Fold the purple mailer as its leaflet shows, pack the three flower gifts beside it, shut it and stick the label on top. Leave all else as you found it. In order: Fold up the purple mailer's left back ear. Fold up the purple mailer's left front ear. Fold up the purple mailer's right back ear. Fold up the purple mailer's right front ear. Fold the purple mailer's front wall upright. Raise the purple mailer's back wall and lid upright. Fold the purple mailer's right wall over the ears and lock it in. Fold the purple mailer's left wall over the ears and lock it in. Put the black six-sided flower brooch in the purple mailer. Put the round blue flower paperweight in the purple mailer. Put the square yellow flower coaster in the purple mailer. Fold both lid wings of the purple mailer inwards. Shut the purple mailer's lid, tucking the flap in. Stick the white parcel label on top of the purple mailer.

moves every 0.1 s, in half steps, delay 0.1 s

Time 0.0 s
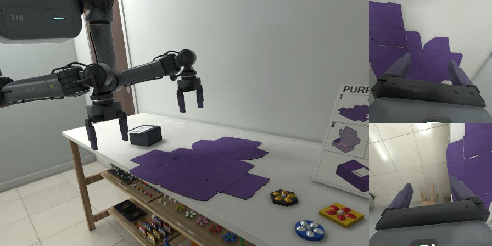C514 R436558443500600500576500565094e347510458 L504552522500600500576500565094e417513540

hold
R500494500 L500494500
R500482500e500482500 L500482500e500482500
R500466500e500464500 L500466500e500464500
R502454499e500456500 L500454500e500456500
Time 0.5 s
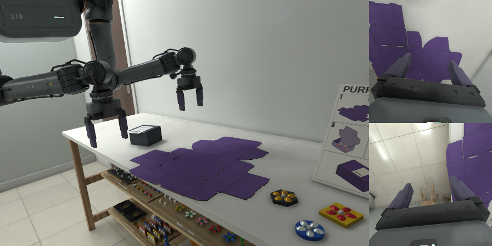C514 R436555443500600500576500565094e347508458 L504549522500600500576500565094e417512540

R500448500e501458502 L500448500e502458499
R500452500e500458500 L500452500e502458499
R500460500e500458500 L500460500e500458500
R500460500e500458500 L500462500e500458500
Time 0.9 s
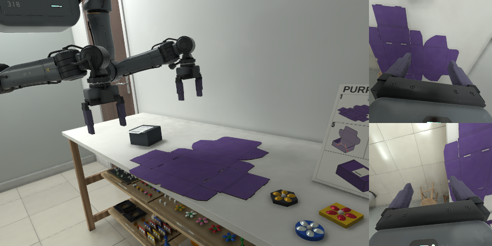C514 R436545443500600500576500565094e347499458 L504538522500600500576500565094e417502539

R500462500e500458500 L500462500e500458500
R500472500e499460498 L500472500e498460501
L500488500e498476501
hold
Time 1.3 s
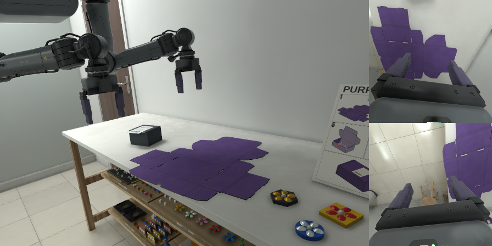C514 R436538443500600500576500565094e347490458 L504531522500600500576500565094e417493540

hold
hold
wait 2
B501499503
B504497509
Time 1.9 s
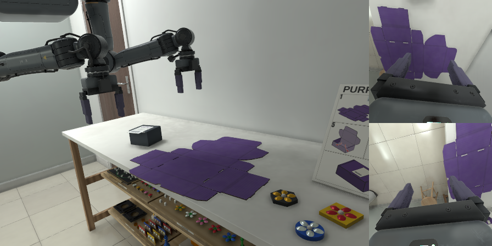C514 R436538443500600500576500565094e347489458 L504531522500600500576500565094e417492540

L500500500 B507494515
B510492521
B513490527
B515489533
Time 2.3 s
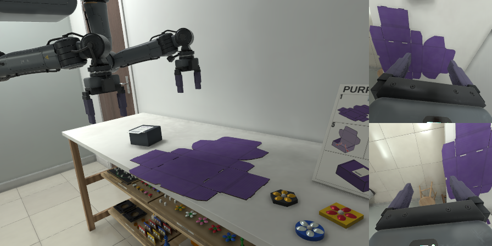C514 R439538443500600500574500568094e349489454 L503532524500600500574500568094e415492538

B518487538
B521485544
B523482549
B525481554
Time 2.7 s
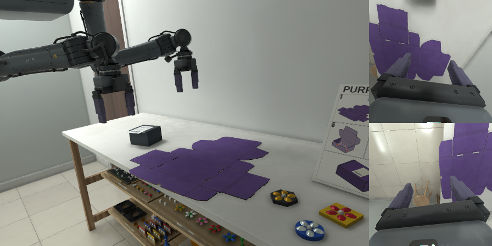C514 R448538442500600500564500577094e359489439 L501531532500600500564500577094e412492533

B528480559
B530479563
B531477567
B533476570
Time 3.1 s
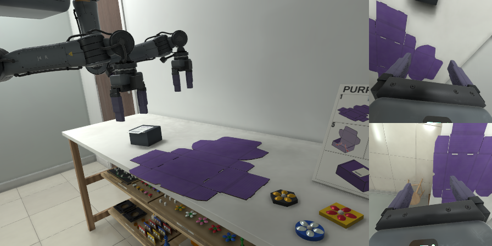C514 R459538443500600500551500586094e370489428 L497531540500600500551500586094e409492528

B535475574
B537474576
B538474579
B539473581
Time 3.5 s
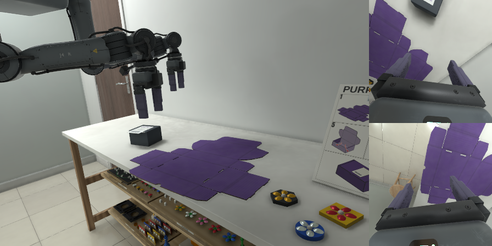C514 R473538447500600500530500595094e390489413 L489531550500600500530500595094e406492519

B539473582
B540472583
B540472584
B540472584
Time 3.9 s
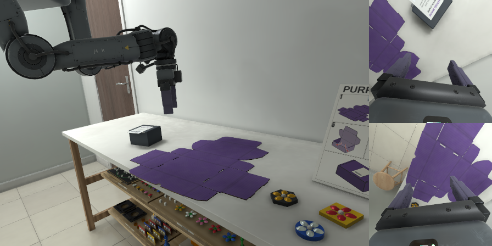C514 R490538457500600500502500600094e424489400 L476531561500600500502500600094e405492505

B540473584
B540473583
B539473582
B538473580
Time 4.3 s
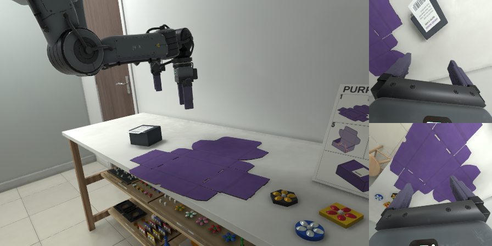C514 R501538469500600500479500598094e445489398 L464531566500600500480500598094e407492498

B538473578
B536474575
B534476573
B533477570
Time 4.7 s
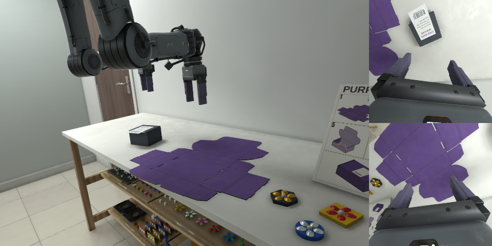C514 R509538482500600500457500590094e472489400 L450531568500600500457500590094e411492488

B531478566
B529479561
B527480557
B525482552
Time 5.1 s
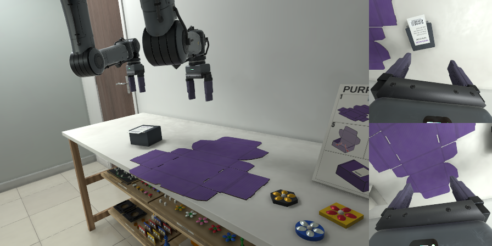C514 R514538497500600500438500578094e498489410 L437531568500600500438500578094e417492480

B522484547
B519485542
B517487537
B514489531
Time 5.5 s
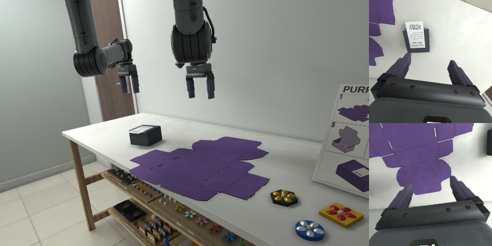C514 R515538506500600500428500570094e509489416 L430531566500600500428500570094e421492477

B512491525
B509493519
B506495513
B503498506
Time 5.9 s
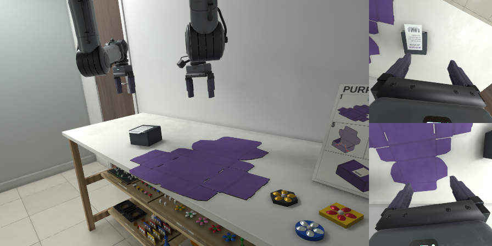C514 R515538511500600500423500564094e516489421 L425531564500600500423500564094e423492475

hold
hold
hold
hold
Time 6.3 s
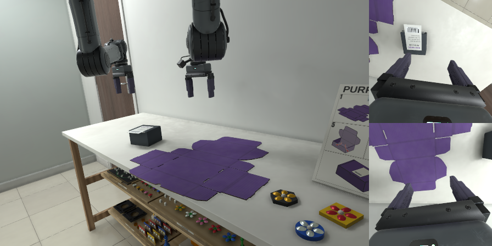C514 R515538512500600500422500563094e517489422 L425531564500600500422500563094e424492475

hold
R498512487500500500491 L512514489500502500460
R496526471 L528530477500502500460
R494544448500502500500 L548552457500504500460
R490556436500504500500 L561566448500506500500
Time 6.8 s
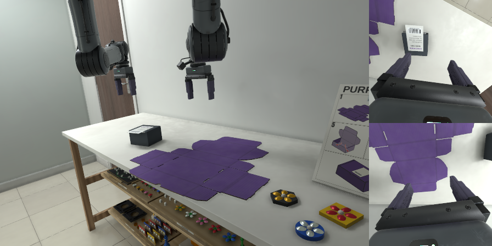C514 R514541509500600500422500563093e517490419 L427535562500600500423500563094e423492472

R487566422 L569576439500508500460
R487570418500502500500 L574578438500508500460
R487574415500504500500 L575578437500508500460
R488574417500504500500 L574578438500506497460
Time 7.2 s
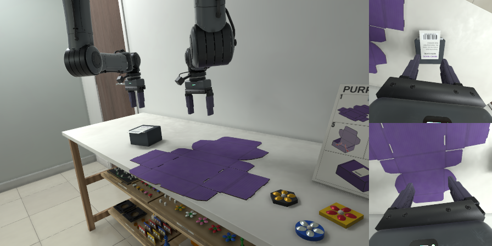C514 R512554493500600500424500564085e518492403 L442550549499600500426500568046e419491462

R487572418 L574580438500506497469
R487572418500502500500 L574578438500508500500
R488572417501504502500 L574578438500508500500
R488570417501504502500 L572578439500508497500
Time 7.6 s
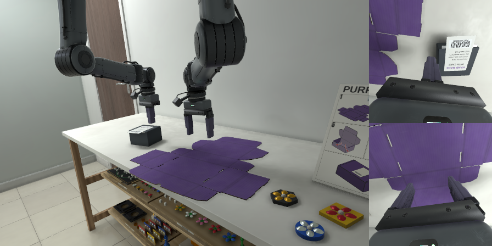C514 R509571475500600500425501566085e521492389 L459568535499600500430500571000e414491460

R489566421500504500500 L570574440500506497500
R490560433 L566568444500506500500
R492546452 L550550460500506500500
R496528468500502500500 L531532475
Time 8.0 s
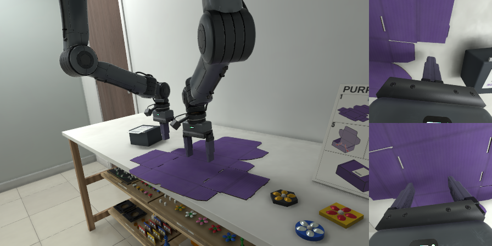C514 R506585458500600500427500568085e522490378 L474585522500600500434500575000e417491464

R495512484 L514516489
R498504494
hold
L500498500
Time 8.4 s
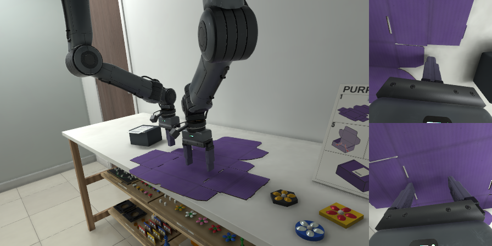C514 R506589453500600500428500569085e522490376 L478589519500600500435500576000e419492465

hold
hold
R500510503 L501512502
R501520504 L501522502
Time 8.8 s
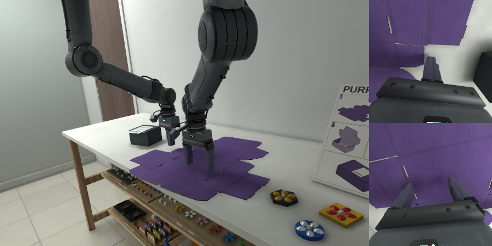C514 R506589453500600500428500569085e522490376 L478589519500600500435500576000e419492465

R501522504 L501520502
R500520503 L501516502
R500518500 L500514500
R500514500 L498512501
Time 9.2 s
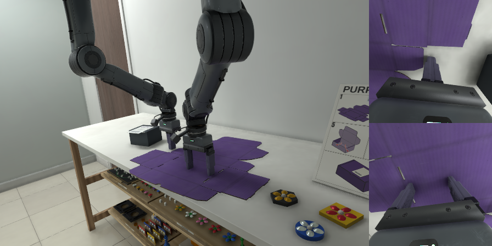C514 R506594454500600500428500569085e521490379 L478594519500600500435500576000e422492467

R500516497
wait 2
L498498501
L498494501
L502498499
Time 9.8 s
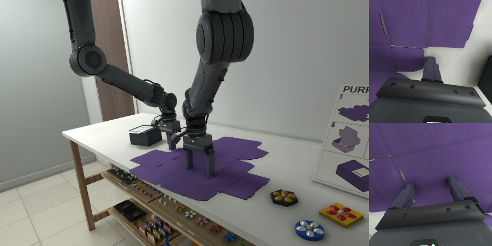C514 R506594454500600500428500569085e521490380 L478594519500600500435500576000e422492467

L505504496
L508504491
L513502488
L513502488
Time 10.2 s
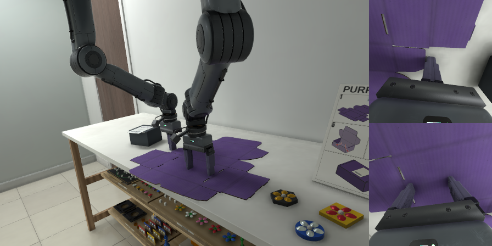C514 R506594454500600500428500569085e521490379 L479594518500600500435500576000e422492467

L510500490500502497500
L510496490507502490500
R499516498500498500500 L508488491515502484500
L506480488521500477500
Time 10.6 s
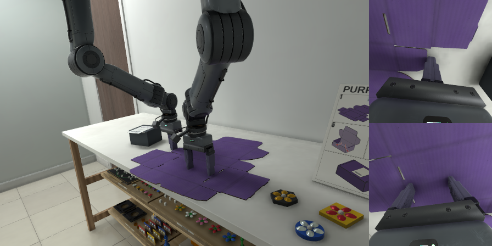C514 R506594454500600500428500569085e521490379 L480594518504600505434498575000e421492465

L509474486524496472500
L513470480520490473500e471484437
L517466475512486479500
L521464472502490489500
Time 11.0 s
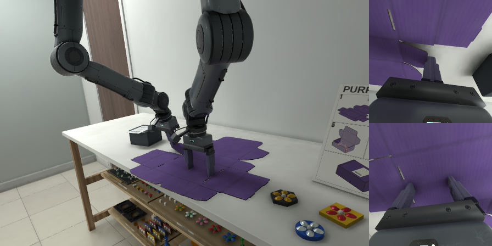C514 R506594454500600500428500569085e521490379 L482588517520595523429498570000e412489455

L526466468493498500500
L536480458485502506500
L545498449478504507500
L549510449473504507500
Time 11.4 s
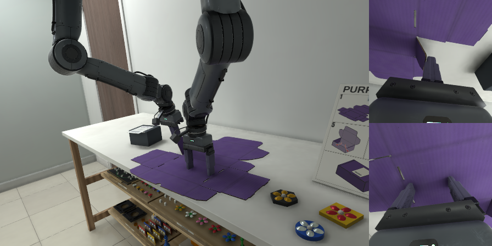C514 R506594454500600500428500569085e521490379 L488582510519596518427502569000e413488450

L546512458472502509500
L543522461473502510500
L540532463477502509500e551506532
L527534473483500507500e538504534
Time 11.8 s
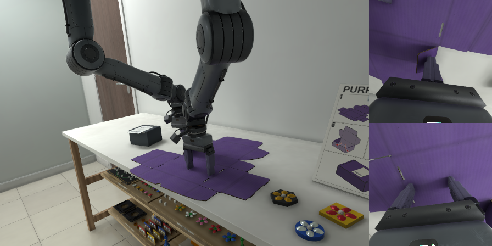C514 R506594454500600500428500569085e521491380 L498586500513599498428511569000e425490453

L517534483490500507500e529504529
L508526491e515504521
L502514496e502502513
L497506500
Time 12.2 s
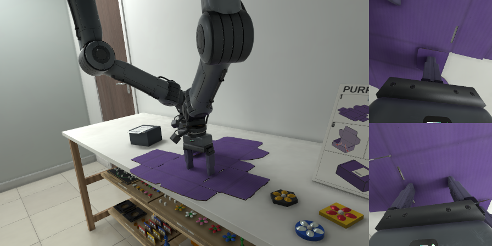C514 R506594454500600500428500569085e521491380 L502592497509599492428512568000e432491460

hold
hold
L494480499504500505500
L486460495510500510500
L459452481511502512500
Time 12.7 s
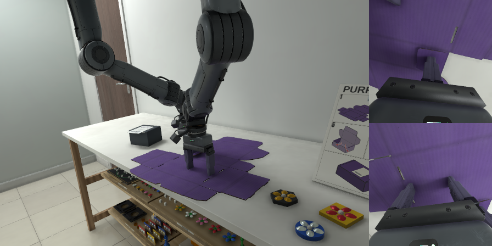C514 R506594454500600500428500569085e521490380 L501589496506600494428509569000e428491460

L423456467511502512500
L396476477
L384498504
L381512538
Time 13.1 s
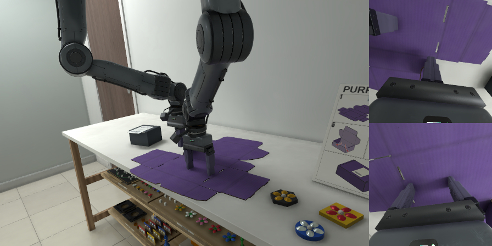C514 R506594454500600500428500569085e521490380 L487582492500600500428500570000e413490458

L387516559
L391516568
L393518567
L400518564
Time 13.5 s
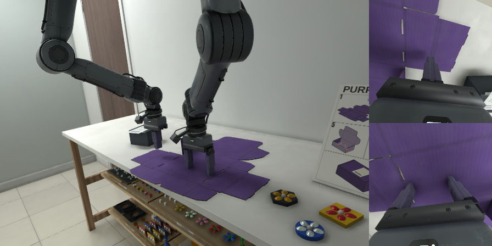C514 R506594454500600500428500569085e521490380 L460586505500600500428500570000e402486450

L413522554
L447530532
L480536513
L500528500
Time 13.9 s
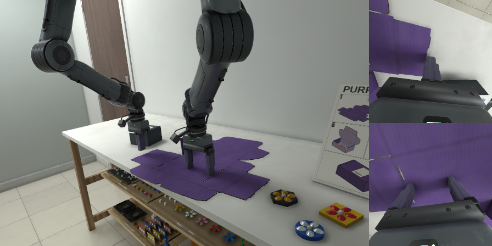C514 R506594454500600500428500569085e521490380 L445590513500600500428501570000e403486450

L505516494
L510508490
L513502488
L513502488
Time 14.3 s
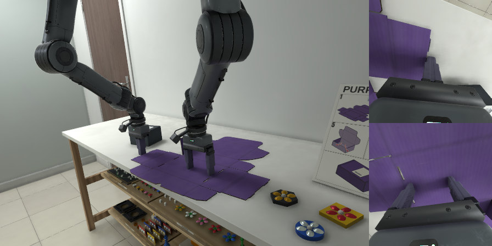C514 R506594454500600500428500569085e521490380 L446595513500600500428500569000e403487452

R499516496 L512500489
L512492489
L512484489
L515476486
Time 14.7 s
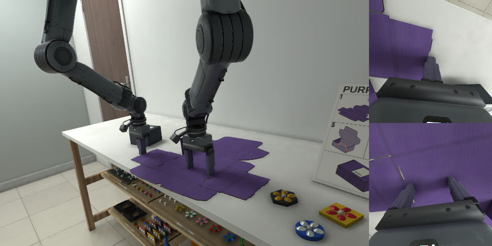C514 R506594454500600500428500569085e521490379 L446594513499600501428499569000e403487452

L517468483
L520462480
L522458476
L529460471
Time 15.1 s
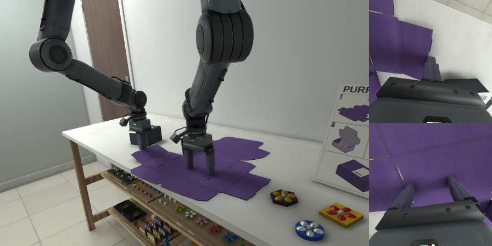C514 R506594454500600500428500569085e521490379 L448587511499600501428499569000e401485449

L532466469
L524482475
hold
hold
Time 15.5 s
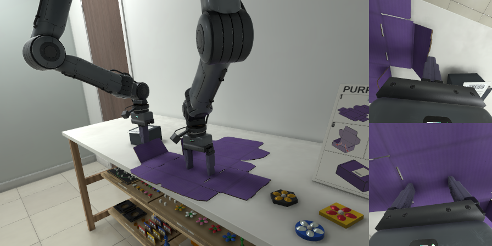C514 R506594454500600500428500569085e522490380 L452579507499600501428499569000e398484447

hold
L494498505
L477494509
L456496481
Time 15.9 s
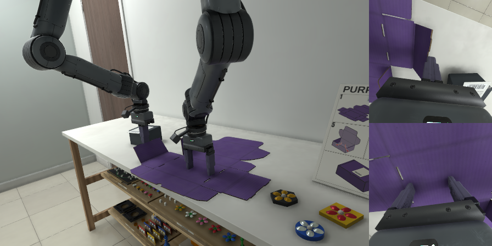C514 R506594454500600500428500569085e521490380 L451579507500600500428500570000e398484446

L442506438
L451520410500496500500
L467534402500492500500
L488544407500488500500
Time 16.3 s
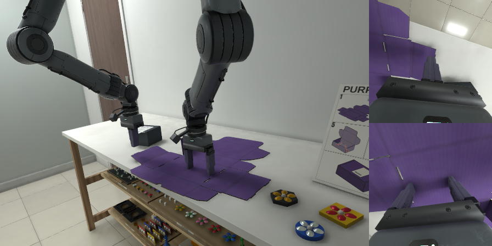C514 R506594454500600500428500569085e521490380 L441581496500600500427500569000e392477437

L501550417500486500500
L505546446500490500500
L501538474
L502526493
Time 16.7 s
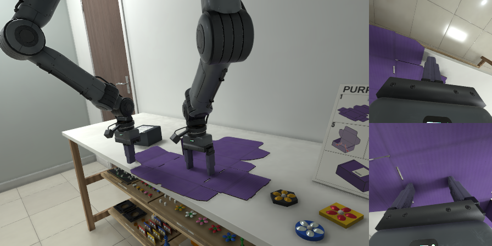C514 R506594454500600500428500569085e521490380 L441591479500600500422500562000e392475433

L505516494
L510506490
L512502486
L510502487
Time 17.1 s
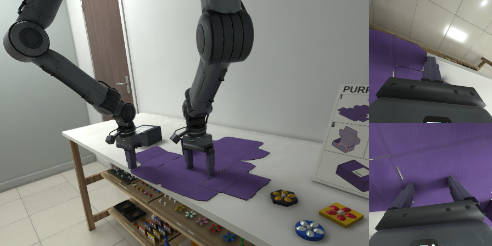C514 R506594454500600500428500569085e521490380 L442595477500600500422500562000e394476434

L510500490498500501500
L510494490490500507500
L510488490482500513500
L511480494475502521500
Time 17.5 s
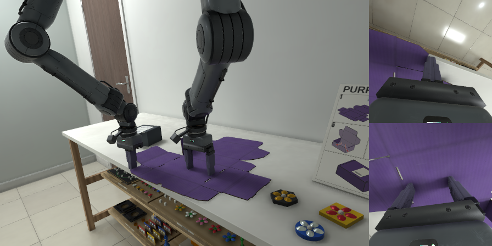C514 R506594455500600500427500569085e522490380 L442594476496600498421498562000e395477435

L512474493471504524500
L517470490471510519500
L522466486478516511500
L524462482490512503500
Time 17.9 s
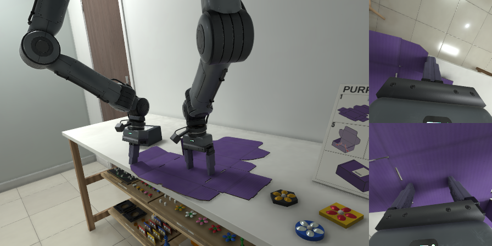C514 R506594455500600500427500569085e522490379 L443589475479596480425497566000e398482443

L528464477500504493500
L539478466505500484500
L549494456509498478500
R503500498 L502502499500500500500
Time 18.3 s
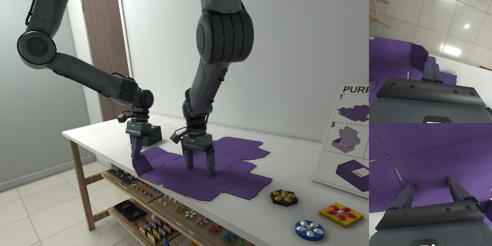C514 R506594455500600500427500568085e522490379 L447582471480596479428500569000e394481444

hold
L498498501
R498500501
hold
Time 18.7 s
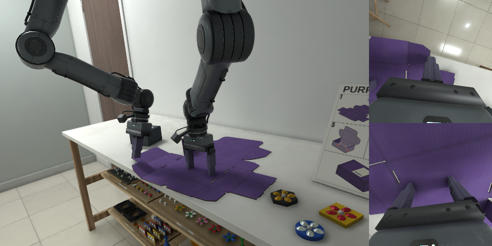C514 R506594454500600500427500568085e522490379 L448582471480596480428499569000e394481444

hold
R500504500 L491508502504496495500
R500510500 L480516507510492490500
R499512498 L479524505510492490500
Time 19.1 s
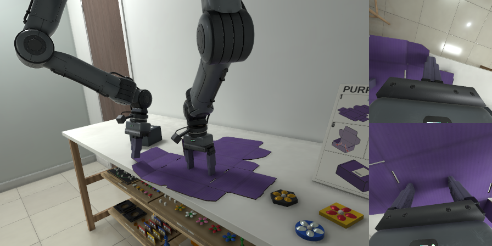C514 R507594454500600500427500568085e522490379 L447583472483597481426500568000e394480443

R499516498 L488532504
L504526495
L514510489
L516494485
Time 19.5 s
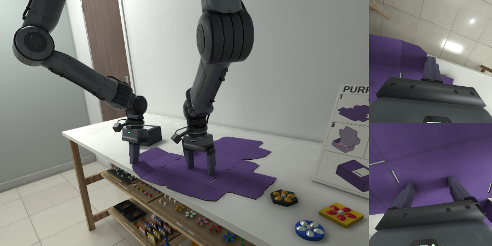C514 R507594454500600500427500568085e522490380 L445588471486598484425500566000e395479438

L520484483
L525476477
L529474476
L534476472
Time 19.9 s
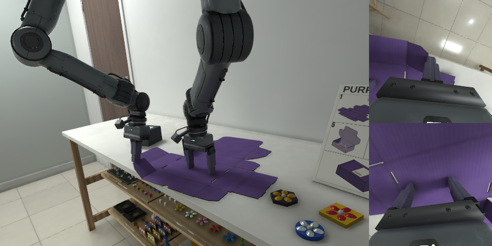C514 R507594455500600500427500568084e522490380 L448584468485598485424499565000e394479440

L537480470
L539490466497500492500
L533500468494498489500
L529508471499498486500
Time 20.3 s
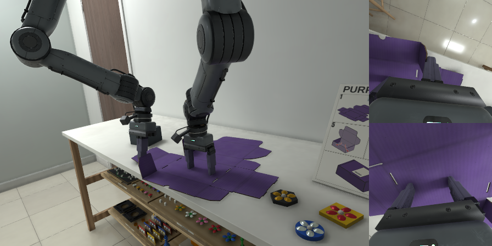C514 R507594455500600500427500568085e522490380 L456581463489598483424502565000e393479441

L531518472506498481500
L530528470509498478500
L533532468509500478500
L530534473508500484500
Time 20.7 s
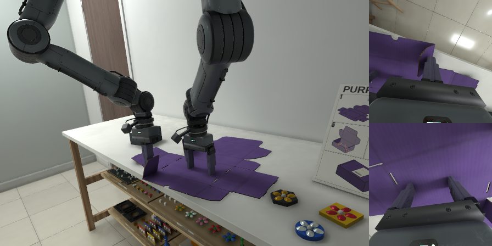C514 R507594455500600500427500568085e522490380 L463585456503599487424511564000e397476432

L522536479507500490500
L512530486
L505518494502500499500
L500508500
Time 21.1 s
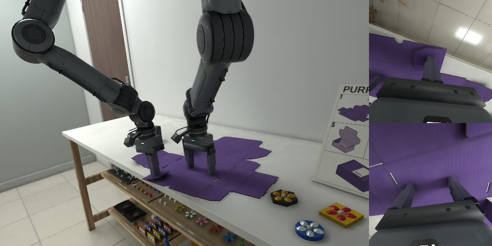C514 R507594455500600500427500568085e522490380 L467592452509599492425513565000e401477431

hold
hold
R498516494500500500460 L502480503505498506540
R498516494500500500460 L513460508508502511540
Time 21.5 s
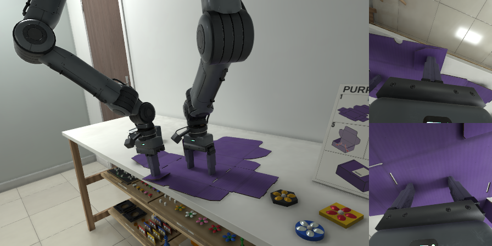C514 R507594455500600500427500568085e522490380 L467592453509599492425512565000e401477431

R498516494500500500460 L533454521511526512540
L549462536512552509540
R498516494500500500460 L559482546508572507540
R499514496500500500460 L561500549502584503540
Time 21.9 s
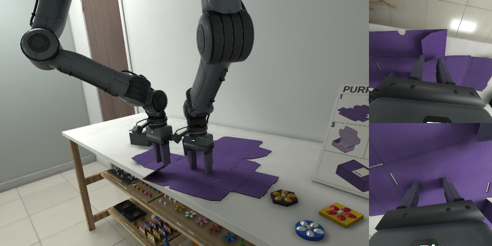C514 R507594455500600500427500568052e522490380 L476583458501600499444501583040e402482440

R501500494500500500460 L562508551500590500538
R505484494500500500460 L562510546500590500500
R534472492500496500460 L564510547500588500500
R566470491502492499466 L567510547500586500500
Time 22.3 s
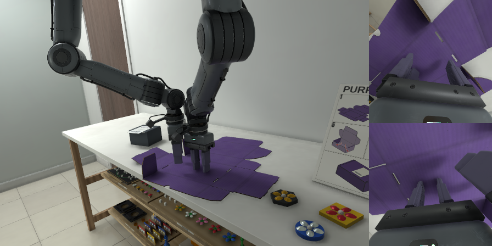C514 R509591454500600500426500567019e523490377 L491585470500600500517500598085e412491462

R596480489500488497500 L563518545498582501500
R614492490500488500500 L554526540498572501500
R621502492500490500500 L532532523499544498500
R620508491500490500500 L510536507
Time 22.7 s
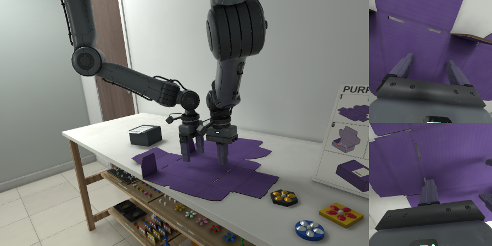C514 R530588452500600500421500562000e526489373 L502590478499600500562500579085e422492471

R614510493500490500500 L496534498
R606510496500492500500 L500524500
R582508497500494500500
R552506496e526500515 L497518500
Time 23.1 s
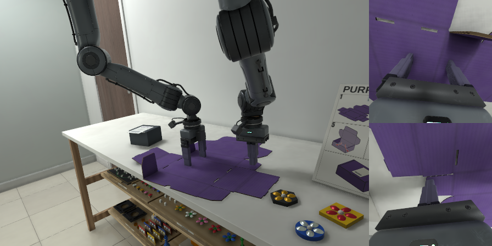C514 R554590451500600500417500556000e531489377 L503594478500600500564500577085e425492473

R526502498
hold
hold
hold
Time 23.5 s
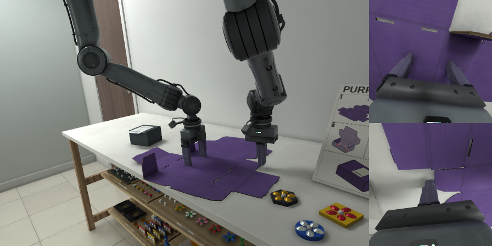C514 R558591450500600500417500556000e535488379 L503594478500600500564500577085e426492473

R504512499
R507522500499498498500
R504520502
R497512502500500500500
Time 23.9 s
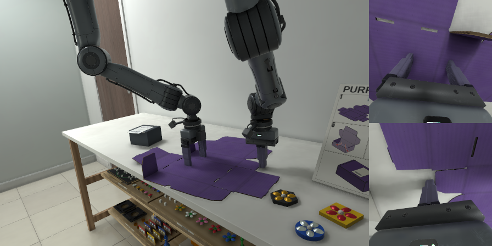C514 R559594451501600500416501555000e536489380 L503594478500600500564500577085e426492473

R490506507
R487502512
R485502514
R486500511503500500500
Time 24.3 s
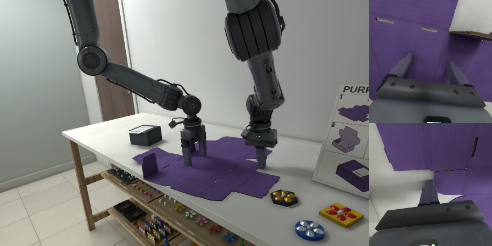C514 R559594451501600499417502555000e536489382 L503594478500600500564500577085e425492473

R486496511511498494500
R486488511520498487500
R484480509529500481500
R480476510533502481500
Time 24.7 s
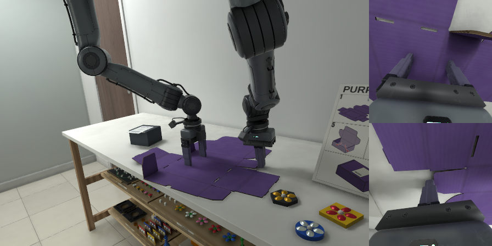C514 R559593452510599508417504556000e536488377 L503594479500600500563500577085e425492473

R476470511529510486500
R471466514524516492500
R464464519514512499500
R461464521504508505500
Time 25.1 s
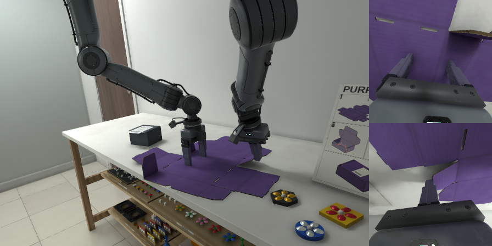C514 R556586454523594525424502564000e536484366 L503594479500600500563500577085e425492473

R456470525497504510500
R454482529492500513500
R460496530490494517500
R466504528490490520500
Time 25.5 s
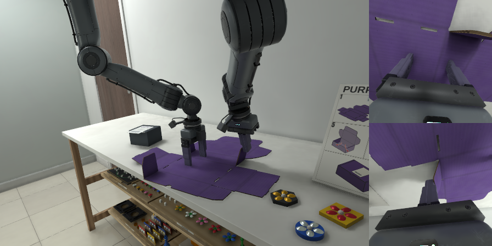C514 R547580461515597520424498565000e531486369 L503594479500600500563500577085e426492473

R468516524489494523500
R469524525489498523500
R465530526490498520500
R464534529490498517500
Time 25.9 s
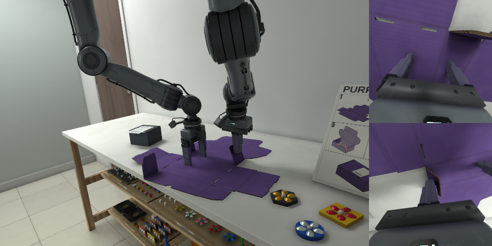C514 R540584466500599514423491563000e525489377 L503594479500600500563500577085e426492473

R471536521491500514500
R479534515494500509500
R489526508
R497514502498500501500
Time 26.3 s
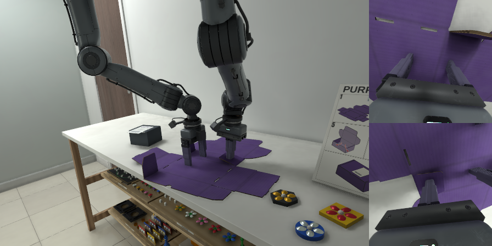C514 R534592471491599508423488563000e523492391 L503594479500600500563500577085e426492473

R499506498
hold
hold
R498482494495500494500
R495460486492498489500
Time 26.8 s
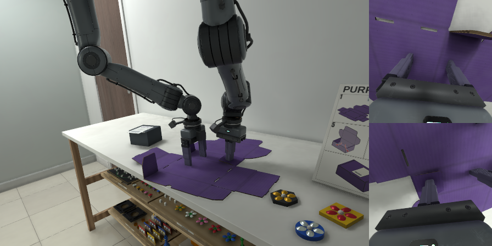C514 R534592471491599508423488563000e523492391 L503594479500600500563500577085e426492473

R482450456490498487500
R476456421490500487500
R493478393
R522500385
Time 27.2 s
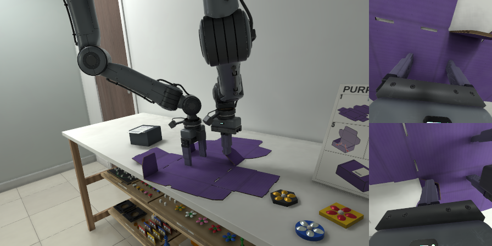C514 R530582459500600501422500563000e523489374 L503594479500600500563500577085e426492473

R553512386e506472421
R571516395
R582516399
R581516401
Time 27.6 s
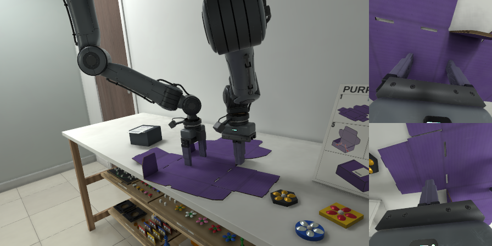C514 R541584438500600501422500563000e524484362 L503594479500600500563500577085e426492473

R575518407
R563522421
R539530451
R516536481
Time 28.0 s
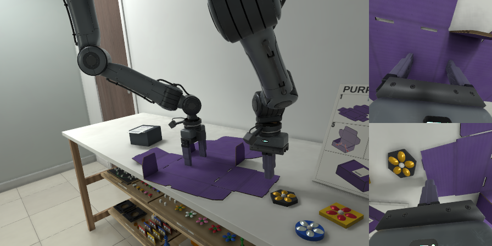C514 R557588419500600501422500563000e527480354 L503594479500600500563500577085e426492473

R499530498
R494518505499500498500
R487506510
R484502512
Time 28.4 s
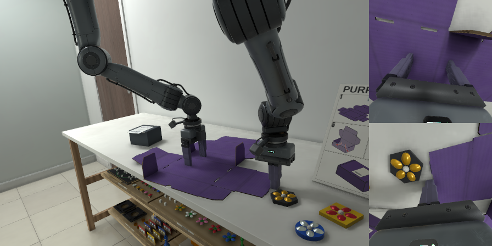C514 R558594417500600500422500563000e528481356 L503594479500600500563500577085e426492473

R482502513
R482500513
R482494513
R482484513
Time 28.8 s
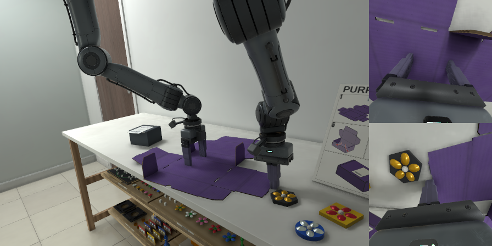C514 R558594417502600499422503563000e528481357 L503594479500600500563500577085e425492473

R482474513
R480468517
R475462521
R469458525
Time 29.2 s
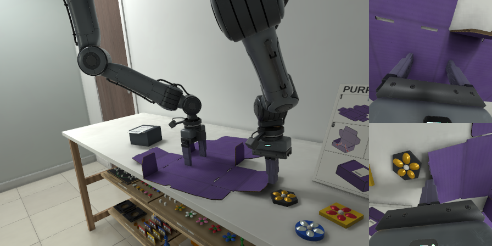C514 R557589418502600498422503563000e527480354 L503594479500600500564500577085e425492473

R463460530
R461468531
R471484524
hold
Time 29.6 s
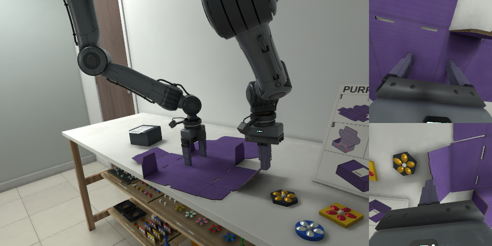C514 R551579422502600498422502563000e522479352 L503594479500600500564500577085e426492473

hold
R490506507
R494504505
R504500495
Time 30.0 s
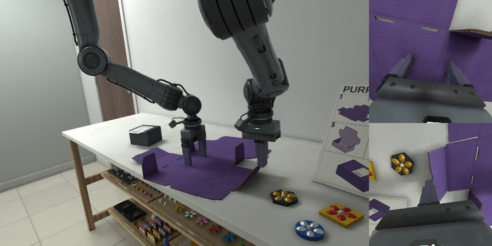C514 R551579422501600499422502563000e522479352 L503594479500600500564500577085e426492473

R510496480
R487498455e499476466
R450504435e497460445
R419520438500504500500
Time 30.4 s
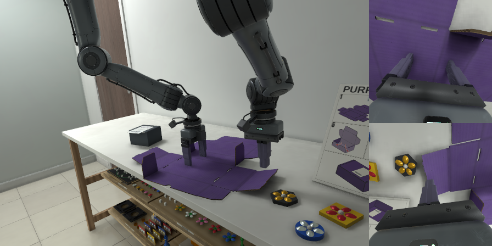C514 R551579418501600500422501563000e522477349 L503594479500600500564500577085e426492473

R407534455500508500500
R408546473500512500500
R419550488500514500500
R446544498500510500500
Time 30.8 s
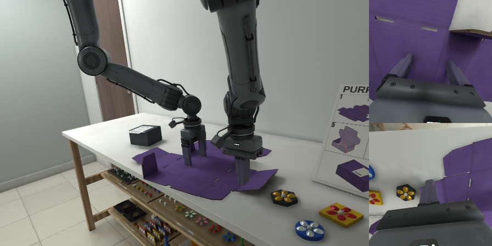C514 R531586408500600500426500567000e518471341 L503594479500600500564500577085e426492473

R474538499
R492526499
R494514502
R489506506
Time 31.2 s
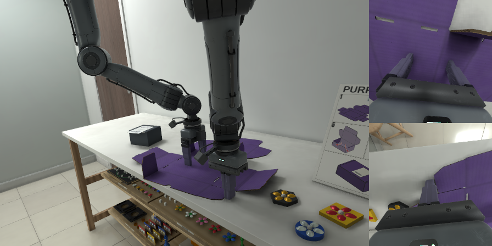C514 R524594408500600500429500570000e516474345 L503594479500600500564500577085e426492473

R486502511
R486502511
R484500512500500503500
R486496511494500509500
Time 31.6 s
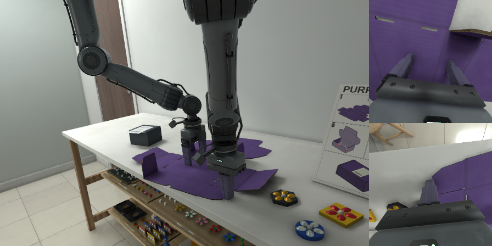C514 R523594409501600499429502570000e515475346 L503594479500600500564500577085e425492473

R487490512486500518500
R492480513478500524500
R489474516475498526500
R487468520481490524500
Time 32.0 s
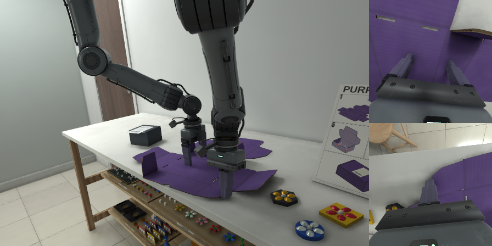C514 R521592409491599486428503570000e512478351 L503594479500600500564500577085e426492473

R482464523488482521500
R477462527497484512500
R471464529505490504500
R467470532510496497500
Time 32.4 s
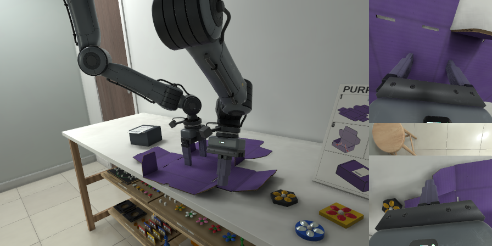C514 R518584412480594472421501561000e504481358 L503594479500600500564500576085e426492473

R462478536514500495500
R459494533518504494500
R465506523524508495500
R467516522525508497500
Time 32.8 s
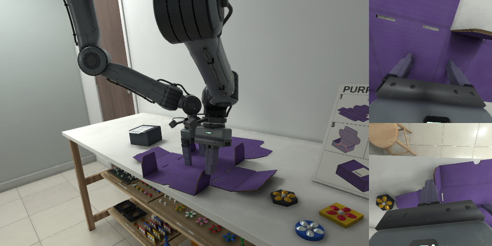C514 R511580419484597481421499561000e507480354 L503594479500600500564500577085e426492473

R466524525524504495500
R465530526522502493500
R465532523521500495500
R470534520515500496500
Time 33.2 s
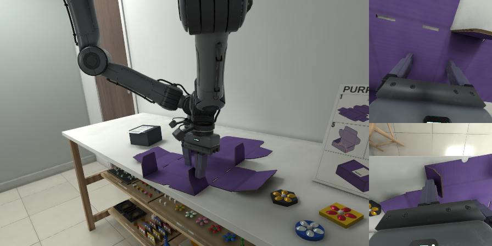C514 R504585425488599500423491563000e514478351 L503594479500600500564500577085e426492473

R478536514509500496500
R488526507505500496500
R496514501
R499506498
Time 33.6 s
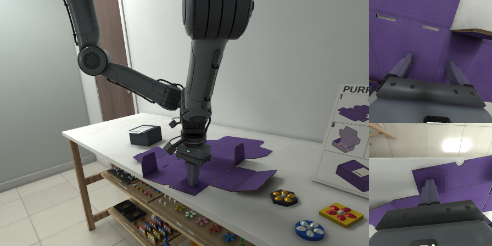C514 R499592428491599508423488562000e515481355 L503594479500600500564500577085e426492473

hold
hold
R490488490496502495500
R479474478491504492500e510494490
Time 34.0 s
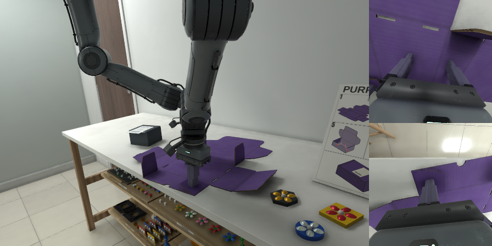C514 R499593428491599508423488562000e515481355 L503594479500600500564500577085e426492473

R466466453489504488500
R464468437490504487500
R479480431492502493500
R508494440
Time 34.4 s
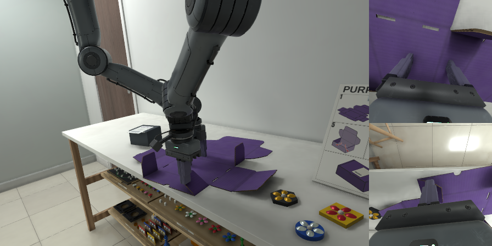C514 R493586420499600501424498565000e518478351 L503594479500600500564500577085e426492473

R525500467499500498500
R526498495
R526488515
R524476519
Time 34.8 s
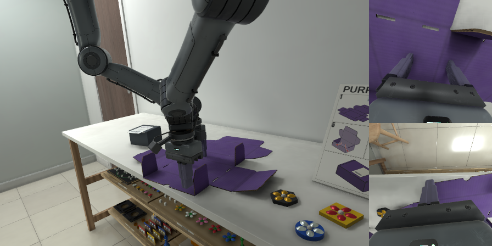C514 R496585413501600500424500565000e520475346 L503594479500600500564500577085e426492473

R523468525
R528468531
R532472536
R534478539
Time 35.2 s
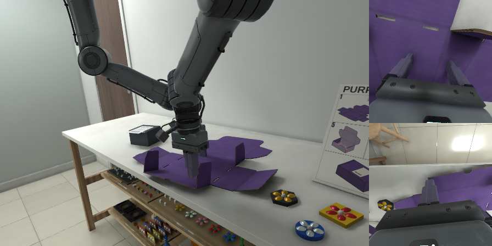C514 R501578419500600499424501565000e522475346 L504594479500600500563500578085e426492473

R534486539
R529494533
R518500521
R509506508
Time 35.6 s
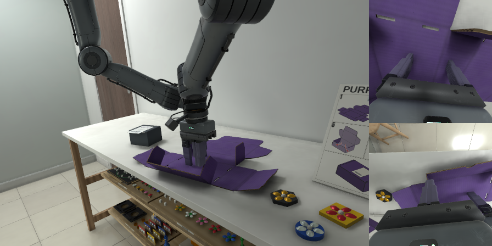C514 R507574425500600499424501565000e522476348 L504594479500600500563500578085e426492473

hold
hold
R484508492500492500540
R464510485502478499540
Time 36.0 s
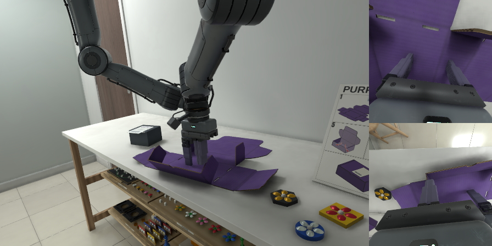C514 R507574426500600499424501565000e522476348 L504594479500600500563500578085e426492473

R442514496503454498540
R431516511502432496540
R433516527502420493539
R436516538504416492500e545538594
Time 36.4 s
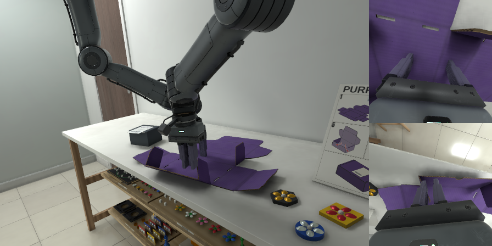C514 R494577426503600501405503530032e533482359 L504594479500600500563500578085e426492473

R439516545504414492500
R442516543503414490500
R446518538502416489500
R451522534502418489500
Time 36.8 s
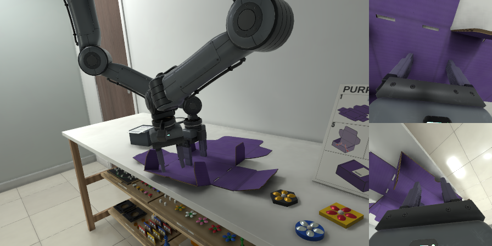C514 R483580435507600507404509475050e537487375 L504594479500600500563500578085e426492473

R461532529502426489500
R472540523502440489500
R491536519500466493500
R506524515
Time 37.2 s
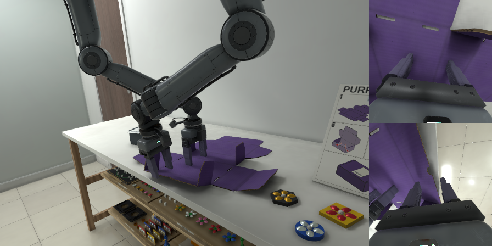C514 R475587442511598513432517429050e535490392 L504594479500600500563500578085e426492473

R516498515495500504500
R519474519493500508500
R523464525490500510500
R531466532487502512500
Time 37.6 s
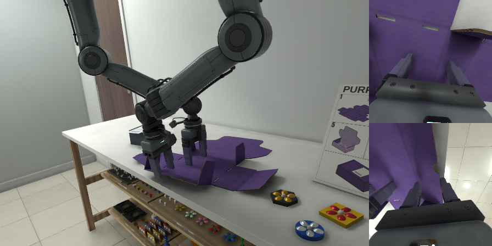C514 R477587446509599511436514424050e535490392 L504594479500600500563500578085e426492473

R533476535487502510500
R531488532490502507500
R521496522495502504500
R510498507498502501500
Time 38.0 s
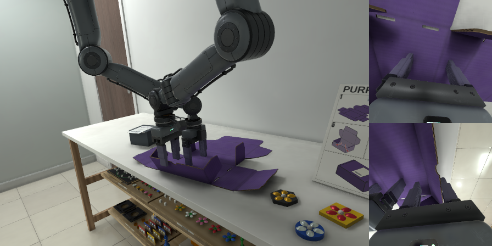C514 R482581452501600501435501424050e532490385 L504594479500600500563500578085e426492473

hold
hold
R503502500502500499460
R504502502500498500460
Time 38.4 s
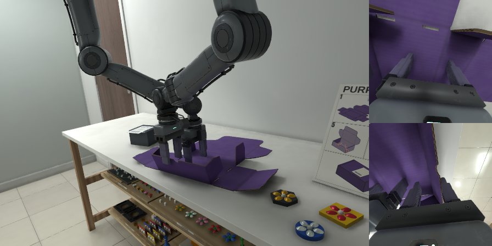C514 R483581453500600500435500424050e531490385 L504594479500600500563500578085e426492473

R504500499500498500460
R503500498
R500500497500502497460
R502502499500502497467 L490514493
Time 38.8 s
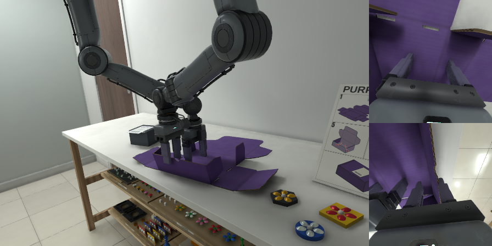C514 R483581453499600500437500423033e531490385 L504594479500600500563500578085e426492473

L490496497
L493476508
R499510498 L509458543500502500500
R501516502 L516458575e501498512
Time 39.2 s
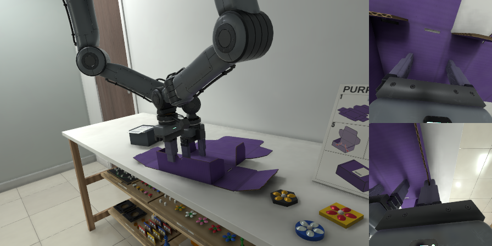C514 R483581453501600501436501423002e532490385 L503592480500600500563500577085e424492473

R501518502498500501500 L505474588
L487492580
L468500568
L456500548
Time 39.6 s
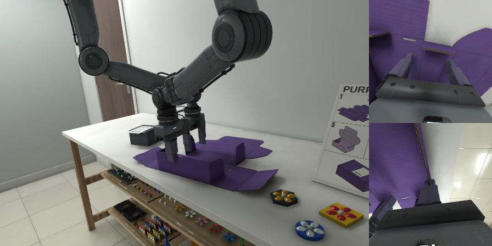C514 R483581453500600500436500423002e531490385 L504586496500600499564501577085e424492476

L459498515
L471492491
L476476481
L473464473
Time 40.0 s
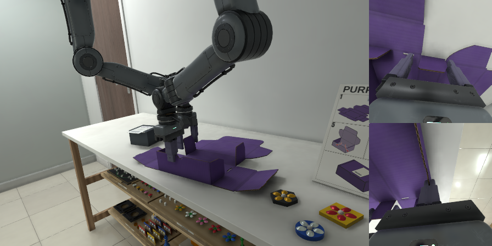C514 R483581453500600500436501423002e531490385 L496585501500600500564500577085e418492476

L466466461
R500518497 L461474454
L458480449
L456488448
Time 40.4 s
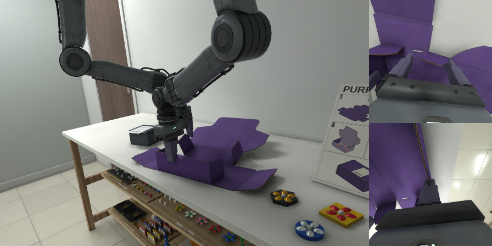C514 R483581453500600500437500422002e531490385 L490576495501600501564498577086e405490472

L455498446495500506500
L455506446
L458516449
L462522459494500505500
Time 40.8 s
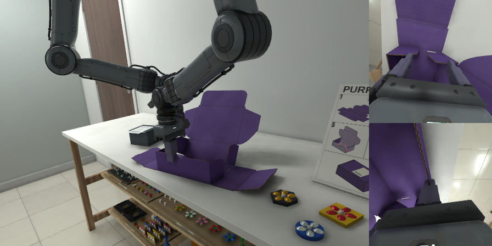C514 R483581453500600500437500422002e531490385 L483574486501600500564499577085e398489471

L475524473
L488524487
R504518499 L496520498
L498516501
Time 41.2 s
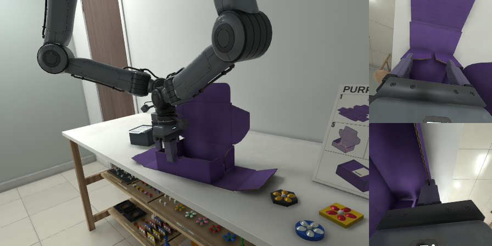C514 R483581453500600501437501422002e531490386 L478576480500600499564501577084e395487470

hold
hold
R505514494500502500540
R507510492500500500540
R507508492498500501540
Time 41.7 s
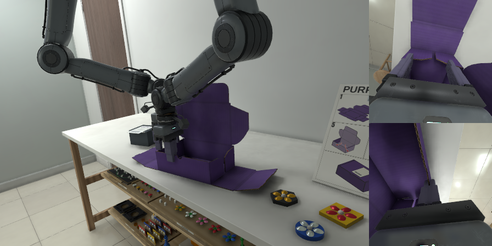C514 R483581454501600501437501422003e532490386 L478576480500600499564501577084e395487470

R505504494498502501540
R498494501501502502538
R500490500
R502476499
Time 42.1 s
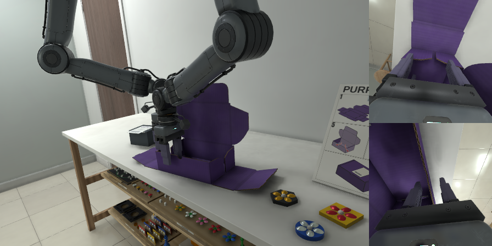C514 R484581453500600501436500423053e532490385 L478576480499600498564502577084e395488470

R505458496500504500500
R533454481500522500500
R566462458500544500500
R593478444500562500500
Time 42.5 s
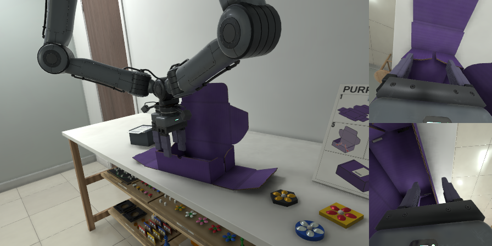C514 R491572448500600501424500435056e534487374 L478576480499600498564502577084e395487470

R605494437500572500500
R608500435500576500500
R611500435500576500500
R612502437499574498500
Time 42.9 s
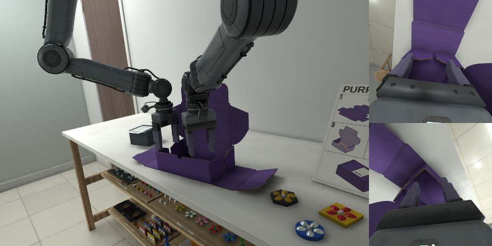C514 R511571436500600501402500478056e531481357 L478576480499600498564502577085e395487470

R614506438498570497500
R616512442498564494500
R618516445497558490500
R620522451495552486500
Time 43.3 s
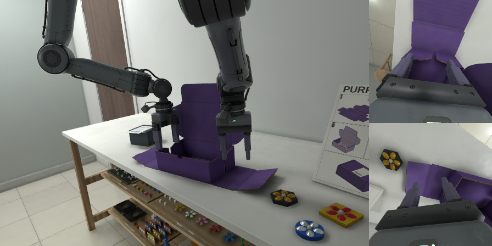C514 R536573422502600499404502529056e514475347 L478576480499600498564502577085e395487470

R619528456493546488500
R605536464493540488500
R583544471493532488500
R546552486494518489500
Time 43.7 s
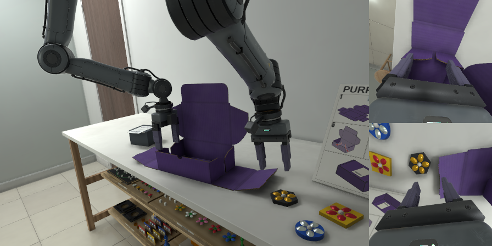C514 R561581412510599491422514561056e513479353 L478576480499600498564502577085e395487470

R513552500494506492500
R488542511
R482524516500500500500
R479498518506500505500
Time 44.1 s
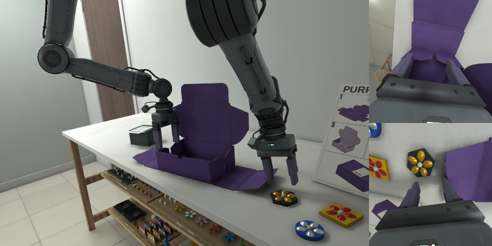C514 R562590413514598488424518563055e518481356 L478576480499600498564502577084e395487469

R474478522511500512500
R466472525515500516500
R463472527515498516500
R458478531510498513500
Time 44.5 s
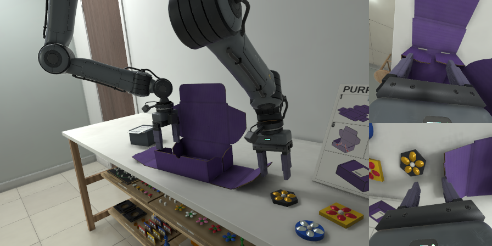C514 R557585417505600496423507564055e512482357 L478576480499600498564503577085e396488469

R455484533506500508500
R452488536
R449490535
R455474531
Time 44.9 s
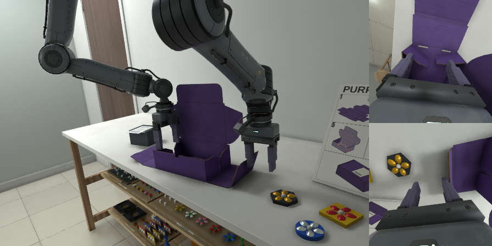C514 R549581424501600500423500564056e505482359 L478577481498600498564503577085e396488469

R460458530
R455456533
R451464538
R448474541
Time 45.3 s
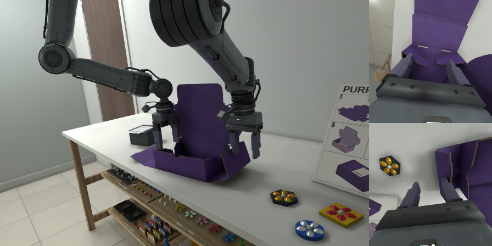C514 R538572433501600500423501564056e505481357 L478577481499600498564503577085e396488469

R447484542
R447498542
R448508541502500499500
R456518535508500494500
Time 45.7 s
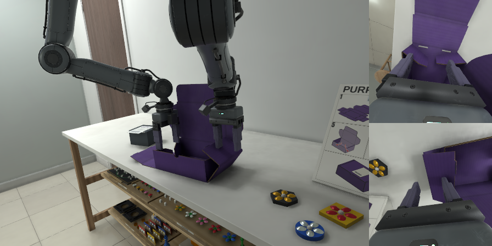C514 R528570441501600500423501564056e511482358 L478577481498600498564503577085e396488469

R469526525518500487500
R485532516523500483500e568498497
R497538510524500482500
R512542509526500478500
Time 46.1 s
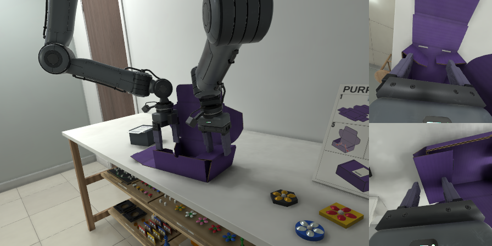C514 R522576447513598516423500564055e526482358 L478577481498600498564503577085e396488469

R523554508525500477500
R521558502513500483500
R495500496494500502500 L497500502500500500500
hold
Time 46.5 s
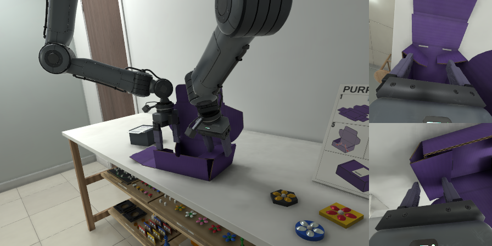C514 R523576449517594530422494563056e529481356 L479576480498600498564503577085e396487469

hold
hold
hold
R504504499
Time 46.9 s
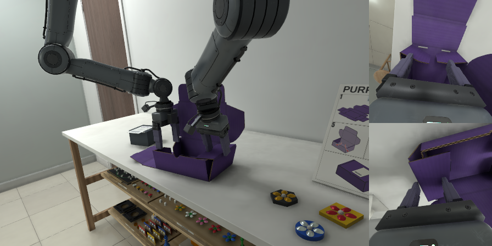C514 R522575449516595526423496563056e528481356 L478576481499600498564502577085e396488470

hold
R503504500496500495514 L500506500500498500500
R504500502494498492500 L496510505498496501500
R502498503494496492500 L494514509498496501500
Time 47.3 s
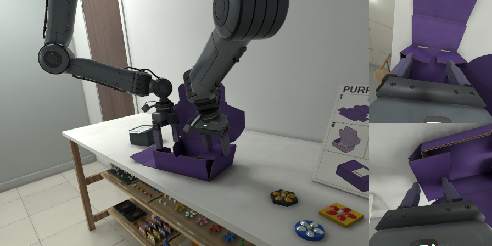C514 R522575449518595525423498563056e528482357 L478576481499600498563502578085e396488470

R500496507 L490518510
R497496512 L486520511
R497496520500500497500 L484520509
R497502522502500496500
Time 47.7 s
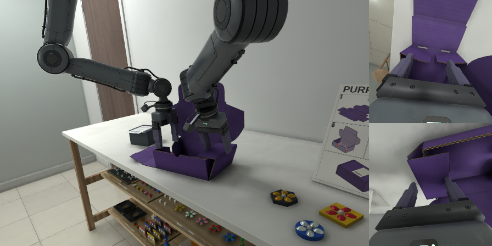C514 R523574451520595524422501562070e529483360 L477576483499600498562502578084e395487469

R496510525505500496500
R501522522505500496500
R511532514506500495500
R522540506507502492500
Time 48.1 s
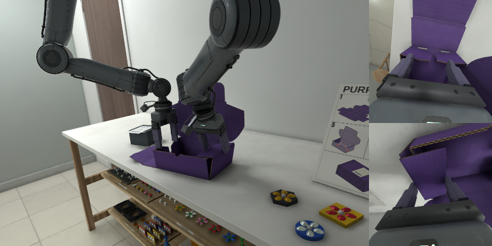C514 R522576456522594527421501562070e527485364 L477576483499600498562502578084e395487468

R527546493504502492500 L493520500500498503500
R529540486501500492500
R527534483
hold
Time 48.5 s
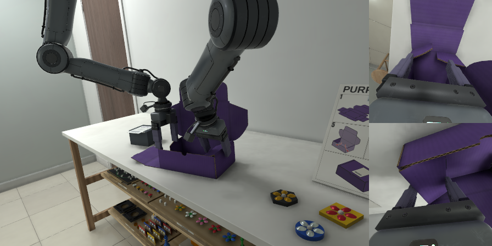C514 R523580458522591535421495561071e527485364 L477576484500600499562501579084e395487469

hold
R526532481489504488500
hold
R523530483490502490500 L492518496
R517520493496494498500
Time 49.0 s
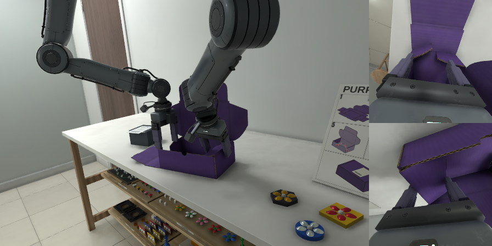C514 R523580458521591535421495561071e528485363 L477576484500600499562501579084e395487469

R508508501504486505500
R504498502512490516500e527484483
R500488500517496527500
R497482500521500532500
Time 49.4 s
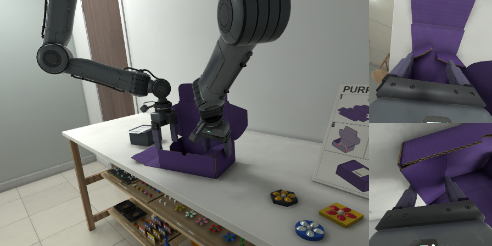C514 R523580459510590542418484555070e532483360 L477577484499600498562502579085e395487468

R497484500519500529500
R499492498510500517500
R499498498502500503500
R497508500492500486500
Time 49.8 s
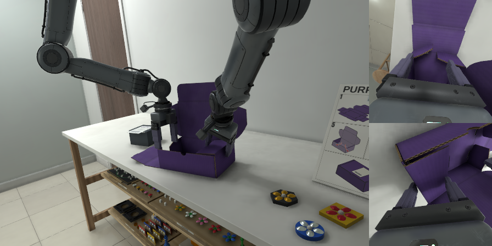C514 R523577459493584553423462551070e536479356 L476577484498600498562503579085e395487468

R497514500483500473500
R502520499478500467500
R508522494477500465500
R513524490477500469500
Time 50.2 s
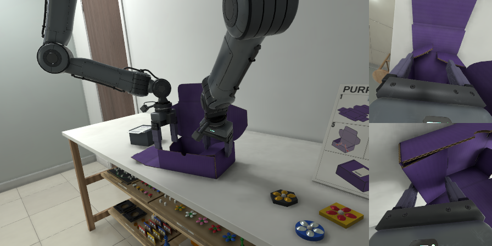C514 R523579459507589544418480554070e531482359 L477577483498600498562503579085e395487468

R516522491482500476500
R511514494491500484500
hold
hold
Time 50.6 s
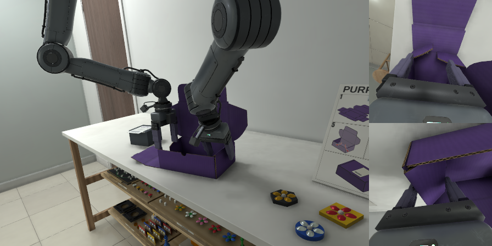C514 R526583457524591533417501555070e528485366 L477577483499600497562503579085e395487468

R500502500
R503504500500500500460
R515510506502500499460
R528516511503500498460
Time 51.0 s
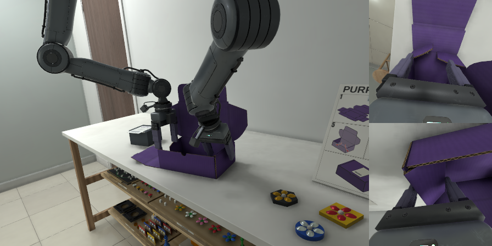C514 R526583457524591533417502555070e528485366 L477577483499600497562503579085e395487468

R531520515505500496500
R528520514506500495460
R520516513506500495460
R520512507507502492500
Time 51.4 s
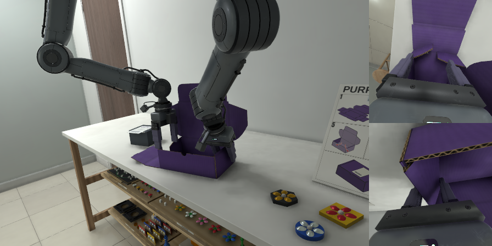C514 R531587461525589538416501555031e529486369 L477577483499600497561503579085e395487468

R514508502
R509506498
R503504500
R503506500
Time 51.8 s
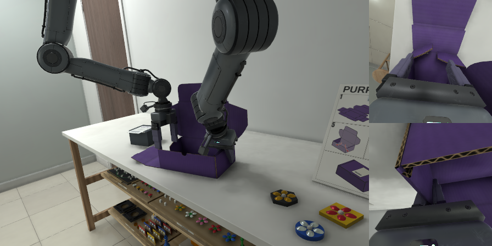C514 R533589462527588540417501555014e529487370 L477577484499600497561503579085e395487468

R503512500e503504510
R503520500
R502526499
R502528499
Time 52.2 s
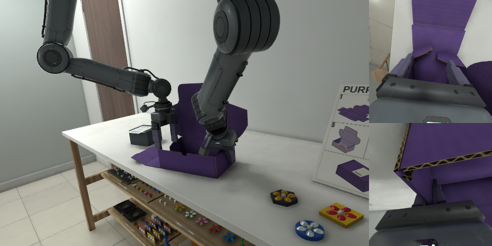C514 R533590462527587540416501555014e529487371 L477577484498600498561503579085e395487468

R500528500
R500528500
R500528500
R501528502
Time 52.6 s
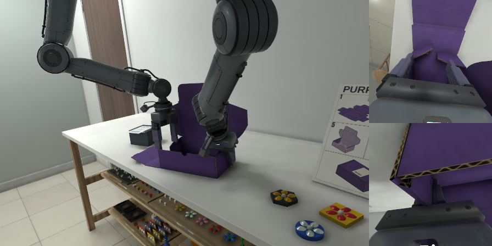C514 R533591462527588539417501555014e529487372 L477577484498600498561503579085e395487468

R501528502
hold
hold
R501528502
R501530502
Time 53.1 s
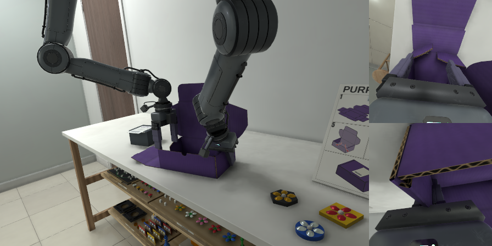C514 R533591462526589538417501555014e529487372 L477577484498600498561503579085e395487468

hold
hold
hold
R503530500505500494503
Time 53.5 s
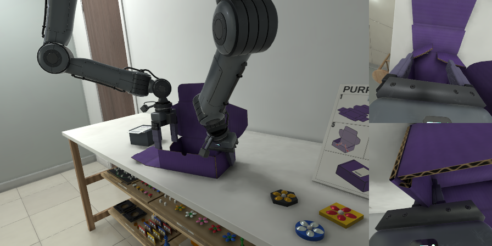C514 R533592461526589538417501555014e529487372 L477577484498600498561503579085e395487468

R504530499
R506530498
R508530497
hold
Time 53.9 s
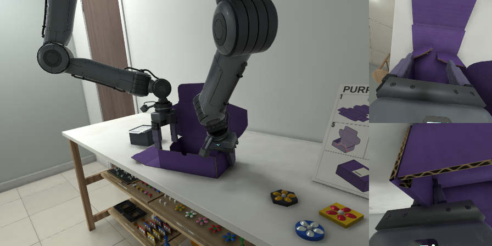C514 R533592461525589537417501555017e529487372 L477577484498600498561503579085e395487468

hold
hold
R509522498506500491500
R510516497505500486500
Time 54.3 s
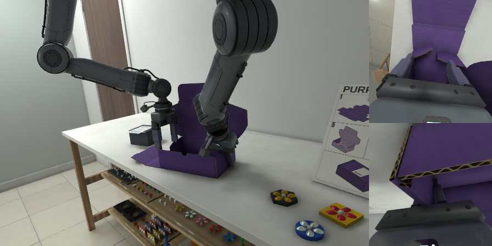C514 R533592461526589537417501555017e529487372 L477577484498600498561503579085e395487468

R510514497505500484500
R512514496503500483500
R509520496502500486500
R508524497
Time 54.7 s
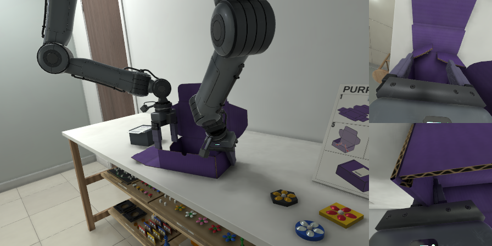C514 R534591461531588536416507554018e529488373 L477577484498600498561503579085e395487468

R508528497
R508530497
R509530496
hold
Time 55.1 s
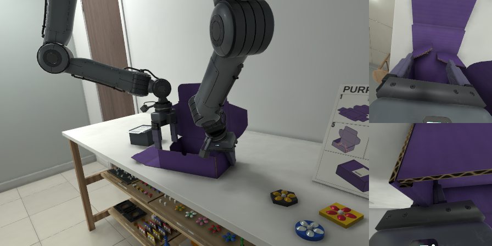C514 R533592461531588536416507554017e528488373 L477577484498600498561503579085e395487468

hold
R509524496 L492496503502492499500
R509522496 L484478509503478498500
L461476531503452498500
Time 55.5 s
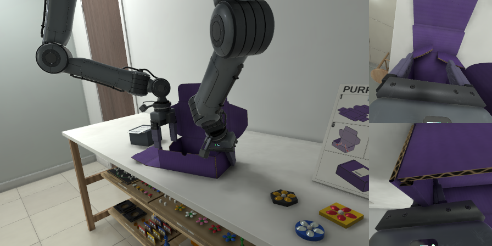C514 R533592461531588535416508554017e528488373 L476575484499600498558502582085e394487468

L433488554503428500500
L418500563503416500500
L416508565503414500500
L416512562507414502500
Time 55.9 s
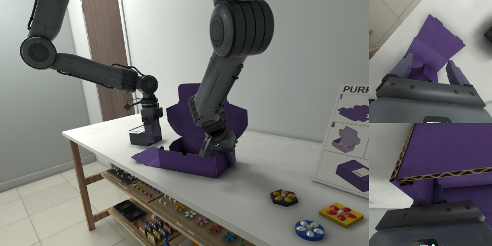C514 R533592461531588535416508554017e528488373 L461573496500600500507500600085e389483456

L420514559509414506500e525492449
L423516557510414507500
L428518551512416506500
L434528549513422508500
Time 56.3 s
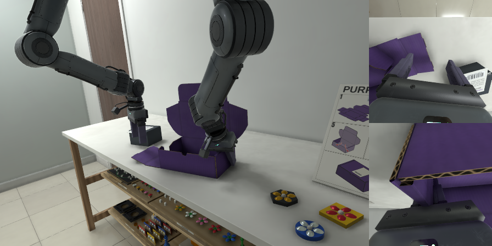C514 R533592461531588535416508554017e528488373 L441577510494600506438492578085e396481442

R508522497 L445540540512432509500
L472550523509460508500
L497552502505486506500
L512540493504498505500
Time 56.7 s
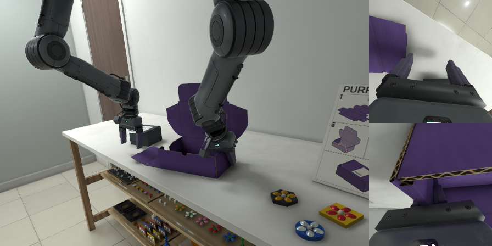C514 R533592461531588535416508554017e528488373 L434587515486599508417484553085e403484446

L520524487501500502500
L522500486497502492500
R508522497 L526482481491502484500
L535476474487502482500
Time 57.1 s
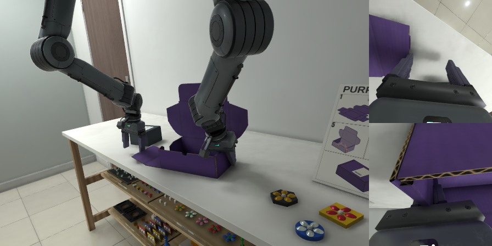C514 R534592461531588535416508554017e528488373 L437587513490599507416488553084e405484444

L545476469486502481500
R504522499506502491497 L548480464489500486500
R499522498506502491509 L550488460494500492500
L556496458
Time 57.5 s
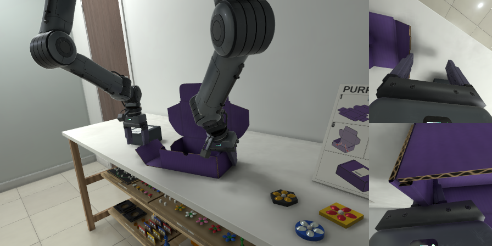C514 R535591461532588535416508554017e529488373 L444582510499600501416498554084e409483439

L548494464
R500522497505504494500 L538472474
L541458472
L545456469
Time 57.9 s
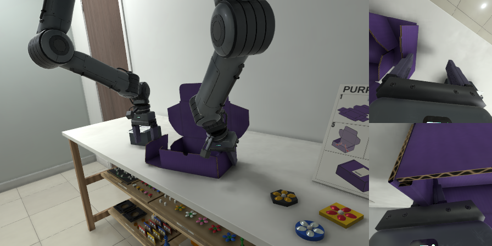C514 R535591461532588536416508554017e528488373 L455578502500600500416500554085e408482438

L551462468
L555474464
L557484463500500497500
L557492466506500495500
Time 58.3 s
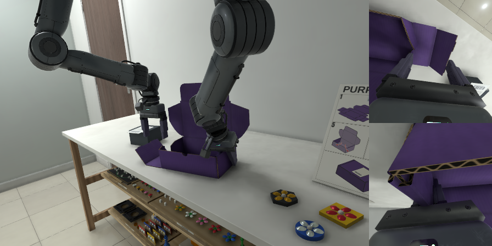C514 R535591461532588535416508554017e528488373 L468570493500600501416500554085e403483444

L557498470511500492500
L554508472516500488500e516498485
L553514474522500486500e518494477
L543520481522500486500
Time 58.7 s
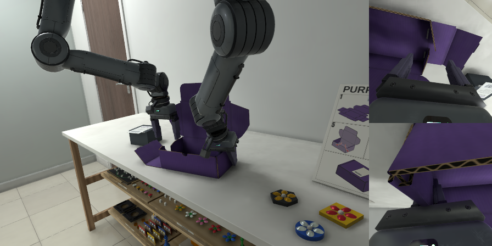C514 R535591461532588535416508554017e528488373 L479571488507599511416500554085e405484444

L533524491520500487500
L519530499519500489500
L505534506518500487500
L494536512518500487500
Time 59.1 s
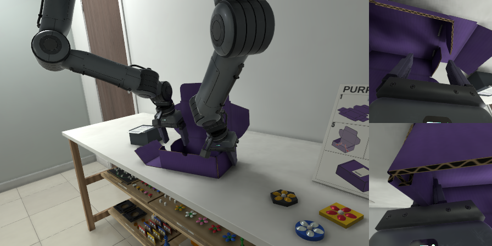C514 R535591461532588535416508554017e528488373 L486578486517595527416500554085e406483441

L490534513514500489500
L493520508508500494500
hold
hold
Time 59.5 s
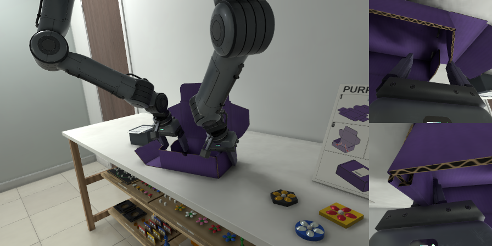C514 R535591461532588535416508554017e528488373 L485583488522591534416501554085e405483441

hold
hold
L496502501
L494502502
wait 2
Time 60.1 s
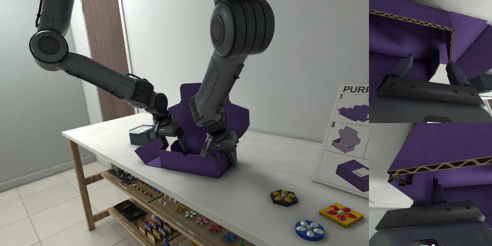C514 R535591461532588535416508554017e528488373 L485583488522591534416500554085e405483442

hold
L480500497485502496500
L466500491469504495500
L458500477462504499500
L469498455463504500500
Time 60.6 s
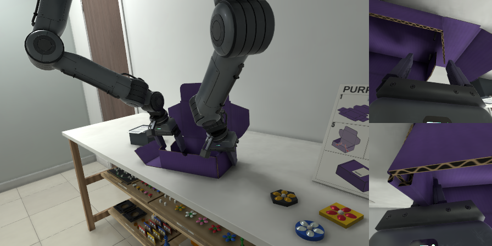C514 R535591461532588535416508554017e528488373 L481583487524594523417508555085e401482442

L502498449466506498500
L534496452469506495500
L552496459472504496500
L552496459476504495500
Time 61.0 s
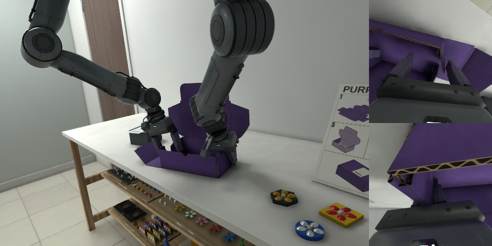C514 R535591461532588535416508554017e528488373 L482582477526596497419524554085e402481438

L543496458482504496500
L531496457486504498500e519502499
L513498460e495502506
L499498468e484498502
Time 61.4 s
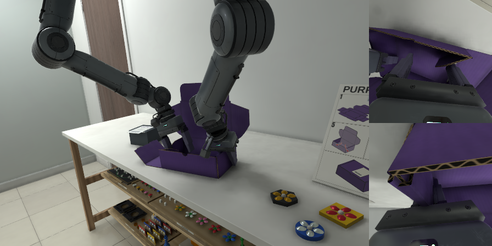C514 R535591461532588535416508554017e528488373 L492581468528594482421534552085e410482437

L501490492e494500499
L510476520501500502500
L498452541507500510500
L477436549511500519500
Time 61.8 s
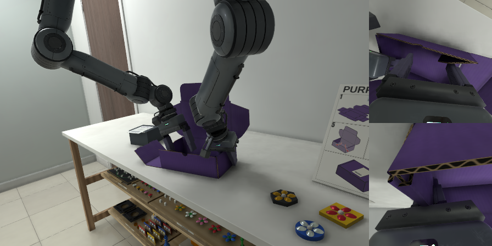C514 R535591461532588535416508554017e528488373 L493579466528594482421533552085e409482438

L445456560513500520500
L422486573513500520500
L409504579513500520500
L409506582511500519500
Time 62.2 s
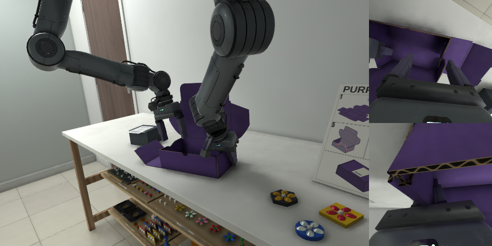C514 R535591461532588535416508554017e528488373 L480570481512599492417515554085e397483448

L407506579510500517500
L407506576512500516500
L402510573511500514500
L398514568507500512500
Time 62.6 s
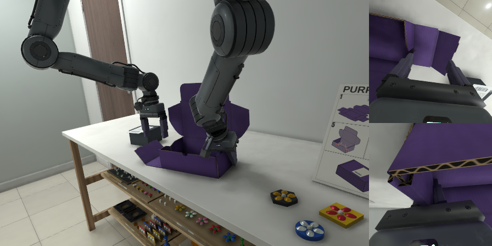C514 R535591461532588535416508554017e528488373 L463571496501600499416501555085e391482452

L399514565506500511500
L405516563506500508500
L429534545506500508500
L461552524506500508500
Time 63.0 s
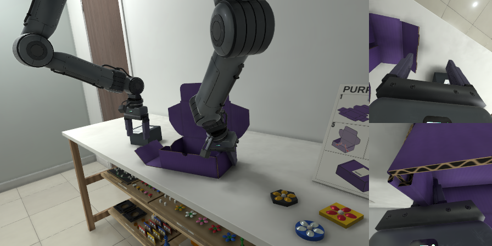C514 R535591461532588535416508554017e528488373 L442574511493600504417492555085e387480451

L484552512505498506500
L496542501504500505500
L500522497
L499506498
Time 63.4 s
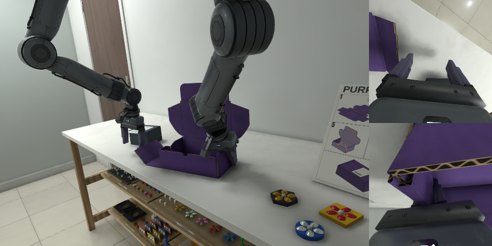C514 R535591461532588535416508554017e528488373 L437585514489599507417487554085e387482458

hold
hold
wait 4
L500500500
hold
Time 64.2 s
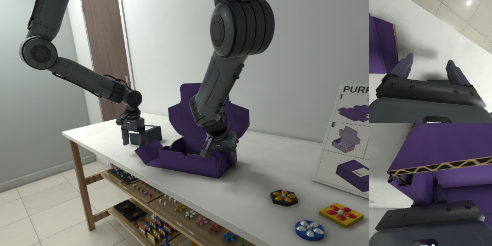C514 R535591461532588535417508554017e528488373 L437585514489599508417486555085e387482458

hold
hold
L507504492496500495500
L519506486493500490500
L527498480490500487500
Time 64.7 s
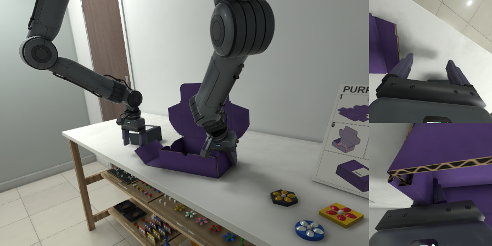C514 R535591461532588535417508554017e528488373 L438586513490599507417488555085e388482457

L530486480490500487500
L537482475493500490500
L540484473495500494500
L539486471
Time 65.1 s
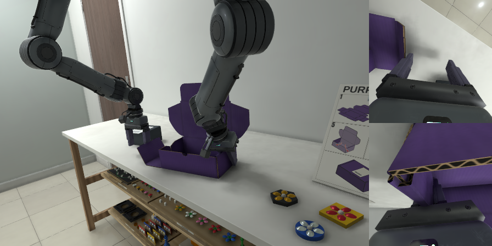C514 R535591461532588535417508555017e528488373 L445584509499600500416499555085e393483451

L539486471
L540476473
L540464473
L545460469
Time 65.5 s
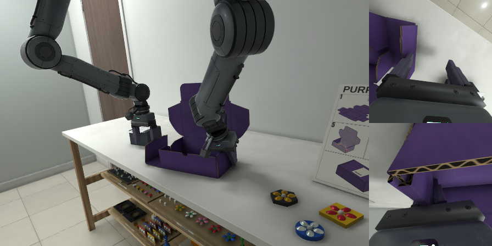C514 R535591461532588535417508555017e528488373 L454580503500600500416500555085e393483450

L549464466
L555472464
L555482464502500499500
L558490464506500495500
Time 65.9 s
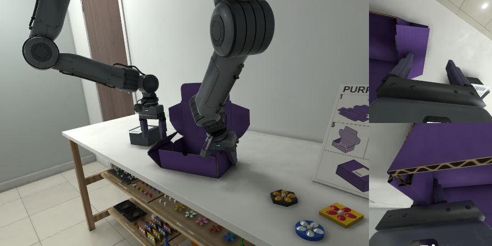C514 R535591461532588535417508555017e528488373 L465572495500600500416500555085e392483455

L559496469513500490500
L557504473518500487500
L553514474520500487500
L543520478520500487500
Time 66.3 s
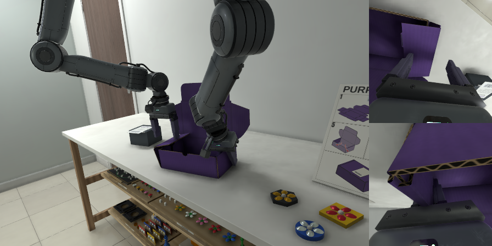C514 R535591461532588535417508555017e528488373 L478571488506599509416500555085e392486467

L533524488519500486500
L516532498518500487500e515506516
L504536505519500489500
L495536514519500489500
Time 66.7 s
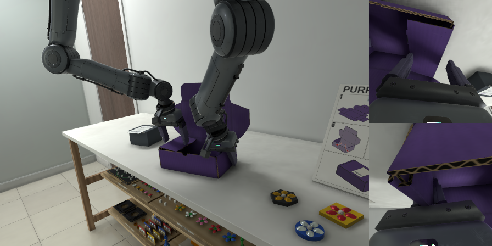C514 R535591461532588535417508555017e528488373 L486577486517595525416500555085e398488475

L492534513514500489500
L493522510508500494500
hold
L496500501
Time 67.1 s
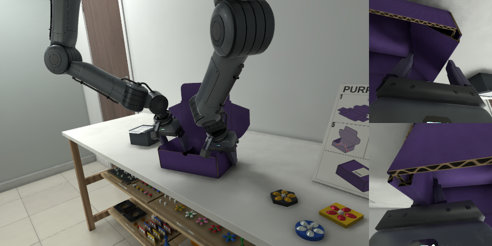C514 R535591461532588535417508555017e528488373 L486583488523591534416501555085e398488474

hold
L494502502501500502460
L494508509504500499460
L492514516508500497460
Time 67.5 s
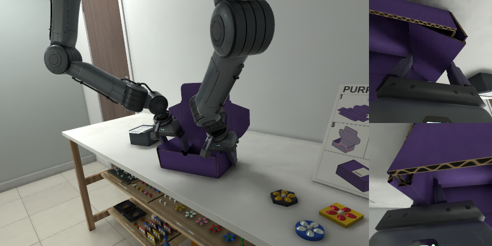C514 R535591461532588535417508555017e528488373 L486583488523591534416501555085e398488474

L489518523508500497500
L484524529510498500460
L482526533512496503490
L483530537515494506490
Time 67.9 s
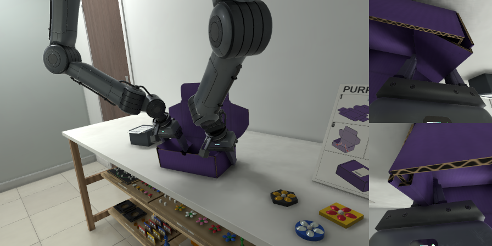C514 R534591462532588535417508555017e527488374 L487584488531588537418505557066e397488475

L481534539516494511490
L477536537516494515490
L473536535514492519500
L473538535514492519500
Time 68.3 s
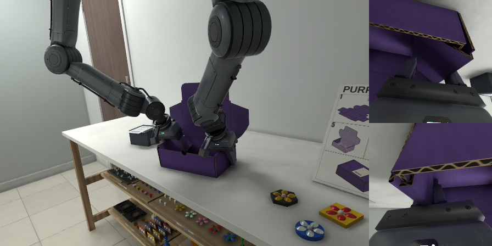C514 R534591462532588535418508556017e527488375 L488584489532587539419504558065e398488475

L472534536514492519490
L475520531512492516460
L493510508504496509460
hold
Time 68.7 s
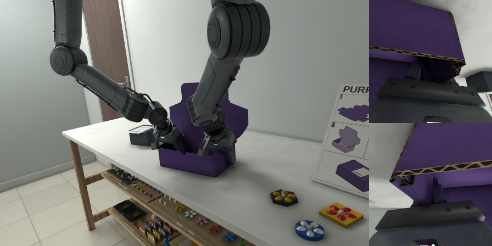C514 R534591463533588535418508556017e527489375 L485589493523587544417494555029e403490474

hold
hold
R500500497500500500500 L500500497500500500500
hold
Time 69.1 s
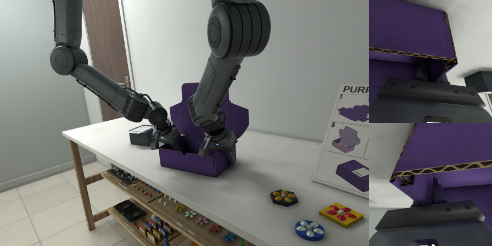C514 R534591462532588534418508556017e527488374 L484590494523587544417494556016e403490474

hold
hold
hold
L499510506504498502500
L500516507505496504500
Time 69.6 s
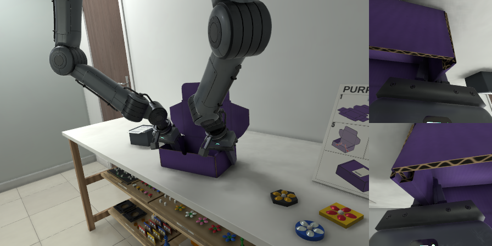C514 R534591462532588534418508557017e527488374 L484589493523587543417494556016e402490474

L502520506
L501526504504498502500
L502528506
L502528506
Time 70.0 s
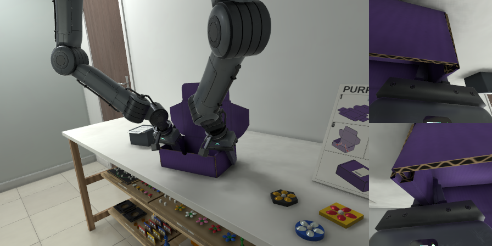C514 R534591462532588534418508557017e527488374 L484591494521587545416493555017e405490473

L502526506
L502528506
hold
hold
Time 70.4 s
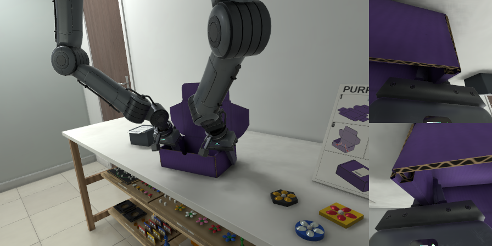C514 R534591462532588535418508557017e527488374 L484591494521588543416493554017e405490473

hold
hold
R499502498500500497540 L503518508509500498540
R499502498500500497540 L503510508509500498540
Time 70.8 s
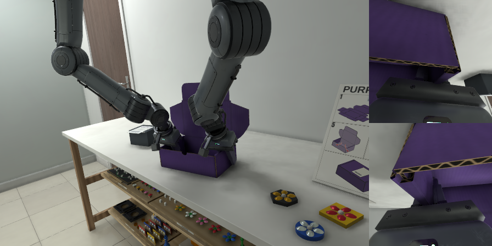C514 R534591462532588535418508557017e528488374 L484592493520588543416493554017e405490473

R499502498500500500540 L503506508510500497540
R499502498500500500540 L503504508510500497540
R499500498500498497540 L503502508509500498540
R497498500500498497540 L501500504506500498540
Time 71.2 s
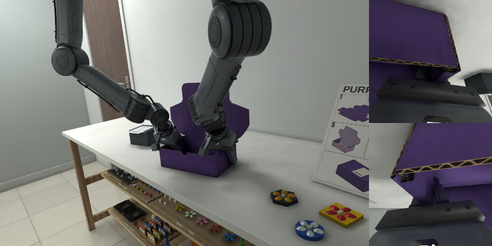C514 R534591462532588534418508557029e527488374 L484591494521588543417492555017e405490473

R492484493500500503538 L496488495502498499540
R485464484498500507500 L492472486497498500534
R479438468496498511500 L490446473490500500500
R481420457495498516500 L481426467482502503500e442482513
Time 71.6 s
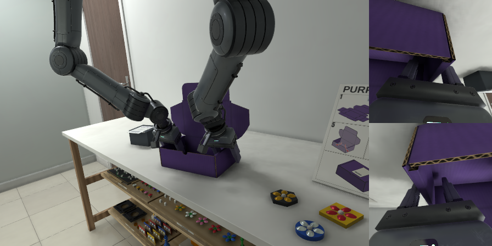C514 R532585459529590533417506556059e529486367 L483586492520588542416493554063e399489473

R511430437487498520500 L467420479479516508500e429474535
R545454419480498520500 L459426498477534517500
R562480409478492514500 L455438521478548521500
R563500404480486510500 L454452532482556523500e437468489
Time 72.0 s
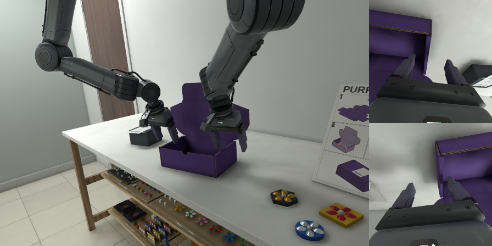C514 R535573447517595525416501555082e534478354 L477571489518595527424496565075e387484480

R554514398486478505500 L453460537485560524500e461480444
R548522390490470500500 L457462537485560524500
R543526386490466497500 L467466542488560521500
R542526389490466497500 L481470544490564517500
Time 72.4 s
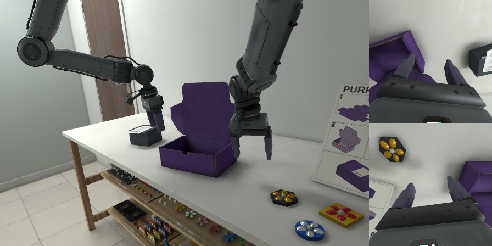C514 R548575421510598516407504537082e544464340 L466560497507599507465496594075e381480466

R538534397492468499500 L499474543492566513500
R533542413494472499500 L515478541494566509500
R518546447497482500500 L528480544498568504500
R506542481 L535482544500568503500
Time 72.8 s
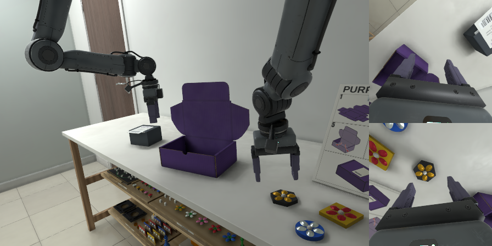C514 R555582402508599513402506516082e550458337 L466555505501600500508500600075e395485456

R500528500 L531486539500560503500
L528488531500548500500
R500502500 L519494516500528500500
hold
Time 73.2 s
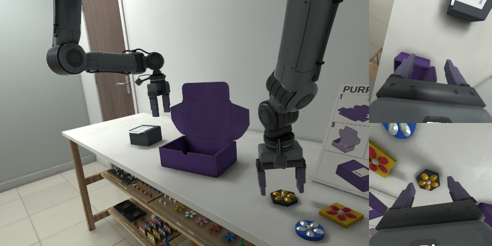C514 R556588400508599513401506514082e549461339 L473552514500600500553500585075e412490458

hold
hold
hold
L500500500
R501504502
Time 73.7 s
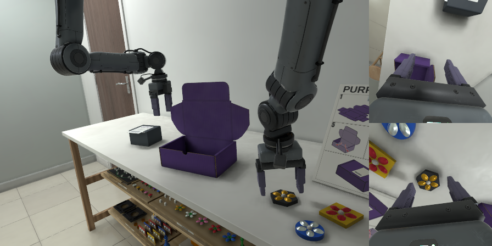C514 R556588400508599513401506514082e549461339 L474551514500600500555500584075e412490458

R504516502
R506526501
R503528500
R500522500
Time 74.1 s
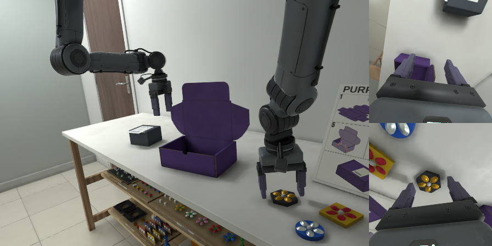C514 R557591400508599513401506514082e548463341 L474551514500600500554500584075e411490458

R500512500
L500500500
R500504500499500498500
hold
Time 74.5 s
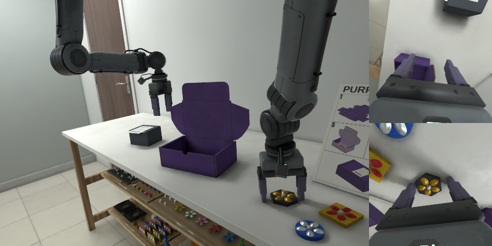C514 R557593400507599513401505514082e547465342 L474551514500600500554500584075e411490458

hold
R500504500500500497471
hold
hold
hold
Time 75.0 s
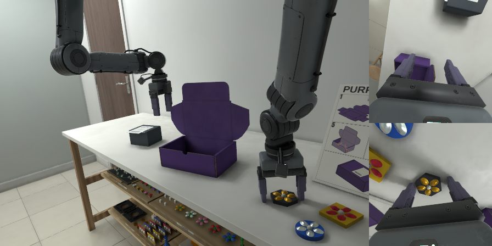C514 R556593400507599513401505513078e547465342 L474551514500600500554500584075e412490458

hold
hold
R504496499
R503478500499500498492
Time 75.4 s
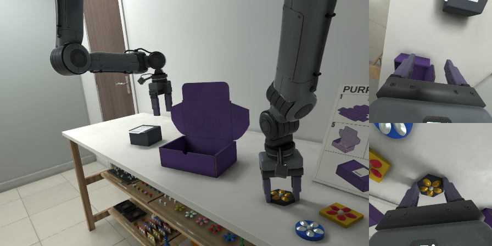C514 R556593400507599512401506514060e547465342 L474551514500600500554500584075e412490458

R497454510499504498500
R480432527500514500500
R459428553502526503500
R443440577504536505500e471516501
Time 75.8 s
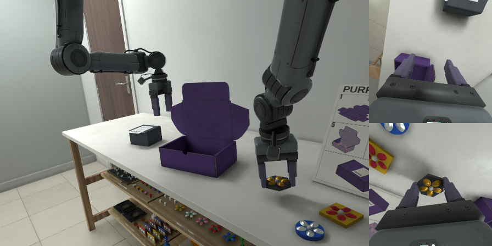C514 R552580406509599512403506524061e547460338 L474551514500600500554500584075e412490458

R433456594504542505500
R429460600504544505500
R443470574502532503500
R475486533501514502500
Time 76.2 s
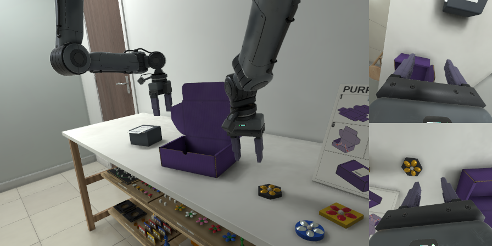C514 R538572425509599511414502551052e536469342 L473551515500600500554500584075e412490458

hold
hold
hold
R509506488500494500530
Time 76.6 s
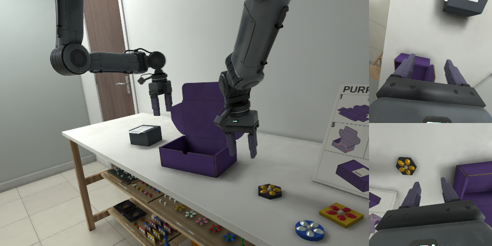C514 R538571426509599512415501552052e535470342 L474551514500600500554500584075e412490458

R521514472499488498500
R537524453499480498500
R548534440498472497500
R548546440496472498500
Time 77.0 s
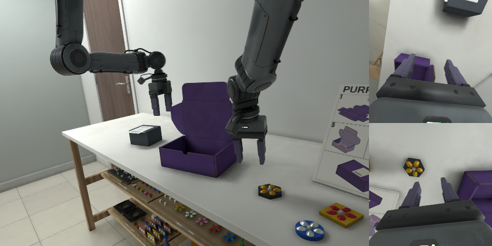C514 R544575419509599512409503542052e539467341 L473551514500600500554500584075e412490458

R537556453497478500500
R519550476500488500500
R507538492
R499520498
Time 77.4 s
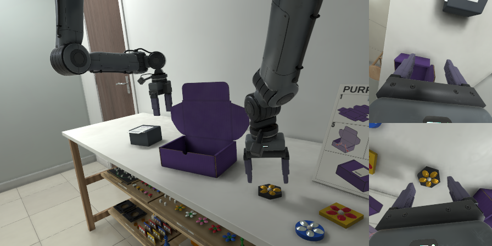C514 R551586410508599512404504529082e544465341 L474551514500600500554500584075e412490458

R498506501
hold
hold
R500512497
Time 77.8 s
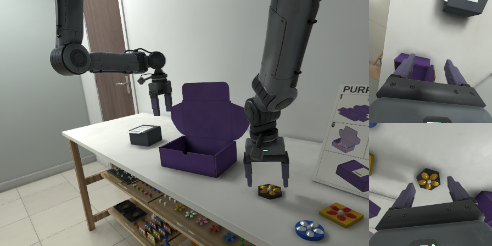C514 R550588410508599512405504529082e543467342 L474551514500600500554500584075e412490458

R500524497
R499528498
R500526500
R500516500
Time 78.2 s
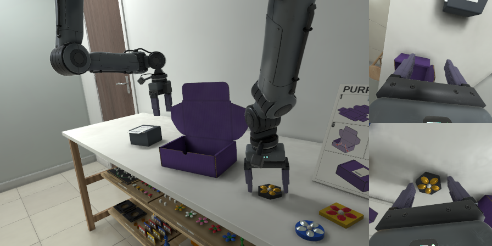C514 R550592410508599512405504529082e542469344 L474551514500600500554500584075e412490458

hold
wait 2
R500502500499500498472
hold
hold
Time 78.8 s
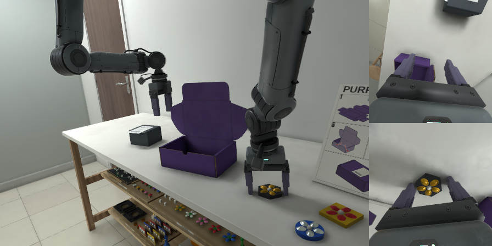C514 R550594410508599511405504529082e542470345 L474551514500600500554500584075e412490458

hold
hold
hold
hold
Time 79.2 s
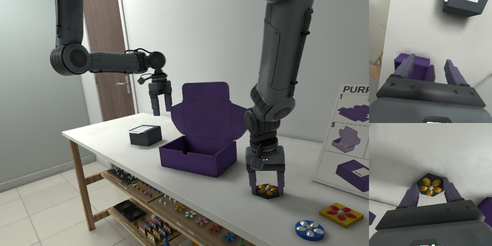C514 R550594410508599511405504529060e542470345 L474551514500600500554500584075e412490458

R500500500500500500492
R500490500
R500468500
R492444513500504500500
R479424535501514502500
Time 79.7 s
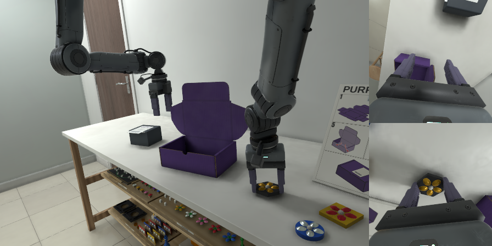C514 R550591410508599511405504529060e542468344 L474551514500600500554500584075e412490458

R462422563502526503500
R446432585504536505500
R433448597504536505500
R424462599502528503500e463546545
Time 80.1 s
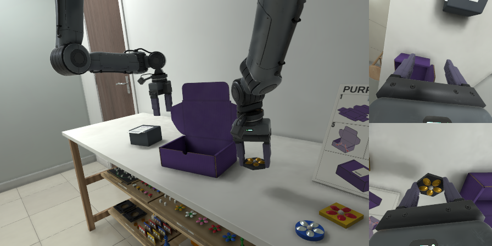C514 R541573425508599511413501549060e534471344 L474551514500600500554500584075e412490458

R416476595501518502500
R409490589
R403498587
R401500585
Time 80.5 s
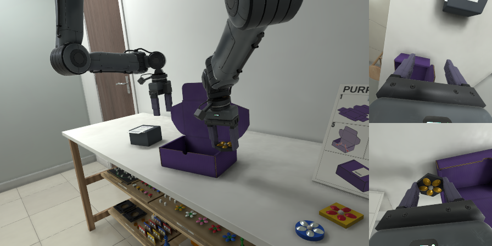C514 R524569443508599511419500559060e532479354 L474551514500600500554500584075e412490458

R404500586
R401500585
R408510581
R419526572
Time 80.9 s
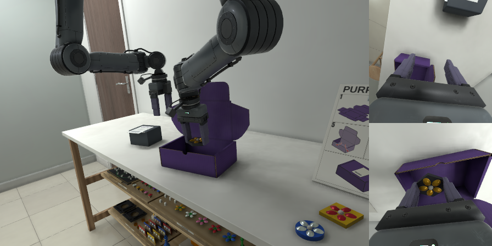C514 R503569462508599511419500559060e531488376 L474551514500600500554500584075e411490458

R444550552
R475576523
R496582505e471502524
R502570499
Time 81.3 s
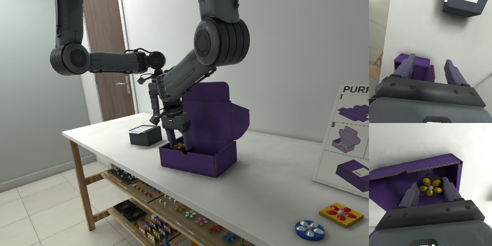C514 R491580473508599511419500559060e521492392 L473551514500600500554500584075e411490458

R504550502
R500534500
R500520497
R502508499
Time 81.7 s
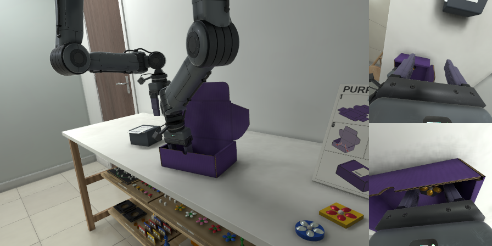C514 R491592474508599511419500559060e517492396 L474551514500600500554500584075e411490458

hold
hold
R502502499500500500516
hold
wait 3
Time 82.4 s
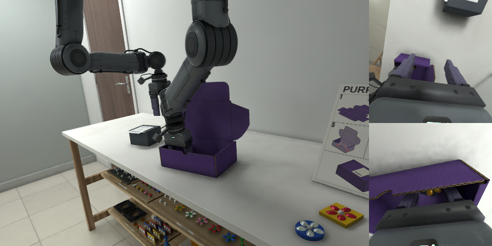C514 R491593473508599511419500559061e517492396 L474551514500600500554500584075e412490458

hold
hold
hold
R499488498
R498466497
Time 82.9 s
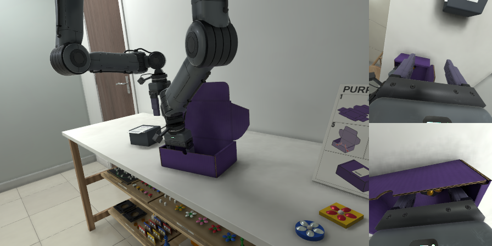C514 R491593473508599511419500559076e517492396 L474551514500600500554500584075e412490458

R498436494
R500404493
R521406475
R560436446
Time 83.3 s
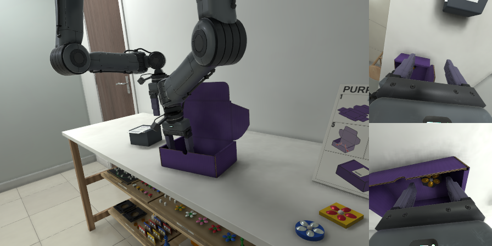C514 R491576472508599511419499559076e525491388 L474551514500600500554500584075e412490458

R592472422
R604492415
R605500417
R605502417e510458403
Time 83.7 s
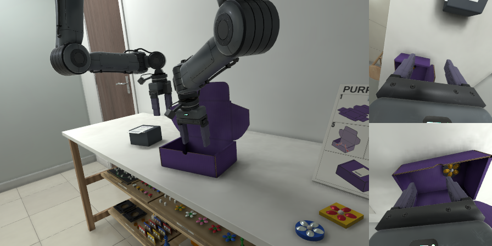C514 R511570455508599511419500559076e531485365 L474551514500600500554500584075e412490458

R602504412
R598506407
R582508399
R566510387
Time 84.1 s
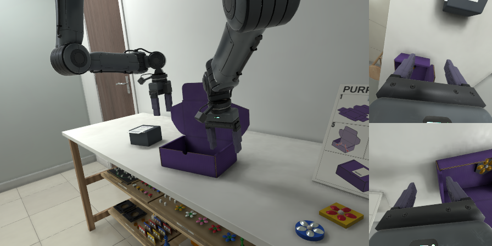C514 R530571438508599511419500558076e531477351 L474551514500600500554500584075e412490458

R551514378e528432430
R543516373
R543516376
R542516375
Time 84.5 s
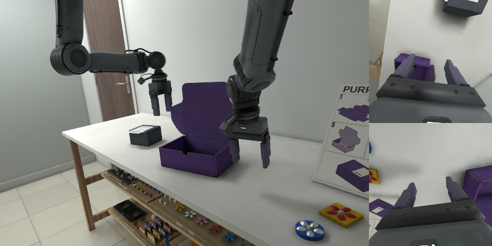C514 R542574412508599511419500558076e535463336 L474551514500600500554500584075e412490458

R542516375
R542516375
R540520379
R537530388
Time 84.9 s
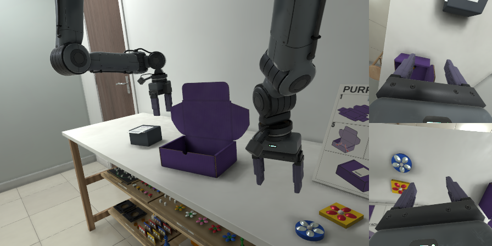C514 R552578381508599511419500558076e542446326 L474551514500600500554500584075e412490458

R527538418
R513544460
R502536493
R498518501500500500500
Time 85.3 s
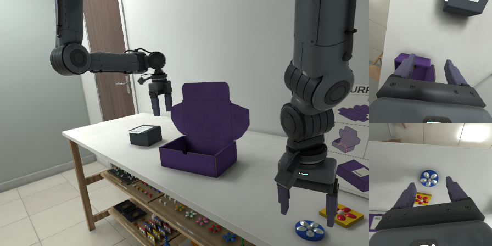C514 R557585367508599511419500559076e541448327 L474551514500600500554500584075e412490458

R500504500
hold
hold
hold
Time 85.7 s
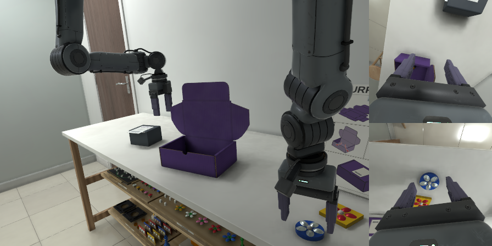C514 R557588367508599511419500559076e541450328 L474551514500600500554500584075e412490458

R502512503
R505524506
R502528506
R500526500
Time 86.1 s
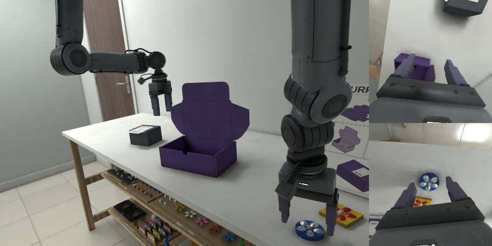C514 R558590368508599511419500558076e540452329 L474551514500600500554500584075e411490458

R500516497
hold
hold
R500500500500500500473
hold
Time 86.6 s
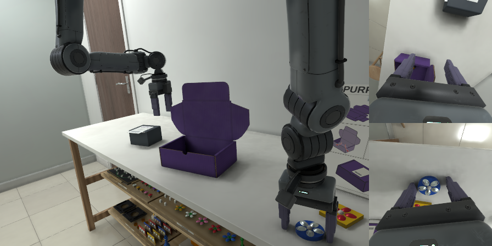C514 R558594368508599511419500559076e539455331 L474551514500600500554500584075e411490458

hold
hold
hold
hold
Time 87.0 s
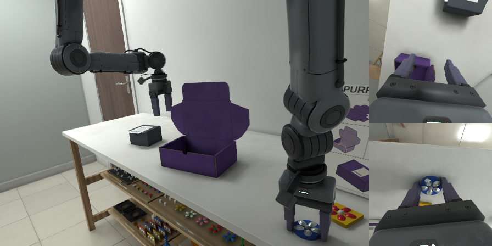C514 R558594368508599511419500559054e539455331 L474551514500600500554500584075e412490458

hold
R500500500500500500494
R500496500
R500478500
R496456505e517462480
R481438529
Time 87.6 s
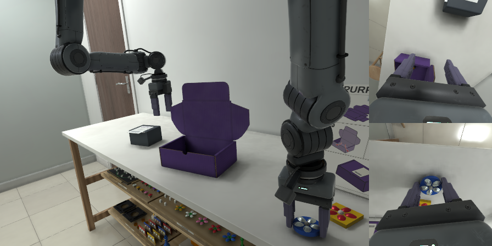C514 R557591368508599511419500559054e540454330 L473551514500600500554500584075e412490458

R462432560
R444448589
R436464605
R430470611
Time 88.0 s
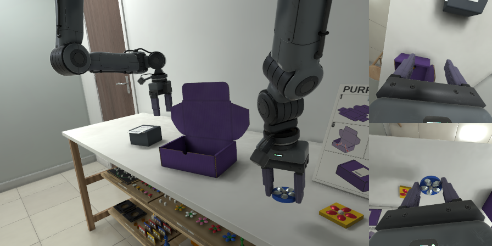C514 R548578382508599511419500559054e541447326 L474551514500600500554500584075e412490458

R430472611
R432472610
R433474612
R440478614e470564550
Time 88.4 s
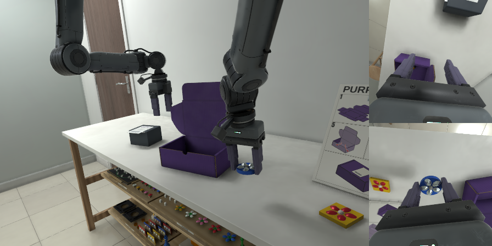C514 R533572407508599511419500559054e532457330 L474551514500600500554500584075e412490458

R446484619
R456492625
R461498629
R464500629
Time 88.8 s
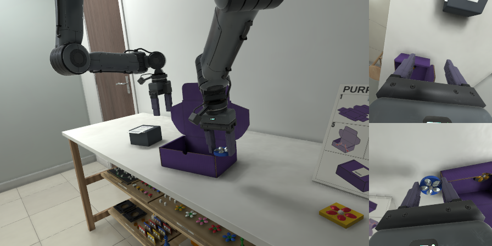C514 R522569433508599511419500559054e526473344 L474551514500600500554500584075e411490458

R467500627
R467500627
R464502626
R467514617
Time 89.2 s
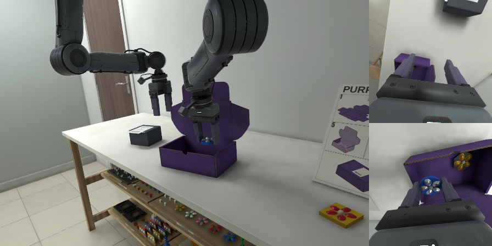C514 R514569462508599511419500559054e524486368 L474551514500600500554500584075e411490458

R474532599
R485560561
R497582522
R503580500
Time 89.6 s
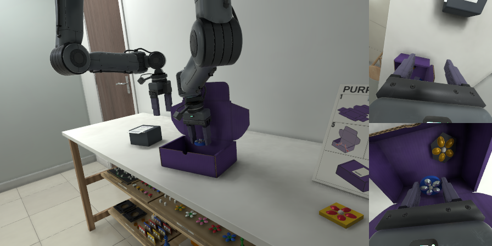C514 R510579480508599511419500559054e519492390 L474551515500600500554500584075e411490458

R503564498
R502544499
R500528500
R502514499
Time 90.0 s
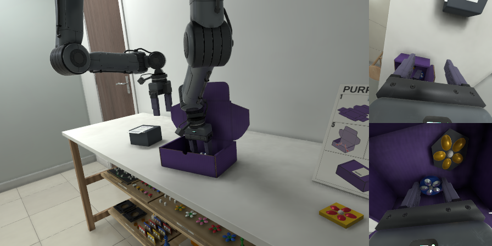C514 R510592480508599511419500559054e515492396 L474551514500600500554500584075e411490458

hold
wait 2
R499500498500500500528
hold
hold
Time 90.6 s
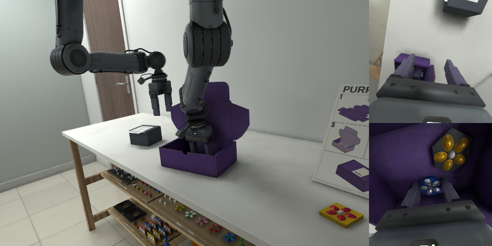C514 R510593480508599511419500559054e515492397 L474551514500600500554500584075e411490458

hold
hold
hold
hold
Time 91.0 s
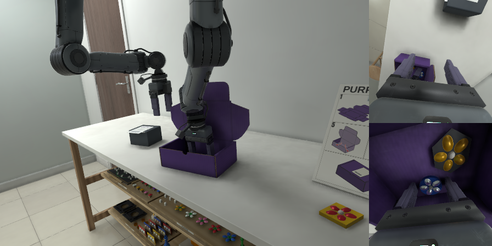C514 R510593480508599511419500559078e515492397 L474551514500600500554500584075e412490458

hold
R500496500
R499478498
R498456497
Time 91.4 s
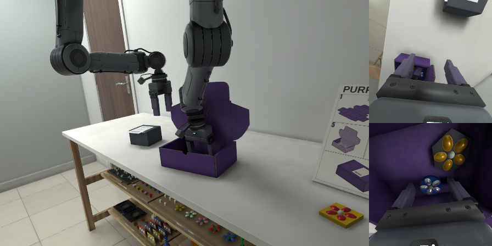C514 R510592480508599511419500559082e515492397 L474551514500600500554500584075e412490458

R500424493
R501402484e536498451
R522420452e541492427
R545452417e531482405
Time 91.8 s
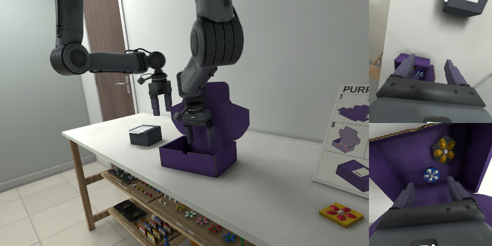C514 R510575477508599512419499558082e519492388 L473551514500600500554500584075e412490458

R560480393e515472392
R565496390e498464392
R570502389e484458397
R570504389
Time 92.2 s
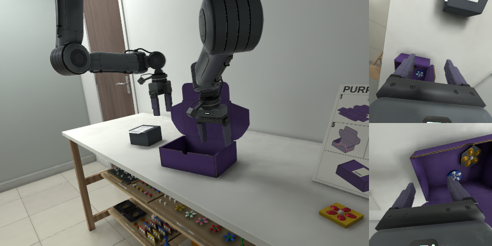C514 R523571454508599512419499559082e522486366 L474551514500600500554500584075e412490458

R572506392500504500500
R573508394500510500500
R575512397501518502500
R577514399501524502500
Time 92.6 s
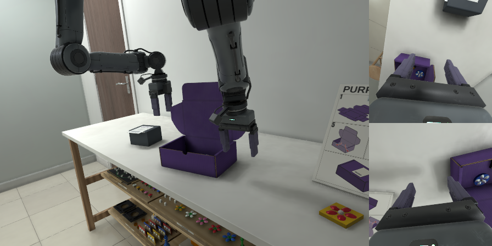C514 R539572430508599511422499563082e515476348 L474551514500600500554500584075e412490458

R579514399501524502500
R579514399502524503500e493482478
R581516398502526503500
R581514398501526502500
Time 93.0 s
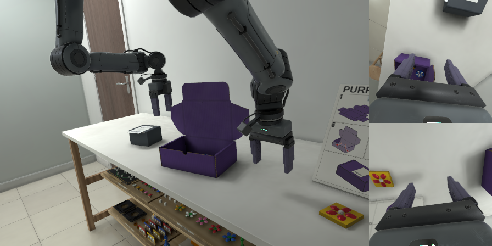C514 R557575408508599512435496576082e510471342 L474551514500600500554500584075e412490458

R578514400501524502500
R578516400502524503500
R572524409502524503500
R560534423501520502500
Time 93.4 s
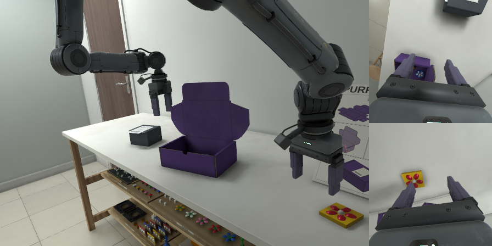C514 R574579386508599512451493587082e513469340 L474551514500600500554500584075e412490458

R536542454
R513542483
R500526500
R498508501
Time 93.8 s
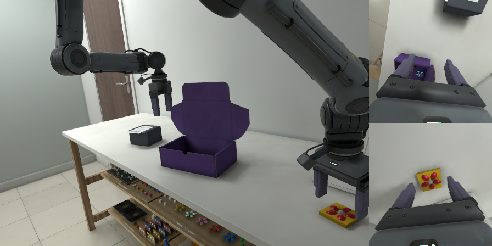C514 R580588378508599512457493590082e520472343 L474551514500600500554500584075e412490458

hold
hold
R501512504499496498500
R502526506499490498500
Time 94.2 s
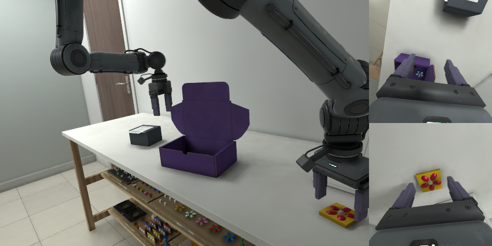C514 R580588377508599512456493590082e520472343 L474551514500600500554500584075e412490458

R502528503
R501524502
R500516500
hold
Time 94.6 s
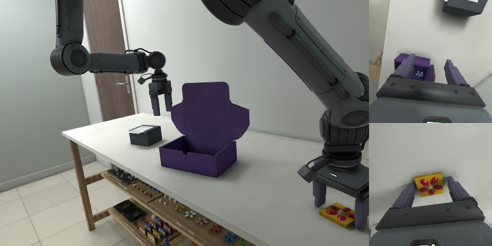C514 R581593378508599512453494588081e522474345 L474551514500600500554500584075e412490458

hold
R498504501501500502474
hold
hold
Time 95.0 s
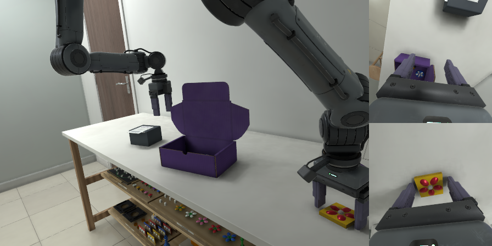C514 R581593378508599511453494588081e523474346 L474551514500600500554500584075e412490458

hold
R496502505
hold
hold
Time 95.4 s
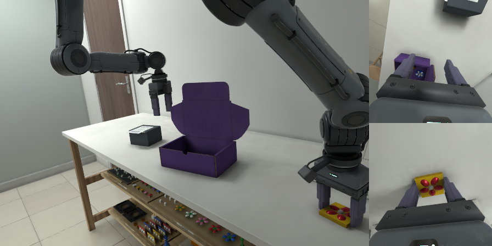C514 R581593378508599511453494588062e523474346 L474551514500600500554500584075e412490458

R498502501500500500492
R498498501
R498480501
R495458504
R476440525500492500500
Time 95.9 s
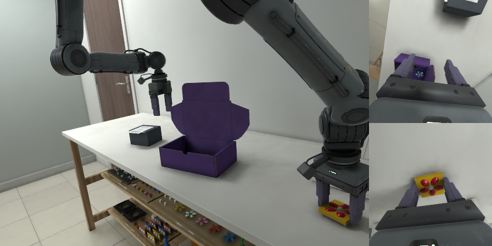C514 R581590378508599511453494588062e522474345 L474551514500600500554500584075e412490458

R451436551499486498500
R427450576499480498500
R415468590500476497500
R411474598499476496500
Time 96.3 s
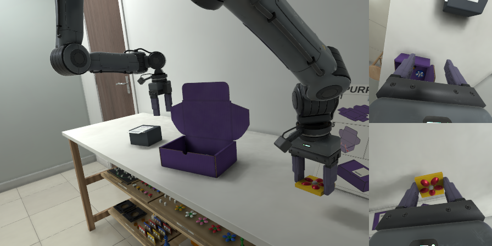C514 R569579391508599511442495582062e514469340 L474551514500600500554500584075e412490458

R410476597498476497500
R410476597499474498500
R411476595499474498500e502506506
R413476594498476497500e517512510
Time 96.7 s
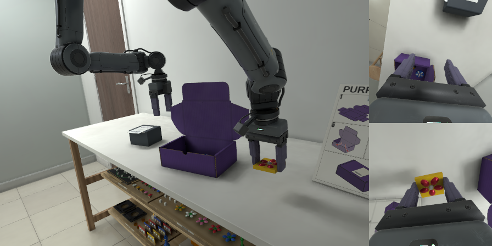C514 R549573412508599511428498569062e508469340 L474551514500600500554500584075e412490458

R413478597499480498500e527520520
R413484601500486500500e533534538
R416492602500492500500e536544555
R416498602e535552574
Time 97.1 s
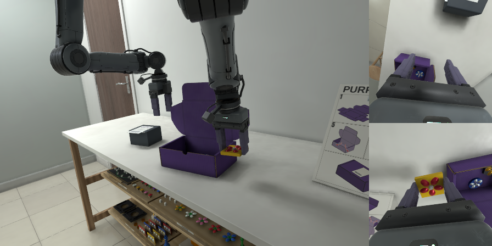C514 R530569434508599511419499559062e513474345 L474551514500600500554500584075e412490458

R418502601e528552589
R426516595e510548594
R436534582e489538590
R461560551e472526566
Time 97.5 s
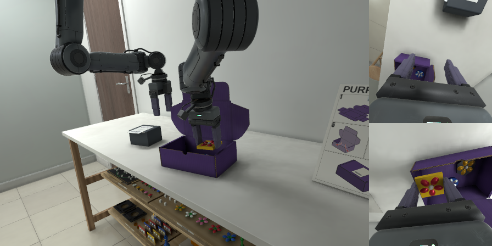C514 R513572455508599511419500559062e519485363 L474551514500600500554500584075e411490458

R487582520e467514542
R501580502e473508530
R502562499e483504525
R502544499e490504520
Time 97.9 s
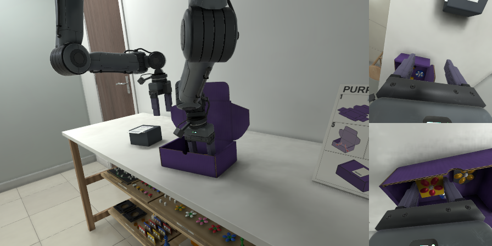C514 R510588460508599511419500559062e514489375 L474551514500600500554500584075e412490458

R502528499e494504512
R502514499e498502507
Re500500503
hold
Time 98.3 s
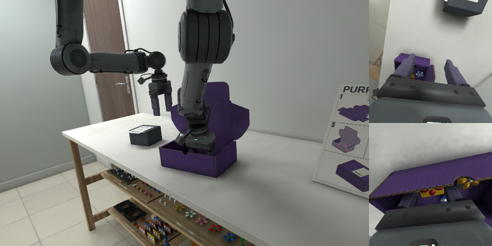C514 R510593460507599512419499559062e512490378 L474551514500600500554500584075e412490458

hold
R500500500500500500500
hold
hold
hold
R500500500500500500513
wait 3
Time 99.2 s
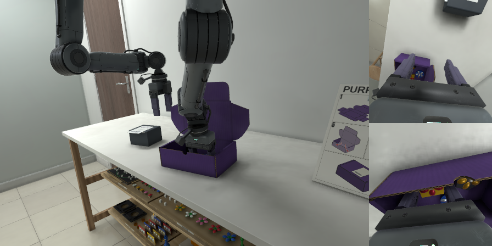C514 R510593460507599512419498559062e512489378 L474551514500600500554500584075e412490458

hold
hold
R500492500499500498500
R499474496
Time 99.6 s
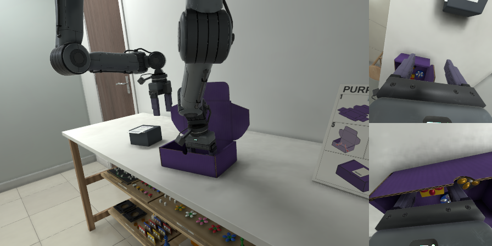C514 R510592460507599512419499559075e512489378 L474551514500600500554500584075e412490458

R500448493499498498500
R498416491
R512400486499490498500
R547412476496472501500
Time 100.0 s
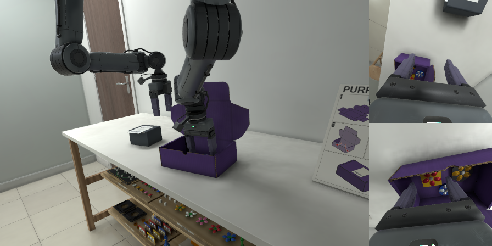C514 R510578459508599511418500557075e515488373 L474551514500600500554500584075e412489458

R582430467491454502500
R603448461490442503500
R610460461490436503500
R612464460488434501500 L501500504
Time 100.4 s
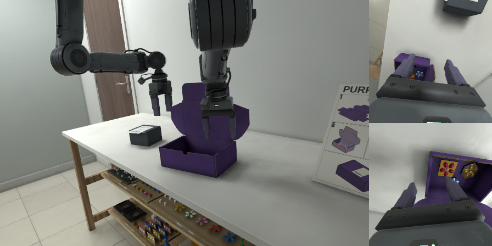C514 R531563450502600507402501518075e513484361 L474551514500600500554500584075e412489458

R607464470488430501500 L505498506500502500500
R590468498490424500500 L508498511500504500500
R567470527493416500500 L507500512498504501500
R551474549496414501500 L507500512498504501500
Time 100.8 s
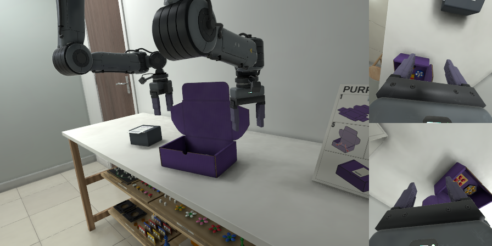C514 R551556449499600500408499460075e503488377 L475551516499600499556501583075e414490459

R537478557498418501500 L507498510
R527482550500432500500 L505498506500502500500
R517486537500452500500 L504500505500502500500
R507494517500476500500
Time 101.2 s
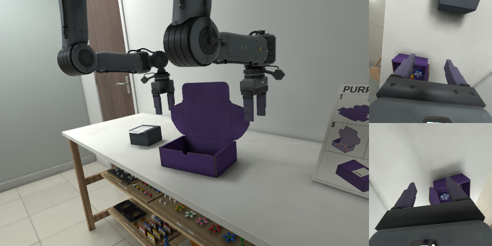C514 R557552459499600499437499423075e506491390 L476551518499600499558501582075e416490459

R501498504
hold
R500500500
hold
hold
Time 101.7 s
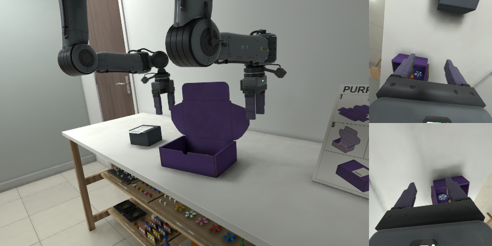C514 R557551460499600499442498419075e507491393 L476551518499600499558501581075e417490460

L502500499
hold
L501500502
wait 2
R489500506500500500460 L511500492500502500460
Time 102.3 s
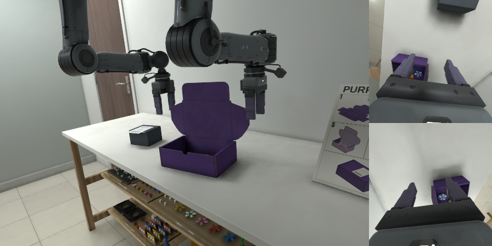C514 R557551460499600499442499419075e507491393 L476551518499600499558501581075e417490460

R477500512500502500460 L525500484500502500460
R469500518500502500460 L532500479500502500460
R467500522 L533500478
R473500520 L526500481500500500460
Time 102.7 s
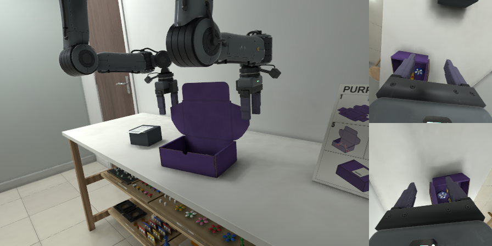C514 R553551462499600499441499419075e508491391 L481551515499600499559502581067e417491462

R481500514500500500460 L518500487500500500460
R490500507500500500460 L510500493500500500462
R496500501500504500464 L502500496500496500500
R492500493500526500500 L494500489500474500500
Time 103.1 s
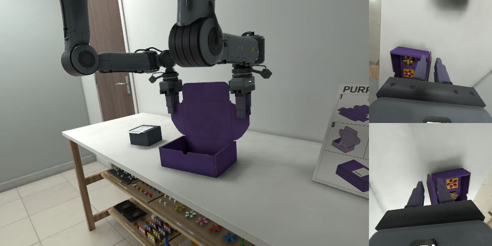C514 R548551465499600499441499419032e509491391 L485551512499600499559502581017e417491463

R484500485500548500500 L490500480500450500500
R477500479500562500500 L487500472502438499500
R473500480502566499500 L492500469503434498500
R469502485503566498500 L495500469503432498500
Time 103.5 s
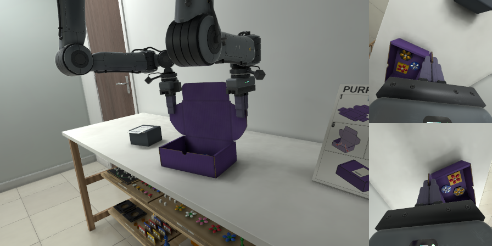C514 R546551463499600499419499442006e507490386 L483551508499600499531501595006e411490462

R469502488503568498500 L498502467502432496500
R467502492504568499500 L502502466502434496500
R464502495504566499500 L507502465502434496500
R464504499507566500500 L509504466502434493500
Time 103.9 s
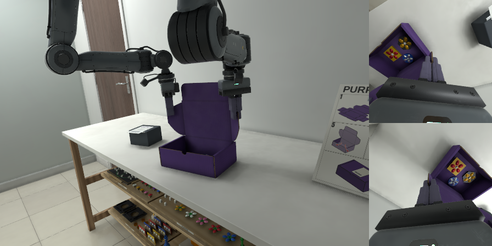C514 R539551460501600502401501490006e509488375 L482551502501600502480498598006e401488464

R464506502509566498500 L512504466504434492500
R462508503515564496500 L512506466506436488500
R464510502519560496500 L513508468511440484500
R470512497519542496500 L509510471513458483500
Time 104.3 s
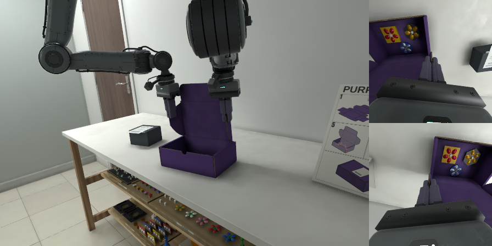C514 R532552459505600507408502539006e519486366 L484552494505600507435498576006e393487475

R478514494520522493500e586480481 L503512480513478483500
R482514493518514491500e578480495 L500512480513486483500
R481514491517514493500e562486506 L497512480512486486500
R484516492517512493500e540492510 L495514479512488486500e554482587
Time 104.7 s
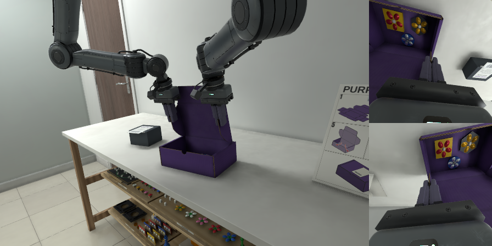C514 R527555458514597520420499560006e539481362 L485555489515597519419501558006e392482502

R487518490517506490500e522498509 L491516482515494486500e572486574
R490520487518500487500e506500505 L491518484516500488500e585492554
R489522488518500487500e497502502 L491518484519500489500e590502528
R489522488518500487500 L491518484519502489500e587512500
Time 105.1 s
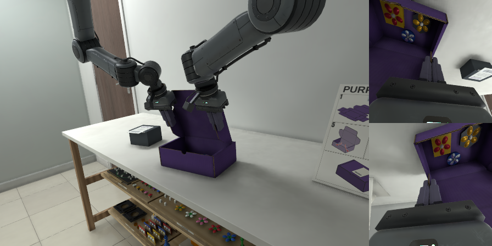C514 R525558456523592533423497564006e545480363 L483558486524592532415503553006e407478519

R490520490515498486500 L492516486517502490500e571518482
R492516493510498490500 L494514489514500492500e548520474
R495514496510498493500 L498510491510500493500e529518471
R495514496508500494500 L514508475506502491500e482528446
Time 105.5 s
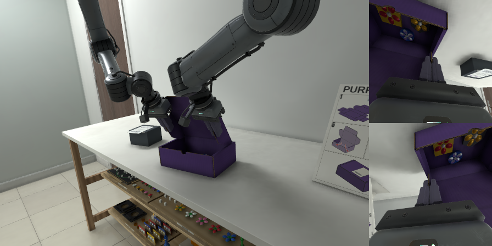C514 R523561454532584543423496564006e542481363 L481562485531585543416504554006e421481517

R495514496508500494500 L517506470504502489500e420536405
R492512496508498494500 L494510489509502496500e384528387
R492510499504498495500 L484508505510502500500e417512422
L487504510e466502468
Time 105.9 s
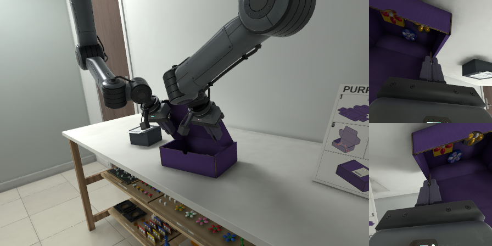C514 R522564452536579550423495564006e540481362 L481564482536580549416505554006e405487497

hold
hold
R498502501500498500500
hold
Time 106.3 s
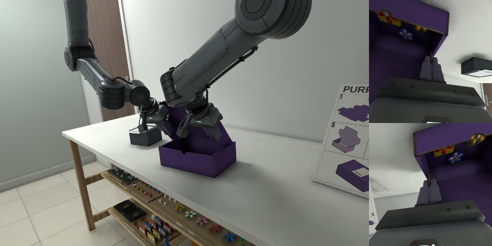C514 R522564452537579550423496564006e539481362 L481564483537579550416505554006e404487496

R500502503500500500530
hold
hold
hold
hold
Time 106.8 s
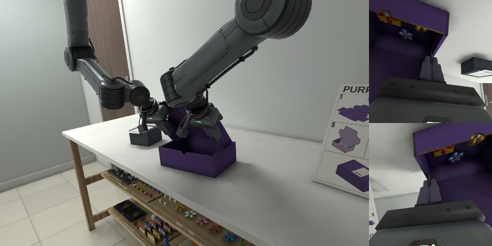C514 R522564452537579550423495564006e539481362 L481564483537579550416505554006e404487496

hold
hold
hold
R498492494500498500500
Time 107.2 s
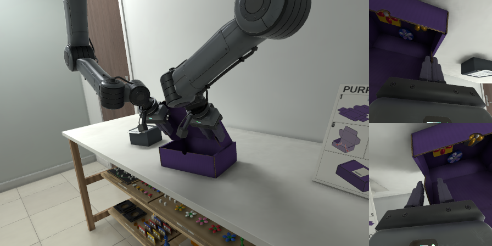C514 R522564453537579550423496564036e539482363 L481564483536579549416505554006e404487496

R490476483499496498500
R480454470495488494500
R469430461493472488500
R466420461492452479500
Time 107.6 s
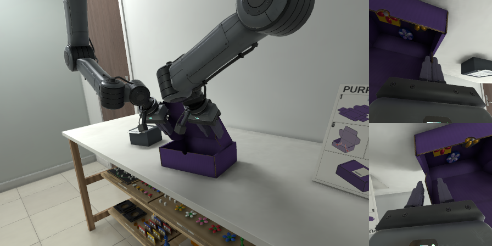C514 R520559449536579550420498560036e540480359 L481564483536579549416505554006e404487496

R463426470491434472500e541470472
R465434486492422466500e553468484
R469440498494420465500e554468490
R469446505497420465500e555468494
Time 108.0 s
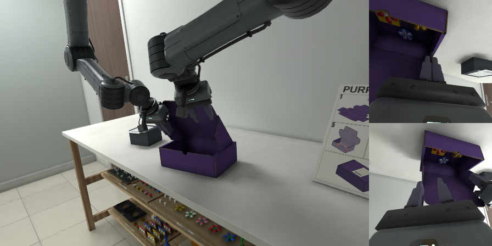C514 R512543443525576560403518518036e548473353 L481564483537579550416505554006e404487496

R472454516503418463500e558470502
R473462527508418464500e563470511
R475468536511418464500e564468520
R478484544512428469500e557476530
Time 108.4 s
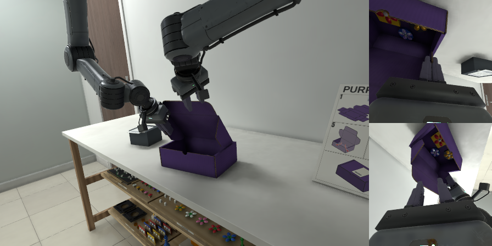C514 R506532446505571570419544461036e560467353 L481564483537579550416505554006e404487496

R485508551513444478500 L500502500500500500500
R490526550509464488500
R497532540505480496500
R499526528503492500500
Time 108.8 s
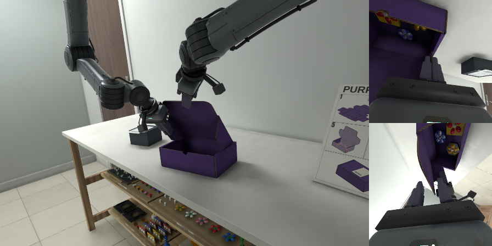C514 R502533456486566574451561437036e569464361 L481564483537579550416505554006e404487496

hold
hold
hold
hold
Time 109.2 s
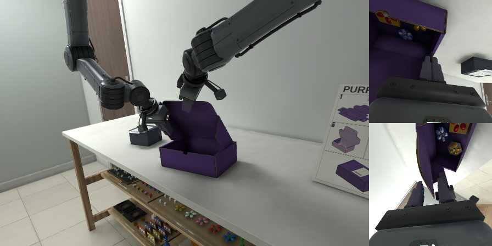C514 R502536460484565574453561436036e570466364 L481564483536579550416504554006e404487496

R501502502500500500464 L500500500501502502540
L498500501501504502540e491500494
R500500500 L498500501501504502540e486500491
L498500501501504502540e487500490
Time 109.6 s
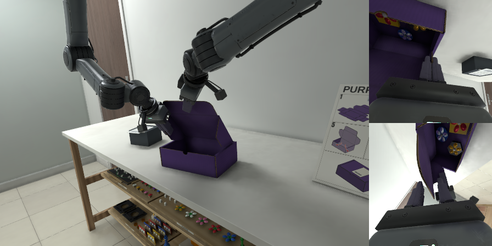C514 R502536460484565574454561436033e570466364 L480564483536579550417503556013e403487496

L500500503501502502540e488498491
L497498500501502502540e487498490
L489482488501504502540e480498480
L479466481500504503540e466496471
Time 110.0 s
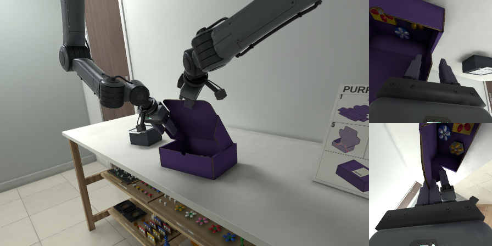C514 R502536460484565575453562436006e570466364 L479562483537579550419501558046e399487492

L455454486499510508540e439484475
L438452506499520516540
L434472542497534522540
L445496570492546526531
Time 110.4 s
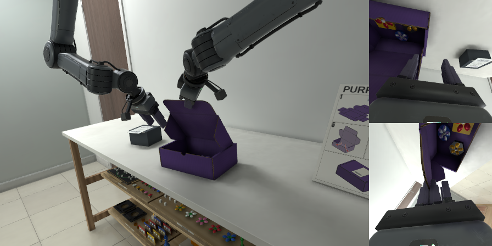C514 R502536460484565575453562436006e570466364 L468554484535584542429494570073e385480497

L469504565489546523500e455416631
L497502542488540514500e476426602
L512502526486536511500
R502502499500500500500 L512502523486536511500
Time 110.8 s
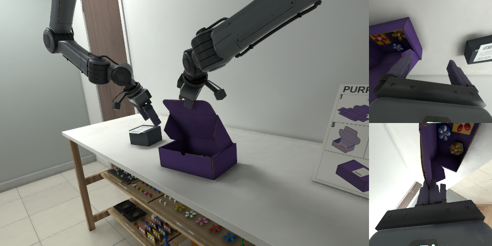C514 R502536460483565575453561436006e570466364 L465554494534590526452492588090e379467515

R500502500502500499500 L515500526486536508500e498456551
R498504497508500494500 L519502526483538507500e520464555
R496508495513500490500 L523502525482540509500e540472557
R495508494516500488500 L523502528483540510500e550480555
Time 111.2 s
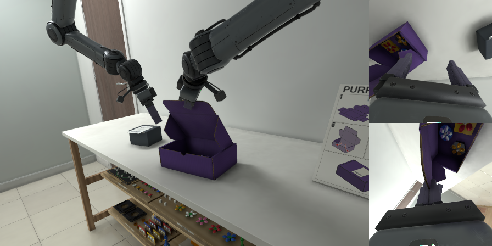C514 R501536459486561578456567440006e568467363 L470554500533594504483502599090e381456530

R495510494519500486500 L530504527480544510500e560492548
R492514489526500481500 L550508530467558512500e592506547
R492516489532500476500 L566510528455564513500e625518542
R494514492532500476500 L577512513448548511500e642524527
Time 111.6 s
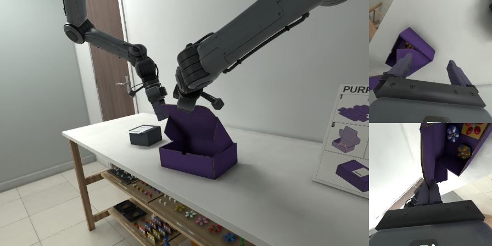C514 R500539457492550586464579451006e563470362 L478556505524594477518519597090e392456538

R494514492530500480500 L576516491444532509500e653518516
R494512492525500484500 L571518482448522506500e655506507
R496510495522500486500 L561514485461512504500e631502495
R498508497519500489500 L550514483468504504500e610504481
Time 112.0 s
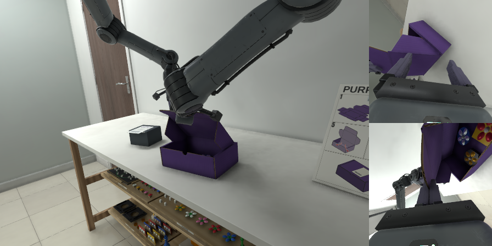C514 R499542456498531595478593470006e553476362 L495559503509577436537557574090e431459541

R495508496517500490500 L543516478468502504500e611508468
R498508497514500489500 L545516477468502504500e624510448
R499510498518500487500 L551516472471500504500e633512424
R498512497524500485500 L563520461475500503500e627516399
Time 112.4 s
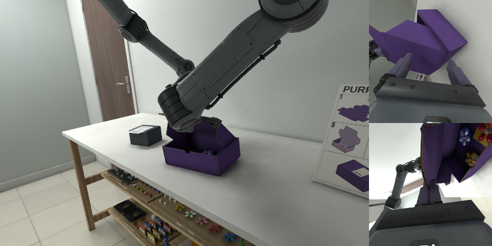C514 R498544455500521598486597479006e548479363 L503563499506561421536572559090e450461534

R496514495527500483500 L572524452480500503500e598530377
R498516497530500480500 L570518443486502501500e555534392
R498518501535500477500e400528517 L562518432e523528423
R499516506535502477500e384524518 L536518444e505516466
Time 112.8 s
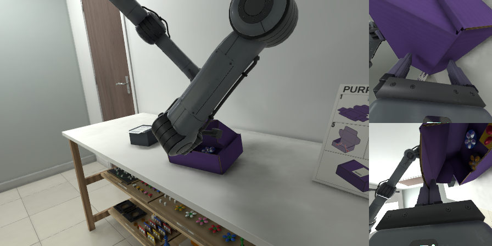C514 R498548455501496600502600504006e531485367 L520567486503550414536580548090e473467507

R500514503529502479500e382520532 L506514461e495502506
R502512506527502480500e382514550 L491508477e489494528
R501514504526500481500e392510560 L492504489
R500514500524500482500e423506564
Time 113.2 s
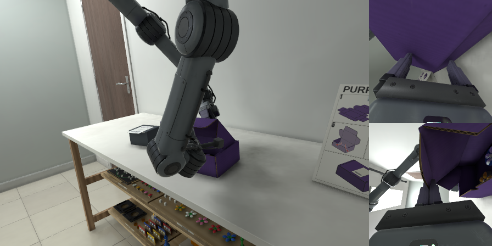C514 R498550455499478598516596522006e512488373 L521569480504550414536580548090e472467509

R502508499520502487500 L498500497
R503502500512502493500
R504498502
hold
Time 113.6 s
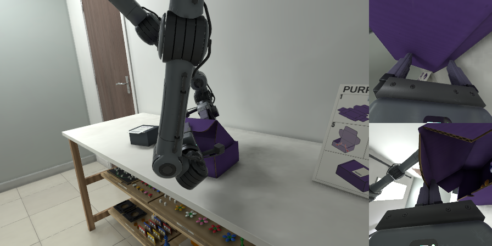C514 R498552455498468595524592532006e502489384 L520569480504550414535580548090e472467510

hold
hold
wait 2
R502496503
hold
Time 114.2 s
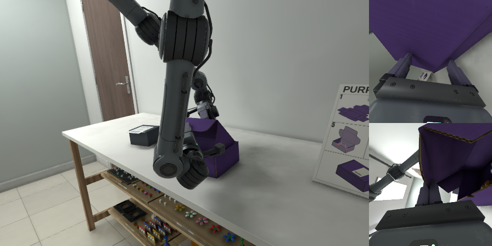C514 R498552455498468595524592532006e502489383 L520569480504550414535580548090e471467510

hold
hold
R501508504501504502530 L502502496500504500500
R503518508500506503500 L505502494500508500500
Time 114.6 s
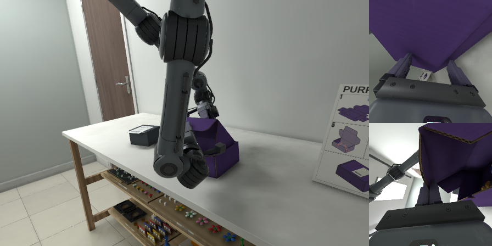C514 R498552455498468595524592532006e502489383 L520569480504550414535580548090e471467510

R504520509500508503500 L505500494498508501500
R506520508500508503500
R502516506500506503500 L499500498502500499500
R502514506496504505500 L497500500
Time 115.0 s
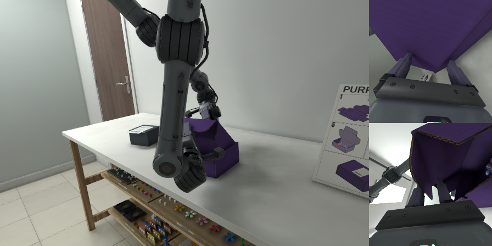C514 R499556456503468595524592530036e500489390 L521569479500550413537580547090e473469503

R501516504481502514500 L499500498503500498500
R500518500466500525500 L498500497
R500512497466502528500e532496426 L496500495502500499500
R503508498472502526500e569496424 L495502494503500498500
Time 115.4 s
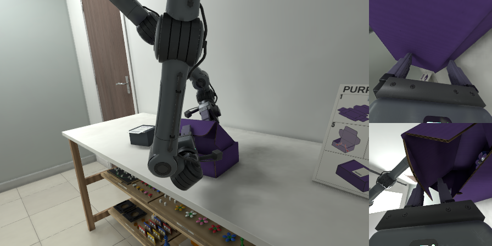C514 R499559457507481598515597518036e500489385 L521569479502552415539578549090e473467508

R500512497471502524500
R500516497464502529500 L496500495503500498500
R499518496456500535500 L495502494505500496500
R498522494451498538500 L495502494505502496500
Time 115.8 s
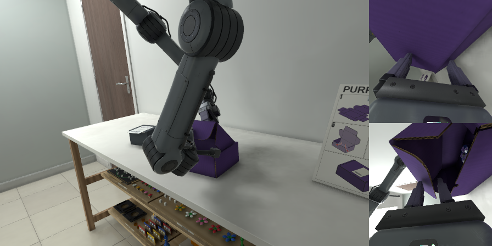C514 R499561457510505599495600495036e517488371 L521569479503555417541576551090e472465513

R496528491450498540500 L495502494506502495500
R494526492450500537500 L495502494507500492500
R495520496457500532500 L494502495507500492500
R498516497467498527500 L494504495508500494500
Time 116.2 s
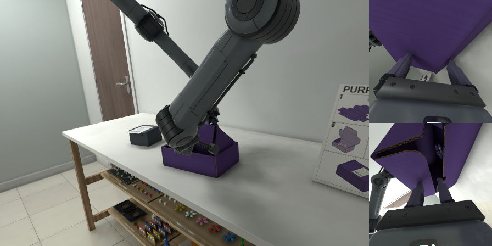C514 R498567455502546589466584458036e539481361 L520570478506560420545570556090e468462520

R499516496477498519500 L494506492511500492500
R499520496484500512500 L494506492513500490500
R498522497489502508500 L492506493511500492500
R498522497492500506500 L492506493511500492500
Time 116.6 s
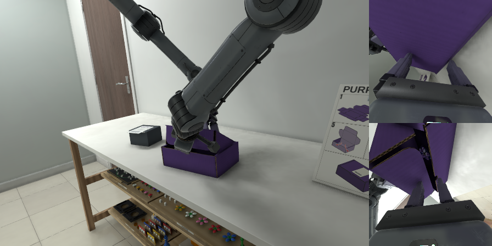C514 R497570454495558581457572446036e543480361 L520570478510565425549562561090e465461525

R498522497492500506500 L492506493513500490500
R498522497494500505500 L495504494511500492500
R498518497497500502500 L495504494508500491500
R498506487 L495504494508500491500
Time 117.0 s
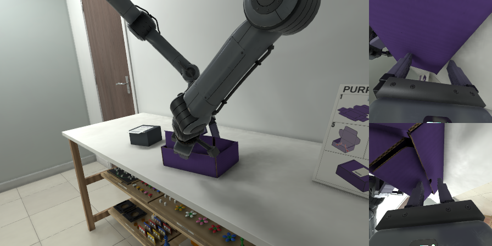C514 R496574453493562578454568442036e543480362 L519571477515572432553552567090e461460529

R503482468 L495506494511500492500
R517464453490508503500e531470465 L495508494513502490500
R534458445472520506500e542460459 L495510494518500487500
R549460456457528509500 L495512496521500485500
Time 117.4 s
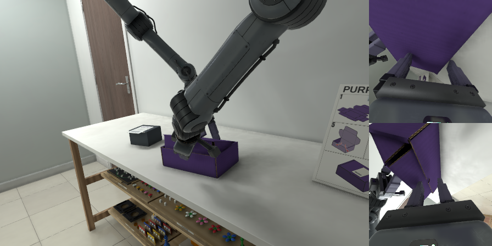C514 R498570445495567574450563440036e548475355 L519572475521576439557541571090e456460532

R557468470448534511500 L493512498521500485500
R559478486446534510500 L496512498518500484500
R557486503448532511500 L496512498518500484500
R555490517453528510500 L496510498516500488500
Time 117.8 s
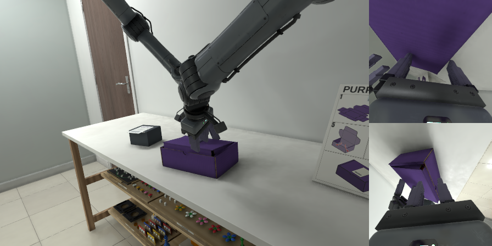C514 R509564439503588548433537436036e553470353 L518574475529581449561526575090e453460534

R549496526459522508500e478522514 L497508500513500490500
R545500534465518506500e430540510 L497508500511500492500
R541502532469516505500e394554519 L496508498510500493500e482512496
R539504529472514506500e377558536 L497506500506500495500
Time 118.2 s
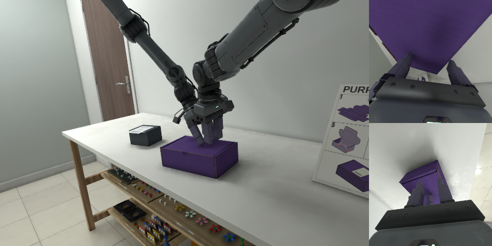C514 R520562444503598519420514441036e549475356 L518575475536583457562513577090e451461534

R532504523475514506500
R522502516484510505500
R509502506491502502500
hold
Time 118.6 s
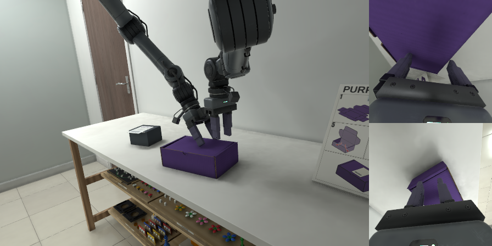C514 R527563450500600501414500448036e524485366 L518575475537583459562511577090e449462534

hold
hold
hold
R499500498
R498502497
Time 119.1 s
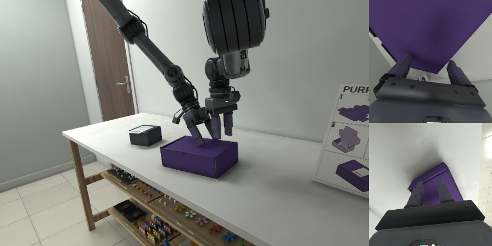C514 R527563450500600500415500448036e524485366 L518575475537583459562511577090e449462534

hold
hold
L497504500502500499475
L502480503498498501500
L500456510498496504500
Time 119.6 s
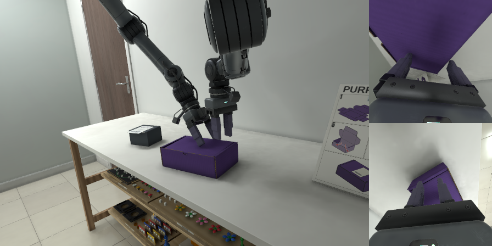C514 R527563449500600500415500448036e524485365 L517575474537583459562511577090e448462535

L470452530509496496500
L427464546522496486500
L395482553533496481500e380486536
R497500500 L384496556539496476500e348506510
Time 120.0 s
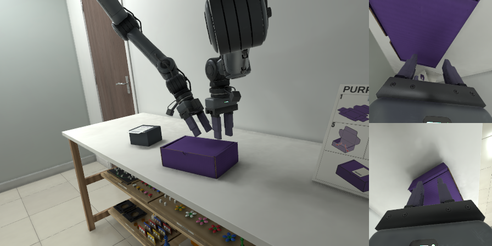C514 R527563449500600500415500448036e524485365 L507566482543585469560499580065e432456543

L382504555540494473500e332516485
L379506555540494473500e341514466
L380504559541494475500e363508457
L380504559543494473500e384504451
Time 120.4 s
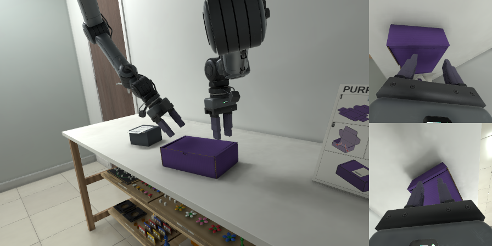C514 R527563449500600500415500448036e524485365 L485566492557582492555469578065e405458540

L378504560543496473500e405508446
L377504559544496475500
L378504560545494474500
L381504558544494472500
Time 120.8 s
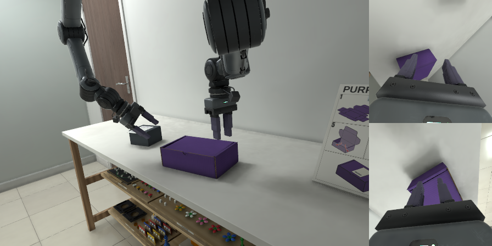C514 R527563449500600500415500448036e524485365 L455566507572566521542434562065e382460527

L384502556541496472500e463538420
L392502555540496473500e463544400
L418510553533496481500e479546401
L450520554523498488500e502546412
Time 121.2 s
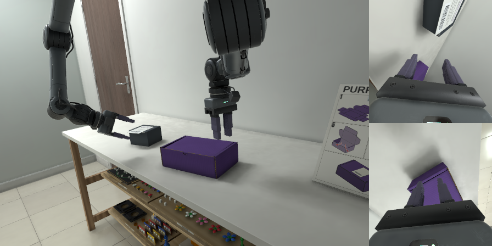C514 R527563449500600500415500448036e524486366 L434567519581544538527413542065e376467513

L474522559517498490500e524550418
L491524549511498494500e529542441
L508522534e524526472
L511514522500498500500
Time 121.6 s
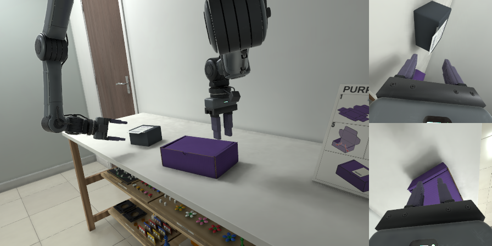C514 R527563449500600500415500448036e524485366 L427571530584532544519407530065e379477497

hold
hold
hold
L507506510500498500460
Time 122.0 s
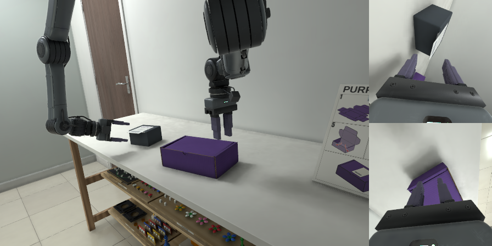C514 R527563449500600500415500448036e524485365 L428573533584532545519407530065e381478495

L514512522500498500460e512508493
L521510529500500500460
L520506530
L513504525
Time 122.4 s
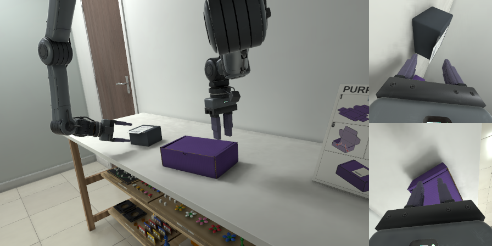C514 R527563449500600500415500448036e524485365 L431575537583532545519407530062e384480495

L509502516500500500460
L503500508500498500460
hold
hold
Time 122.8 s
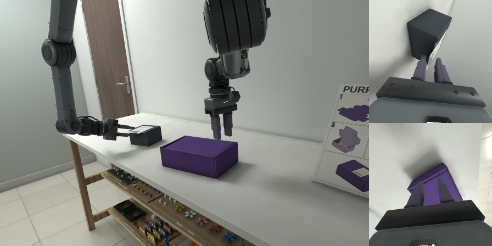C514 R527563449500600500415500448036e524485365 L433575540583531546519407530018e385480496

hold
hold
L498510497
L500490497
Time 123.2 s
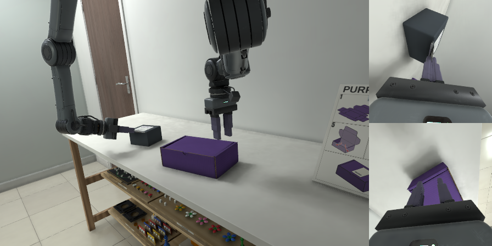C514 R527563449500600500415500448036e524485365 L433574541584529546517406528000e385480496

L499466496
L503436490
L513422480498502501500
L539436456
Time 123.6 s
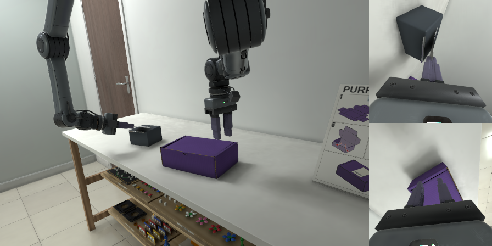C514 R527563449500600500415500448036e524485365 L434564539583531546519406530000e372466510

L570462426499504498500
L589484405499504498500e514512499
L592496402499504498500e526530488
L590502403499506498500e531540477
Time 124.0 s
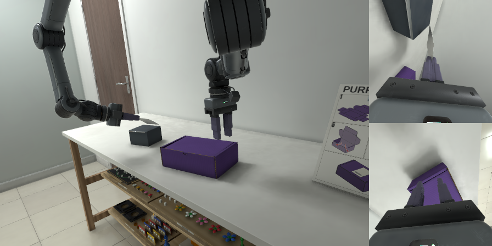C514 R527563449500600500415500448036e524485365 L449557523584532544520407530000e374466510

L591502401e535542469
L591502401500504500500
L590502403500504500500
L589502405500504500500
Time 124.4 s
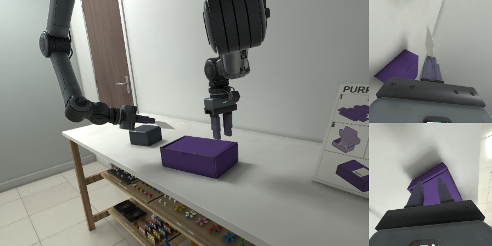C514 R527563449500600500415500448036e524485365 L466557504585532542520407530000e380474505

L589502402500504500500e553544451
L589502402500504500500e560544446
L589502405500504500500e560538440
L584502405500504500500e560534436
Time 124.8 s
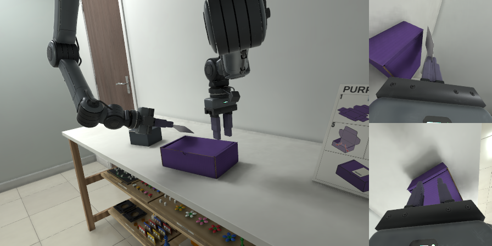C514 R527563449500600500415500448036e524485365 L486557483586532539521407529000e391484494

L577502413500504500500e559526439
L558500434500504500500
L539500459
L517502483
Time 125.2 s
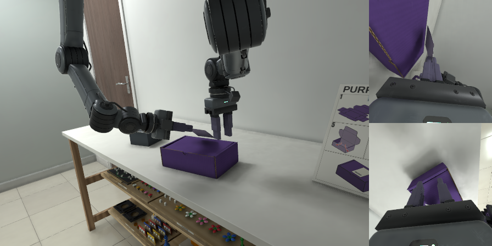C514 R527563449500600500415500448036e524485365 L504558463588531537522407528000e405490479

hold
hold
hold
R495504514500500500470 L498512501
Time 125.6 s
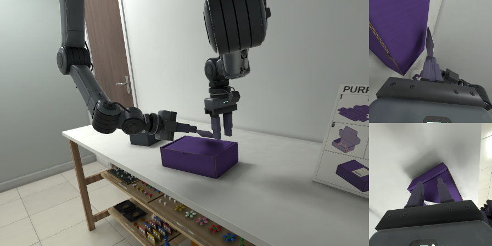C514 R527563449500600500415500448036e524485365 L505558462588531537522407528000e405490478

R488506531500498500500 L497524502
R480510554500494500500 L494532502
R472514570500492500500 L493536498
R469516583500492500500 L494536495
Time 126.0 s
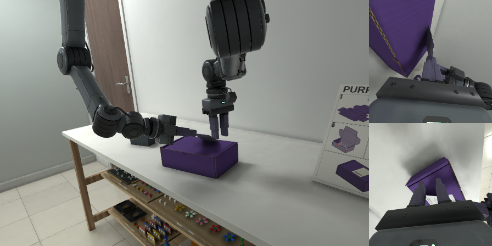C514 R524565456500600500416500446021e526487372 L504562462588531536522407528000e407490476

R469518585501492502500 L495536494
R473522575501492502500 L495532494
R479524555500494500500 L496526495
R487524530 L498516497
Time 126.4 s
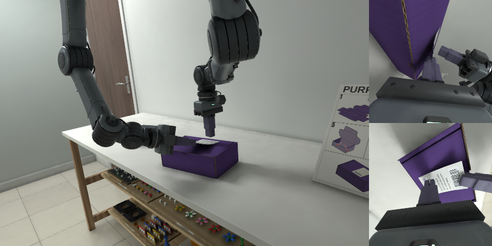C514 R517570475500600500420499441001e528491392 L503571461588531536522407528000e412491468

R494524512
R498524501 L500500500
R500522500
R502512499
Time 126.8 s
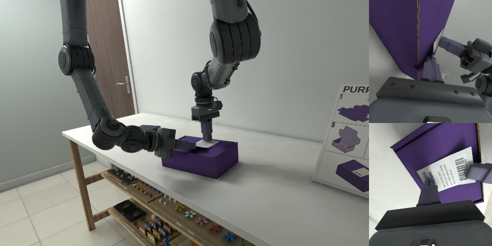C514 R516575477500600499420499440001e530491395 L503572461588531536522407528000e412491467

hold
hold
L500500500500500500513
hold
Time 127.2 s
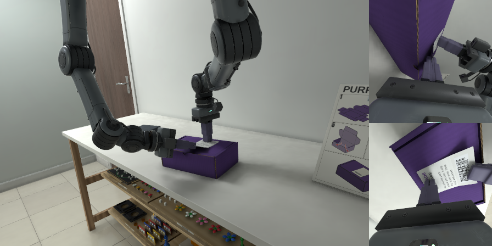C514 R516575478500600500420500440001e530491396 L503572461588531537522407528000e412491467

hold
hold
hold
hold
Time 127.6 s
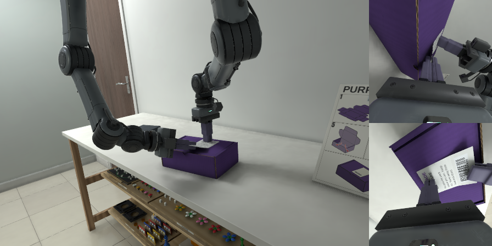C514 R516575478500600500420500440001e530491396 L503572461588531537522406528011e412491467

L498500497
L498496497
L493494488
L483496477
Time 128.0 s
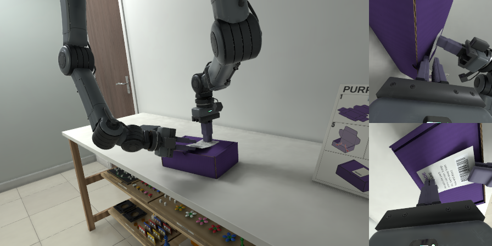C514 R516575478500600500420500440001e530491396 L503571460588531537522406528013e412491468

L474500465
L466500458
L469506458497500502500
L477518462494500505500
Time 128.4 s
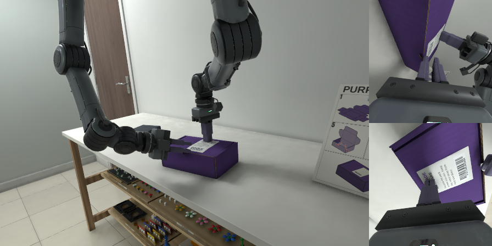C514 R516575478500600500420500440001e530491396 L498571454588532537522407528013e409490463

L490532473489500508500
L503546488484500512500
R494508492 L513544500486500511500
R485508479 L516528505492500509500
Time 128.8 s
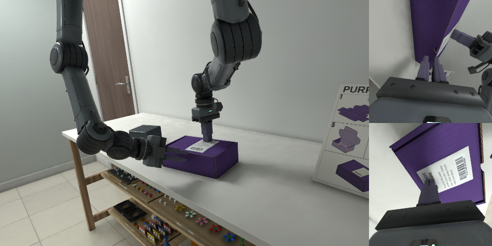C514 R516575478500600500420500440001e530491396 L495578448585540534527411536013e411489459

R473508463 L511514504
R466510453
R463508450 L504504502498500501500
R462508446498498501500 L504502505
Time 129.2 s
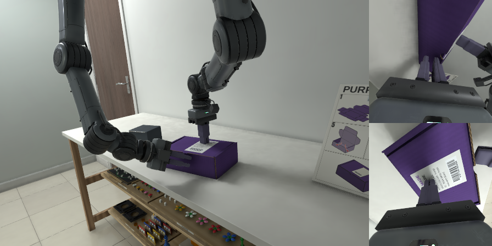C514 R512575473500600501420501440002e531491391 L497581448584544532531413539013e413490459

R461508447
R464508447
R466508453
R470508460
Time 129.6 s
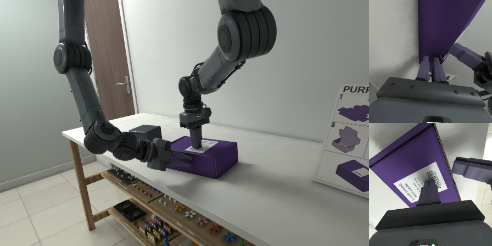C514 R505576463500600501420501440002e534489384 L497582448584544532531413540013e412490459

R477506469
R486506481
hold
hold
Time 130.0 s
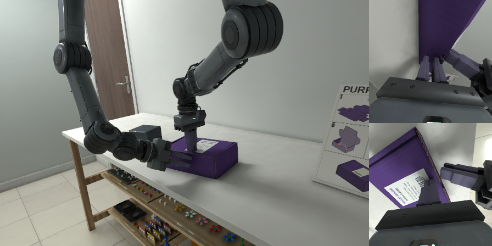C514 R501576458501600501420501440002e535489381 L497582448584545532531414540013e412490459

R498486494497500502540 L477486499510500490540
R500466497498500501540 L450470500518498484540e497494470
R505450506498500501540 L434462504506494491540e457496517
R511442512498500501540 L433456524490490500540e419496565
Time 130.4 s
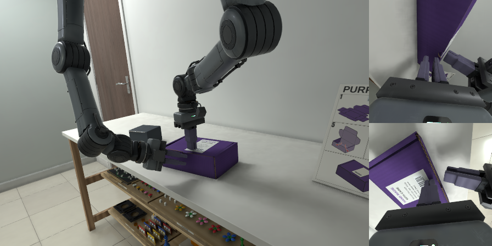C514 R501572457500600501420500440001e534489379 L492579448586537535526409534014e412489456

R519436519500500500540 L429452542480486507540e404486589
R527436517500500500540 L428448544473482510527e402476593
R534440515500500500540 L431448544468482511500e408466588
R535442517499500498531 L428446548468482511500e416456582
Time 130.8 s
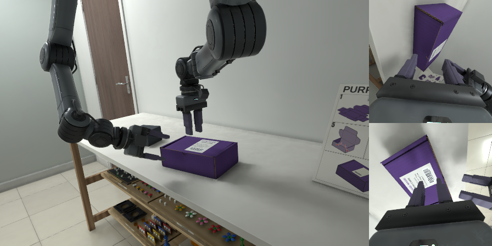C514 R505559460499600500420500440039e524489375 L477568455580546538525416548070e392486474

R529452516 L439452542472484509500
R520468510 L457464529479488505500
R512482503 L476480515488492504500
R506492501 L492492506
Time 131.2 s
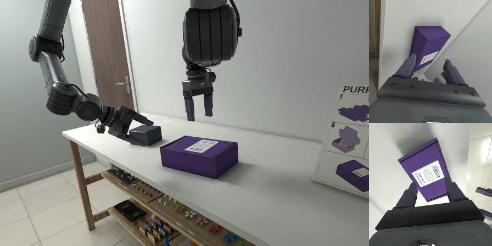C514 R511548464500600500420500440070e513489376 L463558465572560536524431568070e376476490

hold
hold
hold
hold
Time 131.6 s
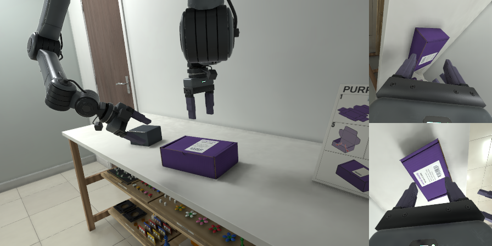C514 R511547463500600500420500440070e513489376 L462557465571561536523432569070e376476490

hold
hold
hold
hold
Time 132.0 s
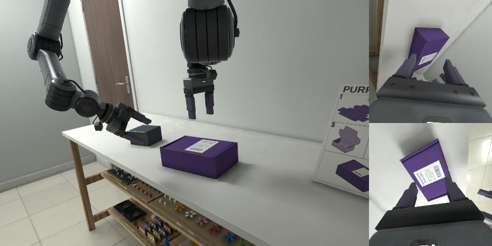C514 R511547463500600500420500440070e513489376 L462557465571561536523432569070e376476490

hold
hold
hold
hold
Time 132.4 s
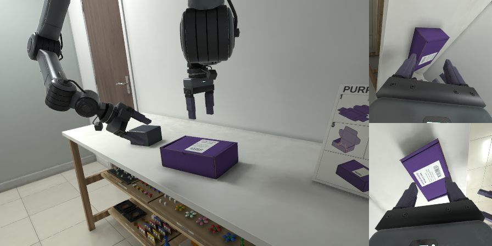C514 R511547463500600500420500440070e513489376 L462557465571560536523432569070e376476490

done
